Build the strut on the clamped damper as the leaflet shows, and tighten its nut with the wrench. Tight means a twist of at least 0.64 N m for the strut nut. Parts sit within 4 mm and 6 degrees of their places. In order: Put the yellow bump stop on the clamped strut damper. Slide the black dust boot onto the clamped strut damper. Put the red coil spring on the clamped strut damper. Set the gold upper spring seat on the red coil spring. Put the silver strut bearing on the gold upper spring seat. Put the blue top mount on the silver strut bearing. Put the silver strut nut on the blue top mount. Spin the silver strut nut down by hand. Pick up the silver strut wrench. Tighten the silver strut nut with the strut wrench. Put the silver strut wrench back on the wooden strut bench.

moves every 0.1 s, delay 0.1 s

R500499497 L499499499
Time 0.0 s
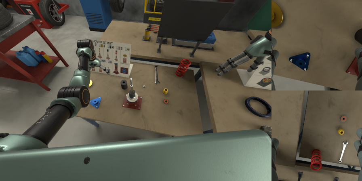C558 R613581328500600500400500492126t500425646i512574647m488574647e637544255 L428645379500600500600500508126t500575645i512426647m488426647e435593300 E495558

R499500497
R496501498501499502500
R491503500501497505500e500504502
R485506502502494508500e500505503
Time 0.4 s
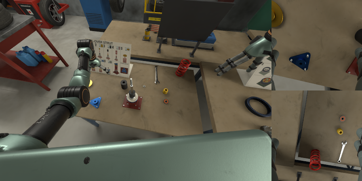C558 R611582328498600500400498491126t500425646i512574647m488574647e638545255 L428645379500600500600500508126t500575645i512426647m488426647e435592300 E495558

R480509504503492511500e500509504
R473510506504491515500e499513505
R468509508504490518500e499518504
R462508510506489521500e499520505
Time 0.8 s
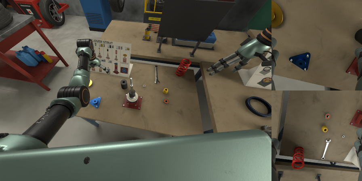C558 R601585331479598503404480479126t500425646i512574647m488574647e637547256 L428644379500600500600500508126t500575645i512426647m488426647e435592300 E495558

R458507511508489524500
R455504512510489526500
R452498514512490529500
R452492515514492532500
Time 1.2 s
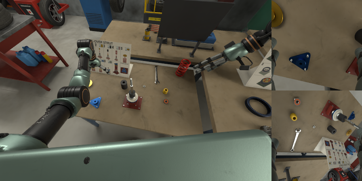C558 R582588337445583508422452460126t500425646i512574647m488574647e637557258 L428645379500600500600500508126t500575645i512426647m488426647e435592300 E495558

R455487518515495534500
R460482520516499534500
R466478523517503535500
R476476527517508535500
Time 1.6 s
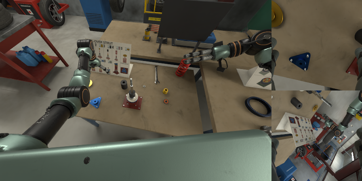C558 R563581346412544519454432442126t500425646i512574647m488574647e634570259 L428645379500600500600500508126t500575645i512426647m488426647e434593300 E495558

R487476531516513535500
R499480534514518532500
R509486536512523529500
R516493538510527524500
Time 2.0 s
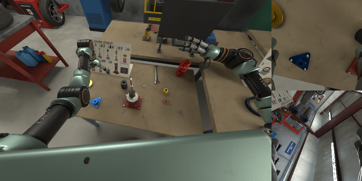C558 R560571362410491543475430433126t500425646i512574647m488574647e627586259 L428645379500600500600500508126t500575645i512426647m488426647e435593300 E495558

R521500537508529518500
R522506535507531512500
R521511532504531506500
R520514529501531502500
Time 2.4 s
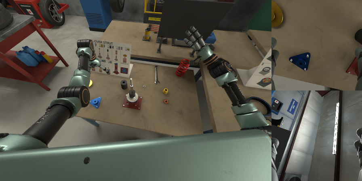C558 R570572379441466573464430438126t500425646i512574647m488574647e617601258 L428645379500600500600500508126t500575645i512426647m488426647e435593300 E495558

R517517526499530499500
R514522522495528497500
R512527518491525495500
R508530513488522494500
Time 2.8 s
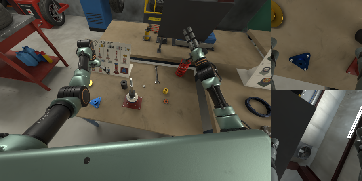C558 R578582391476470592441429462126t500425646i512574647m488574647e605612259 L429645379500600500600500508126t500575645i512426647m488426647e435593300 E495558

R504535510486519493500 L500499498
R499538506483516493500
R494538503482512493500
R489537500482508493500
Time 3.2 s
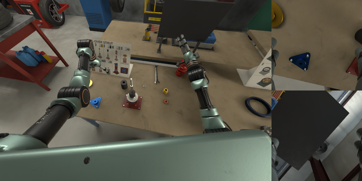C558 R580598396500493600427431495126t500425646i512574647m488574647e592619260 L429645379500600500600500508126t500575645i512426647m488426647e435593300 E495558

R486536498482506493500
R483533496482503494500
R481530494482501495500
R480527493483499495500
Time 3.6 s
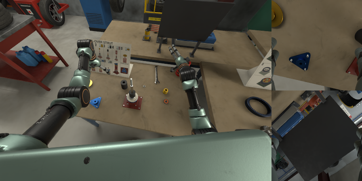C558 R574614395508519598422440518126t500425646i512574647m488574647e579623261 L429645379500600500600500508126t500575645i512426647m488426647e435593300 E495558

R481525493485498496500
R482521493487497497500
R484516493488497498500
R486513494490497498500
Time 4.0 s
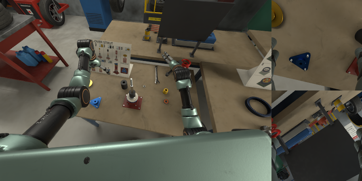C558 R566625392506539592418450527126t500425646i512574647m488574647e570625262 L429645379500600500600500508126t500575645i512426647m488426647e435593300 E495558

R488511494492497499500
R491508495493498499500
R493505496495499499500
R496502497
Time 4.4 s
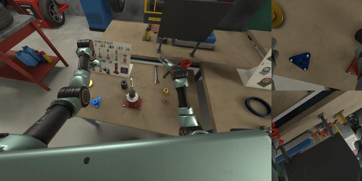C558 R561630390504550587416455530126t500425646i512574647m488574647e566625264 L429645379500600500600500508126t500575645i512426647m488426647e435593300 E495558

R498500498499499500500
hold
R501499500500500500500
hold
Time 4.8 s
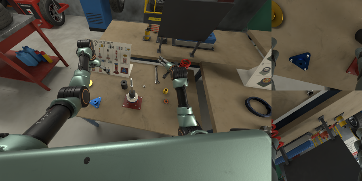C558 R560631390503551586415456530126t500425646i512574647m488574647e565625264 L429645379500600500600500508126t500575645i512426647m488426647e435593300 E495558

R500499499
E488498
E464493
E431486
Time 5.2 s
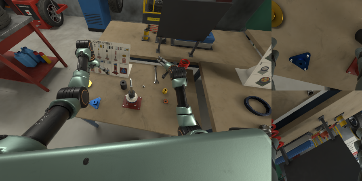C558 R556631391502551586415456528126t500425646i512574647m488574647e564625266 L425645377500600500599500510126t500575645i512426647m488426647e433593298 E494558

E399480
E374476
E358473
E356472
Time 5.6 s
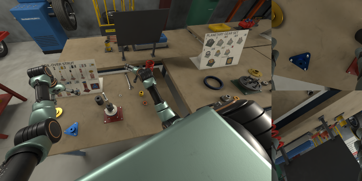C553 R484633399465551579411456489126t500425646i512574647m488574647e544627288 L372646331500600500586500551126t500575645i512426647m488426647e412594263 E469553

E368474
E391479
E423485
E456492
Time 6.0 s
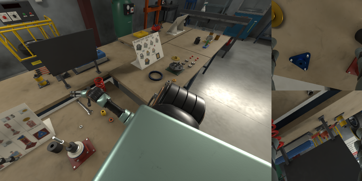C547 R399635365429551548430456444126t500425646i512574647m488574647e508629302 L339648247500600500546500589126t500575645i512426647m488426647e409596211 E437547

hold
hold
hold
hold
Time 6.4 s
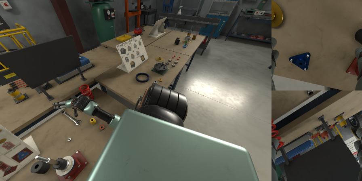C546 R385635353424551541436456437126t500425646i512574647m488574647e501629302 L338649230500600500536500593126t500575645i512426647m488426647e412597201 E431546

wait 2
R505503498500499498500t500507500i500494500m500494500
R510509496500498495500t500512500i500488500m500488500
R519518494501495491500t500511500
R527526491501493487500t500509499i500489499m500489499
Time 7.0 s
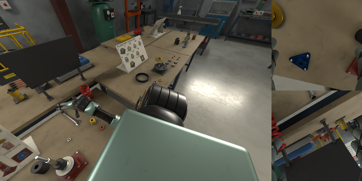C546 R388638352426555539435459435115t500434646i512565647m488565647e502629302 L338649230500600500536500593126t500575645i512426647m488426647e412597201 E431546

R534534489501492483500t500507500i500489500m500489500
R538540487501492479500t500506500i500489500m500489500
R540543486501492477500t500506500i500488500m500488500
R539542486501492478500t500506500i500488500m500488500
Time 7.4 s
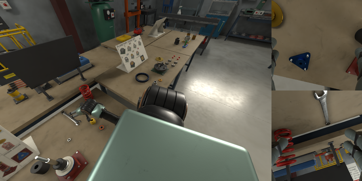C546 R403654347439573532435478427094t500442646i512553647m488553647e510631302 L338649230500600500536500593126t500575645i512426647m488426647e412597201 E431546

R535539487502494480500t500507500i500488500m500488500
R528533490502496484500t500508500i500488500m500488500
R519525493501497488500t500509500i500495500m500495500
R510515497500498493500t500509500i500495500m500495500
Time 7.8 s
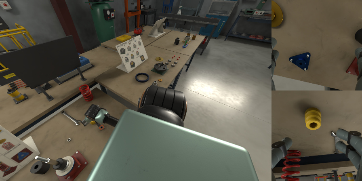C546 R417671342459586529438497421072t500450646i512539647m488539647e515632297 L338649230500600500536500593126t500575645i512426647m488426647e412597201 E431546

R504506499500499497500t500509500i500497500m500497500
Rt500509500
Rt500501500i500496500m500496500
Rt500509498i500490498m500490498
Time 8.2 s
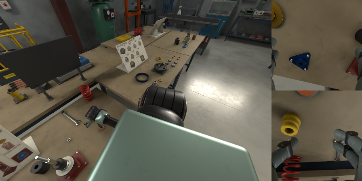C546 R419674341462588529439500420058t500461646i512536647m488536647e515632297 L338649230500600500536500593126t500575645i512426647m488426647e412596201 E431546

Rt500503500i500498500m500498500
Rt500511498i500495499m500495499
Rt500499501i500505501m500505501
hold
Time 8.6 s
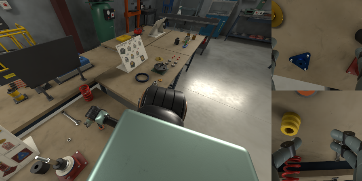C546 R418674341462588529439500421046t500467645i512530646m488530646e515632297 L338649230500600500536500593126t500575645i512426647m488426647e412597201 E431546

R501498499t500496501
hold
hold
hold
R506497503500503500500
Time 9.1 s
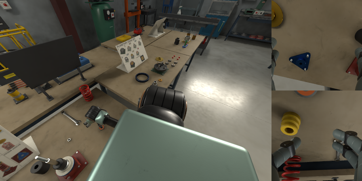C546 R419673341462588529439500421053t500464646i512535647m488535647e515632297 L338649230500600500536500593126t500575645i512426647m488426647e412597201 E431546

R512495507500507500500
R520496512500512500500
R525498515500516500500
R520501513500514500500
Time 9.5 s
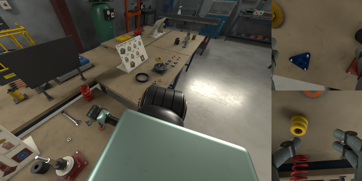C546 R424672344465588533431500427054t500464646i512535647m488535647e518632298 L338649230500600500536500593126t500575645i512426647m488426647e412597201 E431546

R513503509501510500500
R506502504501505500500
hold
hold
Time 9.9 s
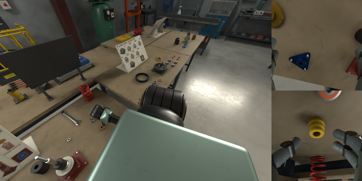C546 R429673349470588538421500439054t500464646i512535647m488535647e521631300 L338649230500600500536500593126t500575645i512426647m488426647e412596201 E431546

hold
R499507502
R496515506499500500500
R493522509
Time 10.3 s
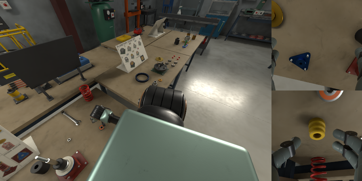C546 R429676349471588538421500439054t500464646i512535647m488535647e521631300 L338649230500600500536500593126t500575645i512426647m488426647e412596201 E431546

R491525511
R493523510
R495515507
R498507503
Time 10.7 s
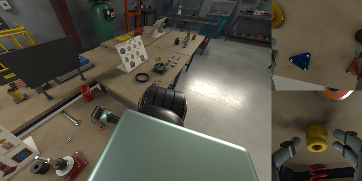C546 R426686354471588537421500439054t500464646i512535647m488535647e517631302 L338649230500600500536500593126t500575645i512426647m488426647e412596201 E431546

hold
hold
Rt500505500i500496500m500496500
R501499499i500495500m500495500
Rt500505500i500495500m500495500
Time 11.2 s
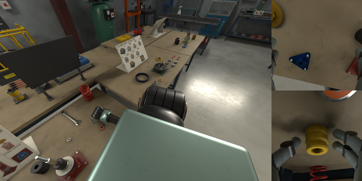C546 R425687354471588537421500439053t500465646i512534647m488534647e516631303 L338649230500600500536500593126t500575645i512426647m488426647e412597201 E431546

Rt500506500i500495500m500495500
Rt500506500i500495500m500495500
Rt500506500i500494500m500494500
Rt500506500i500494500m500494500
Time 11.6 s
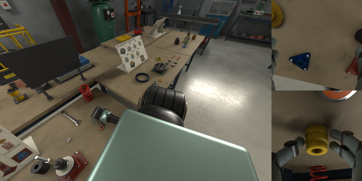C546 R425687354471588537421500439040t500472646i512528647m488528647e516631303 L338649230500600500536500593126t500575645i512426647m488426647e412597201 E431546

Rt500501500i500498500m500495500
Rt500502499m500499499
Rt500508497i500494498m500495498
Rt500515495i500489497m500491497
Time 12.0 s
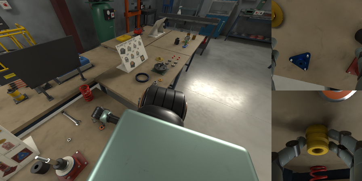C546 R425687354471588537421500439035t500474646i512526647m488525647e516631303 L338649230500600500536500593126t500575645i512426647m488426647e412597201 E431546

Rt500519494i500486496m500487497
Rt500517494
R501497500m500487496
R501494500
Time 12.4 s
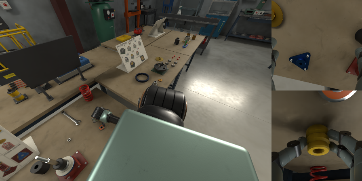C546 R425687354471588537421500439032t500476645i512525647m488524647e516631303 L338649230500600500536500593126t500575645i512426647m488426647e412597201 E431546

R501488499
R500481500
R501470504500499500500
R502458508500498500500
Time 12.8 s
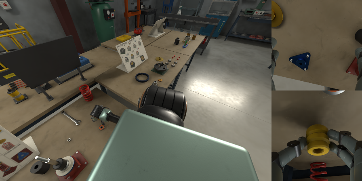C546 R425681355471588537421500439032t500476645i512525647m488524646e517631304 L338649230500600500536500593126t500575645i512426647m488426647e412597201 E431546

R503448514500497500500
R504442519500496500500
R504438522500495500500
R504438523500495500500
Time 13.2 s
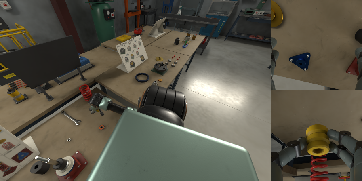C546 R426658361469588536424500435032t500476645i512525647m488524646e519627316 L338649230500600500536500593126t500575645i512426647m488426647e412597201 E431546

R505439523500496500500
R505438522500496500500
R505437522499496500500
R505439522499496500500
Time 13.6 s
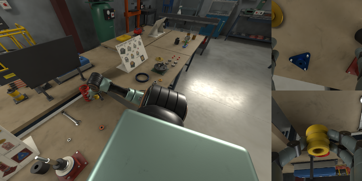C546 R428632371466588534429500430032t500476645i512525647m488524646e520614338 L338649230500600500536500593126t500575645i512426647m488426647e412597201 E431546

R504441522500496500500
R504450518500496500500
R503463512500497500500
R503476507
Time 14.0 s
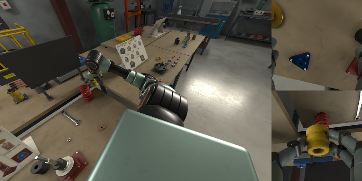C546 R429609380464588531433499426032t500476645i512525647m488524646e520596354 L338649230500600500536500593126t500575645i512426647m488426647e412597201 E431546

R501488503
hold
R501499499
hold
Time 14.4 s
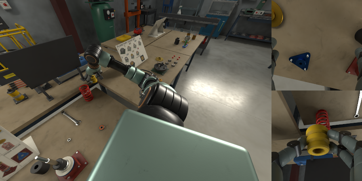C546 R430605382464588531434499425032t500476645i512525647m488524646e519592357 L338649230500600500536500593126t500575645i512426647m488426647e412597201 E431546

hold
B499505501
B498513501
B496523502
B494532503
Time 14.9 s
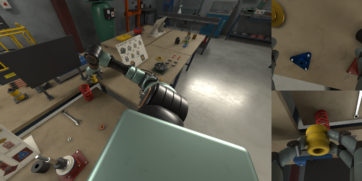C546 R429605381464588531434499425032t500476645i512525647m488524646e519592355 L338648229500600499536501593126t500575645i512426647m488426647e411596199 E431546

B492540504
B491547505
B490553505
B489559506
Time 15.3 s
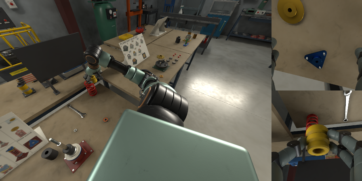C546 R429604381464588531434499425032t500476645i512525647m488524646e519592356 L338649229500600500536500593126t500575645i512426647m488426647e412597200 E431546

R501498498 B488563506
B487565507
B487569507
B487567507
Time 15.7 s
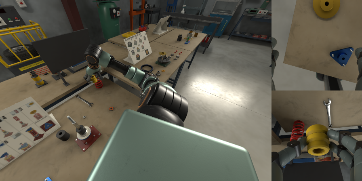C546 R430605381464588531434499425032t500476645i512525647m488524646e520592356 L338649229500600499536500593126t500575645i512426647m488426647e412597200 E431546

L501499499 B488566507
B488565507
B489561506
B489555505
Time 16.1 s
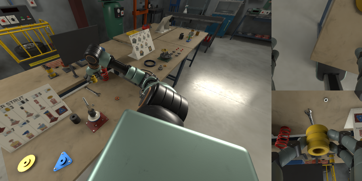C546 R430605382464588531434499425032t500476645i512525647m488524646e520592357 L338649230500600500536500593126t500575645i512426647m488426647e412597201 E431546

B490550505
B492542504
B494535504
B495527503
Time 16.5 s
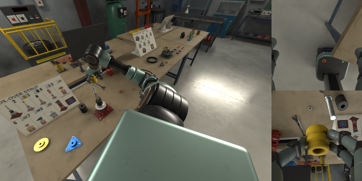C546 R430604382464588531434500425032t500476645i512525647m488524646e520592358 L338649230500600500536500593126t500575645i512426647m488426647e412597202 E431546

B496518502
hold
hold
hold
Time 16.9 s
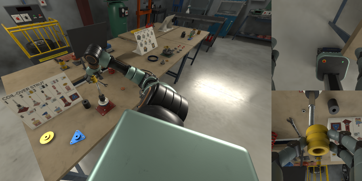C546 R430604382464588531434500425032t500476645i512525647m488524646e520592358 L338649230500600500536500593126t500575645i512426647m488426647e412597202 E431546

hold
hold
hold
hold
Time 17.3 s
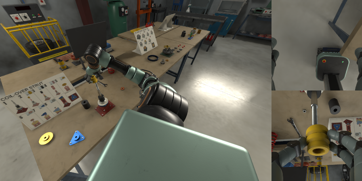C546 R430605381464588531434499425032t500476645i512525647m488524646e520592356 L338648229500600500536500593126t500575645i512426647m488426647e412596200 E431546

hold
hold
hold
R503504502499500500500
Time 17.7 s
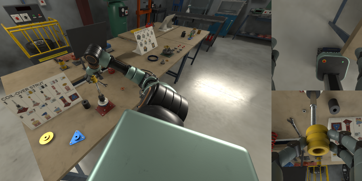C546 R430605381464588531434499425032t500476645i512525647m488524646e520592357 L338649230500600500536500593126t500575645i512426647m488426647e412597201 E431546

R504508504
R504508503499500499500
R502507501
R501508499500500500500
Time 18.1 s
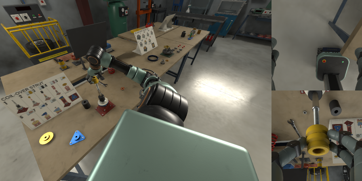C546 R431608383465589530433499425032t500476645i512525647m488524646e522591357 L338648230500600500536500593126t500575645i512426647m488426647e412597201 E431546

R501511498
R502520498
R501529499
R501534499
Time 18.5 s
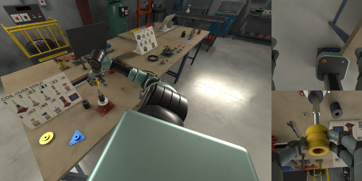C546 R431614383465589530433499425032t500476645i512525647m488524646e524593356 L338649230500600500536500593126t500575645i512426647m488426647e412597201 E431546

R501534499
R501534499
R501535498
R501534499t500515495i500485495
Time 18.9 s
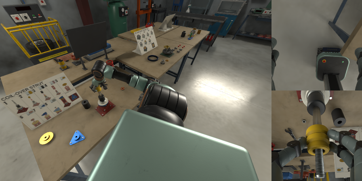C546 R430630383465589529434499425032t500476645i512525647m488524646e526600351 L338649230500600500536500593126t500575645i512426647m488426647e412597201 E431546

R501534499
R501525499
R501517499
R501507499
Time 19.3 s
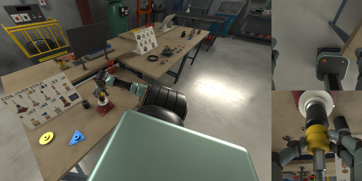C546 R430644383465589529434499425032t500476645i512525646m488524646e526607345 L338649230500600500536500593126t500575645i512426647m488426647e412597201 E431546

R502501499
hold
R501499499
Rt500512496i500490497m500491497
R501500499t500504499i500496499m500497499
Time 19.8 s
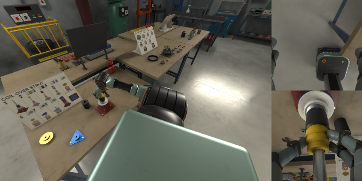C546 R430646383465589530434499425032t500476645i512525646m488524646e527608344 L338649230500600500536500593126t500575645i512426647m488426647e412597201 E431546

Rt500499500i500501500m500501500
Rt500498500i500502500m500502500
R502498499t500497500i500503500m500503500
R507496494t500496500i500504500m500504500
R513493489t500488500i500512500m500513500
R522489482t500485500i500514500m500515500
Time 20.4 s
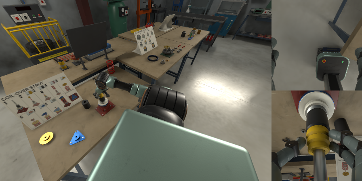C546 R432646382465589530433499425039t500472645i512528647m488528646e528607345 L338649230500600500536500593126t500575645i512426647m488426647e412596201 E431546

R526487476i500511500m500512500
R519490474
R506496477t500497500
R492503477500500500500
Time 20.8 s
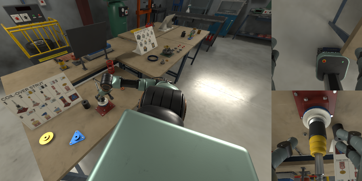C546 R440642373465589530433499425066t500458645i512541647m488541646e539596351 L338648230500600500536500593126t500575645i512426647m488426647e411597201 E431546

R481508475501500500500
R475509473
R469510476501500499500
R464512480502500499500
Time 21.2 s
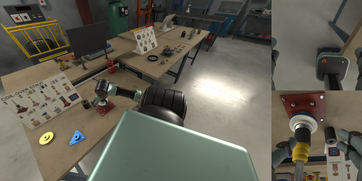C546 R433645363465589530434499425068t500457645i512541647m488542646e530615336 L338649230500600500536500593126t500575645i512426647m488426647e412596201 E431546

R458514485
R449517493502500500500
R446519506
R449520522
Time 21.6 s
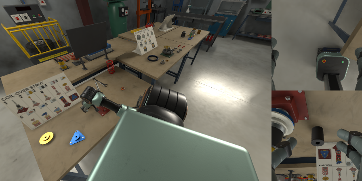C546 R415651358466588532434501425068t500457645i512541647m488542646e506626316 L338649230500600500536500593126t500575645i512426647m488426647e412597201 E431546

R458521538
R472520545500500502500
R484517543
R492512532500500502500
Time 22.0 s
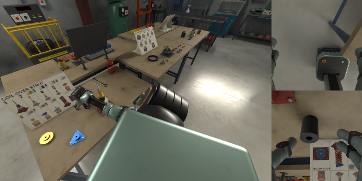C546 R396661371466588532434502425068t500457645i512541647m488542646e488620318 L338649230500600500536500593126t500575645i512426647m488426647e412597201 E431546

R497506519500500502500
hold
R501499503
hold
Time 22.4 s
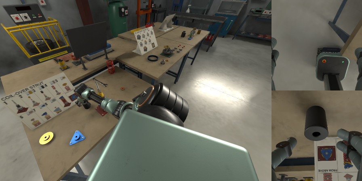C546 R393665380464588531434500425068t500457645i512541647m488542646e484616323 L338649230500600500536500593126t500575645i512426647m488426647e412597201 E431546

hold
hold
R498506502
R495514505
R492521508
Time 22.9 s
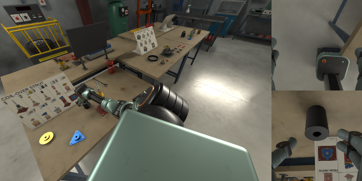C546 R392666381464588532434500425068t500457645i512541647m488542646e483615324 L338649230500600500536500593126t500575645i512426647m488426647e412597201 E431546

R490525510
R491521508
R494514504
R498506501
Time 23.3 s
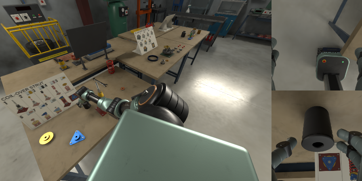C546 R388676385464588532434500425068t500457645i512541647m488542646e476610325 L338649230500600500536500593126t500575645i512426647m488426647e412597201 E431546

hold
hold
hold
Rt500504500i500496500m500496500
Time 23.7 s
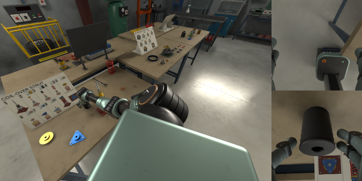C546 R388678386464588532434500425068t500457645i512541647m488542646e474608325 L338649230500600500536500593126t500575645i512426647m488426647e412597201 E431546

Rt500505500i500495500m500495500
Rt500505500i500495500m500495500
Rt500505500i500495500m500495500
Rt500505500i500495500m500495500
Rt500505500i500495500m500495500
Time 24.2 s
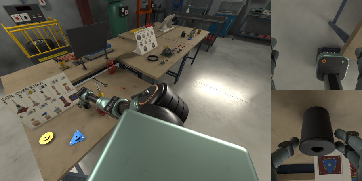C546 R388678386464588532434500425058t500462646i512537647m488537646e474608325 L338649230500600500536500593126t500575645i512426647m488426647e412597201 E431546

Rt500505500i500495500m500495500
Rt500501500i500499500m500499500
Rt500507498i500495499m500496499
Rt500513497i500491498m500491498
Rt500518495i500487497m500487497
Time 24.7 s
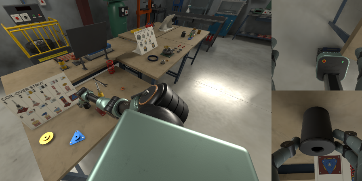C546 R388678386464588532434500425051t500465645i512534647m488534646e474608325 L338649230500600500536500593126t500575645i512426647m488426647e412597201 E431546

R501497499t500517496
R501494499t500517496i500486497m500487498
R501488499
R502480499
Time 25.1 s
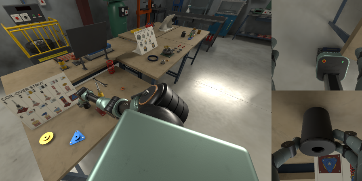C546 R388677386464588532434500425050t500467645i512533646m488533646e475608325 L338649230500600500536500593126t500575645i512426647m488426647e412597201 E431546

R506468499
R509456499
R514446498
R519438497
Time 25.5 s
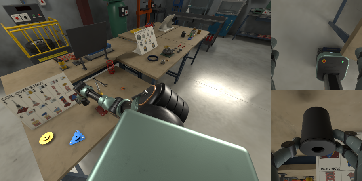C546 R390662385464588532434500425050t500467645i512533646m488533646e479611326 L338649230500600500536500593126t500575645i512426647m488426647e412597201 E431546

R521437497
R521437497
R522437497
R523436497
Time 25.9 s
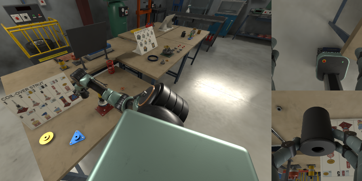C546 R399635384464587532434500425050t500467645i512533646m488533646e487612331 L338649230500600500536500593126t500575645i512426647m488426647e412597201 E431546

R523437498
R525436498
R530439498
R536445498
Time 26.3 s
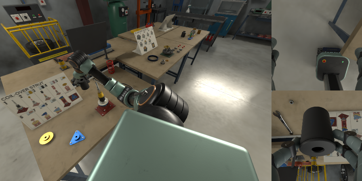C546 R409608383464587532434500425050t500467645i512533646m488533646e490605341 L338649230500600500536500593126t500575645i512426647m488426647e412597201 E431546

R542463500
R545478501
R538491501
R524499500
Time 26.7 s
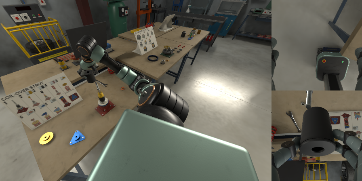C546 R426595383464587532434501425050t500467645i512533646m488533646e506595354 L338649230500600500536500593126t500575645i512426647m488426647e412597201 E431546

R512500500
hold
hold
hold
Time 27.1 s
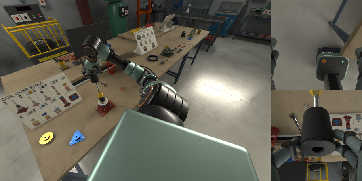C546 R430595383464588532434500425050t500467645i512533646m488533646e517588359 L338649230500600500536500593126t500575645i512426647m488426647e412596201 E431546

hold
hold
R502498498
R503499497
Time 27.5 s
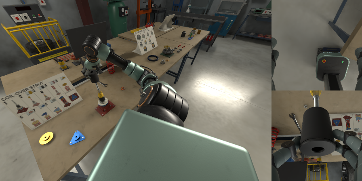C546 R430595383464588532434500425050t500467645i512533646m488533646e517588359 L338648230500600500536500593126t500575645i512426647m488426647e412597201 E431546

R502499498
hold
hold
hold
R501504499
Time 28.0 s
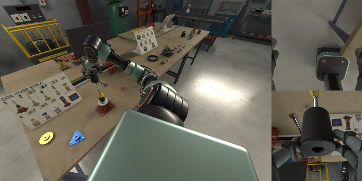C546 R431595383464588532434500425050t500467645i512533646m488533646e518588359 L338649230500600500536500593126t500575645i512426647m488426647e412597201 E431546

R500510499499500500500
R500510499
R501507499
R501507498
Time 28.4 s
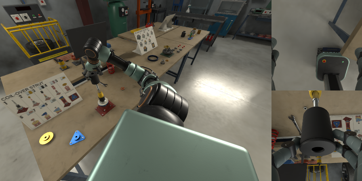C546 R430599383464588531434499425050t500467645i512533646m488533646e519589358 L338649230500600500536500593126t500575645i512426647m488426647e412597201 E431546

R501511498
R501520498
R502529499
R502533499
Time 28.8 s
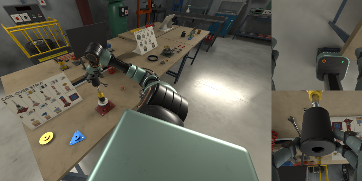C546 R430605383464588531434499425050t500467645i512533646m488533646e521591357 L338649230500600500536500593126t500575645i512426647m488426647e412597201 E431546

R502534499
R501535499
R501534498
R501534498
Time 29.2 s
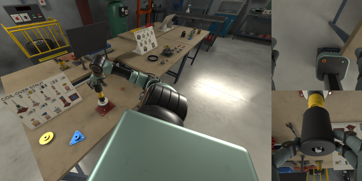C546 R430620383464588531434499425050t500467645i512533646m488533646e525596354 L338649230500600500536500593126t500575645i512426647m488426647e412597201 E431546

R501534498
R501534499
R501532499
R501526499
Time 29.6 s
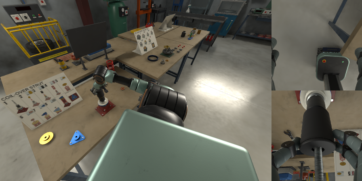C546 R430636383464588531434499425050t500467645i512533646m488533646e527603348 L338649230500600500536500593126t500575645i512426647m488426647e412597201 E431546

R501516499
R502507499
hold
hold
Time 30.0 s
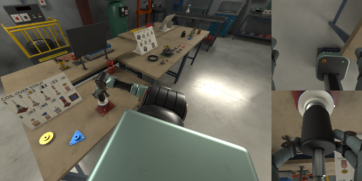C546 R430644383464588531434499425050t500467645i512533646m488533646e527607345 L338649230500600500536500593126t500575645i512426647m488426647e412597201 E431546

R501500499t500508499i500493499m500493499
Rt500499500i500499500m500499500
Rt500498500i500502500m500502500
R502498498t500498500i500503500m500503500
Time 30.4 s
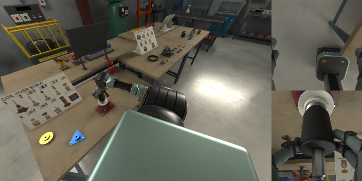C546 R430644383464588531434499425051t500466645i512533646m488533646e527607345 L338649230500600500536500593126t500575645i512426647m488426647e412597201 E431546

R507495494t500497500i500504500m500504500
R514492488t500492500i500508500m500508500
R523489481t500484500i500515500m500515500
R530486476500501500500t500482500i500518500m500518500
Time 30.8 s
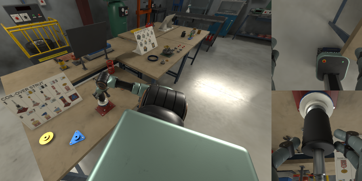C546 R433643381464588531434499425059t500462645i512538646m488538647e531605346 L338649230500600500536500593126t500575645i512426647m488426647e412596201 E431546

R529488481499503497500t500486500
R527492491497505493500
R531494505494509486500
R538495517491513481500
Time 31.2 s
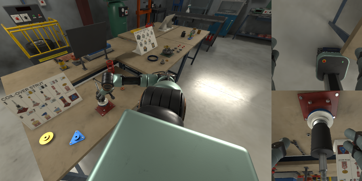C546 R444639374469590531431501428093t500445645i512554647m488555647e542587355 L338648230500600500536500593126t500575645i512426647m488426647e411596201 E431546

R537495532489515482500
R531495546488515486500
R517497553488513492500
R503501553489511497500
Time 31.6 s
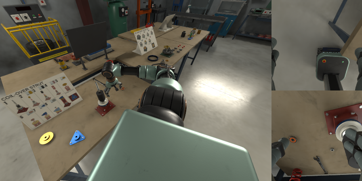C546 R460637387498598520419510443095t500444645i512555647m488556647e539580359 L338649230500600500536500593126t500575645i512426647m488426647e412596201 E431546

R493503549491510500500
R487503542494509501500
R485503536496507501500
R487502527497505501500
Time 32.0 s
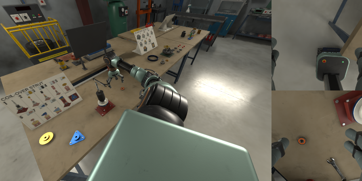C546 R459639408501600504411503455095t500444645i512555647m488556647e520591357 L338649230500600500536500593126t500575645i512426647m488426647e412596200 E431546

R491501519498503501500
R495500510500502500500
hold
hold
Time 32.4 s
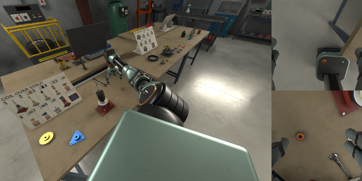C546 R455640417500600499408500460095t500444645i512555647m488556647e506590357 L338649230500600500536500593126t500575645i512426647m488426647e412597201 E431546

hold
hold
hold
R499499498
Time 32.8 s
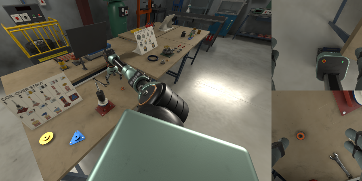C546 R454640418501600500408501460095t500444645i512555647m488556647e505590357 L338649230500600500536500593126t500575645i512426647m488426647e412597201 E431546

hold
hold
hold
B500498500
B502493502
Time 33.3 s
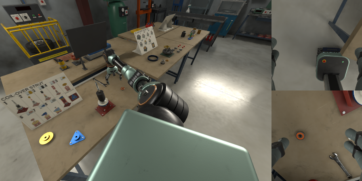C546 R454640418501600500408501460095t500444645i512555647m488556647e505590357 L338649230500600500536500593126t500575645i512426647m488426647e412597201 E431546

B505485504
B507477505
B510468507
B512460509
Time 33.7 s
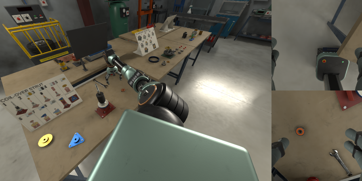C546 R454640418501600501408501460095t500444645i512555647m488556647e505590356 L338649230500600500536500593126t500575645i512426647m488426647e412597200 E431546

B514454510
B516448511
B518443512
B519439513
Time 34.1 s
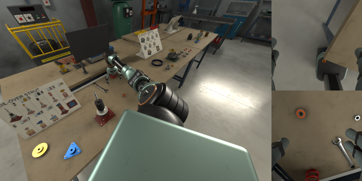C546 R454640418501600500408501460095t500444645i512555647m488556647e505590354 L338649230500600500536500593126t500575645i512426647m488426647e411597199 E431546

B519437514
B520433515
B521432515
B521433515
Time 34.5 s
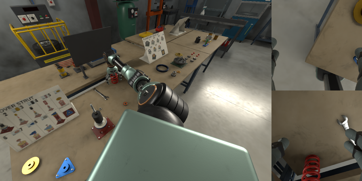C546 R454640418501600500408501460095t500444645i512555647m488556647e505590353 L338649230500600500536500593126t500575645i512426647m488426647e411597198 E431546

B520435515
B519437514
B519440513
B517445512
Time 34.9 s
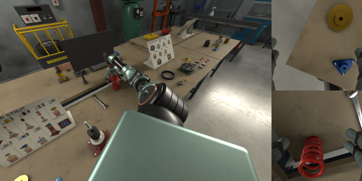C546 R454640417501600500408501460095t500444645i512555647m488556647e505590353 L338649229500600500536500593126t500575645i512426647m488426647e411597197 E431546

B515450511
B514456510
B511464508
B509471507
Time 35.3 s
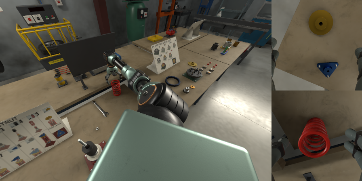C546 R454640417500600500408500460095t500444645i512555647m488556647e505590353 L338648229500600499536501593126t500575645i512426647m488426647e411597198 E431546

R501496496 B506478505
B504487503
hold
hold
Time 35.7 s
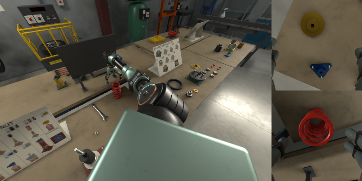C546 R454640417501600500408500460095t500444645i512555647m488556647e505590355 L338648229500600499536500593126t500575645i512426647m488426647e412597199 E431546

hold
hold
hold
R501501500
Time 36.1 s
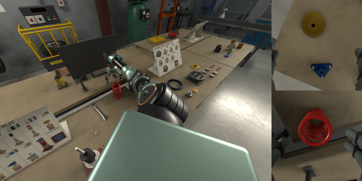C546 R454640418501600500408501460095t500444645i512555647m488556647e505590357 L338649230500600500536500593126t500575645i512426647m488426647e412597201 E431546

R501507500 L501499499
R502514500
R502523500
R501530501500500501500
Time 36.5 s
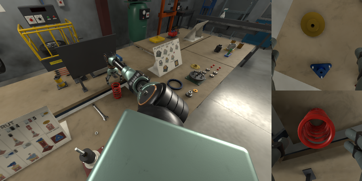C546 R454645418501600500408500460095t500444645i512555647m488556647e504591356 L338649230500600500536500593126t500575645i512426647m488426647e412597201 E431546

R501526501
R501517500
R501507499
hold
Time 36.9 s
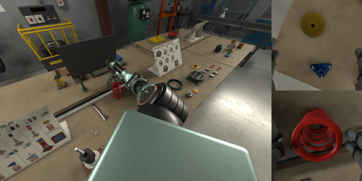C546 R454655419500600499408500460095t500444645i512555647m488556647e502593354 L338649229500600500536500593126t500575645i512426647m488426647e412597200 E431546

R501498498
hold
Rt500506500i500496500m500496500
Rt500507500i500495500m500495500
Ri500495500m500495500
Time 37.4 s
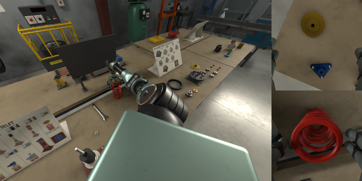C546 R454655419500600500408500460094t500444645i512555647m488555647e502593354 L338649229500600500536500593126t500575645i512426647m488426647e412597201 E431546

Rt500502500i500495500m500495500
Ri500495500m500495500
Ri500495500m500495500
Rt500502500i500495500m500495500
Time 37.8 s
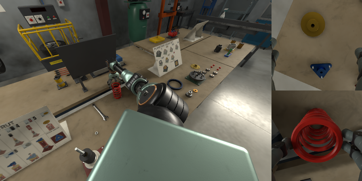C546 R454655419500600500408500460082t500450645i512548646m488548647e502593354 L338649229500600500536500593126t500575645i512426647m488426647e412597201 E431546

Rt500503500i500495500m500495500
Rt500504500i500495500m500495500
Rt500504500i500499500m500495500
Rt500499500m500499500
Rt500508500i500493500m500494500
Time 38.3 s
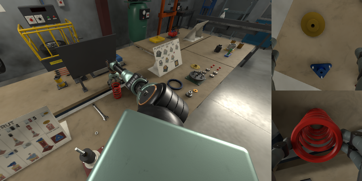C546 R454655419500600500408500460074t500453645i512544647m488543647e502593354 L338649229500600500536500593126t500575645i512426647m488426647e412597201 E431546

Rt500517499i500486499m500487499
Rt500524497i500481498m500482498
Rt500522497
Rt500524496i500480497m500480497
hold
hold
Rm500481498
hold
R501497498
R501496498
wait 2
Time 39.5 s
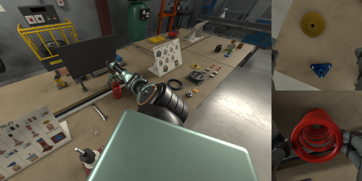C546 R455655419500600500408500460070t500455645i512542646m488541646e502593354 L338649229500600500536500593126t500575645i512426647m488426647e412597200 E431546

R501489498
R501481497
R502472497500499501500
R504462496500497500500
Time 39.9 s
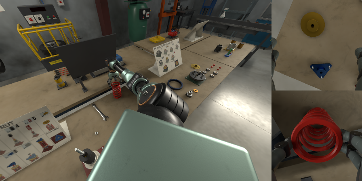C546 R455652418500600500408500460070t500455645i512542646m488541646e503593354 L338649229500600499536500593126t500575645i512426647m488426647e412597200 E431546

R509453492500495500500
R513448487500492501500
R516446486500491500500
R515450486500492500500
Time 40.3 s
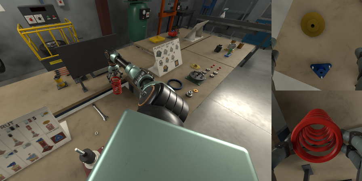C546 R458633415500600500413500451070t500455645i512542646m488541647e512589357 L338649229500600500536500593126t500575645i512426647m488426647e412597200 E431546

R511461489500494500500
R507474492499496500500
R504487496
R502493498
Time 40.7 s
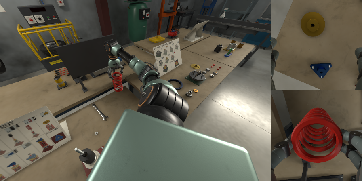C546 R462621412500600500417500445070t500455645i512542646m488541647e520583361 L338649229500600500536500593126t500575645i512426647m488426647e412597200 E431546

hold
hold
hold
hold
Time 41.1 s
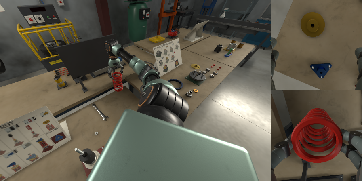C546 R462621412500600499417500445070t500455645i512542646m488541647e520583361 L338648229500600500536500593126t500575645i512426647m488426647e412597200 E431546

R502495497
R502496497
hold
hold
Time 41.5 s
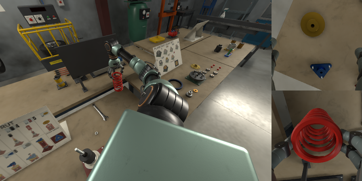C546 R462621412500600499417500445070t500455645i512542646m488541647e520583361 L338649229500600500536500593126t500575645i512426647m488426647e412597200 E431546

hold
R502493497 L501498498
R502490497e498495500 L501494498e498492501
R502484497e497489500 L501488498e499486501
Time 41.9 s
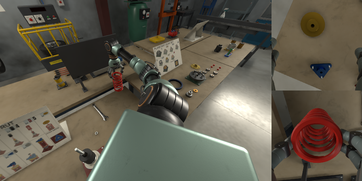C546 R462620411500600499417500445070t500455645i512542646m488541647e521583361 L338648229500600500536500593126t500575645i512426647m488426647e412597200 E431546

R501479498e497484500 L501482498e499480501
R501474497e496480500 L502478497e499477501
R501470497e496478500 L502473497e498475501
R501469497e496477500 L501472498e498475501
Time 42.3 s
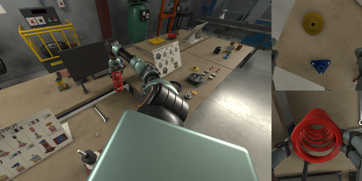C546 R462620411500600499417500445070t500455645i512542646m488541647e521584361 L338648229500600500536500593126t500575645i512426647m488426647e412598200 E431546

R502470498e496478500 L501474498e498475502
R502473498e496479500 L502477498e498476501
R501474498e497479500 L501478498e498476501
R501474497e497479500 L501478498e498475501
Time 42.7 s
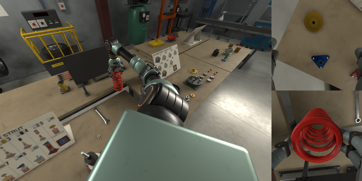C546 R462619412500600499417500445070t500455645i512542646m488541647e520583361 L338647229500600500536500593126t500575645i512426647m488426647e412598200 E431546

R501474497e497480500 L501478498e498476501
R502473497e497480500 L502477498e498476501
R502475497e497480500 L502479497e499477501
R501474497e496480500 L501478497e499476501
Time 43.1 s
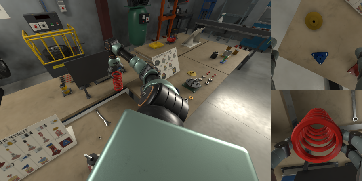C546 R462619411500600499417500445070t500455645i512542646m488541647e521583361 L338647229500600500536500593126t500575645i512426647m488426647e412598200 E431546

R501475497e496480500 L501478498e498476501
R501474497e496480500 L501478498e498476502
R502474497e497479500 L501478498e498476501
R502474497e497480500 L502478497e498476501
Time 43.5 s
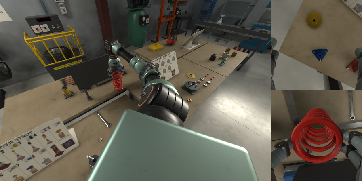C546 R462619411500600499417500445070t500455645i512542646m488541647e521583361 L338647229500600500536500593126t500575645i512426647m488426647e412598200 E431546

R502474497e496479500 L502477497e498476501
R502476497e496480499 L502480498e498476501
R501480497e497482499 L501484498e498476501
R501486497e497489499 L501490498e498483501
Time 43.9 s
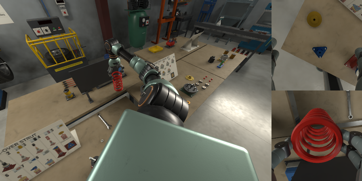C546 R462620411500600499417500445070t500455645i512542646m488541647e521583361 L338648229500600500536500593126t500575645i512426647m488426647e412598200 E431546

hold
hold
hold
hold
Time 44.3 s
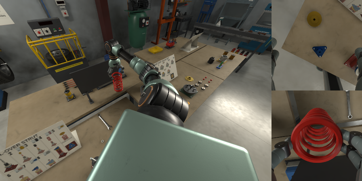C546 R462621411500600499417500445070t500455645i512542646m488541647e521583360 L338649229500600500536500593126t500575645i512426647m488426647e412597200 E431546

R502494497
L502498497 B500501500
B497505502
B493512506
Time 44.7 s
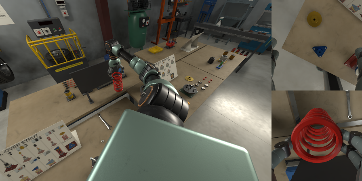C546 R462621411500600499417500445070t500455645i512542646m488541647e521583360 L338648229500600499536500593126t500575645i512426647m488426647e412597200 E431546

B488520510
B484528513
B479535517
B476541520
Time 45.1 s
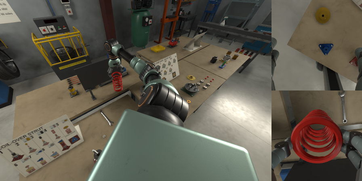C546 R462621410500600499417500445070t500455645i512542646m488540647e522582361 L338648228500600499536501593126t500575645i512426647m488426647e412597200 E431546

B473546522
B470551524
B467554526
B465557528
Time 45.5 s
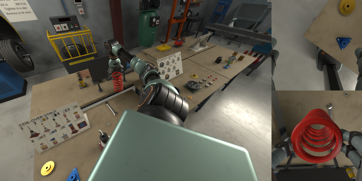C546 R462621411500600499417500445070t500455645i512542646m488540647e522582364 L338649229500600500536500593126t500575645i512426647m488426647e412597203 E431546

B464559530
B464560530
B464560529
B465558528
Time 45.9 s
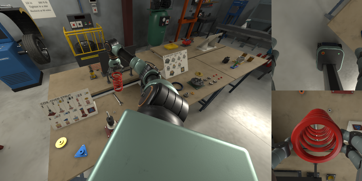C546 R462621411500600499417500445070t500455645i512542646m488540647e522582364 L338648229500600500536500593126t500575645i512426647m488426647e412597205 E431546

B468554526
B470551525
B472547523
B475541520
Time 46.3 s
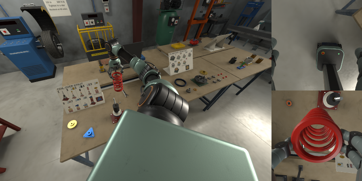C546 R462621412500600499417500445070t500455645i512542646m488540647e521583364 L338648230500600500536500593126t500575645i512426647m488426647e412597204 E431546

B479535517
B483529514
B488521511
B493512506
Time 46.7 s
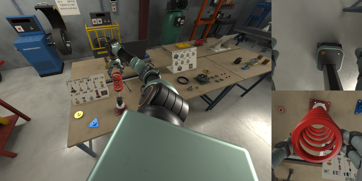C546 R462620412500600500417500445070t500455645i512542646m488540647e521583363 L338648230500600500536500593126t500575645i512426647m488426647e412597203 E431546

B497505503
hold
hold
hold
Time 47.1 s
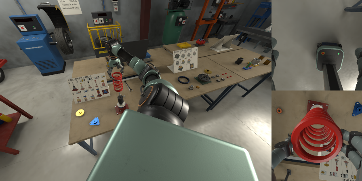C546 R462621412500600499417500445070t500455645i512542646m488540647e520583361 L338648229500600500536500593126t500575645i512426647m488426647e412596200 E431546

hold
hold
hold
hold
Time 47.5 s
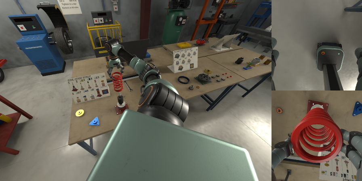C546 R462621411500600499417500445070t500455645i512542646m488540647e521583361 L338648229500600500536500593126t500575645i512426647m488426647e412597200 E431546

hold
hold
R500501497501500499500
R498505496502500498500
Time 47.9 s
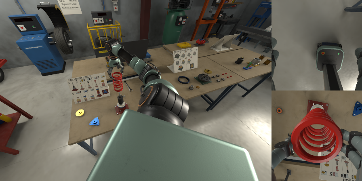C546 R462621412500600499417500445070t500455645i512542646m488540647e521583360 L338648229500600499536500593126t500575645i512426647m488426647e412597199 E431546

R498505495
R500503496
R502505497
R502509498
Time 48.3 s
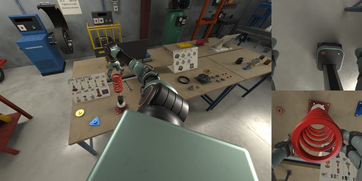C546 R461625411502600501417502445070t500455645i512542646m488540647e519585360 L338648229500600500536500593126t500575645i512426647m488426647e412597200 E431546

R502518498
R502527497
R501532497 L501499497
R501532497
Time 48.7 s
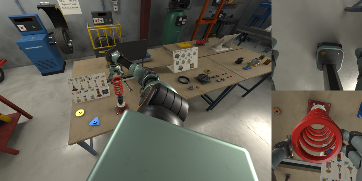C546 R461637411502600501417502445070t500455645i512542646m488540647e519588358 L338648229500600500536500593126t500575645i512426647m488426647e412597200 E431546

R501531497
R501531497
R501531497
R502532498
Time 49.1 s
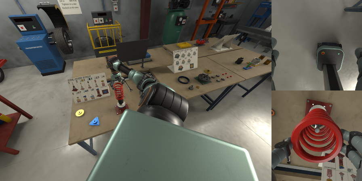C546 R461653411502600501417502445070t500455645i512542646m488540647e518595354 L338648229500600500536500593126t500575645i512426647m488426647e412597200 E431546

R501531498
R501531497
R501531497
R501529498
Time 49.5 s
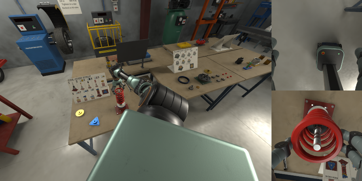C546 R462669411502600500417502445070t500455645i512542646m488540647e513600351 L338648229500600500536500593126t500575645i512426647m488426647e412597200 E431546

R500523498
R500512498
R501503497501500500500
hold
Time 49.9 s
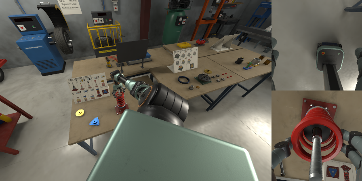C546 R461679411502600501417502445069t500455645i512541646m488540647e508602348 L338648229500600500536500593126t500575645i512426647m488426647e412597200 E431546

hold
hold
R501499499t500520497i500486499m500486498
Rt500513500i500491501m500490500
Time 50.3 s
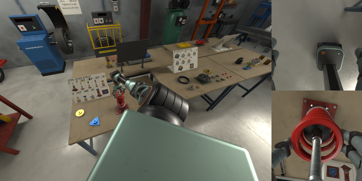C546 R461679412502600501417503445069t500455645i512541646m488540647e507602349 L338648229500600500536500593126t500575645i512426647m488426647e412597200 E431546

Rt500499504i500500503m500505503
Rt500480504i500518504m500521503
Rt500472500i500531499m500527500
Rt500474497i500528498m500528497
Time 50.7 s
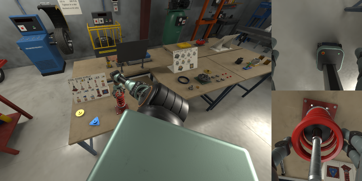C546 R461679412503600501417503445089t500446649i512550650m488551650e507602349 L338648229500600500536500593126t500575645i512426647m488426647e412597201 E431546

hold
Rt500496499
Rt500498499i500502499
R501497498t500504500i500497500m500496500
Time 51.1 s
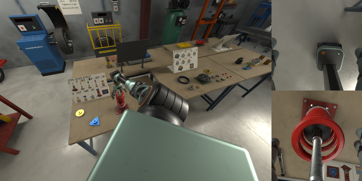C546 R461679412502600501417502445126t500426646i512573647m488573647e507602349 L338648229500600500536500593126t500575645i512426647m488426647e412597200 E431546

R501491498t500511499i500489499m500488500
R501482498t500512500i500489500m500488500
R502468498t500510499i500490499m500489499
R501458498t500507500i500489500m500489500
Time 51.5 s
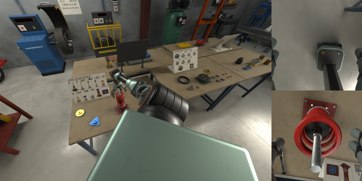C546 R461674412502600501417503445109t500437646i512563647m488562647e509602349 L338648229500600500536500593126t500575645i512426647m488426647e412597200 E431546

R502460498t500505500i500489500m500488500
R502471495t500505500i500488500m500487500
R504488485500501500500t500506500i500489500m500488498
R505503473t500507500i500489495m500488493
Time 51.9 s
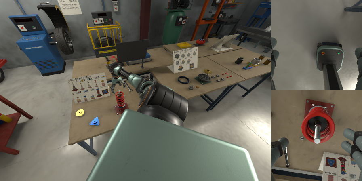C546 R461660411502600502416503445089t500444646i512550647m488549646e516598353 L338648229500600500536500593126t500575645i512426647m488426647e412597200 E431546

R507516460499502500500t500508500i500488490m500487487
R507526451499503500500t500509499i500487484m500489486
R501537451t500509496i500496493m500496493
R492544458499502501500t500509492i500496493m500498495
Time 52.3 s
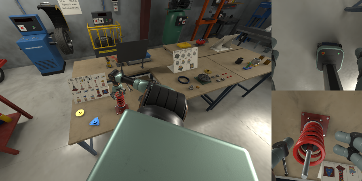C546 R464670393503600501415503448063t500453645i512534635m488533633e527602349 L338648229500600500536500593126t500575645i512426647m488426647e412597200 E431546

R484549466499503502500t500509489
R480553471t500507490
R479549475500502501500t500504494
R482543478t500503495
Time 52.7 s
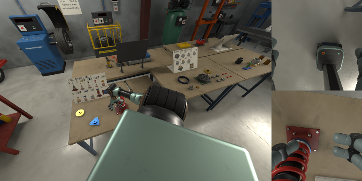C546 R457692380501600500413501450051t500464634i512532631m488532630e522615337 L338648229500600500536500593126t500575645i512426647m488426647e412597201 E431546

R488531484500501501500t500502498
R493517491t500501502i500498499m500498500
R498507495t500499502i500500499m500500501
R500501498t500501498
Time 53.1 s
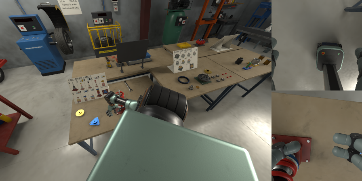C546 R451704374500600499412500452048t500466632i512531630m488531630e513620329 L338648229500600500536500593126t500575645i512426647m488426647e412597201 E431546

Rt500501497i500501500m500501500
Rt500501497
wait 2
R500499500
R500499501
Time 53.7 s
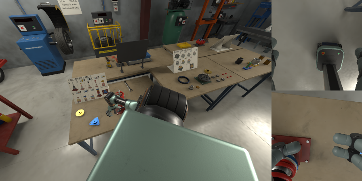C546 R451704374500600500412500452048t500467630i512532630m488532631e513620329 L338648229500600500536500593126t500575645i512426647m488426647e412597201 E431546

hold
hold
hold
B501499501
B507496506
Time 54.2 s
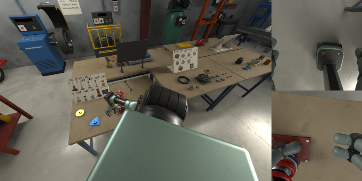C546 R451704374500600500412500452048t500467630i512532630m488532631e512620329 L338648229500600500536500593126t500575645i512426647m488426647e412597201 E431546

B517490513
B527483521
B535477527
B543473533
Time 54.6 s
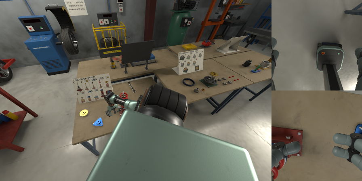C546 R450704376500600500412500452048t500467630i512532630m488532631e512620329 L337648230500600500536500593126t500575645i512426647m488426647e411596202 E431546

B549470538
B553469541
B557467544
B557466544
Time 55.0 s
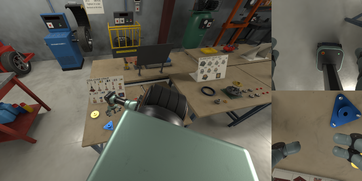C546 R450704374500600500412500452048t500467630i512532630m488532631e515620326 L337648229500600500536500593126t500575645i512426647m488426647e413596199 E431546

B556466544
B552469540
B547472537
B542475533
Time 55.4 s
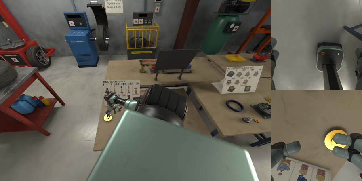C546 R451705374500600499412500452048t500467630i512532630m488532631e516620325 L338649229500600499536500593126t500575645i512426647m488426647e414597198 E431546

B534479527
B524485519
B515491512
hold
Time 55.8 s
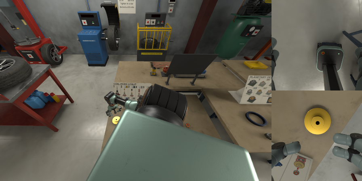C546 R452704374500600500412500452048t500467630i512532630m488532631e515620327 L339649229501600500536500593126t500575645i512426647m488426647e414597199 E431546

hold
hold
hold
hold
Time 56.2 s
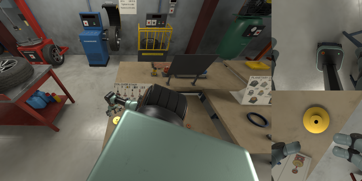C546 R451704375500600500412500452048t500467630i512532630m488532631e512620330 L338648229500600500536500593126t500575645i512426647m488426647e412597201 E431546

hold
hold
hold
hold
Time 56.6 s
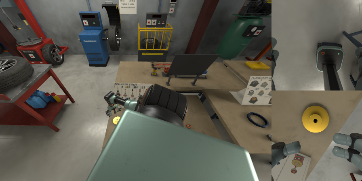C546 R451704374500600500412500452048t500467630i512532630m488532631e512620329 L338649229500600500536500593126t500575645i512426647m488426647e412596200 E431546

R501499498 L502499498
R500504499e496505500 L501504499e498502501
R500512499e497513500 L500512499e498511501
R500520499e497519500 L501521499e499518500
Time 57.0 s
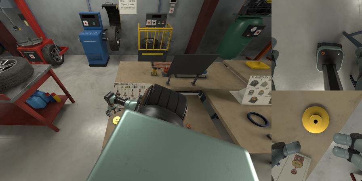C546 R451704375500600500412500452048t500467630i512532630m488532631e511619329 L338648230500600500536500593126t500575645i512426647m488426647e412596201 E431546

R500524499e495521499 L501525499e499519500
R501522499e496520500 L501523499e499518500
R501520499e497520500 L501519498e499518501
R501519499e497520500 L502519498e499518501
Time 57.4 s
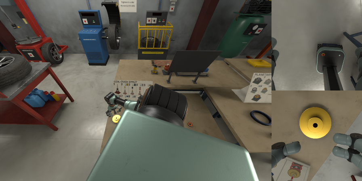C546 R451706374500600500412500452048t500467630i512532630m488532631e511619329 L338650230500600500536500593126t500575645i512426647m488426647e412595201 E431546

R501517499e498519500 L502518499e499517501
R501514499e500520501 L501515499e498517501
R501507499e501515501 L501507499e498512501
hold
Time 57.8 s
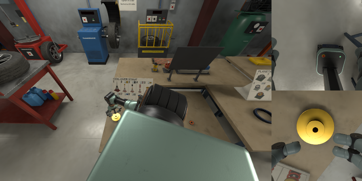C546 R451705374500600500412500452048t500467630i512532630m488532631e511619329 L338649230500600500536500593126t500575645i512426647m488426647e412596201 E431546

hold
hold
hold
R501506499
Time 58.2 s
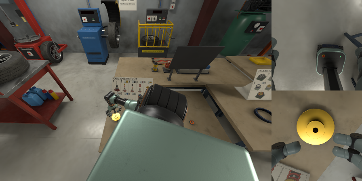C546 R451704374500600500412500452048t500467630i512532630m488532631e512620329 L338648230500600500536500593126t500575645i512426647m488426647e412597201 E431546

R502515499
R503525498
R503531497
R502526498
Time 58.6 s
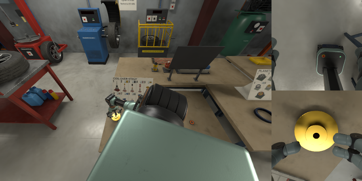C546 R452712374500600499412500452048t500467630i512532630m488532631e509621328 L338648230500600500536500593126t500575645i512426647m488426647e412597201 E431546

R501516498
R501507499
hold
hold
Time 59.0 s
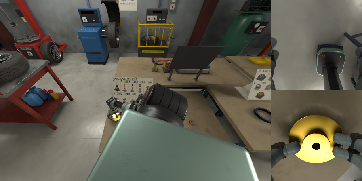C546 R452719374500600500412500452048t500467629i512532630m488532630e503620327 L338648230500600500536500593126t500575645i512426647m488426647e412597201 E431546

Ri500500501
Rt500503500i500496500m500496500
Rt500504500i500495500
Rm500495500
Rt500506500i500495500m500495500
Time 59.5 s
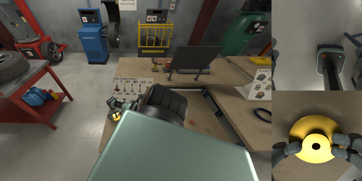C546 R452719374500600500412500452043t500469629i512529630m488529630e503620327 L338648230500600500536500593126t500575645i512426647m488426647e412597201 E431546

Ri500496500
Rt500499500i500496500m500496500
Rt500498500i500500501m500496500
Rt500501499i500499500m500499500
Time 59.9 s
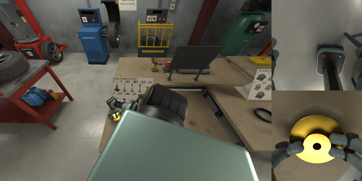C546 R452719374500600500412500452037t500472629i512526630m488525630e503620327 L338648230500600500536500593126t500575645i512426647m488426647e412597201 E431546

Rt500508498i500496499m500496499
Rt500513495i500492497m500493497
Rt500513495i500490497m500492497
R501497499t500513495i500489496m500490496 L501499499
R501494499
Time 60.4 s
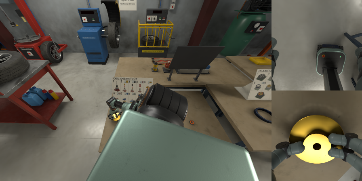C546 R452719374500600500412500452034t500473629i512525630m488524630e503620327 L338648230500600500536500593126t500575645i512426647m488426647e412597201 E431546

R500487500m500489496
R500478500
R501462500
R501448499
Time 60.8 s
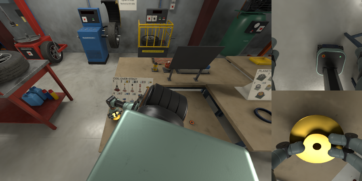C546 R452714374500600500412500452034t500474629i512525630m488524630e507621327 L338648229500600500536500593126t500575645i512426647m488426647e412597201 E431546

R501436500
R501429500
R500427500
R499427500
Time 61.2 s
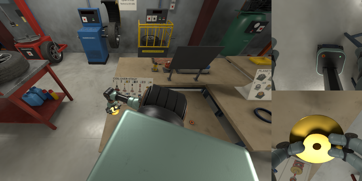C546 R452689374500600500412500452034t500474629i512525630m488524630e520618333 L338648230500600500536500593126t500575645i512426647m488426647e412597201 E431546

R500428500
R500427500
R501430500
R501434501
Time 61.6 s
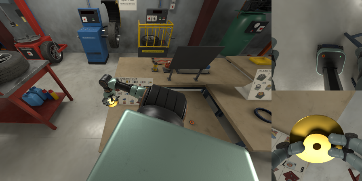C546 R452658374500600500412500452034t500474629i512525630m488524630e526607345 L338648229500600500536500593126t500575645i512426647m488426647e412596201 E431546

R500452500
R500468500
R501484499
hold
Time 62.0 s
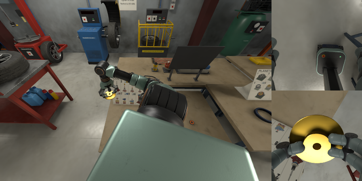C546 R452637375500600500412500452034t500474629i512525630m488524630e526597353 L338648229500600500536500593126t500575645i512426647m488426647e412596201 E431546

hold
hold
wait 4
R501499498 B498500500
B492499500
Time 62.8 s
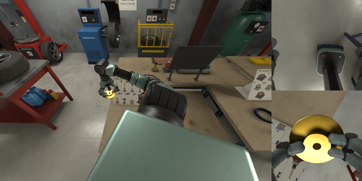C546 R452636375500600500412500452034t500474629i512525630m488524630e526597353 L338648229500600500536500593126t500575645i512426647m488426647e412597201 E431546

R502498498 B483498500
B473497499
B465497499
B458496499
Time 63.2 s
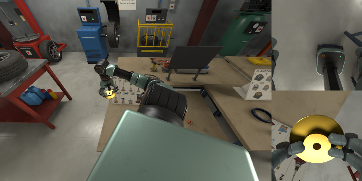C546 R453637374501600500412500452034t500474629i512525630m488524630e529596353 L339649229501600500536500593126t500575645i512426647m488426647e414597200 E431546

B450495499
B445494499
B439493499
B436493499
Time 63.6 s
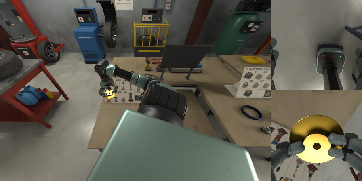C546 R452636374500600500412500452034t500474629i512525630m488524630e528596353 L338649229500600500536500593126t500575645i512426647m488426647e413597200 E431546

B431493498
B431493498
B432493499
B432493499
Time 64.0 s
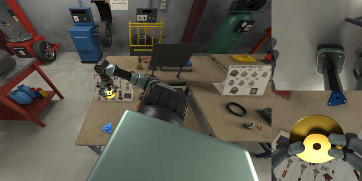C546 R452636374500600500412500452034t500474629i512525630m488524630e527597353 L338648229500600500536500593126t500575645i512426647m488426647e412597200 E431546

B432493499
B436493498
B440493498
B446494499
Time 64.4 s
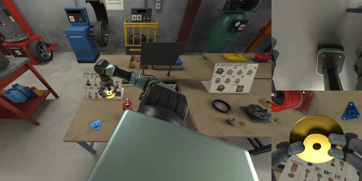C546 R452636375500600500412500452034t500474629i512525630m488524630e526597353 L338649230500600500536500593126t500575645i512426647m488426647e412596201 E431546

B453495499
B460496499
B467497500
B476498500
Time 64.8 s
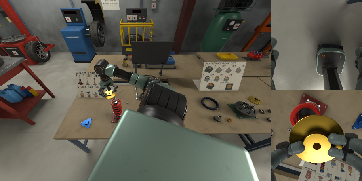C546 R451636375500600500412500452034t500474629i512525630m488524630e524597353 L337648230500600500536500593126t500575645i512426647m488426647e410596201 E431546

B485498499
hold
hold
hold
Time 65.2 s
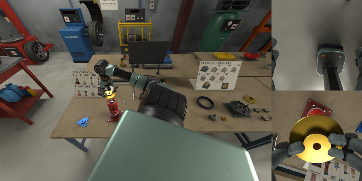C546 R451636375500600500412500452034t500474629i512525630m488524630e524597353 L337648230500600500536500593126t500575645i512426647m488426647e410596201 E431546

hold
hold
hold
hold
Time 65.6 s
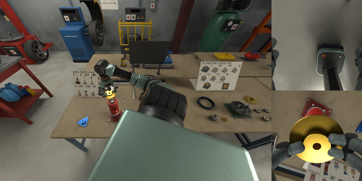C546 R452637374500600500412500452034t500474629i512525630m488524630e527597353 L338649229500600500536500593126t500575645i512426647m488426647e413597200 E431546

hold
hold
R499504502
R500509504
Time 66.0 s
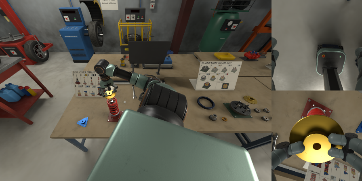C546 R452636375500600500412500452034t500474629i512525630m488524630e526597353 L338648229500600500536500593126t500575645i512426647m488426647e412596201 E431546

R501509503
R501506501501500501500
R501504499
R501503498
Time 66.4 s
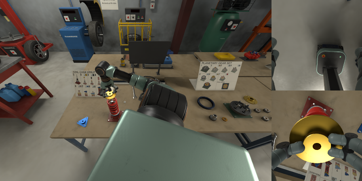C546 R452641376500600500412500452034t500474629i512525630m488524630e526599352 L338648229500600500536500593126t500575645i512426647m488426647e412597200 E431546

hold
hold
hold
R501507499
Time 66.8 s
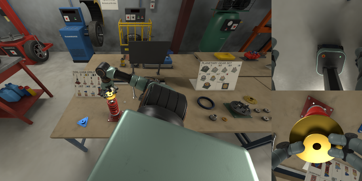C546 R452642376499600500412500452034t500474629i512525630m488524630e526599352 L338648229500600500536500593126t500575645i512426647m488426647e412597200 E431546

R501517499
R501526498
R501530498
R501525498
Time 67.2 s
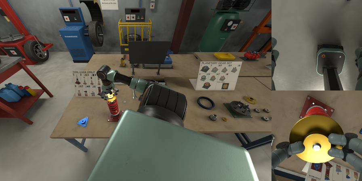C546 R452649376500600500412500452034t500474629i512525630m488524630e526603349 L338648229500600500536500593126t500575645i512426647m488426647e412597201 E431546

R501517498
R501507499
R501501498
hold
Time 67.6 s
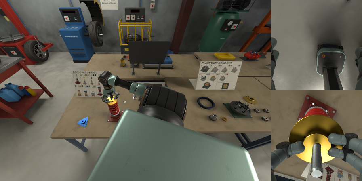C546 R452657376500600500412500452034t500474629i512525630m488524630e525606346 L338648229500600500536500593126t500575645i512426647m488426647e412597201 E431546

hold
R501500499t500506498i500494499m500494498
R501501499t500500501i500499500m500499500
R501500499t500498500i500501500m500501500
R501498499t500497500i500503500m500503500 L501499499
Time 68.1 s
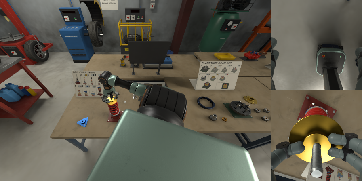C546 R451657377499600500412500452034t500473629i512525630m488524630e525606346 L338648230500600500536500593126t500575645i512426647m488426647e412597201 E431546

R501491499t500496500i500504500m500505500
R501480499t500494501i500506500m500508500
R501465499t500496500m500506500
R502456497
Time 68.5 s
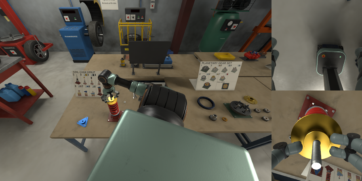C546 R452654376499600500412500452043t500469630i512529630m488528631e526605347 L338648229500600500536500593126t500575645i512426647m488426647e412596200 E431546

R506465487
R512481476500500499500
R523501465500500498500
R534518459500500498500
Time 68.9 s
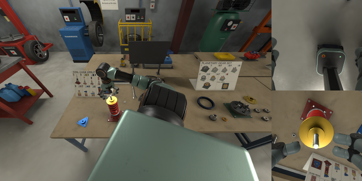C546 R454640371500600501412500452049t500466629i512532630m488532631e530597353 L338648229500600500536500593126t500575645i512426647m488426647e412597201 E431546

R540535467499500498500
R542546482499500498500
R541551499500500498500
R539552512500500498500
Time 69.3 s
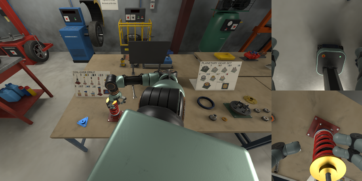C546 R469654359503600501413503452049t500466629i512532630m488532631e546584355 L338648230500600500536500593126t500575645i512426647m488426647e411597201 E431546

R541552520
R543549525
R546544528500500501500
R547539528
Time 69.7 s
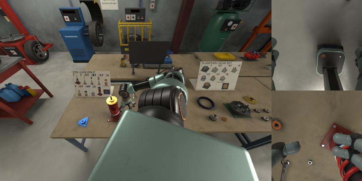C546 R487677367505600501413505452049t500466629i512532630m488532631e554581353 L338648230500600500536500593126t500575645i512426647m488426647e412596201 E431546

R549538531500500502500
R548537531500500503500
R545536529
R541535525501500502500
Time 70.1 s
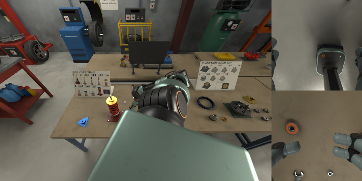C546 R507694380502600500412502452049t500466629i512532630m488532631e558584349 L338648229500600500536500593126t500575645i512426647m488426647e411596201 E431546

R529526517
R517516510
R507507504
R502502500500500500500
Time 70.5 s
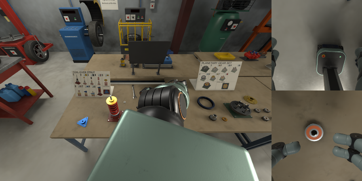C546 R520707388500600500412500452049t500466629i512532630m488532631e557594343 L337648229500600500536500593126t500575645i512426647m488426647e411596201 E431546

hold
hold
R501505500
R501514501
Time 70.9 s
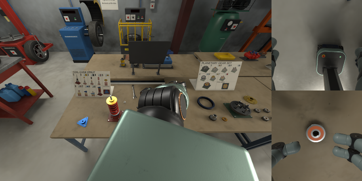C546 R521708389500600500412500452049t500466629i512532630m488532631e557595342 L337648229500600500536500593126t500575645i512426647m488426647e411596201 E431546

R500525501501500500500
R499531501
R499526500
R500516499
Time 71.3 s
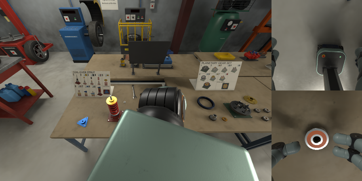C546 R521718390500600500412500452049t500466629i512532630m488532631e549606338 L337648229500600500536500593126t500575645i512426647m488426647e411596201 E431546

R501507499
hold
hold
Ri500501501
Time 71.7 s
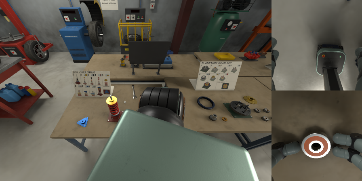C546 R521722390500600500412500452048t500466629i512532630m488532630e545609337 L338648230500600500536500593126t500575645i512426647m488426647e412596201 E431546

Rt500504500i500496501m500496501
Rt500505500m500495501
hold
Rt500501500i500495500m500495500
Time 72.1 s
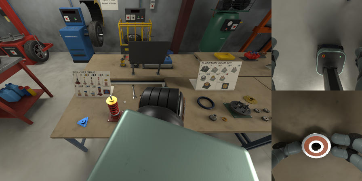C546 R520722390500600500412500452042t500470629i512529630m488529630e545609337 L338649230500600500536500593126t500575645i512426647m488426647e412596201 E431546

Ri500495500m500495500
Ri500495500m500500501
Ri500495500m500501500
Rt500502500i500499500m500499500
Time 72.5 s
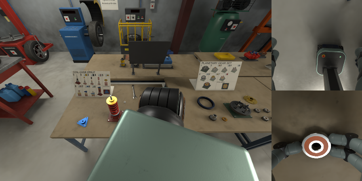C546 R520722390500600500412500452039t500470629i512525630m488526630e545609337 L338648230500600500536500593126t500575645i512426647m488426647e412596201 E431546

Rt500506498i500497499m500496499
Rt500510497i500495498m500492498
Rt500511496i500493497m500492497
R501498499i500492498m500491498
R501495499
R501488500
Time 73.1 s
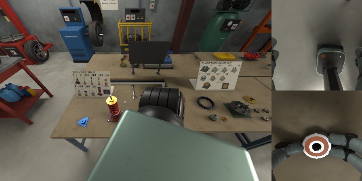C546 R521722390500600500412500452036t500472629i512525630m488525630e545609336 L338648230500600500536500593126t500575645i512426647m488426647e412596201 E431546

R500481499i500492497
R493473494
R485464488
R474459480
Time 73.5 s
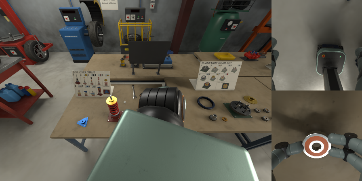C546 R519715389500600501412500452036t500472629i512524631m488525631e552603338 L337648229500600500536500593126t500575645i512426647m488426647e411596200 E431546

R466457474500500499500
R461456470
R459457469
R459458470
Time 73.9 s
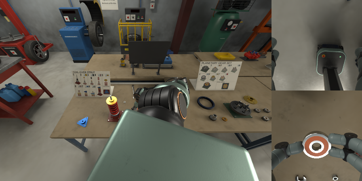C546 R505697379501600502412502452036t500472629i512524631m488525631e558589346 L337648229500600500536500593126t500575645i512426647m488426647e411596201 E431546

R460457471500500499500
R461456472
R461455473
R462452475
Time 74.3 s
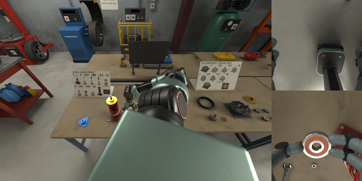C546 R488679367502600502412503452036t500472629i512524631m488525631e554580353 L338648229500600500536500593126t500575645i512426647m488426647e412596201 E431546

R463449479
R466447486
R467446493
R466448506500500501500
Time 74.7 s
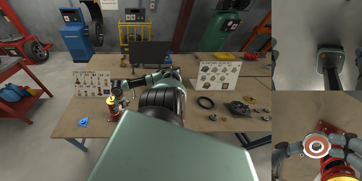C546 R472658358502600502412503452036t500472629i512524631m488525631e548581355 L338648230500600500536500593126t500575645i512426647m488426647e412596201 E431546

R465454519500500502500
R468468531
R472484537500500501500
R481496530
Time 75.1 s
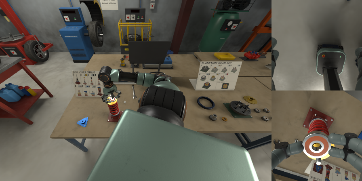C546 R457639366501600501412501452036t500472629i512524631m488525631e535593354 L338648230500600500536500593126t500575645i512426647m488426647e412597201 E431546

R491502519
R498502508
hold
hold
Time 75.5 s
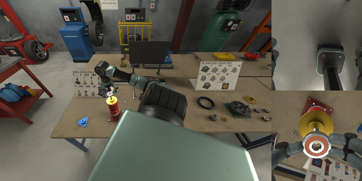C546 R452639376500600501412501452036t500472629i512524631m488525631e526599352 L338648229500600500536500593126t500575645i512426647m488426647e412597200 E431546

R501499499
R500500500
R500505500499500501500
R501510500498500502500
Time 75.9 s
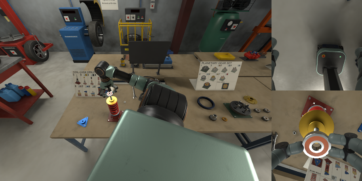C546 R451639376500600501412501452036t500472629i512524631m488525631e526599352 L338648229500600500536500593126t500575645i512426647m488426647e412597201 E431546

R503509500
R502507499
R501504499
R501503498
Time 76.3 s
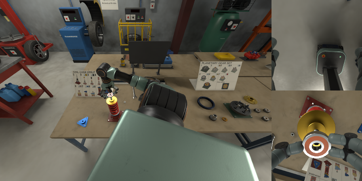C546 R451644376499600500412498452036t500472629i512524631m488525631e527599351 L338648229500600500536500593126t500575645i512426647m488426647e412597200 E431546

R501501498
hold
hold
R501503499
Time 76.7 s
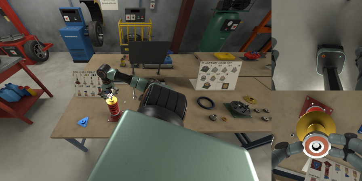C546 R452645376498600499412498452036t500472629i512524631m488525631e527600351 L338648229500600500536500593126t500575645i512426647m488426647e412597201 E431546

R501509499
R501517499
R501521498
R501517498
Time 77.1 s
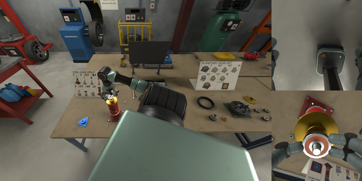C546 R451651376499600499412498452036t500472629i512524631m488525631e527602349 L338648229500600500536500593126t500575645i512426647m488426647e412597201 E431546

R501510499
R501503499
hold
hold
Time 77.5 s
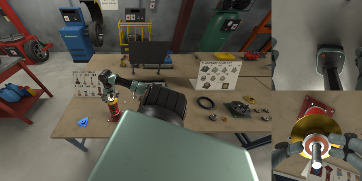C546 R452655376499600500412498452036t500472629i512524630m488525631e526605347 L338648229500600500536500593126t500575645i512426647m488426647e412597201 E431546

hold
R501500499t500505499i500496498m500495498
Rt500501500i500499500m500499500
Rt500498500i500502500m500501500
R501498499t500497500i500503500m500503500
R501491499t500496500i500504500m500504500
R501482499t500495501i500506500m500506500
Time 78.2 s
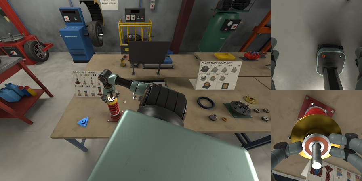C546 R452655376498600500412499452039t500470629i512526631m488527631e526605347 L338648230500600500536500593126t500575645i512426647m488426647e412597201 E431546

R501469499t500497500
R502461496t500499500m500503500
R505466486500498500500
R507479474500497500500
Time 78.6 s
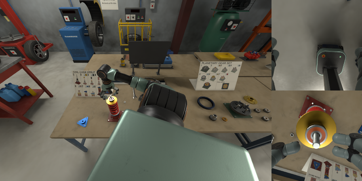C546 R452644376498600500412499452049t500466629i512531631m488532631e527599351 L338648229500600500536500593126t500575645i512426647m488426647e412597201 E431546

R506498460500496499500
R502515451500495499500
R494531451500494500500
R487542455501494500500
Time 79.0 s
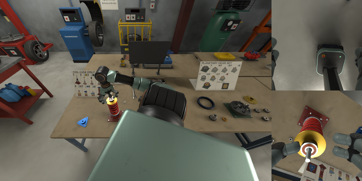C546 R453642361499600500415499447049t500466629i512532631m488532631e530601349 L338648229500600500536500593126t500575645i512426647m488426647e412597200 E431546

R482549464501495499500
R479553473500495499500
R476557482500495500500
R474557489500495501500
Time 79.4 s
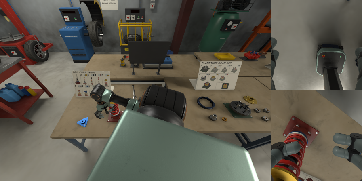C546 R446663346500600500420500440049t500466629i512532631m488532631e521623324 L338648230500600500536500593126t500575645i512426647m488426647e412597201 E431546

R472558493500494501500
R472557496500494500500
R474553498501495500500
R477547499501496501500
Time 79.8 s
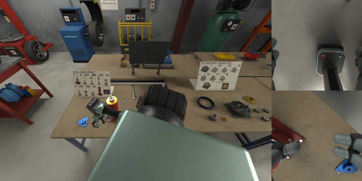C546 R434688342501600499425500433049t500466629i512532631m488532631e507628310 L338648230500600500536500593126t500575645i512426647m488426647e412597201 E431546

R483535500
R491520501500499501500
R496509501500499501500
hold
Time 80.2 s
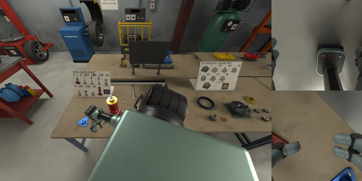C546 R426704341501600499428500430049t500466629i512532631m488532631e496626308 L338649230500600500536500593126t500575645i512426647m488426647e412597201 E431546

hold
hold
hold
hold
R501499501
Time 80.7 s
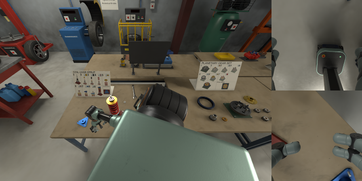C546 R426705342500600499429500430049t500466629i512532631m488532631e495626308 L338648230500600500536500593126t500575645i512426647m488426647e412597201 E431546

hold
R501499501
hold
hold
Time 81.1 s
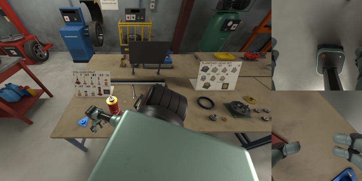C546 R426705342500600499429500430049t500466629i512532631m488532631e495626309 L338648230500600500536500593126t500575645i512426647m488426647e412597201 E431546

hold
B503500500
B511500500
B522500500
B533499500
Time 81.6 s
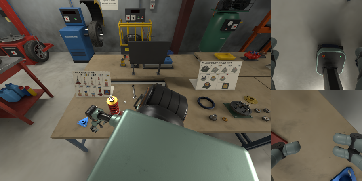C546 R425705343500600500429499430049t500466629i512532631m488532631e494626309 L337648230500600500536500593126t500575645i512426647m488426647e411597201 E431546

B542499500
B549499500
B554499500
B554499500
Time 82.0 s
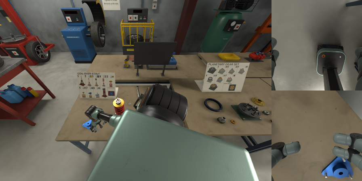C546 R425705342500600499429499430049t500466629i512532631m488532631e494626309 L337649230500600500536500593126t500575645i512426647m488426647e411596201 E431546

B554499501
R502498499 B549499501
B544499500
B536500500
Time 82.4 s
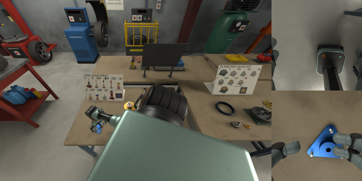C546 R426705342500600499429500430049t500466629i512532631m488532631e496626308 L338649229500600500536500593126t500575645i512426647m488426647e413597200 E431546

B526500500
B514500500
hold
hold
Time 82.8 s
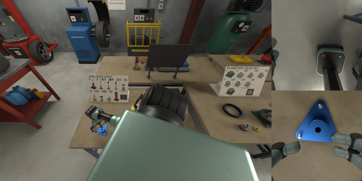C546 R427705342500600499429500430049t500466629i512532631m488532631e498626308 L339649229501600500536500593126t500575645i512426647m488426647e414597200 E431546

hold
hold
hold
hold
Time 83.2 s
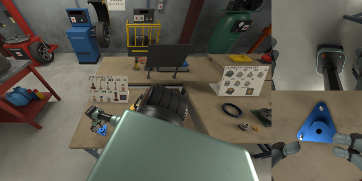C546 R425705342500600500429499430049t500466629i512532631m488532631e494626309 L337648230500600500536500593126t500575645i512426647m488426647e411597201 E431546

hold
hold
hold
hold
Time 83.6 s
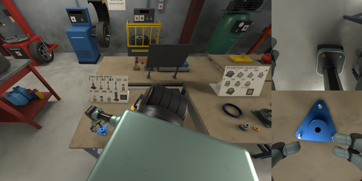C546 R426705342500600499429500430049t500466629i512532631m488532631e496626309 L338648230500600500536500593126t500575645i512426647m488426647e412597201 E431546

R501506498
R501515497
R502525496501499500500
R503530496
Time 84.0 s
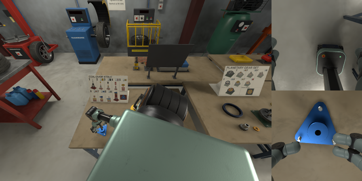C546 R426708341500600499429499430049t500466629i512532631m488532631e494626308 L338648230500600500536500593126t500575645i512426647m488426647e412597201 E431546

R503525497
R501516498
R501508499
hold
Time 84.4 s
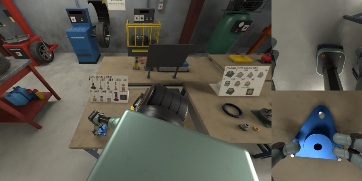C546 R427719341500600500429500429049t500466629i512532631m488532631e490625308 L338648230500600500536500593126t500575645i512426647m488426647e412597201 E431546

hold
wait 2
Rt500505500i500495500m500495500
hold
Ri500495500m500495500
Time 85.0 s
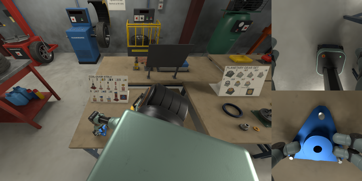C546 R426720341500600500429500429045t500468629i512530631m488530631e490624308 L338648230500600500536500593126t500575645i512426647m488426647e412597201 E431546

Rt500506500i500495500m500495500
Ri500495500m500499500
Rt500499500i500498500
Rt500503498i500497498m500495498
Rt500508496i500493497m500491497
Rt500509496
Rt500510496i500493497m500492497
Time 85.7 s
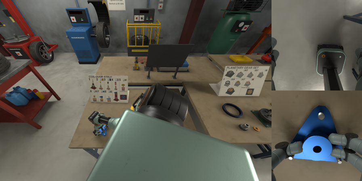C546 R427720341500600500429500429036t500473629i512525630m488526631e490624308 L338648230500600500536500593126t500575645i512426647m488426647e412597201 E431546

Rt500509497
R501496499
R501491499
R500484500
R502477500500503500500
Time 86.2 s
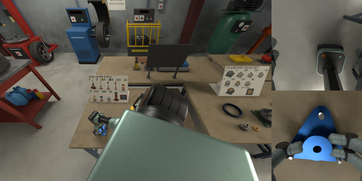C546 R427718340500600500429500429036t500473629i512525630m488526631e491625308 L338648229500600500536500593126t500575645i512426647m488426647e412597201 E431546

R506471499500509500500t500510496i500492497m500491497
R511465499500517500500t500511496i500491497
R517457499500526500500t500512495i500490496m500489496
R523451500500532500500t500513495i500489496
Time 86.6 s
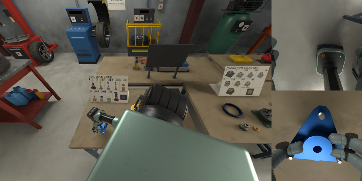C546 R430705340500600500417500444036t500473629i512525630m488526631e499628307 L338648230500600500536500593126t500575645i512426647m488426647e412597201 E431546

R528444500500536500500m500488495
R531442500499537500500
R531441499499537500500
R532441499499538499500
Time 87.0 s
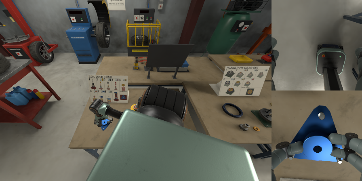C546 R441681340499600500400499493036t500473629i512525631m488526631e514629311 L338648230500600500536500593126t500575645i512426647m488426647e412597201 E431546

R531442499499537499500
R530444499500536500500
R528447500500534500500
R525451500499531499500
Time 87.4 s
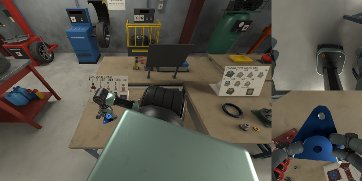C546 R454657340499600501411499546036t500473629i512525631m488526631e529622325 L338648230500600500536500593126t500575645i512426647m488426647e412596201 E431546

R522456500499527499500
R519462499499524500500
R513473499499517500500
R508483499499510499500
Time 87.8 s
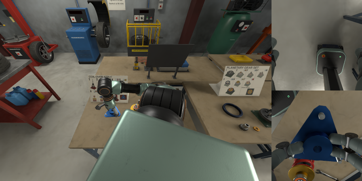C546 R463640339500600501434499575036t500473629i512525631m488526631e539602346 L338648229500600500536500593126t500575645i512426647m488426647e412596201 E431546

R504492499
R501496499
hold
hold
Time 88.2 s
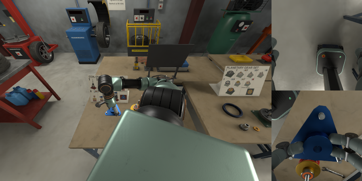C546 R464637339501600500439500579036t500473629i512525631m488526631e541593352 L338648230500600500536500593126t500575645i512426647m488426647e412596201 E431546

hold
hold
hold
R502498498
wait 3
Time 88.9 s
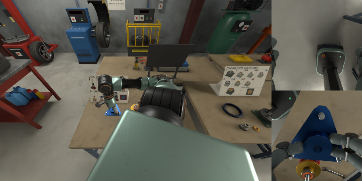C546 R464637339501600500439501579036t500473629i512525631m488526631e541593352 L338648230500600500536500593126t500575645i512426647m488426647e412597201 E431546

B497497500
B488489500
B477478500
B467468500
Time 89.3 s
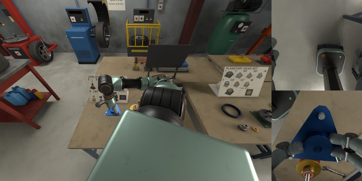C546 R465637339501600500439501579036t500473629i512525631m488526631e542593352 L339650230501600500536500593126t500575645i512426647m488426647e413597201 E431546

B461462500
B459461500
B461462500
B466467500
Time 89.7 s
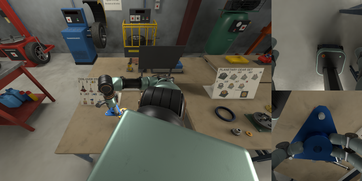C546 R464637339500600500439500579036t500473629i512525631m488526631e537592351 L337648229500600500536500593126t500575645i512426647m488426647e408597199 E431546

B474475500
B484485500
hold
hold
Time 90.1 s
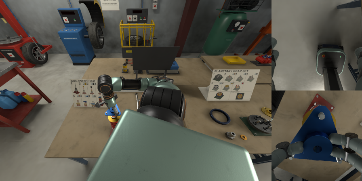C546 R463637339500600500439500579036t500473629i512525631m488526631e538594350 L336648229500600499536501593126t500575645i512426647m488426647e409596199 E431546

hold
hold
R504499500
hold
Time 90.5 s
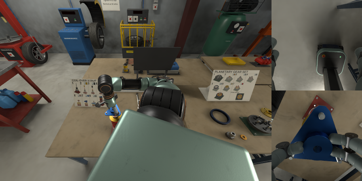C546 R464637339501600500439501579036t500473629i512525631m488526631e542594352 L338649230501600500536500593126t500575645i512426647m488426647e413596201 E431546

hold
hold
hold
hold
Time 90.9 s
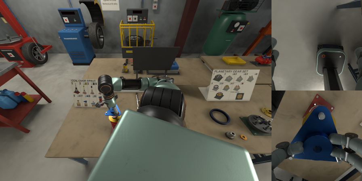C546 R464638339501600500439500579036t500473629i512525631m488526631e541593352 L338648229500600500536500593126t500575645i512426647m488426647e411597201 E431546

R500504500500499501500
R499509502500499502500
R499508501500499502500
R500506500
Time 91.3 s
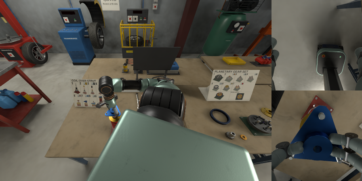C546 R463640340499600500438500578036t500473629i512525631m488526631e542594351 L338648229500600500536500593126t500575645i512426647m488426647e412597201 E431546

R501504499
R501502499
R501501499
hold
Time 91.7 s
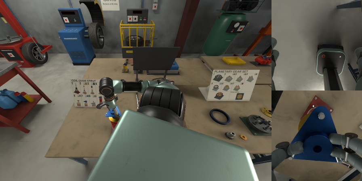C546 R463642340499600500437499578036t500473629i512525631m488526631e542596350 L338648230500600500536500593126t500575645i512426647m488426647e412596201 E431546

L501499499
hold
R500499498
R500506498
R500514499
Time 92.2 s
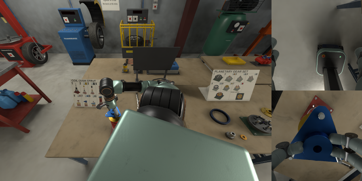C546 R463643340499600500437499578036t500473629i512525631m488526631e542597349 L338648230500600500536500593126t500575645i512426647m488426647e412597201 E431546

R501516499
R501514498
R501508498
hold
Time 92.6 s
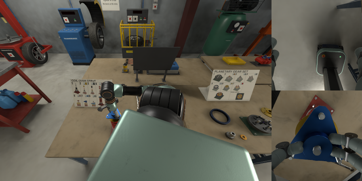C546 R463650340499600500437499578036t500473629i512525631m488526631e543603344 L338648230500600500536500593126t500575645i512426647m488426647e412596201 E431546

hold
hold
hold
R500500499t500509496i500492496m500491497
Rt500503499i500497499m500497499
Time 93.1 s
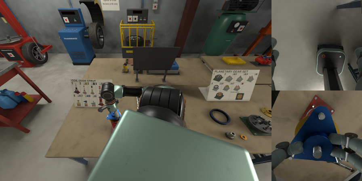C546 R463650340498600500437499578036t500473629i512525631m488526631e543604343 L338648230500600500536500593126t500575645i512426647m488426647e412597201 E431546

Rt500499500i500501500m500501500
R500497499t500498500i500502500m500502500
R501490499t500497500i500504500m500504500
R501482499t500496501i500505500m500504500
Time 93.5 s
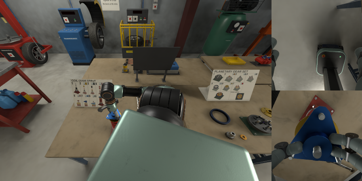C546 R463650340498600500437499578039t500471630i512526631m488528631e542604343 L338648230500600500536500593126t500575645i512426647m488426647e412596201 E431546

R501474502500498500500t500495500i500506500m500505500
R502469505500494499500t500497500i500504500m500503500
R502473515499485498500m500501500
R502480525499475497500
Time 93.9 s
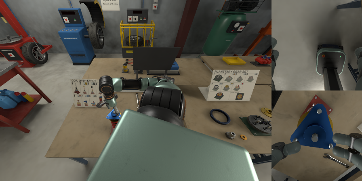C546 R463639342499600500432500573048t500467630i512532631m488532631e542593352 L338648230500600500536500593126t500575645i512426647m488426647e412597201 E431546

R502490537499468496500
R502499545499463496500
R505515545500462498500
R509530540501461499500
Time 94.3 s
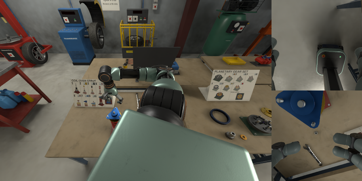C546 R463636359505600499406505533049t500467629i512532631m488532631e540582358 L338648230500600500536500593126t500575645i512426647m488426647e412597201 E431546

R515544534501460500500
R518553528500460501500
R519557524500461502500
R518560520499460502500
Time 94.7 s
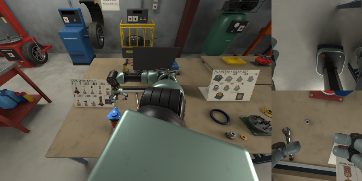C546 R469657373504600501403505475049t500467629i512532631m488532631e543585356 L338648230500600500536500593126t500575645i512426647m488426647e412597201 E431546

R518562515499460502500
R517562512500461502500
R517560509500461501500
R515558506500462501500
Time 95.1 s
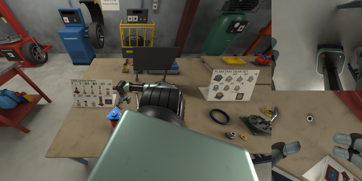C546 R477684381501600501433501426049t500467629i512532631m488532631e544600346 L338648229500600500536500593126t500575645i512426647m488426647e412597201 E431546

R512550503500466501500
R508538501500472501500
R506526500501479501500
R503514500501488500500
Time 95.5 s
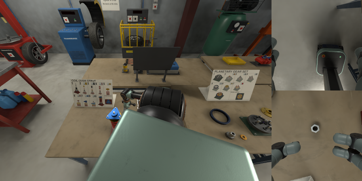C546 R482705383500600499474499403049t500467629i512532631m488532631e538611337 L338648229500600500536500593126t500575645i512426647m488426647e412597201 E431546

R501505500501494500500
hold
hold
hold
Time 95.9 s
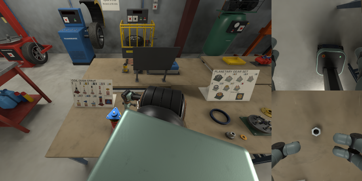C546 R482707383500600500482500402049t500467629i512532631m488532631e536613336 L338648230500600500536500593126t500575645i512426647m488426647e412597201 E431546

hold
R501506499t500504500i500496500m500496500
R501514500500501500500t500507500i500493500m500493500
R500525501t500503500i500497499m500497499
R500531501500501500500t500504500i500497500m500497500
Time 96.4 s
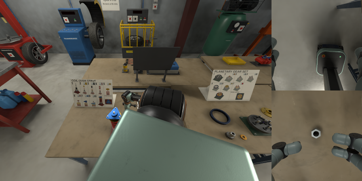C546 R482710383500600500482500402043t500470630i512529631m488529631e534614335 L338648230500600500536500593126t500575645i512426647m488426647e412597201 E431546

R500526499t500504500i500495500m500495500
R501516499
R501506499t500503500
Rt500499500i500499500m500499500
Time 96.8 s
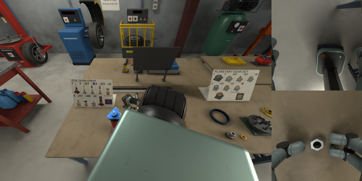C546 R482722383500600500481500402033t500474630i512524631m488524631e524618333 L338648230500600500536500593126t500575645i512426647m488426647e412597201 E431546

Rt500503498i500496498m500496498
Rt500508496i500493497m500493497
Rm500493497
R500499499t500505499i500495499m500495499
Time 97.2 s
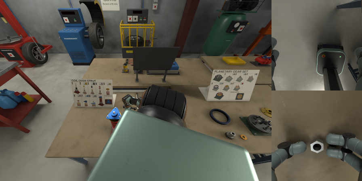C546 R482722383500600500481500402026t500477628i512520629m488520629e524618333 L338648230500600500536500593126t500575645i512426647m488426647e412597201 E431546

Rt500498503i500500502m500500502
Rt500500504i500498503m500498503
Rt500502502i500498502m500498502
Rt500504501i500496501m500496501
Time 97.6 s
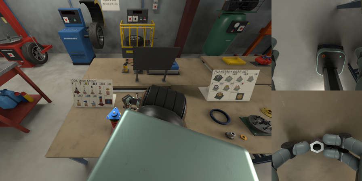C546 R482722383500600500481500402018t500481629i512516630m488516630e524618332 L338648230500600500536500593126t500575645i512426647m488426647e412597201 E431546

Rt500505500i500495500m500495500
Rt500499500i500495500m500495500
Rt500500499i500500499m500500499
Rt500502498i500499498m500499498
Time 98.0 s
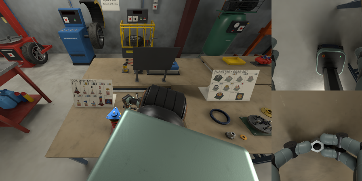C546 R482722384500600500481500402013t500483630i512513631m488513631e524618333 L338648230500600500536500593126t500575645i512426647m488426647e412597201 E431546

Rt500504498i500500499m500500499
R500497499i500498500m500498500
R500494499i500498500m500498500
R501487500
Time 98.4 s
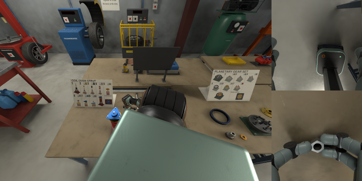C546 R482722383500600500481500402012t500484629i512513630m488514630e524618332 L338648230500600500536500593126t500575645i512426647m488426647e412597201 E431546

R501480499500499500500i500497499m500497499
R498468498500493500500
R495458497499487500500
R491446497499481500500
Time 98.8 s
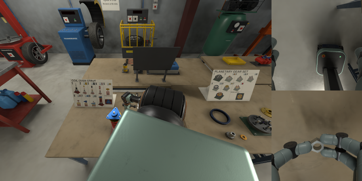C546 R481711383500600500488500401012t500484629i512513631m488513631e531616334 L338648230500600500536500593126t500575645i512426647m488426647e412597201 E431546

R486437495499476500500
R484433494499474500500
R483432493499474499500
R484433493499475499500
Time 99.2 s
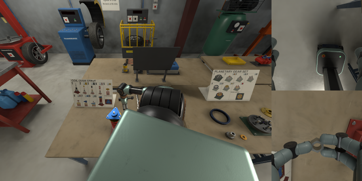C546 R475685381500600500523500403012t500484629i512513631m488513631e541605343 L338648230500600500536500593126t500575645i512426647m488426647e412597201 E431546

R483432492498475500500
R483434488498476499500
R482435484499475499500
R482437476500473500500
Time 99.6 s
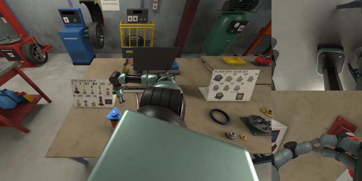C546 R467657377502600499557498418012t500484629i512513631m488513631e542590353 L338648229500600500536500593126t500575645i512426647m488426647e412597200 E431546

R485444466500473500500
R491460454499473500500
R497476444499474501500
R503494443499477502500
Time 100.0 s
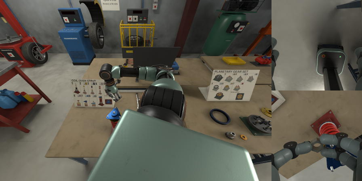C546 R462636361503600500585498447012t500484629i512513631m488513631e540582358 L338648229500600500536500593126t500575645i512426647m488426647e412597201 E431546

R507506448500481502500
R506510464500487501500
R503507477499493501500
R502504489499497500500
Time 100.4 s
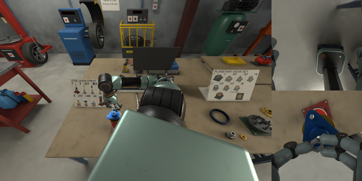C546 R463638342500600500595500470012t500484629i512513631m488513631e541591353 L338648230500600500536500593126t500575645i512426647m488426647e412597201 E431546

hold
hold
R501498499
hold
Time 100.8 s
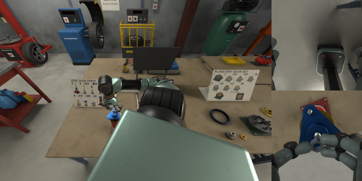C546 R463639341501600500596499472012t500484629i512513631m488513631e541595351 L338648230500600500536500593126t500575645i512426647m488426647e412597201 E431546

hold
R502504499500500499500
R502508499499500497500
R501509499499500496500t500502500i500497498m500497498
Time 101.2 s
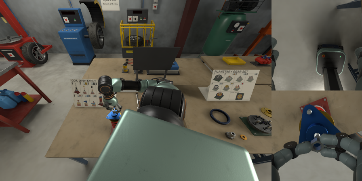C546 R463641340502600499596498472012t500484629i512513631m488513631e540597350 L338648230500600500536500593126t500575645i512426647m488426647e412597201 E431546

R501508499499500497500
R501506498
R502504499
R502503499
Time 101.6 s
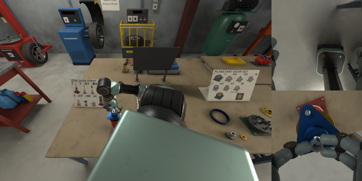C546 R463644340505600498596494472012t500484629i512513630m488513630e538605345 L338648230500600500536500593126t500575645i512426647m488426647e412597201 E431546

R501503499t500504498i500498499m500498499
hold
R501500498
hold
hold
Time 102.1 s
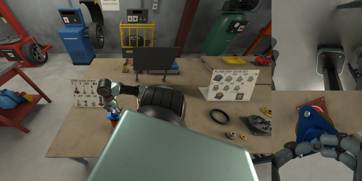C546 R464645340505600498596494472012t500484629i512513630m488513630e538605344 L338648230500600500536500593126t500575645i512426647m488426647e412597201 E431546

R501499498500508500500i500497499m500497499
R501499498500519500500t500505498i500496498m500496498
R501500499500534500500
R501500499500547500500
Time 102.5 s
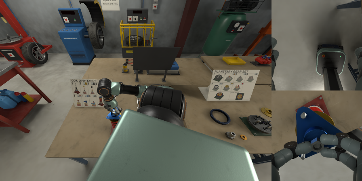C546 R463645340505600497588494454011t500485629i512513630m488513630e538605344 L338648230500600500536500593126t500575645i512426647m488426647e412597201 E431546

R501499499500553500500
R500499499500554500500
R500499499500555500500
R500499499500553500500
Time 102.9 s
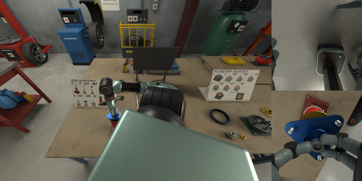C546 R463645340501600494530494405011t500485629i512513630m488513630e541599348 L338648230500600500536500593126t500575645i512426647m488426647e411597201 E431546

R500499499500554500500
R500499499500555500500
R500499499500553500500
R500499499500553500500
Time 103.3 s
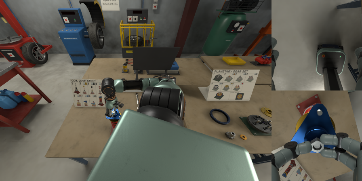C546 R463645341497600495452494412011t500485629i512513630m488513630e544592351 L337648230500600500536500593126t500575645i512426647m488426647e411596201 E431546

R500499499501555500500
R500499499501555500500
R500499499500555501500
R501499500500556501500
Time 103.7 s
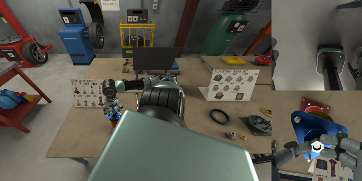C546 R463646341494600499403494475011t500485629i512513630m488513630e545590352 L337648230500600500536500593126t500575645i512426647m488426647e411596201 E431546

R501499500500556500500
R501499499500556500500
R501500499500557500500
R501500500500558500500
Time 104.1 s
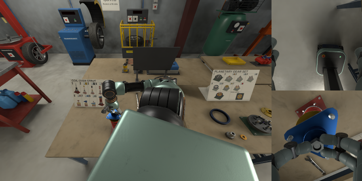C546 R463646341495600504416494555011t500485629i512513630m488513630e545593350 L338648230500600500536500593126t500575645i512426647m488426647e412596201 E431546

R501499500500557500500
R501499499500556500500
R501500499500557500500
R501500499500557500500
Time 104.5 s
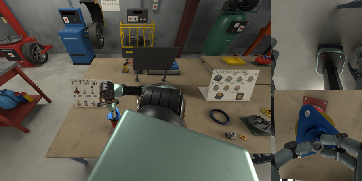C546 R464646341499600506486494599011t500485629i512513630m488513630e542602345 L338648230500600500536500593126t500575645i512426647m488426647e412597201 E431546

R501500499500557500500
R501500499500558500500
R501500499500556500500
R501499499500556500500
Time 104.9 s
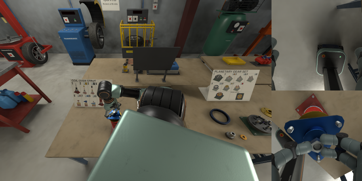C546 R464646341504600504565494576011t500485629i512513630m488513630e538608341 L338648230500600500536500593126t500575645i512426647m488426647e412597201 E431546

R501499499500546500500
R501500499500524500500
hold
hold
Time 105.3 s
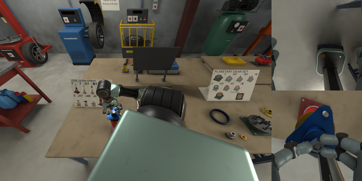C546 R464646340506600502594494532011t500485629i512513630m488513630e537609341 L338648230500600500536500593126t500575645i512426647m488426647e412597201 E431546

hold
Rt500503499i500498499m500498499
R501499499500494501500t500501500i500499500m500499500
R502499499500474501500t500499500i500501500m500501500
R502499499500453500500t500497500i500503500m500503500
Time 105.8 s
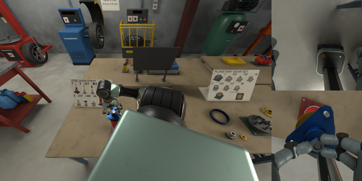C546 R464646340505600502592494540012t500484629i512513630m488513630e537608341 L338648230500600500536500593126t500575645i512426647m488426647e412597201 E431546

R502500499501443500500t500496500i500504500m500504500
R502499499501442500500m500504500
R502498500500441500500t500497500
R501499500500441500500t500499500
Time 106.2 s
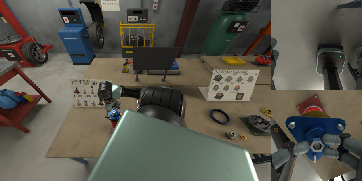C546 R464646340502600506533494594019t500481629i512517630m488517630e539607341 L338648230500600500536500593126t500575645i512426647m488426647e412597201 E431546

R501499500500441500500i500501500m500501500
R501499499500442500500i500502500m500501500
R501499499500442500500
R501499499500441500500
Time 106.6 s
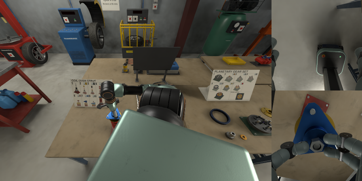C546 R464646341497600505448494585022t500480629i512518630m488518630e543601346 L338648230500600500536500593126t500575645i512426647m488426647e412597201 E431546

R501498499500442500500m500501500
R501498500500443500500
R501499500500443500500
R500499499500445500500
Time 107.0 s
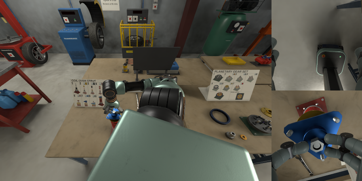C546 R464646341494600502401494515022t500480629i512519630m488519630e546592351 L338648230500600500536500593126t500575645i512426647m488426647e412597201 E431546

R500499499500444500500
R501498499500445500500
R501498499500445500500
R501499499500447500500
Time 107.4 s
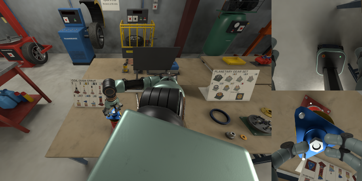C546 R463646341495600497422494438022t500480629i512519630m488519630e545589353 L338648230500600500536500593126t500575645i512426647m488426647e412597201 E431546

R501499499500446500500
R501498499501447500500
R501499499501447500500
R501499498500446500500
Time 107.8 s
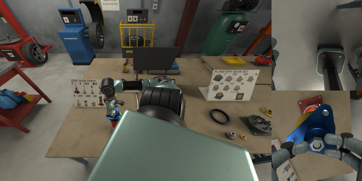C546 R463646340499600494490494401022t500480629i512519630m488519630e543594350 L338648230500600500536500593126t500575645i512426647m488426647e412597201 E431546

R502499498500444500500
R502498499500443500500
R501499499501450500500
R501499499501472500500
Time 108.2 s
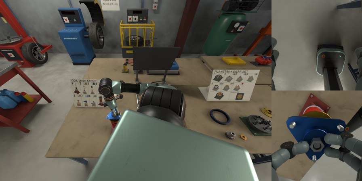C546 R463645340504600495566494425022t500480629i512519630m488519630e540601347 L338648230500600500536500593126t500575645i512426647m488426647e412597201 E431546

hold
R502499499500499500500
R501499499
hold
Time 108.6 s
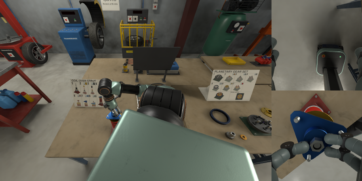C546 R463646340504600496577494436022t500480629i512519630m488519630e539603345 L338648230500600500536500593126t500575645i512426647m488426647e412597201 E431546

Rt500505500i500495500m500495500
hold
hold
Rt500500501i500495500m500495500
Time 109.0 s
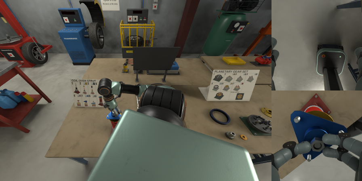C546 R463646340504600496577494436015t500483629i512516631m488515630e539604345 L338648230500600500536500593126t500575645i512426647m488426647e412597201 E431546

Rt500498500i500501500m500495500
Rm500495500
Ri500501500m500495500
Rt500502499i500498499m500500499
Rt500504499i500496499m500499499
Rt500503499
R501499500500507500500
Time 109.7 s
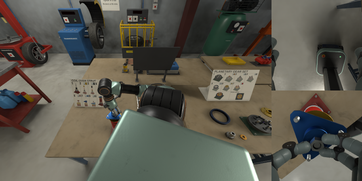C546 R463646340504600496577494436013t500483629i512515631m488511631e539604345 L338648230500600500536500593126t500575645i512426647m488426647e412597201 E431546

R502499500500528500500t500502499i500497499m500498499
R502499500500546500500t500503499
R501499500500553500500m500497498
R501499499500553500500t500504498i500496498m500496498
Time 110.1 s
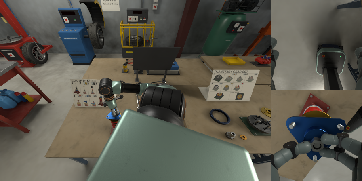C546 R463646341503600495548494412012t500484629i512514631m488511631e541600347 L338648230500600500536500593126t500575645i512426647m488426647e412597201 E431546

R502499499500553501500
R502499499500554501500t500505498i500495498m500496498
R502499499500554500500
R502499499500553500500
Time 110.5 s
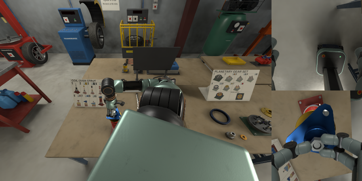C546 R463646340497600495471494404011t500484629i512514630m488511630e544593351 L338648230500600500536500593126t500575645i512426647m488426647e412597201 E431546

R502498499500553500500
R502498498500555500500
R502499498500555501500
R501499498500557501500
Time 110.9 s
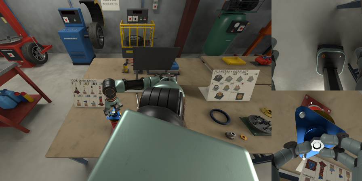C546 R463646341495600498411495454011t500484629i512514630m488511630e545590352 L338648229500600500536500593126t500575645i512426647m488426647e412597201 E431546

R501499498500557500500
R501499498499558500500
R501499498500558501500
R501499498500558500500
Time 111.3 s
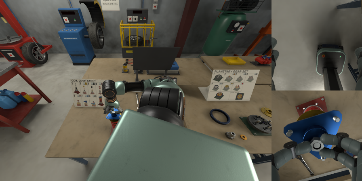C546 R463646341495600502407494537011t500484629i512514630m488510630e545593350 L338648230500600500536500593126t500575645i512426647m488426647e411597201 E431546

R500498498500559500500
R500499498500560500500
R500499498500558500500
R500499499500559500500
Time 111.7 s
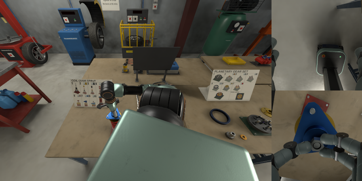C546 R464646341498600506468494595011t500484629i512514631m488511630e542602345 L338648230500600500536500593126t500575645i512426647m488426647e411596201 E431546

R500499499500558500500
R499499499500559500500
R499499499500559500500
R500499500500559500500
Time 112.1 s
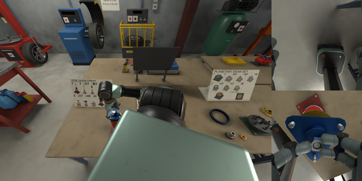C546 R464646340503600505552494585011t500484629i512514631m488511630e539607341 L338648230500600500536500593126t500575645i512426647m488426647e412596201 E431546

R500499500501550500500
R500499500501526500500
R500499500500508500500
hold
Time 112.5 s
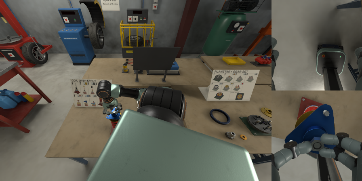C546 R464646340506600502594494534011t500484629i512514631m488511630e537609341 L338648230500600500536500593126t500575645i512426647m488426647e412597201 E431546

hold
R501499500500498500500t500503498i500497498m500498499
R501499500500494500500t500501500i500499500m500499500
R501499500500475500500t500499500i500501500m500501500
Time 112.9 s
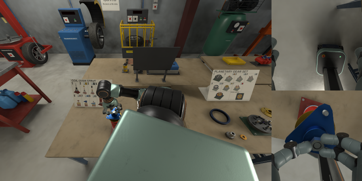C546 R464646340506600502594494534011t500484629i512514631m488511630e537609341 L338648230500600500536500593126t500575645i512426647m488426647e412597201 E431546

R501499500500454500500t500497500i500503500m500503500
R501499500500445500500t500496500i500504500m500504500
R501499500500443500500t500496500i500504500m500505500
R501499500500443501500t500498500
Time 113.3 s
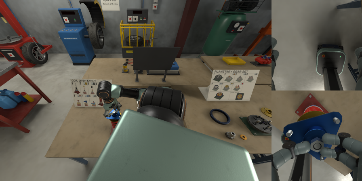C546 R464646340504600504561494579016t500482629i512517631m488513631e538608341 L338648230500600500536500593126t500575645i512426647m488426647e412597201 E431546

R502499499500444500500m500503500
R502499499500444500500m500503500
R501498499500443500500
R501499499500443500500
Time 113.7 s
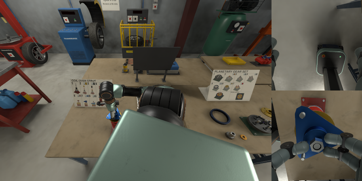C546 R464646341499600506481494598022t500480629i512519631m488517631e542603344 L338648230500600500536500593126t500575645i512426647m488426647e412597201 E431546

R501499499500444500500
R501499500500443500500
R501499500500444500500
R501499500500443500500
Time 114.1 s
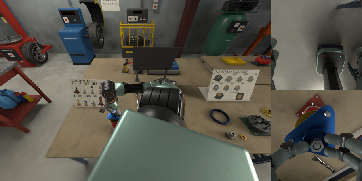C546 R463646341495600504414494550023t500480629i512519631m488519631e545595349 L338648230500600500536500593126t500575645i512426647m488426647e412597201 E431546

R501499499500444500500
R501498499500445500500
R501498499500446500500
R501499499500445500500
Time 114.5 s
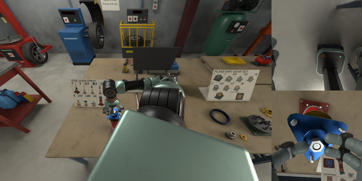C546 R463646341494600499405494469023t500480629i512519631m488519631e546589352 L338648230500600500536500593126t500575645i512426647m488426647e412597201 E431546

R501499499500445500500
R501498499500447500500
R501499499500446500500
R501499499500446500500
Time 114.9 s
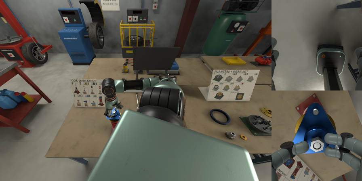C546 R463646341497600495458494410023t500480629i512519631m488519631e544592351 L338648230500600500536500593126t500575645i512426647m488426647e412597201 E431546

R501499498501446500500
R501498498501445501500
R501499498500445500500
R501499499501446500500
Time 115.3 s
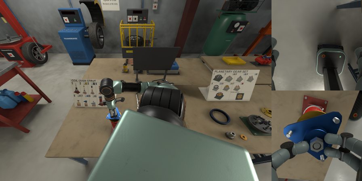C546 R463646340501600494536494407023t500480629i512519631m488519631e541599348 L338648230500600500536500593126t500575645i512426647m488426647e412597201 E431546

R501499499501447500500
R501498499500455500500
R502499499500477500500
R502499499
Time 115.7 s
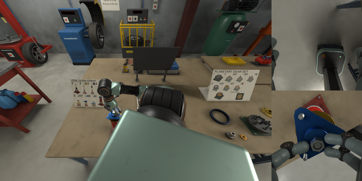C546 R463646340505600497590494457023t500480629i512519631m488519631e538605344 L338648230500600500536500593126t500575645i512426647m488426647e412597201 E431546

hold
hold
Rt500506500i500494499m500495500
hold
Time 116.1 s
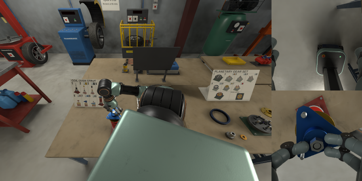C546 R463646340505600497592495462023t500480629i512519631m488519631e538605344 L338648230500600500536500593126t500575645i512426647m488426647e412597201 E431546

Rm500495500
Rt500498500i500495500m500495500
Rt500498500i500501500m500495500
Ri500501500m500495500
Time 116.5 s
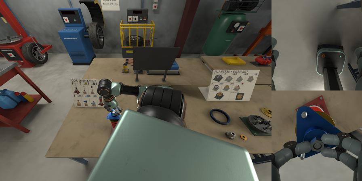C546 R464646340505600497592494462014t500483630i512515631m488513631e538605344 L338648230500600500536500593126t500575645i512426647m488426647e412597201 E431546

Rm500495500
Rt500502499i500497499m500499499
Rt500504498i500496498m500499498
Rt500503499i500496499
R501499500500510500500t500503499m500498498
R501499500500531500500i500496499m500497499
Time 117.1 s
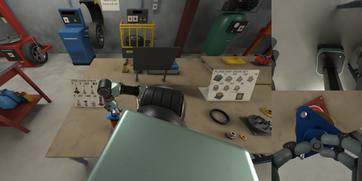C546 R463646340505600497592495462012t500483629i512515630m488511631e538605344 L338648230500600500536500593126t500575645i512426647m488426647e412597201 E431546

R501499500500548500500t500503499
R501499500500554500500t500504498i500496498m500496498
R501499500500554500500i500495498
R501499500500555500500t500505498m500496498
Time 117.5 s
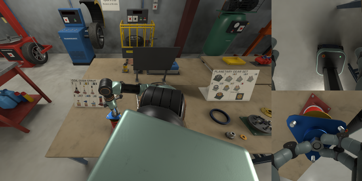C546 R463646340503600495554495416012t500484629i512514631m488511631e540601347 L338648230500600500536500593126t500575645i512426647m488426647e412597201 E431546

R501499500500554500500
R502499500500554501500
R502499499500554501500
R502499499499555500500
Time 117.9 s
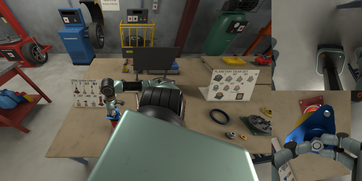C546 R463646341498600495476495403011t500484629i512514631m488510631e544594351 L338648230500600500536500593126t500575645i512426647m488426647e412597201 E431546

R502499499499555500500
R502499499500555500500
R502499499500555500500
R502499498500556500500
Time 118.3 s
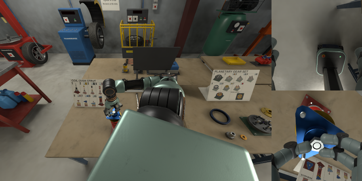C546 R463646341495600498413494451011t500484629i512514631m488510630e545589352 L338648230500600500536500593126t500575645i512426647m488426647e412597201 E431546

R501499498500557500500
R501499498500557501500
R501499498500557501500
R501499498500558500500
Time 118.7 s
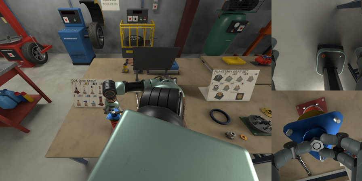C546 R463646341494600503406494532011t500484629i512514631m488510630e545593350 L338648230500600500536500593126t500575645i512426647m488426647e412597201 E431546

R501499498500557500500
R500499498500558500500
R500499498500556500500
R500499498500557500500
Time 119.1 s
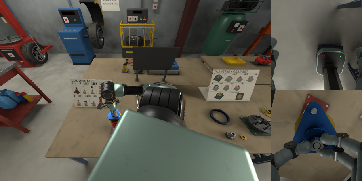C546 R464646341498600506463494593011t500484629i512514631m488510630e543602345 L338648230500600500536500593126t500575645i512426647m488426647e412597201 E431546

R500499499500558500500
R500499499500557500500
R500499499500558501500
R500499499500557501500
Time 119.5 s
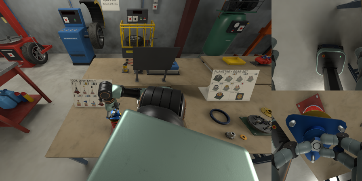C546 R464646340503600505546494589011t500484629i512514631m488510631e539608341 L338648230500600500536500593126t500575645i512426647m488426647e412597201 E431546

R500499500500555500500
R500499500500538500500
hold
R500499500500503500500
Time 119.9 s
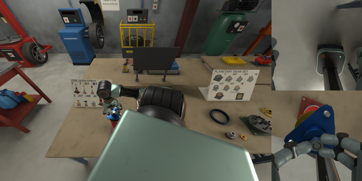C546 R464646340505600502594494534011t500484629i512514631m488510631e538608341 L338648230500600500536500593126t500575645i512426647m488426647e412597201 E431546

hold
Ri500494497m500497499
Rt500504498i500495497
R500499500501499500500t500502499i500498499m500499500
R501499500501496500500t500499500i500501500m500501500
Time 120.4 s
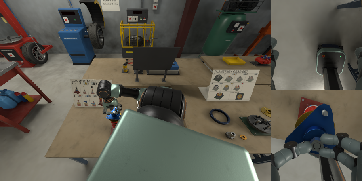C546 R464646340506600501595494532011t500484629i512514631m488510631e537608341 L338648230500600500536500593126t500575645i512426647m488426647e412597201 E431546

R501499500500479500500t500498500i500502500m500502500
R501499500500458500500t500497500i500503500m500503500
R501499499500447500500t500496500i500504500m500505500
R501499499500445500500t500496500m500508500
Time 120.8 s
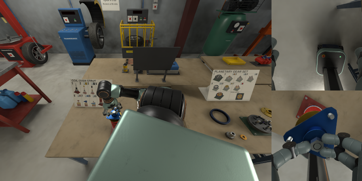C546 R464646340505600503580494560015t500482629i512516631m488512631e538609340 L338648230500600500536500593126t500575645i512426647m488426647e412597201 E431546

R501499500500444500500t500499500m500508500
R502499500500443500500m500506499
R502499500500445500500m500501499
R501499499500445500500i500500499m500499500
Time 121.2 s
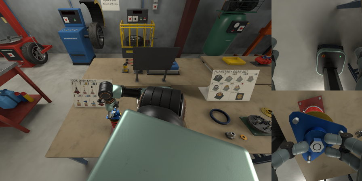C546 R464646341501600506509494599023t500480629i512519631m488520631e541606342 L338648230500600500536500593126t500575645i512426647m488426647e412597201 E431546

R501499499500444500500
R501499499500443500500
R501498500500445500500
R501499500500445500500
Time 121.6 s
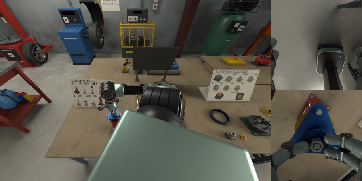C546 R464646341496600505432494573022t500480629i512519630m488519631e544599347 L338648230500600500536500593126t500575645i512426647m488426647e412597201 E431546

R501499500500444500500
R501499499500445500500
R501498499500445500500
R501498499500444500500
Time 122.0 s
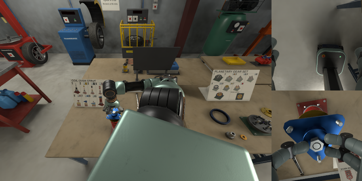C546 R463646341494600501400494500022t500480629i512519630m488519631e546591351 L338648230500600500536500593126t500575645i512426647m488426647e412597201 E431546

R501499499500446500500
R500499499500446500500
R501499499500446500500
R501499499500448500500
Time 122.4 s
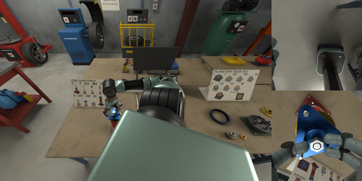C546 R463646341496600496433494426022t500480629i512519630m488519631e545591352 L338648230500600500536500593126t500575645i512426647m488426647e412597201 E431546

R501499499500448500500
R501498499501446500500
R501498498501446500500
R501499498500447500500
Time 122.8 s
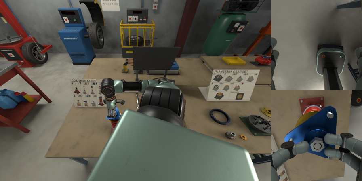C546 R463646341500600494505494400022t500480629i512519630m488519631e543597349 L338648230500600500536500593126t500575645i512426647m488426647e412597201 E431546

R501499499500446500500
R502499499501446500500
R501499499501456500500
R501498499500476500500
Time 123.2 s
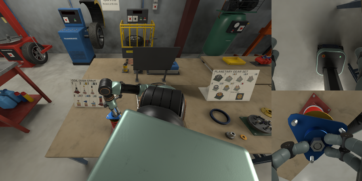C546 R463646340504600496575494434022t500480629i512519630m488519631e539603345 L338648230500600500536500593126t500575645i512426647m488426647e412597201 E431546

R501499499500493500500
R502499499
hold
hold
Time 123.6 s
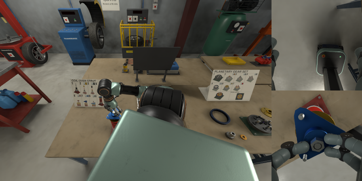C546 R463646340505600497587494452022t500480629i512519630m488519631e538605344 L338648230500600500536500593126t500575645i512426647m488426647e412597201 E431546

R501499499t500505500i500495500m500495500
hold
Rm500495500
Rt500498500i500495500m500495500
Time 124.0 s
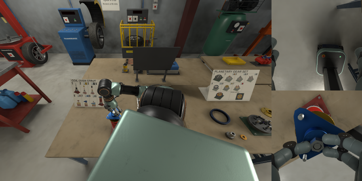C546 R463646340505600497587494452015t500483630i512515630m488515631e538605344 L338648230500600500536500593126t500575645i512426647m488426647e412597201 E431546

Ri500501500m500495500
Rm500495500
Ri500501500m500494500
Rt500503499i500497499m500499499
Rt500505498i500495499m500498498
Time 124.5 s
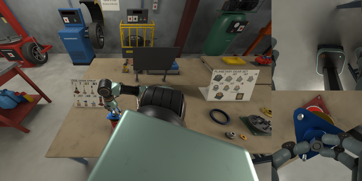C546 R463646340505600497587494452015t500481630i512516631m488510632e538605344 L338648230500600500536500593126t500575645i512426647m488426647e412597201 E431546

Rt500505498i500495498m500498497
R501499500500511500500i500497499
R501499500500532500500i500496499m500496498
R501499500500548500500
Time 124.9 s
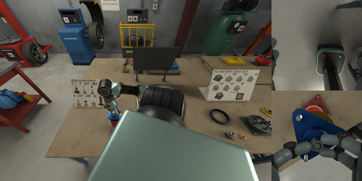C546 R463646340505600496581494441012t500484629i512514630m488511631e539605344 L338648230500600500536500593126t500575645i512426647m488426647e412597201 E431546

R501499500500555500500t500504498i500495498
R501499500500554500500t500505498
R501499500500554501500
R501499500500554501500
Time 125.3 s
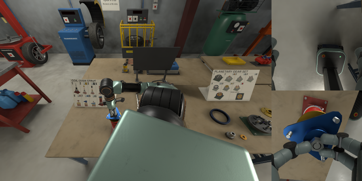C546 R463646340501600494514494401011t500484629i512514631m488511631e541599348 L338648230500600500536500593126t500575645i512426647m488426647e412597201 E431546

R502499500500553500500m500496498
R502499499500553500500
R502499499500553500500
R502498499499554500500
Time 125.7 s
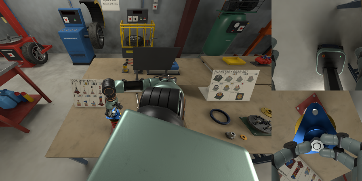C546 R463646341496600496439495421011t500484629i512514631m488510631e545592351 L338648230500600500536500593126t500575645i512426647m488426647e412597201 E431546

R502498499499554500500
R502499499500556500500
R501499499500556500500
R501498498500557500500
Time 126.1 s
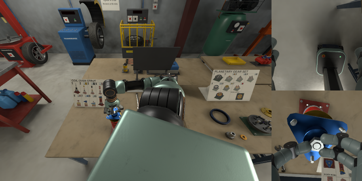C546 R463646341494600500401494489011t500484629i512514631m488510631e546590352 L338648230500600500536500593126t500575645i512426647m488426647e412597201 E431546

R501498498500557500500
R501498498500556501500
R501498498500556500500
R501499498500555500500
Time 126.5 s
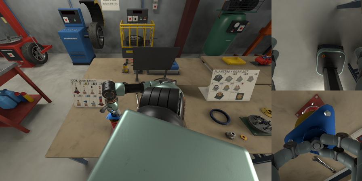C546 R464646341495600504426494567011t500484629i512513631m488510631e545595349 L338648230500600500536500593126t500575645i512426647m488426647e412597201 E431546

R500499498500556500500
R500498498500557500500
R500498499500557500500
R500499499500556500500
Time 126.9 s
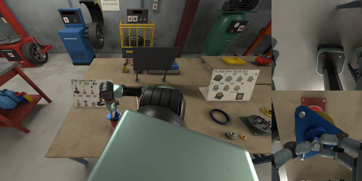C546 R464646341500600506501494600011t500484630i512513631m488510631e541604343 L338648230500600500536500593126t500575645i512426647m488426647e411597201 E431546

R500499499500557500500
R500498499500556500500
R500498499500556500500
R500498499500553500500
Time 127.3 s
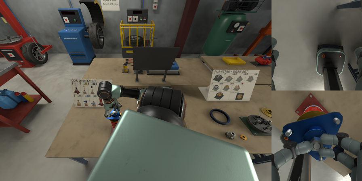C546 R464646340505600503575494566011t500484630i512513631m488510631e538608341 L338648230500600500536500593126t500575645i512426647m488426647e412597201 E431546

R500498500501533500500t500505497i500495497m500497499
R500498500501512500500
hold
hold
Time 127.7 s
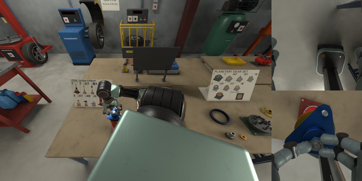C546 R464646340506600502595494531011t500484630i512514631m488510631e537609340 L338648230500600500536500593126t500575645i512426647m488426647e412597201 E431546

R500498500500498500500t500504498i500496498m500498499
R500498500500494500500t500501499i500499499m500499499
R500498500500476501500t500499500i500501500m500501500
R501498500500456501500t500498500i500502500m500502500
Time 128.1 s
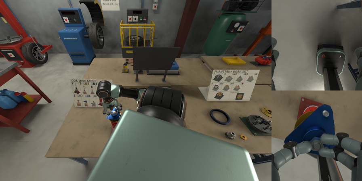C546 R464646340506600502592494539012t500484630i512514631m488511631e537609340 L338648230500600500536500593126t500575645i512426647m488426647e412597201 E431546

R501499500500448500500t500496500i500503500m500503500
R501499499500446500500t500495500i500504500m500505500
R501499499500446500500m500509500
R501499500501447500500t500499500m500508499
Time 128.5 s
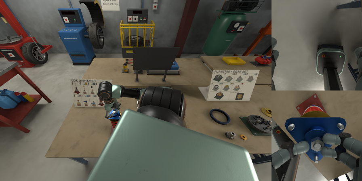C546 R464646340502600505540494592020t500479630i512518631m488514631e539608341 L338648230500600500536500593126t500575645i512426647m488426647e412597201 E431546

R502499500500446500500t500501500
R502499500500447500500m500501500
R501499499500446500500m500499500
R501498499500446500500
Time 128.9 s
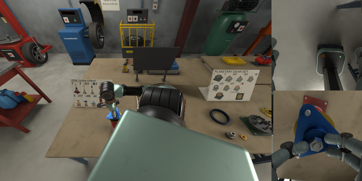C546 R464646341498600506462494592024t500479630i512519631m488521630e543602345 L338648230500600500536500593126t500575645i512426647m488426647e412597201 E431546

R501498499500446500500
R501499499500447500500
R501499500500447500500
R501499500500447500500
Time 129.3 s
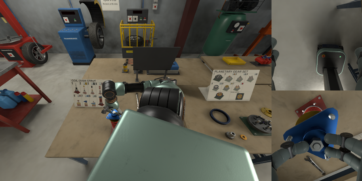C546 R463646341494600503407494536023t500480630i512519631m488519630e545595349 L338648230500600500536500593126t500575645i512426647m488426647e412597201 E431546

R501499499500447500500
R501499499500447500500
R501498499500447500500
R500498499500446500500
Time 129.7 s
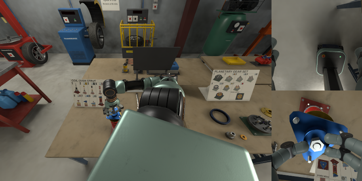C546 R463646341494600498409494459023t500480630i512519631m488519630e546590352 L338648230500600500536500593126t500575645i512426647m488426647e412597201 E431546

R501499499500446500500
R501499499500447500500
R501498499501447500500
R501498499501450500500
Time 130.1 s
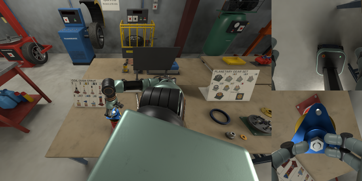C546 R463646340498600494467494406023t500480630i512519631m488519630e544593351 L338648230500600500536500593126t500575645i512426647m488426647e412597201 E431546

R501499499500469500500
hold
R502499499500498500500
hold
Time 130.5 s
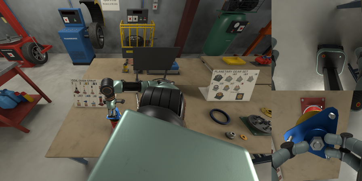C546 R463646341500600494504494400023t500480630i512519631m488519630e542597349 L338648230500600500536500593126t500575645i512426647m488426647e412597201 E431546

hold
Rt500504500i500495500m500496500
Rt500505500m500495500
Ri500495500m500495500
Rt500499500i500494500m500495500
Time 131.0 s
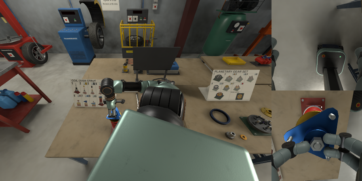C546 R463646341500600494504494400018t500482630i512516631m488517631e542597349 L338648230500600500536500593126t500575645i512426647m488426647e412597201 E431546

Ri500497499m500495500
Ri500500499m500495500
R501499499m500495500
Rt500502499i500498499m500500499
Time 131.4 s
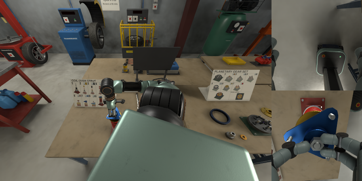C546 R463646340500600494504494400015t500481630i512514631m488512631e542597349 L338648230500600500536500593126t500575645i512426647m488426647e412597201 E431546

Rt500504498i500496499m500499499
hold
R501499499500504500500m500498499
R501499499500522500500t500503499
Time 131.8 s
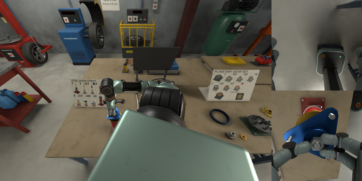C546 R463646340500600494503494400013t500483629i512513631m488511631e542597349 L338648230500600500536500593126t500575645i512426647m488426647e412597201 E431546

R501499500500541501500t500504499i500496499m500497499
R502499500500551500500
R502499499500552500500i500495498m500497498
R502499499500554500500t500505498i500494497m500496498
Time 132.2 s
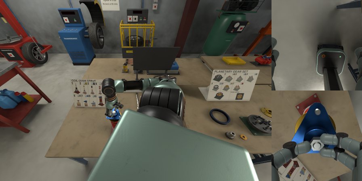C546 R463646341496600495445494416012t500483629i512513631m488511631e544592351 L338648230500600500536500593126t500575645i512426647m488426647e412597201 E431546

R502499499500554500500
R502499499500556500500
R502499499500556500500
R501499498500555500500
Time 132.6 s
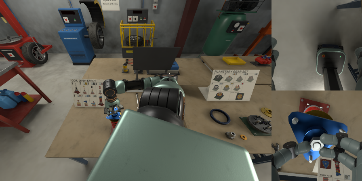C546 R463646341494600499402494483012t500483629i512513631m488511630e546589352 L338648230500600500536500593126t500575645i512426647m488426647e412597201 E431546

R501499498500556500500
R501498498500559501500
R501499498500558501500
R501499498500558500500
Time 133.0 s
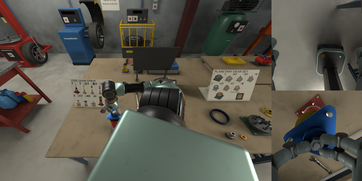C546 R464646341495600504422494563012t500483630i512513631m488511630e545595349 L338648230500600500536500593126t500575645i512426647m488426647e412597201 E431546

R501499498500558500500
R500499498500558500500
R500499499500557500500
R500499499500559500500
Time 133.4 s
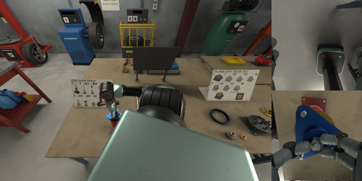C546 R464646341500600506498494600012t500483630i512513631m488511631e542604344 L338648230500600500536500593126t500575645i512426647m488426647e412597201 E431546

R500499499500558500500
R500499499500548500500
R500499499500524500500
hold
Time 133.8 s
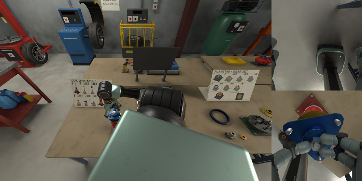C546 R464646340504600504566494575012t500483630i512513631m488511631e538608341 L338648230500600500536500593126t500575645i512426647m488426647e412597201 E431546

hold
Rt500504498i500495497
R500500499t500502499i500498499m500499499
R500499499t500499500i500501500m500501500
R500497499t500498500i500502500m500502500
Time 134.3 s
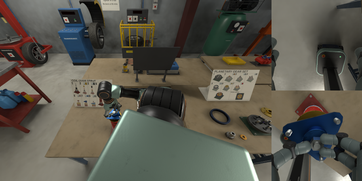C546 R464646340504600504567494574013t500483630i512513631m488511631e538609340 L338648230500600500536500593126t500575645i512426647m488426647e411597201 E431546

R501491500t500496500i500503500m500503500
R501483501t500495500i500504500m500504500
R499477505500501500500t500492501i500509500m500511500
R498474514500503501500t500495500
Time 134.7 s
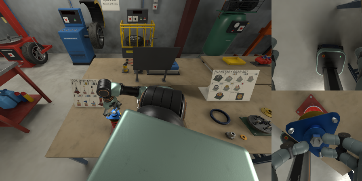C546 R464642341504600504567494574020t500479630i512517631m488515631e538606343 L338648230500600500536500593126t500575645i512426647m488426647e412596201 E431546

R497478532499505501500
R497486548498506501500
R499502553498507502500
R503518550499507502500
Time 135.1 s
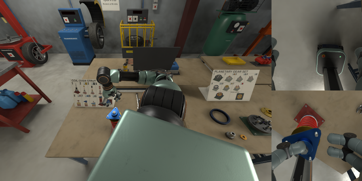C546 R462635357503600502573496569032t500474630i512524631m488524631e539587356 L338648230500600500536500593126t500575645i512426647m488426647e412597201 E431546

R507536541500507502500
R511549529500507501500
R514558521500507501500
R515561515501506501500
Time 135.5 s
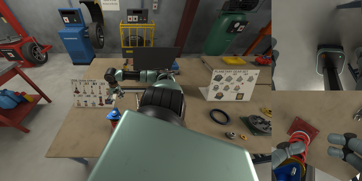C546 R465652373501600500580499560033t500474630i512524631m488524631e541585356 L338648230500600500536500593126t500575645i512426647m488426647e412597201 E431546

R515561512501506501500
R515562511501506501500
R514560510501505500500
R514559509500505500500
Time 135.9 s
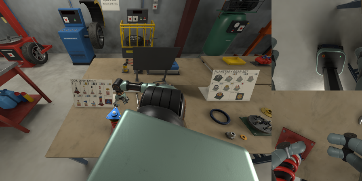C546 R471679380500600500585500553033t500474630i512524631m488524631e541601346 L338648229500600500536500593126t500575645i512426647m488426647e412597201 E431546

R514558508500505501500
R512551508501505501500
R508536505501504500500
R505522502
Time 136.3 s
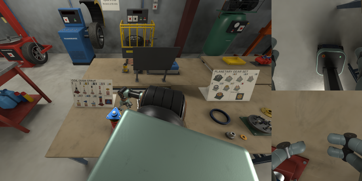C546 R476702384500600499589500546033t500474630i512524631m488524631e534612338 L338648229500600500536500593126t500575645i512426647m488426647e412597201 E431546

R503510499
R501502498
hold
hold
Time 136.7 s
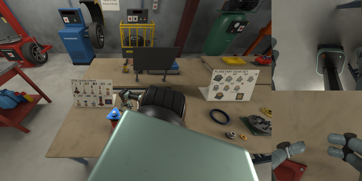C546 R477706385500600500589500546033t500474630i512524631m488524631e531614336 L338648230500600500536500593126t500575645i512426647m488426647e412597201 E431546

hold
hold
R500498499
hold
R500498499
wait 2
B503498496
B512494485
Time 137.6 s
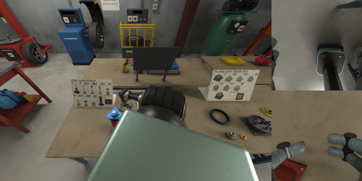C546 R477706385500600500589500546033t500474630i512524631m488524631e531614336 L338648230500600500536500593126t500575645i512426647m488426647e412597201 E431546

B525487469
B538481454
B546476445
B551473438
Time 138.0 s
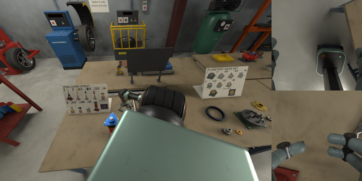C546 R476706386500600500589500546033t500474630i512524631m488524631e529614336 L337648230500600500536500593126t500575645i512426647m488426647e413596198 E431546

B551472437
B547474441
B540478450
B530484462
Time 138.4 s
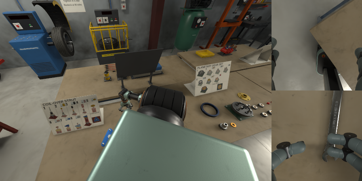C546 R478707384500600500589500546033t500474630i512524631m488524631e532614334 L338649229501600499536500593126t500575645i512426647m488426647e416596196 E431546

B516492478
hold
hold
hold
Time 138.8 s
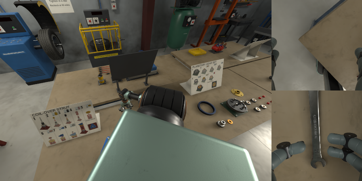C546 R478706384500600500589500546033t500474630i512524631m488524631e533614335 L338648228500600499536501593126t500575645i512426647m488426647e413597199 E431546

hold
hold
hold
hold
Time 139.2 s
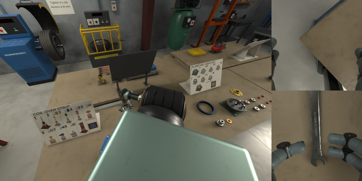C546 R477706385500600500589500546033t500474630i512524631m488524631e531614336 L338649230500600500536500593126t500575645i512426647m488426647e412596201 E431546

hold
hold
hold
R500506499
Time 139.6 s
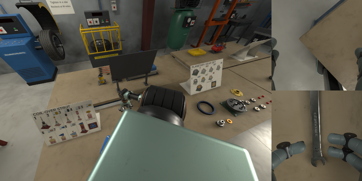C546 R477706385500600500589500546033t500474630i512524631m488524631e531614337 L338648230500600500536500593126t500575645i512426647m488426647e412597201 E431546

R499515499 L500499500
R499525498
R499530498
R500526498501499500500
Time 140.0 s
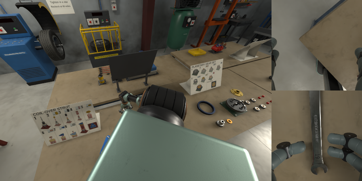C546 R477715385500600500589500545033t500474630i512524631m488524631e526616334 L338648230500600500536500593126t500575645i512426647m488426647e412596201 E431546

R501515498
R501507498
hold
hold
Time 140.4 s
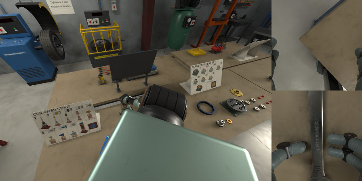C546 R477721384500600500589500546033t500474630i512524631m488524631e519618333 L338648230500600500536500593126t500575645i512426647m488426647e412597201 E431546

hold
Rt500506500i500495500m500496500
Rt500507500m500495500
Ri500495500m500495500
Ri500495500m500495500
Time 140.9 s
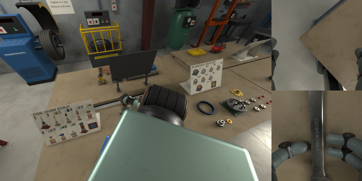C546 R477721384500600500589500546026t500478630i512521631m488521631e519618333 L338648230500600500536500593126t500575645i512426647m488426647e412596201 E431546

Rt500502500i500495500m500495500
Rt500502500i500495500m500495500
Rt500503500i500497500m500495500
Rt500503500i500500499m500495500
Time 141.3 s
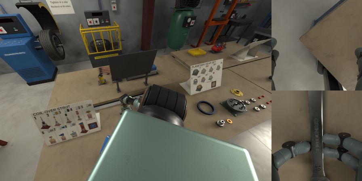C546 R477721384500600500589500546017t500482630i512516631m488516631e519618333 L338648230500600500536500593126t500575645i512426647m488426647e412596201 E431546

Rt500504500m500498500
Rt500501499i500498499m500498499
Rt500502498i500496499m500497498
hold
Rt500503498i500496499m500496498
Rt500504498
Rm500495498
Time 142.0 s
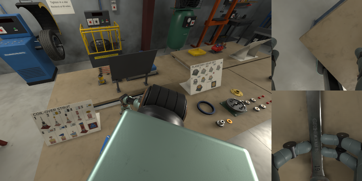C546 R477721384500600500589500546014t500483630i512514630m488514631e519618333 L338648230500600500536500593126t500575645i512426647m488426647e412596201 E431546

Rt500505497i500495498
R501498499
hold
R501496500t500507496i500494497m500494497
R500495499
R500493499
R501491499
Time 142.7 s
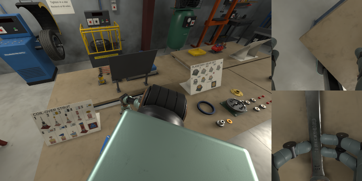C546 R477720384500600500589500546014t500483630i512513630m488513631e520618333 L338648230500600500536500593126t500575645i512426647m488426647e412596201 E431546

R501487499
R501482499
R499472496500497500500
R496461492500493500500
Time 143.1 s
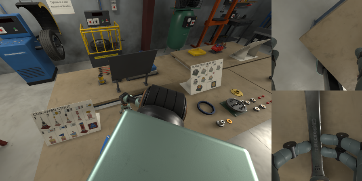C546 R477715384500600501589500546014t500483630i512513630m488513631e524617333 L338648230500600500536500593126t500575645i512426647m488426647e412596201 E431546

R492451486499488500500
R489442481499484500500
R488438479500482500500
R488438479500481500500
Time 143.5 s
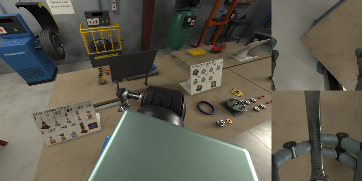C546 R473696379500600500580500560014t500483630i512513630m488513631e537612337 L338648230500600500536500593126t500575645i512426647m488426647e412596201 E431546

R487437479499481500500
R488439479499482500500
R488437479499482500500
R488437479499482500500
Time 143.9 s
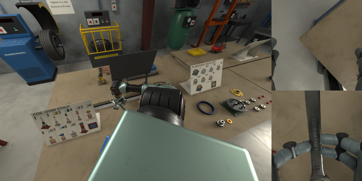C546 R468670370500600501560499580014t500483630i512513630m488513631e543599347 L338648230500600500536500593126t500575645i512426647m488426647e412596201 E431546

R487436480499482500500
R488439480500482500500
R489443482500483500500
R491451484499486500500
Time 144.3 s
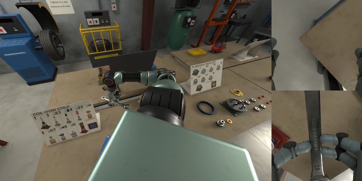C546 R462644362500600501537499593014t500483630i512513630m488513631e542584357 L338648230500600500536500593126t500575645i512426647m488426647e412596201 E431546

R494465489499491500500
R498478493500494500500
R500489496
R501495499500499500500
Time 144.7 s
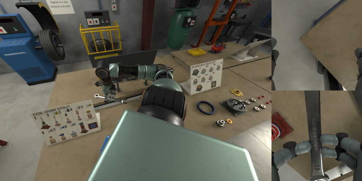C546 R459628357500600500522500598014t500483630i512513630m488513631e538581359 L338648230500600500536500593126t500575645i512426647m488426647e412596201 E431546

hold
hold
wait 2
R502499498
hold
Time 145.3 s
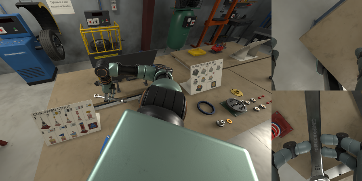C546 R459628357500600500521500598014t500483630i512513630m488513631e537581359 L338648230500600500536500593126t500575645i512426647m488426647e412597201 E431546

hold
hold
B500502499
B500508496
R502498498 B500518492
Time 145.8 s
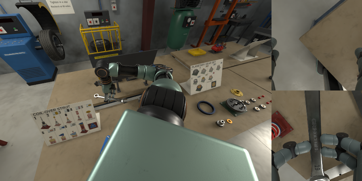C546 R459628357500600500521500598014t500483630i512513630m488513631e537581359 L338648230500600500536500593126t500575645i512426647m488426647e412596200 E431546

B501527488
B501536484
B501543481
B502551478
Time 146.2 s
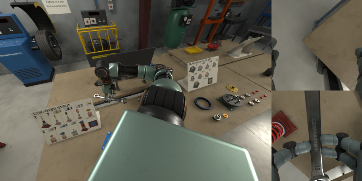C546 R458628356500600500521500598014t500483630i512513630m488513631e537581358 L337648229500600499536500593126t500575645i512426647m488426647e411596199 E431546

B502556475
B502561473
B503565471
B503569469
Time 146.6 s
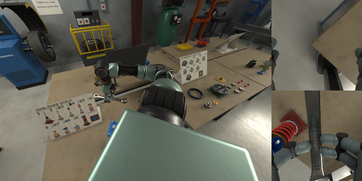C546 R459628356500600500521500598014t500483630i512513630m488513631e537581359 L338648229500600500536500593126t500575645i512426647m488426647e412596200 E431546

B503569469
B503569470
B503569470
B503566470
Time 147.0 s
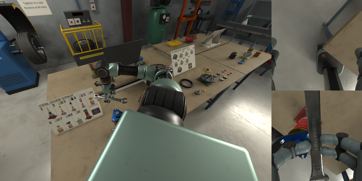C546 R459628357500600500521500598014t500483630i512513630m488513631e537581359 L338648230500600500536500593126t500575645i512426647m488426647e411596201 E431546

B503561472
B502555475
B502550478
B501544480
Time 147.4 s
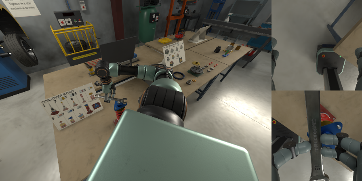C546 R459628357500600500521500598014t500483630i512513630m488513631e538581360 L338649230500600500536500593126t500575645i512426647m488426647e412596202 E431546

B501536484
B501527488
B501518492
B500509496
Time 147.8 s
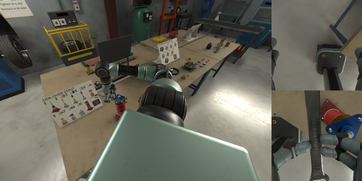C546 R459627357500600501521500598014t500483630i512513630m488513631e538581361 L338648230500600500536500593126t500575645i512426647m488426647e412597202 E431546

hold
hold
hold
hold
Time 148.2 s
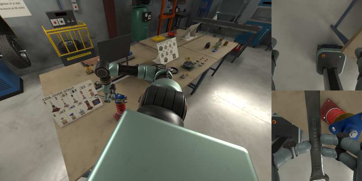C546 R459628357500600500521500598014t500483630i512513630m488513631e538581359 L338648230500600500536500593126t500575645i512426647m488426647e412596201 E431546

Rt500508495i500494497m500495498
hold
hold
hold
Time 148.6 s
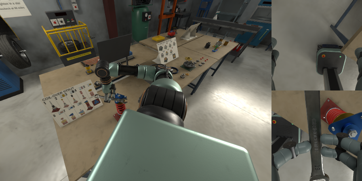C546 R459628357500600500521500598014t500483630i512513630m488514631e538581359 L338648230500600500536500593126t500575645i512426647m488426647e412596201 E431546

hold
R499504495500498500500
R495512491500495501500
R489523484500491502500
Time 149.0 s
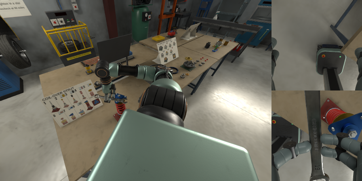C546 R458629356500600500520500598014t500483630i512513631m488514631e537584358 L338648230500600500536500593126t500575645i512426647m488426647e412596200 E431546

R485533480501488502500
R481542478501485502500
R478548479500483501500
R476553482500482501500
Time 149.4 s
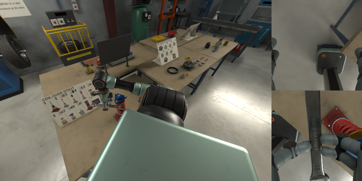C546 R452643349497600500503500600014t500483630i512513631m488514631e529608343 L338648230500600500536500593126t500575645i512426647m488426647e412596201 E431546

R476557487501481500500
R477560493501481500500
R477562497501481500500
R479562502501480499500
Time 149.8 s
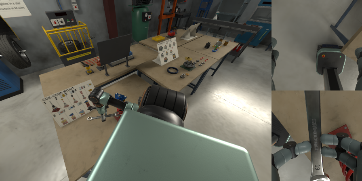C546 R441668344497600498475501597014t500483630i512513631m488514631e517625321 L338648230500600500536500593126t500575645i512426647m488426647e412597201 E431546

R481564504502480499500
R487561508502481500500
R495554512502483500500
R501541514501487500500
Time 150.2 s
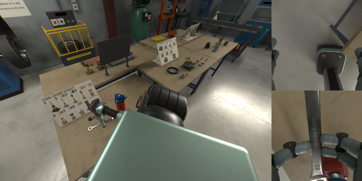C546 R433695345500600499449501586014t500483630i512513631m488514631e505627312 L338648230500600500536500593126t500575645i512426647m488426647e412597201 E431546

R505526512501492501500
R505511509501496501500
hold
hold
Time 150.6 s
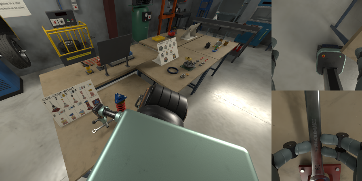C546 R434709350501600499437501578014t500483630i512513631m488514631e501626313 L338648230500600500536500593126t500575645i512426647m488426647e412597201 E431546

hold
hold
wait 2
R500499501
hold
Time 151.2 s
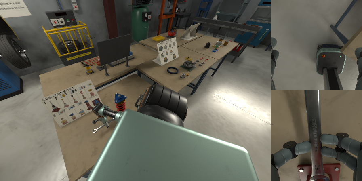C546 R434709350500600500437500578014t500483630i512513631m488514631e501626314 L338648230500600500536500593126t500575645i512426647m488426647e412597201 E431546

hold
hold
R502504500501500499500
R504512501503500498500
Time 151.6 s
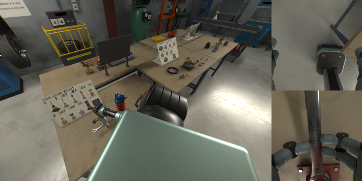C546 R434709351500600500437500578014t500483630i512513631m488514631e500626314 L338648230500600500536500593126t500575645i512426647m488426647e412597201 E431546

R505518501503500498500
R504520501503501498500
R503516500
R502509499
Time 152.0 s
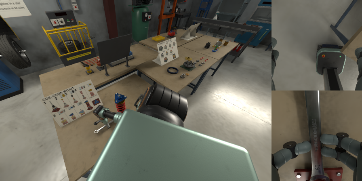C546 R435717352504600503438499578014t500483630i512513631m488514631e496625313 L338648230500600500536500593126t500575645i512426647m488426647e412597201 E431546

R501503499
hold
hold
hold
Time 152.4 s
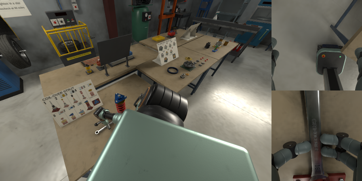C546 R436720352504600504438499578014t500483630i512513631m488514631e495625313 L338648230500600500536500593126t500575645i512426647m488426647e412597201 E431546

R501500500t500504498i500496498m500497499
Rt500500501i500499500m500499500
Rt500498500i500502500m500502500
R501497499t500497500i500503500m500503500
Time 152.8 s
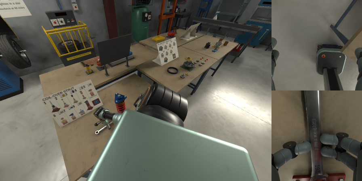C546 R435720352504600504438499578014t500483630i512513631m488514631e494624313 L338648230500600500536500593126t500575645i512426647m488426647e412597201 E431546

R501491499499499501500t500495500i500505500m500505500
R502485500498499502500t500490500i500511500m500512500
R502482500497500503500t500486500i500516500m500516499
R502483499497500503500
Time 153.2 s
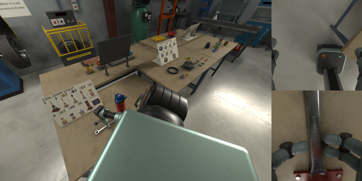C546 R436716352502600502437499578028t500476630i512520631m488521631e498625314 L338648230500600500536500593126t500575645i512426647m488426647e412597201 E431546

R501489499
hold
hold
hold
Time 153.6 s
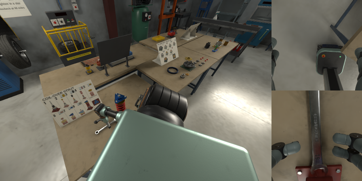C546 R436712352500600500437500578048t500466630i512532631m488532631e501626314 L338648230500600500536500593126t500575645i512426647m488426647e412597201 E431546

Rt500501500
Rt500499502i500502502m500502502
Rt500492509i500511510m500511510
Rt500477516i500526516m500526516
Rt500464514i500532514m500531514
Rt500472508i500527507m500527508
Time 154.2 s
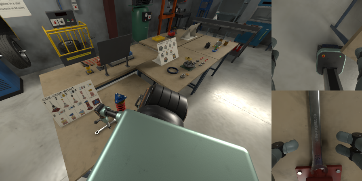C546 R436712352500600500437500578068t500458639i512543640m488543640e501626314 L338648230500600500536500593126t500575645i512426647m488426647e412597201 E431546

Rt500482501m500515502
Rt500491498i500510499m500510499
Rm500505499
hold
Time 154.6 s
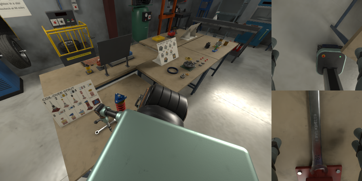C546 R436712352500600500437500578125t500428646i512570647m488570647e501626314 L338648230500600500536500593126t500575645i512426647m488426647e412597201 E431546

Ri500501500
Rt500511500i500491500m500491500
R501500500t500513500i500487500m500488500
R501502500t500512500i500488500m500488500
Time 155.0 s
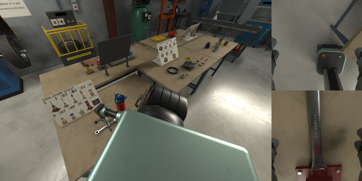C546 R436712352500600500437500578126t500427646i512573647m488572647e501626314 L338648230500600500536500593126t500575645i512426647m488426647e412597201 E431546

R501502499t500508500i500489500m500489500
R501501499501499501500t500506500i500488500m500489500
R501501499t500506500i500488500m500489500
R501501499t500506500i500489500m500489500
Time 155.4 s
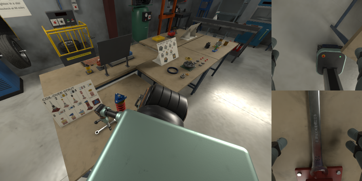C546 R436713352499600501437499577099t500441646i512557647m488557647e501626314 L338648230500600500536500593126t500575645i512426647m488426647e412597201 E431546

R501501499t500506500i500488500m500489500
R501502500501500500500t500507500i500488500m500489500
R501502500t500508500i500488500m500488500
R501501499501500501500t500509500i500488500m500488500
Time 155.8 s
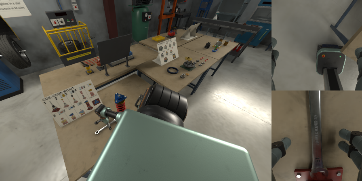C546 R436715352499600501436498577079t500448646i512543647m488544647e501626314 L338648230500600500536500593126t500575645i512426647m488426647e412597201 E431546

R501501499t500509500i500488500m500488500
R502502499t500509500i500488500m500488500
Rt500509500i500495500m500495500
R501501500501499500500t500512500i500495500m500494500
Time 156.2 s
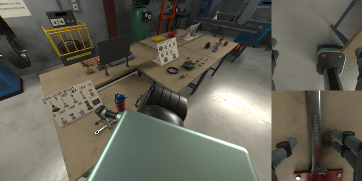C546 R436716352498600502436497577055t500458646i512529647m488530647e501626314 L338648230500600500536500593126t500575645i512426647m488426647e412597201 E431546

R500502500t500512500i500497500
R500502499t500505500i500499500m500498500
R501501499500500501500t500503499i500495499m500495499
Rt500504500i500499500m500499500
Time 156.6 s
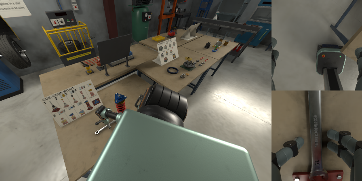C546 R436717352498600503436497577038t500470646i512525647m488525647e500626313 L338648230500600500536500593126t500575645i512426647m488426647e412597201 E431546

Rt500505499i500497499m500497499
R501499499t500508498i500496499m500495499
Rt500502500i500501500m500501500
hold
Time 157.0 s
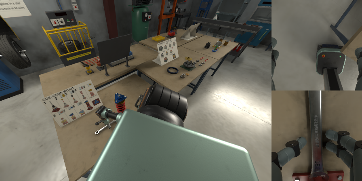C546 R436717352498600503436496577031t500475645i512522646m488522646e501626313 L338648230500600500536500593126t500575645i512426647m488426647e412597201 E431546

hold
R501501499t500503500i500497500m500496500
R501502500t500505500i500496500
R500501500
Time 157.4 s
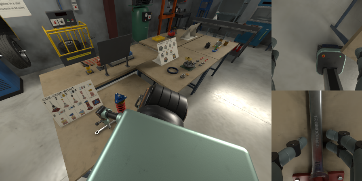C546 R436718352498600503436496577031t500476645i512523646m488523646e501626313 L338648230500600500536500593126t500575645i512426647m488426647e412597201 E431546

Rt500505500i500496500m500496500
Rt500505500i500496500m500496500
Rt500505500i500496500m500496500
Rt500505500i500496500m500495500
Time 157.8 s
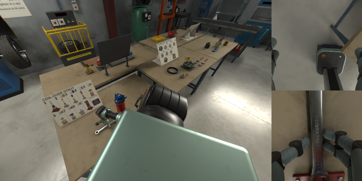C546 R436718352498600503436497577021t500480645i512518646m488518646e500626314 L338648230500600500536500593126t500575645i512426647m488426647e412597201 E431546

Rt500505500i500496500m500495500
Rt500504498i500497499m500497499
Rt500512495i500492497m500492497
Rt500520491i500486494m500486494
Rt500521491i500485494m500485494
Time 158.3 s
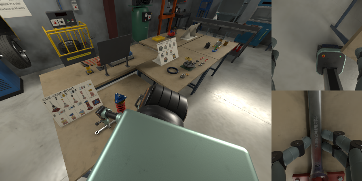C546 R436718352498600503436497577016t500482645i512516646m488515647e500626314 L338648230500600500536500593126t500575645i512426647m488426647e412596201 E431546

Ri500485494m500485494
Rt500520491
hold
Rm500484493
R501499500
R500496500
R499490499
R496482497
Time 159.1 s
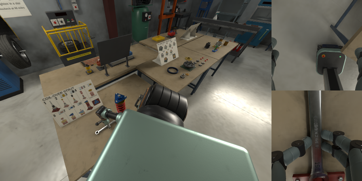C546 R436718352498600503436497577014t500484645i512515646m488515646e500626313 L338648230500600500536500593126t500575645i512426647m488426647e412596201 E431546

R494474494501502500500
R490468494500505500500
R484463500500512500500
R480458508500520500500
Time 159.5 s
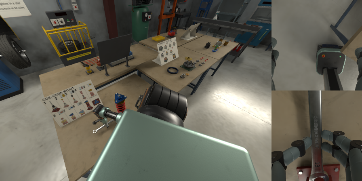C546 R433708350498600503438496579014t500484645i512515646m488515646e502627312 L338648230500600500536500593126t500575645i512426647m488426647e412597201 E431546

R481453517500525500500
R482446525500528499500
R485444530500527499500
R488444531500526500500
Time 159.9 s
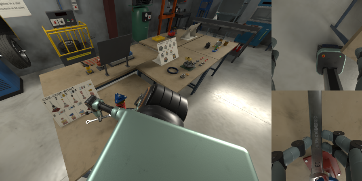C546 R425688357499600504470496595014t500484645i512515646m488515646e496623318 L338648230500600500536500593126t500575645i512426647m488426647e412597201 E431546

R490443533501527500500
R491444533500527499500
R494444535500527499500
R499447536500527499500
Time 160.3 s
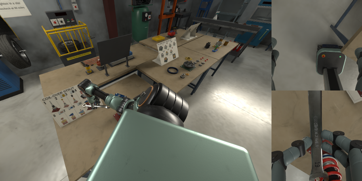C546 R420664372501600504510496599014t500484645i512515646m488515646e488613329 L338648230500600500536500593126t500575645i512426647m488426647e412597201 E431546

R507447539500528500500
R517453539500528500500
R532467537501528500500
R543485532501525500500
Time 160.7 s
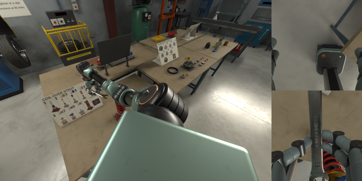C546 R423642389504600503550496587014t500484645i512515646m488515646e484601341 L338648230500600500536500593126t500575645i512426647m488426647e413597201 E431546

R547497528501522501500
R544503522501518501500
R531504513500512501500
R519503507500507500500
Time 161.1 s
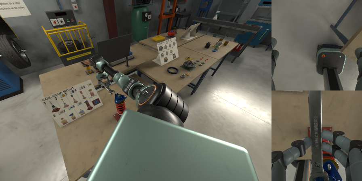C546 R440640401504600502575496566014t500484645i512515646m488515646e499598350 L338648229500600500536500593126t500575645i512426647m488426647e412597200 E431546

R508501501
R503499499501501500500
hold
R502498498500500500500
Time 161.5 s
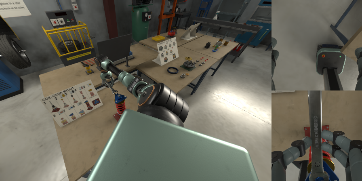C546 R445641403503600503580496560014t500484645i512515646m488515646e504597352 L338648229500600500536500593126t500575645i512426647m488426647e412597200 E431546

hold
hold
hold
R501497497
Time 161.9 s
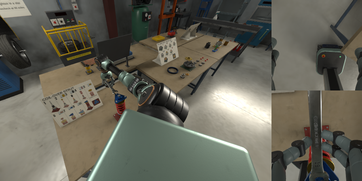C546 R446641403503600502580496560014t500484645i512515646m488515646e504597352 L338648229500600500536500593126t500575645i512426647m488426647e412597200 E431546

hold
hold
R501498498
hold
R502499497
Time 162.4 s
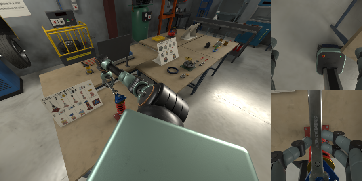C546 R446641403504600502580496560014t500484645i512515646m488515646e505598352 L338648229500600500536500593126t500575645i512426647m488426647e412597200 E431546

R505501495501501501500
R508501494
R509501494501501501500
R507500494
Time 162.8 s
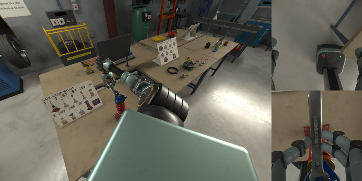C546 R448642402503600503580496560014t500484645i512515646m488515646e508598352 L338648230500600500536500593126t500575645i512426647m488426647e412597200 E431546

R506499494
R505498494
R504498495
R504498496
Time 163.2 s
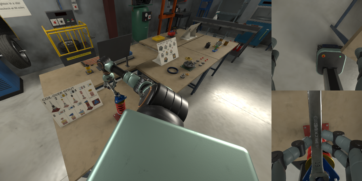C546 R450643400502600504580496559014t500484645i512515646m488515646e513598352 L338648230500600500536500593126t500575645i512426647m488426647e412597200 E431546

hold
hold
hold
R503499496
R506499494
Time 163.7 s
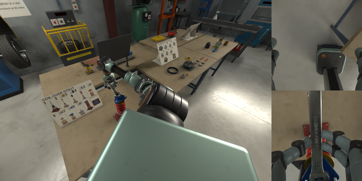C546 R450643399502600504580496559014t500484645i512515646m488515646e514598353 L338648229500600500536500593126t500575645i512426647m488426647e412597200 E431546

R508499494
R507499495
R505499495
hold
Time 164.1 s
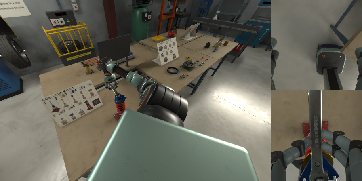C546 R453643398502600504580496559014t500484645i512515646m488515646e518598353 L338648229500600500536500593126t500575645i512426647m488426647e412597200 E431546

hold
hold
hold
R504498501500504500500
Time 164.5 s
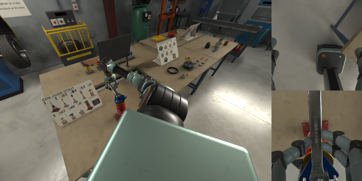C546 R453643397502600504580496559014t500484645i512515646m488515646e519598353 L338648229500600500536500593126t500575645i512426647m488426647e412597200 E431546

R507497503500508500500
R509498504500510500500
R511498504501511500500
R512498504501511500500
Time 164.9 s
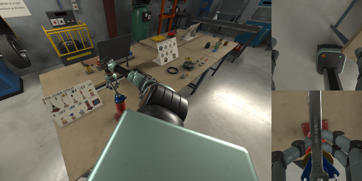C546 R455643399503600503586496551014t500484645i512515646m488515646e520596354 L338648230500600500536500593126t500575645i512426647m488426647e412597201 E431546

R512497504500511500500
R513498504500511500500
R513498503500511500500
R513498502500510500500
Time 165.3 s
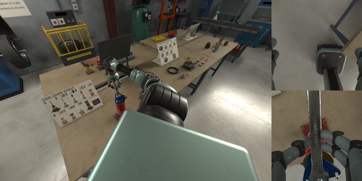C546 R459643401503600503593496536014t500483645i512514646m488514646e525594356 L338648230500600500536500593126t500575645i512426647m488426647e412597201 E431546

R512498502500508499500
R509498501500505499500
hold
hold
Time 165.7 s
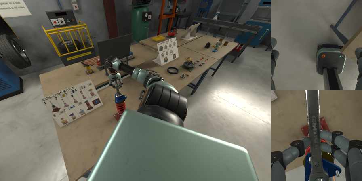C546 R462643401503600502597497526014t500482645i512513646m488513646e527591356 L338648230500600500536500593126t500575645i512426647m488426647e413597201 E431546

hold
R504498499501499499500
R502498499501498499500
R500498498500497499500
R499498498500497500500
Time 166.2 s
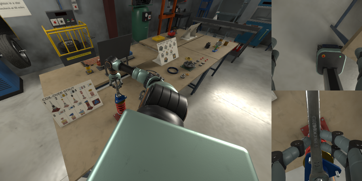C546 R461643401503600503596496527014t500482645i512513646m488513646e527592356 L338648230500600500536500593126t500575645i512426647m488426647e413597201 E431546

R499498498
hold
hold
hold
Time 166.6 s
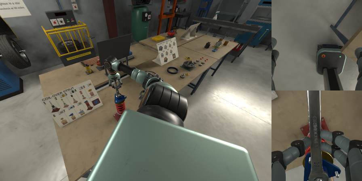C546 R460643401503600503596496529014t500482645i512514646m488514646e525593356 L338648230500600500536500593126t500575645i512426647m488426647e412597200 E431546

hold
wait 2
R500498499
hold
hold
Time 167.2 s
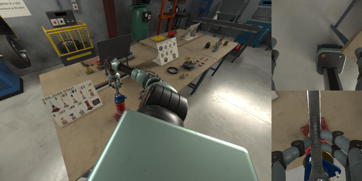C546 R460643401503600503596496529014t500483645i512514646m488514646e525593356 L338648230500600500536500593126t500575645i512426647m488426647e412597201 E431546

hold
R499498500
R498497503
R496497506
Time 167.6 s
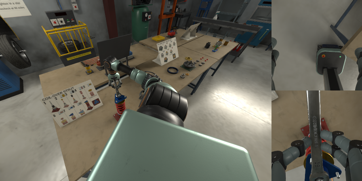C546 R459643402503600503596496529014t500483645i512514646m488514646e524593356 L338648229500600500536500593126t500575645i512426647m488426647e412597200 E431546

R495497507
R493496510
R492495513
R489494518
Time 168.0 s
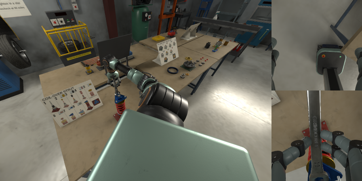C546 R457643407503600503596496529014t500483645i512514646m488514646e518594355 L338648229500600500536500593126t500575645i512426647m488426647e412597200 E431546

R487493519
R490488513
R496484505
R501481500
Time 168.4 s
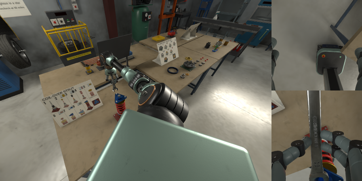C546 R452639414503600502596496529014t500483645i512514646m488514646e506593355 L338648229500600500536500593126t500575645i512426647m488426647e412597200 E431546

R502480498
R502486498
hold
hold
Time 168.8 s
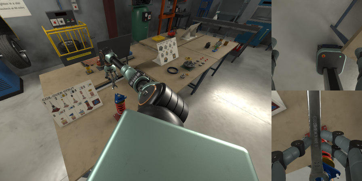C546 R452634414503600503596496529014t500483645i512514646m488514646e505591356 L338648229500600500536500593126t500575645i512426647m488426647e412597200 E431546

hold
hold
B502495500
B507487500
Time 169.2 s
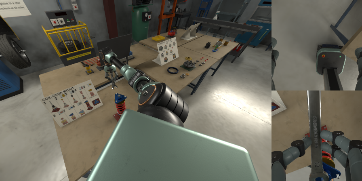C546 R452634414503600503596496529014t500483645i512514646m488514646e506591356 L338648230500600500536500593126t500575645i512426647m488426647e412597200 E431546

B512477500
B517468501
B521461501
B524454500
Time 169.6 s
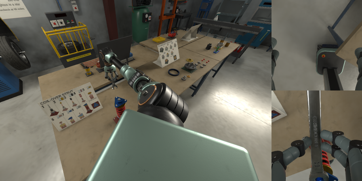C546 R452633415503600503596496529014t500483645i512514646m488514646e505591355 L338649230500600500536500593126t500575645i512426647m488426647e412596200 E431546

B527448500
B529444501
B531441501
B531440501
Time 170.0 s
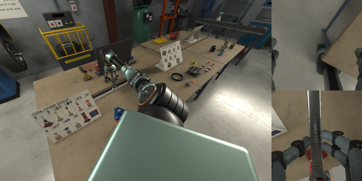C546 R452633414503600503596496529014t500483645i512514646m488514646e506591353 L338648230500600500536500593126t500575645i512426647m488426647e412597197 E431546

B531441501
B531442501
B529446500
B526450500
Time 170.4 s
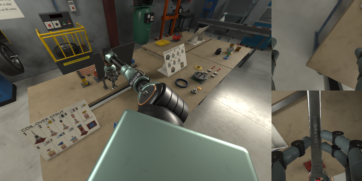C546 R452634414503600503596496529014t500483645i512514646m488514646e506591352 L338648229500600499536500593126t500575645i512426647m488426647e412596196 E431546

B522456501
B519463501
B515471500
B510480500
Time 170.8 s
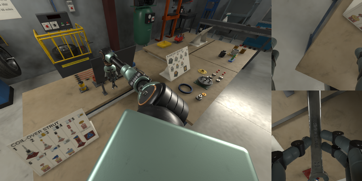C546 R452634413503600503596496529014t500483645i512514646m488514646e506591353 L338648229500600499536500593126t500575645i512426647m488426647e412597197 E431546

B505490500
hold
hold
hold
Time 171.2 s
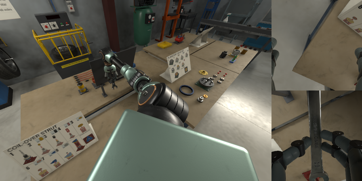C546 R452634413503600503596496529014t500483645i512514646m488514646e506591355 L338648229500600500536500593126t500575645i512426647m488426647e412597199 E431546

hold
hold
hold
hold
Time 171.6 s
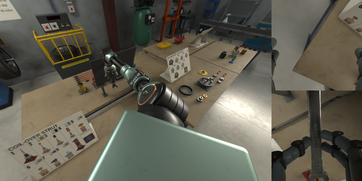C546 R452634414503600503596496529014t500483645i512514646m488514646e505591356 L338648230500600500536500593126t500575645i512426647m488426647e412597200 E431546

hold
hold
hold
R502505495500499500500
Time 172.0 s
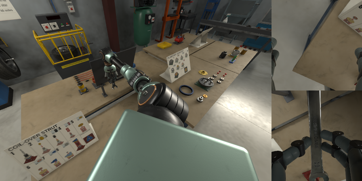C546 R452634414503600503596496529014t500483645i512514646m488514646e506591356 L338648229500600500536500593126t500575645i512426647m488426647e412597201 E431546

R503514491500497500500
R505528484500494500500
R507539478500492500500
R509549472499490500500
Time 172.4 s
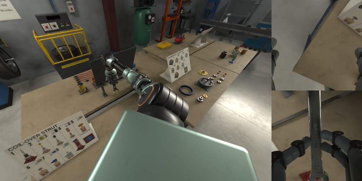C546 R453643409503600503593496535014t500483645i512514646m488514646e509594355 L338648229500600500536500593126t500575645i512426647m488426647e412597200 E431546

R509554471500489500500
R509557469500488500500
R508556470500488500500
R508555471499489500500
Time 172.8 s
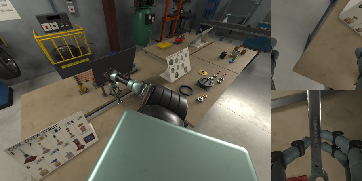C546 R456667397503600503586496551014t500483645i512514646m488514646e518604348 L338648230500600500536500593126t500575645i512426647m488426647e412597200 E431546

R509556470499489500500
R509557470500488500500
R508556472500488500500
R507552476500489500500
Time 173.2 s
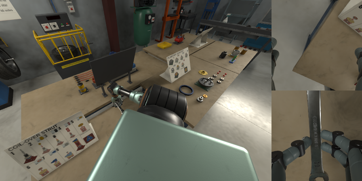C546 R460693385503600503576496565014t500483645i512514646m488514646e520614338 L338648230500600500536500593126t500575645i512426647m488426647e412597200 E431546

R505545482501491500500 L501499499
R503539489
R501530496500498500500
R501520498
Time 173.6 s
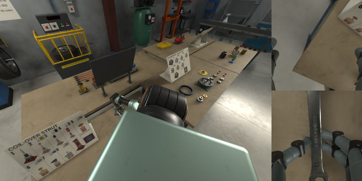C546 R462713379503600503569496572014t500483645i512514646m488514646e516620330 L338648230500600500536500593126t500575645i512426647m488426647e412596201 E431546

R501511498
R501503499
hold
hold
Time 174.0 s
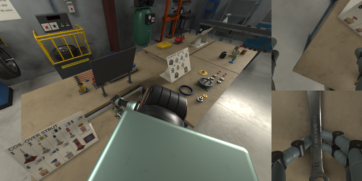C546 R462718379503600503568496573014t500483645i512514646m488514646e511620329 L338648230500600500536500593126t500575645i512426647m488426647e412596201 E431546

hold
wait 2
R500498500
R500499501
hold
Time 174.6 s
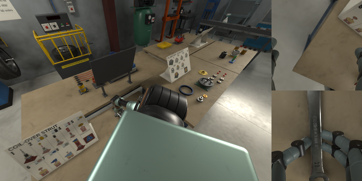C546 R462718379503600503568496573014t500483645i512514646m488514646e510620329 L338648230500600500536500593126t500575645i512426647m488426647e412596201 E431546

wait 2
R501500499t500511496i500493498m500492497
Rt500499500i500499500m500499500
Rt500498500i500501500m500501500
R501498499t500497500i500502500m500502500
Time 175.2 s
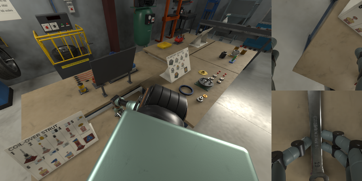C546 R461718380503600503568496573015t500483645i512515646m488515646e510620330 L338648230500600500536500593126t500575645i512426647m488426647e412596201 E431546

R501491498t500496500i500503499m500503499
R501482499t500492500i500509500m500509500
R501467500t500491500i500511500m500511500
R501454499
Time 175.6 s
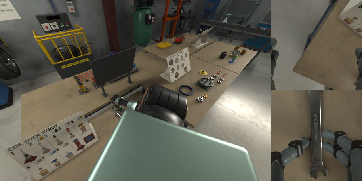C546 R462714379503600503568496573023t500478645i512518646m488518646e513620330 L338648230500600500536500593126t500575645i512426647m488426647e412596201 E431546

R501448498
R501450499m500503500
R501461500
R501476499
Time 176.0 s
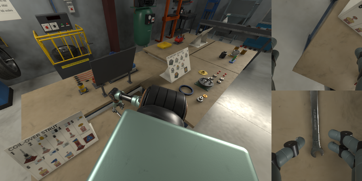C546 R461694379503600503568496573039t500471645i512527646m488527646e525617335 L338648230500600500536500593126t500575645i512426647m488426647e412596201 E431546

R501488499
hold
hold
hold
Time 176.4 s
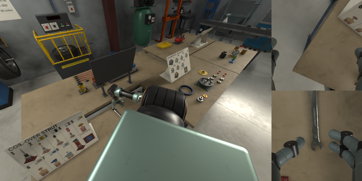C546 R462688379503600503568496573040t500471645i512527646m488528646e527614337 L338648230500600500536500593126t500575645i512426647m488426647e412596201 E431546

hold
hold
hold
hold
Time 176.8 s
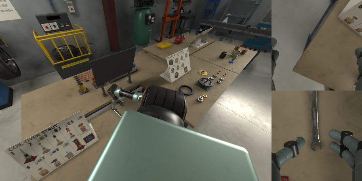C546 R462688379503600503568496573040t500471645i512527646m488528646e527614337 L338648230500600500536500593126t500575645i512426647m488426647e412596201 E431546

hold
hold
hold
hold
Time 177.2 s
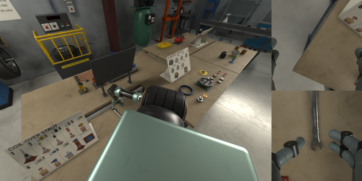C546 R462688379503600503568496573040t500471645i512527646m488528646e527614337 L338648230500600500536500593126t500575645i512426647m488426647e412596201 E431546

done
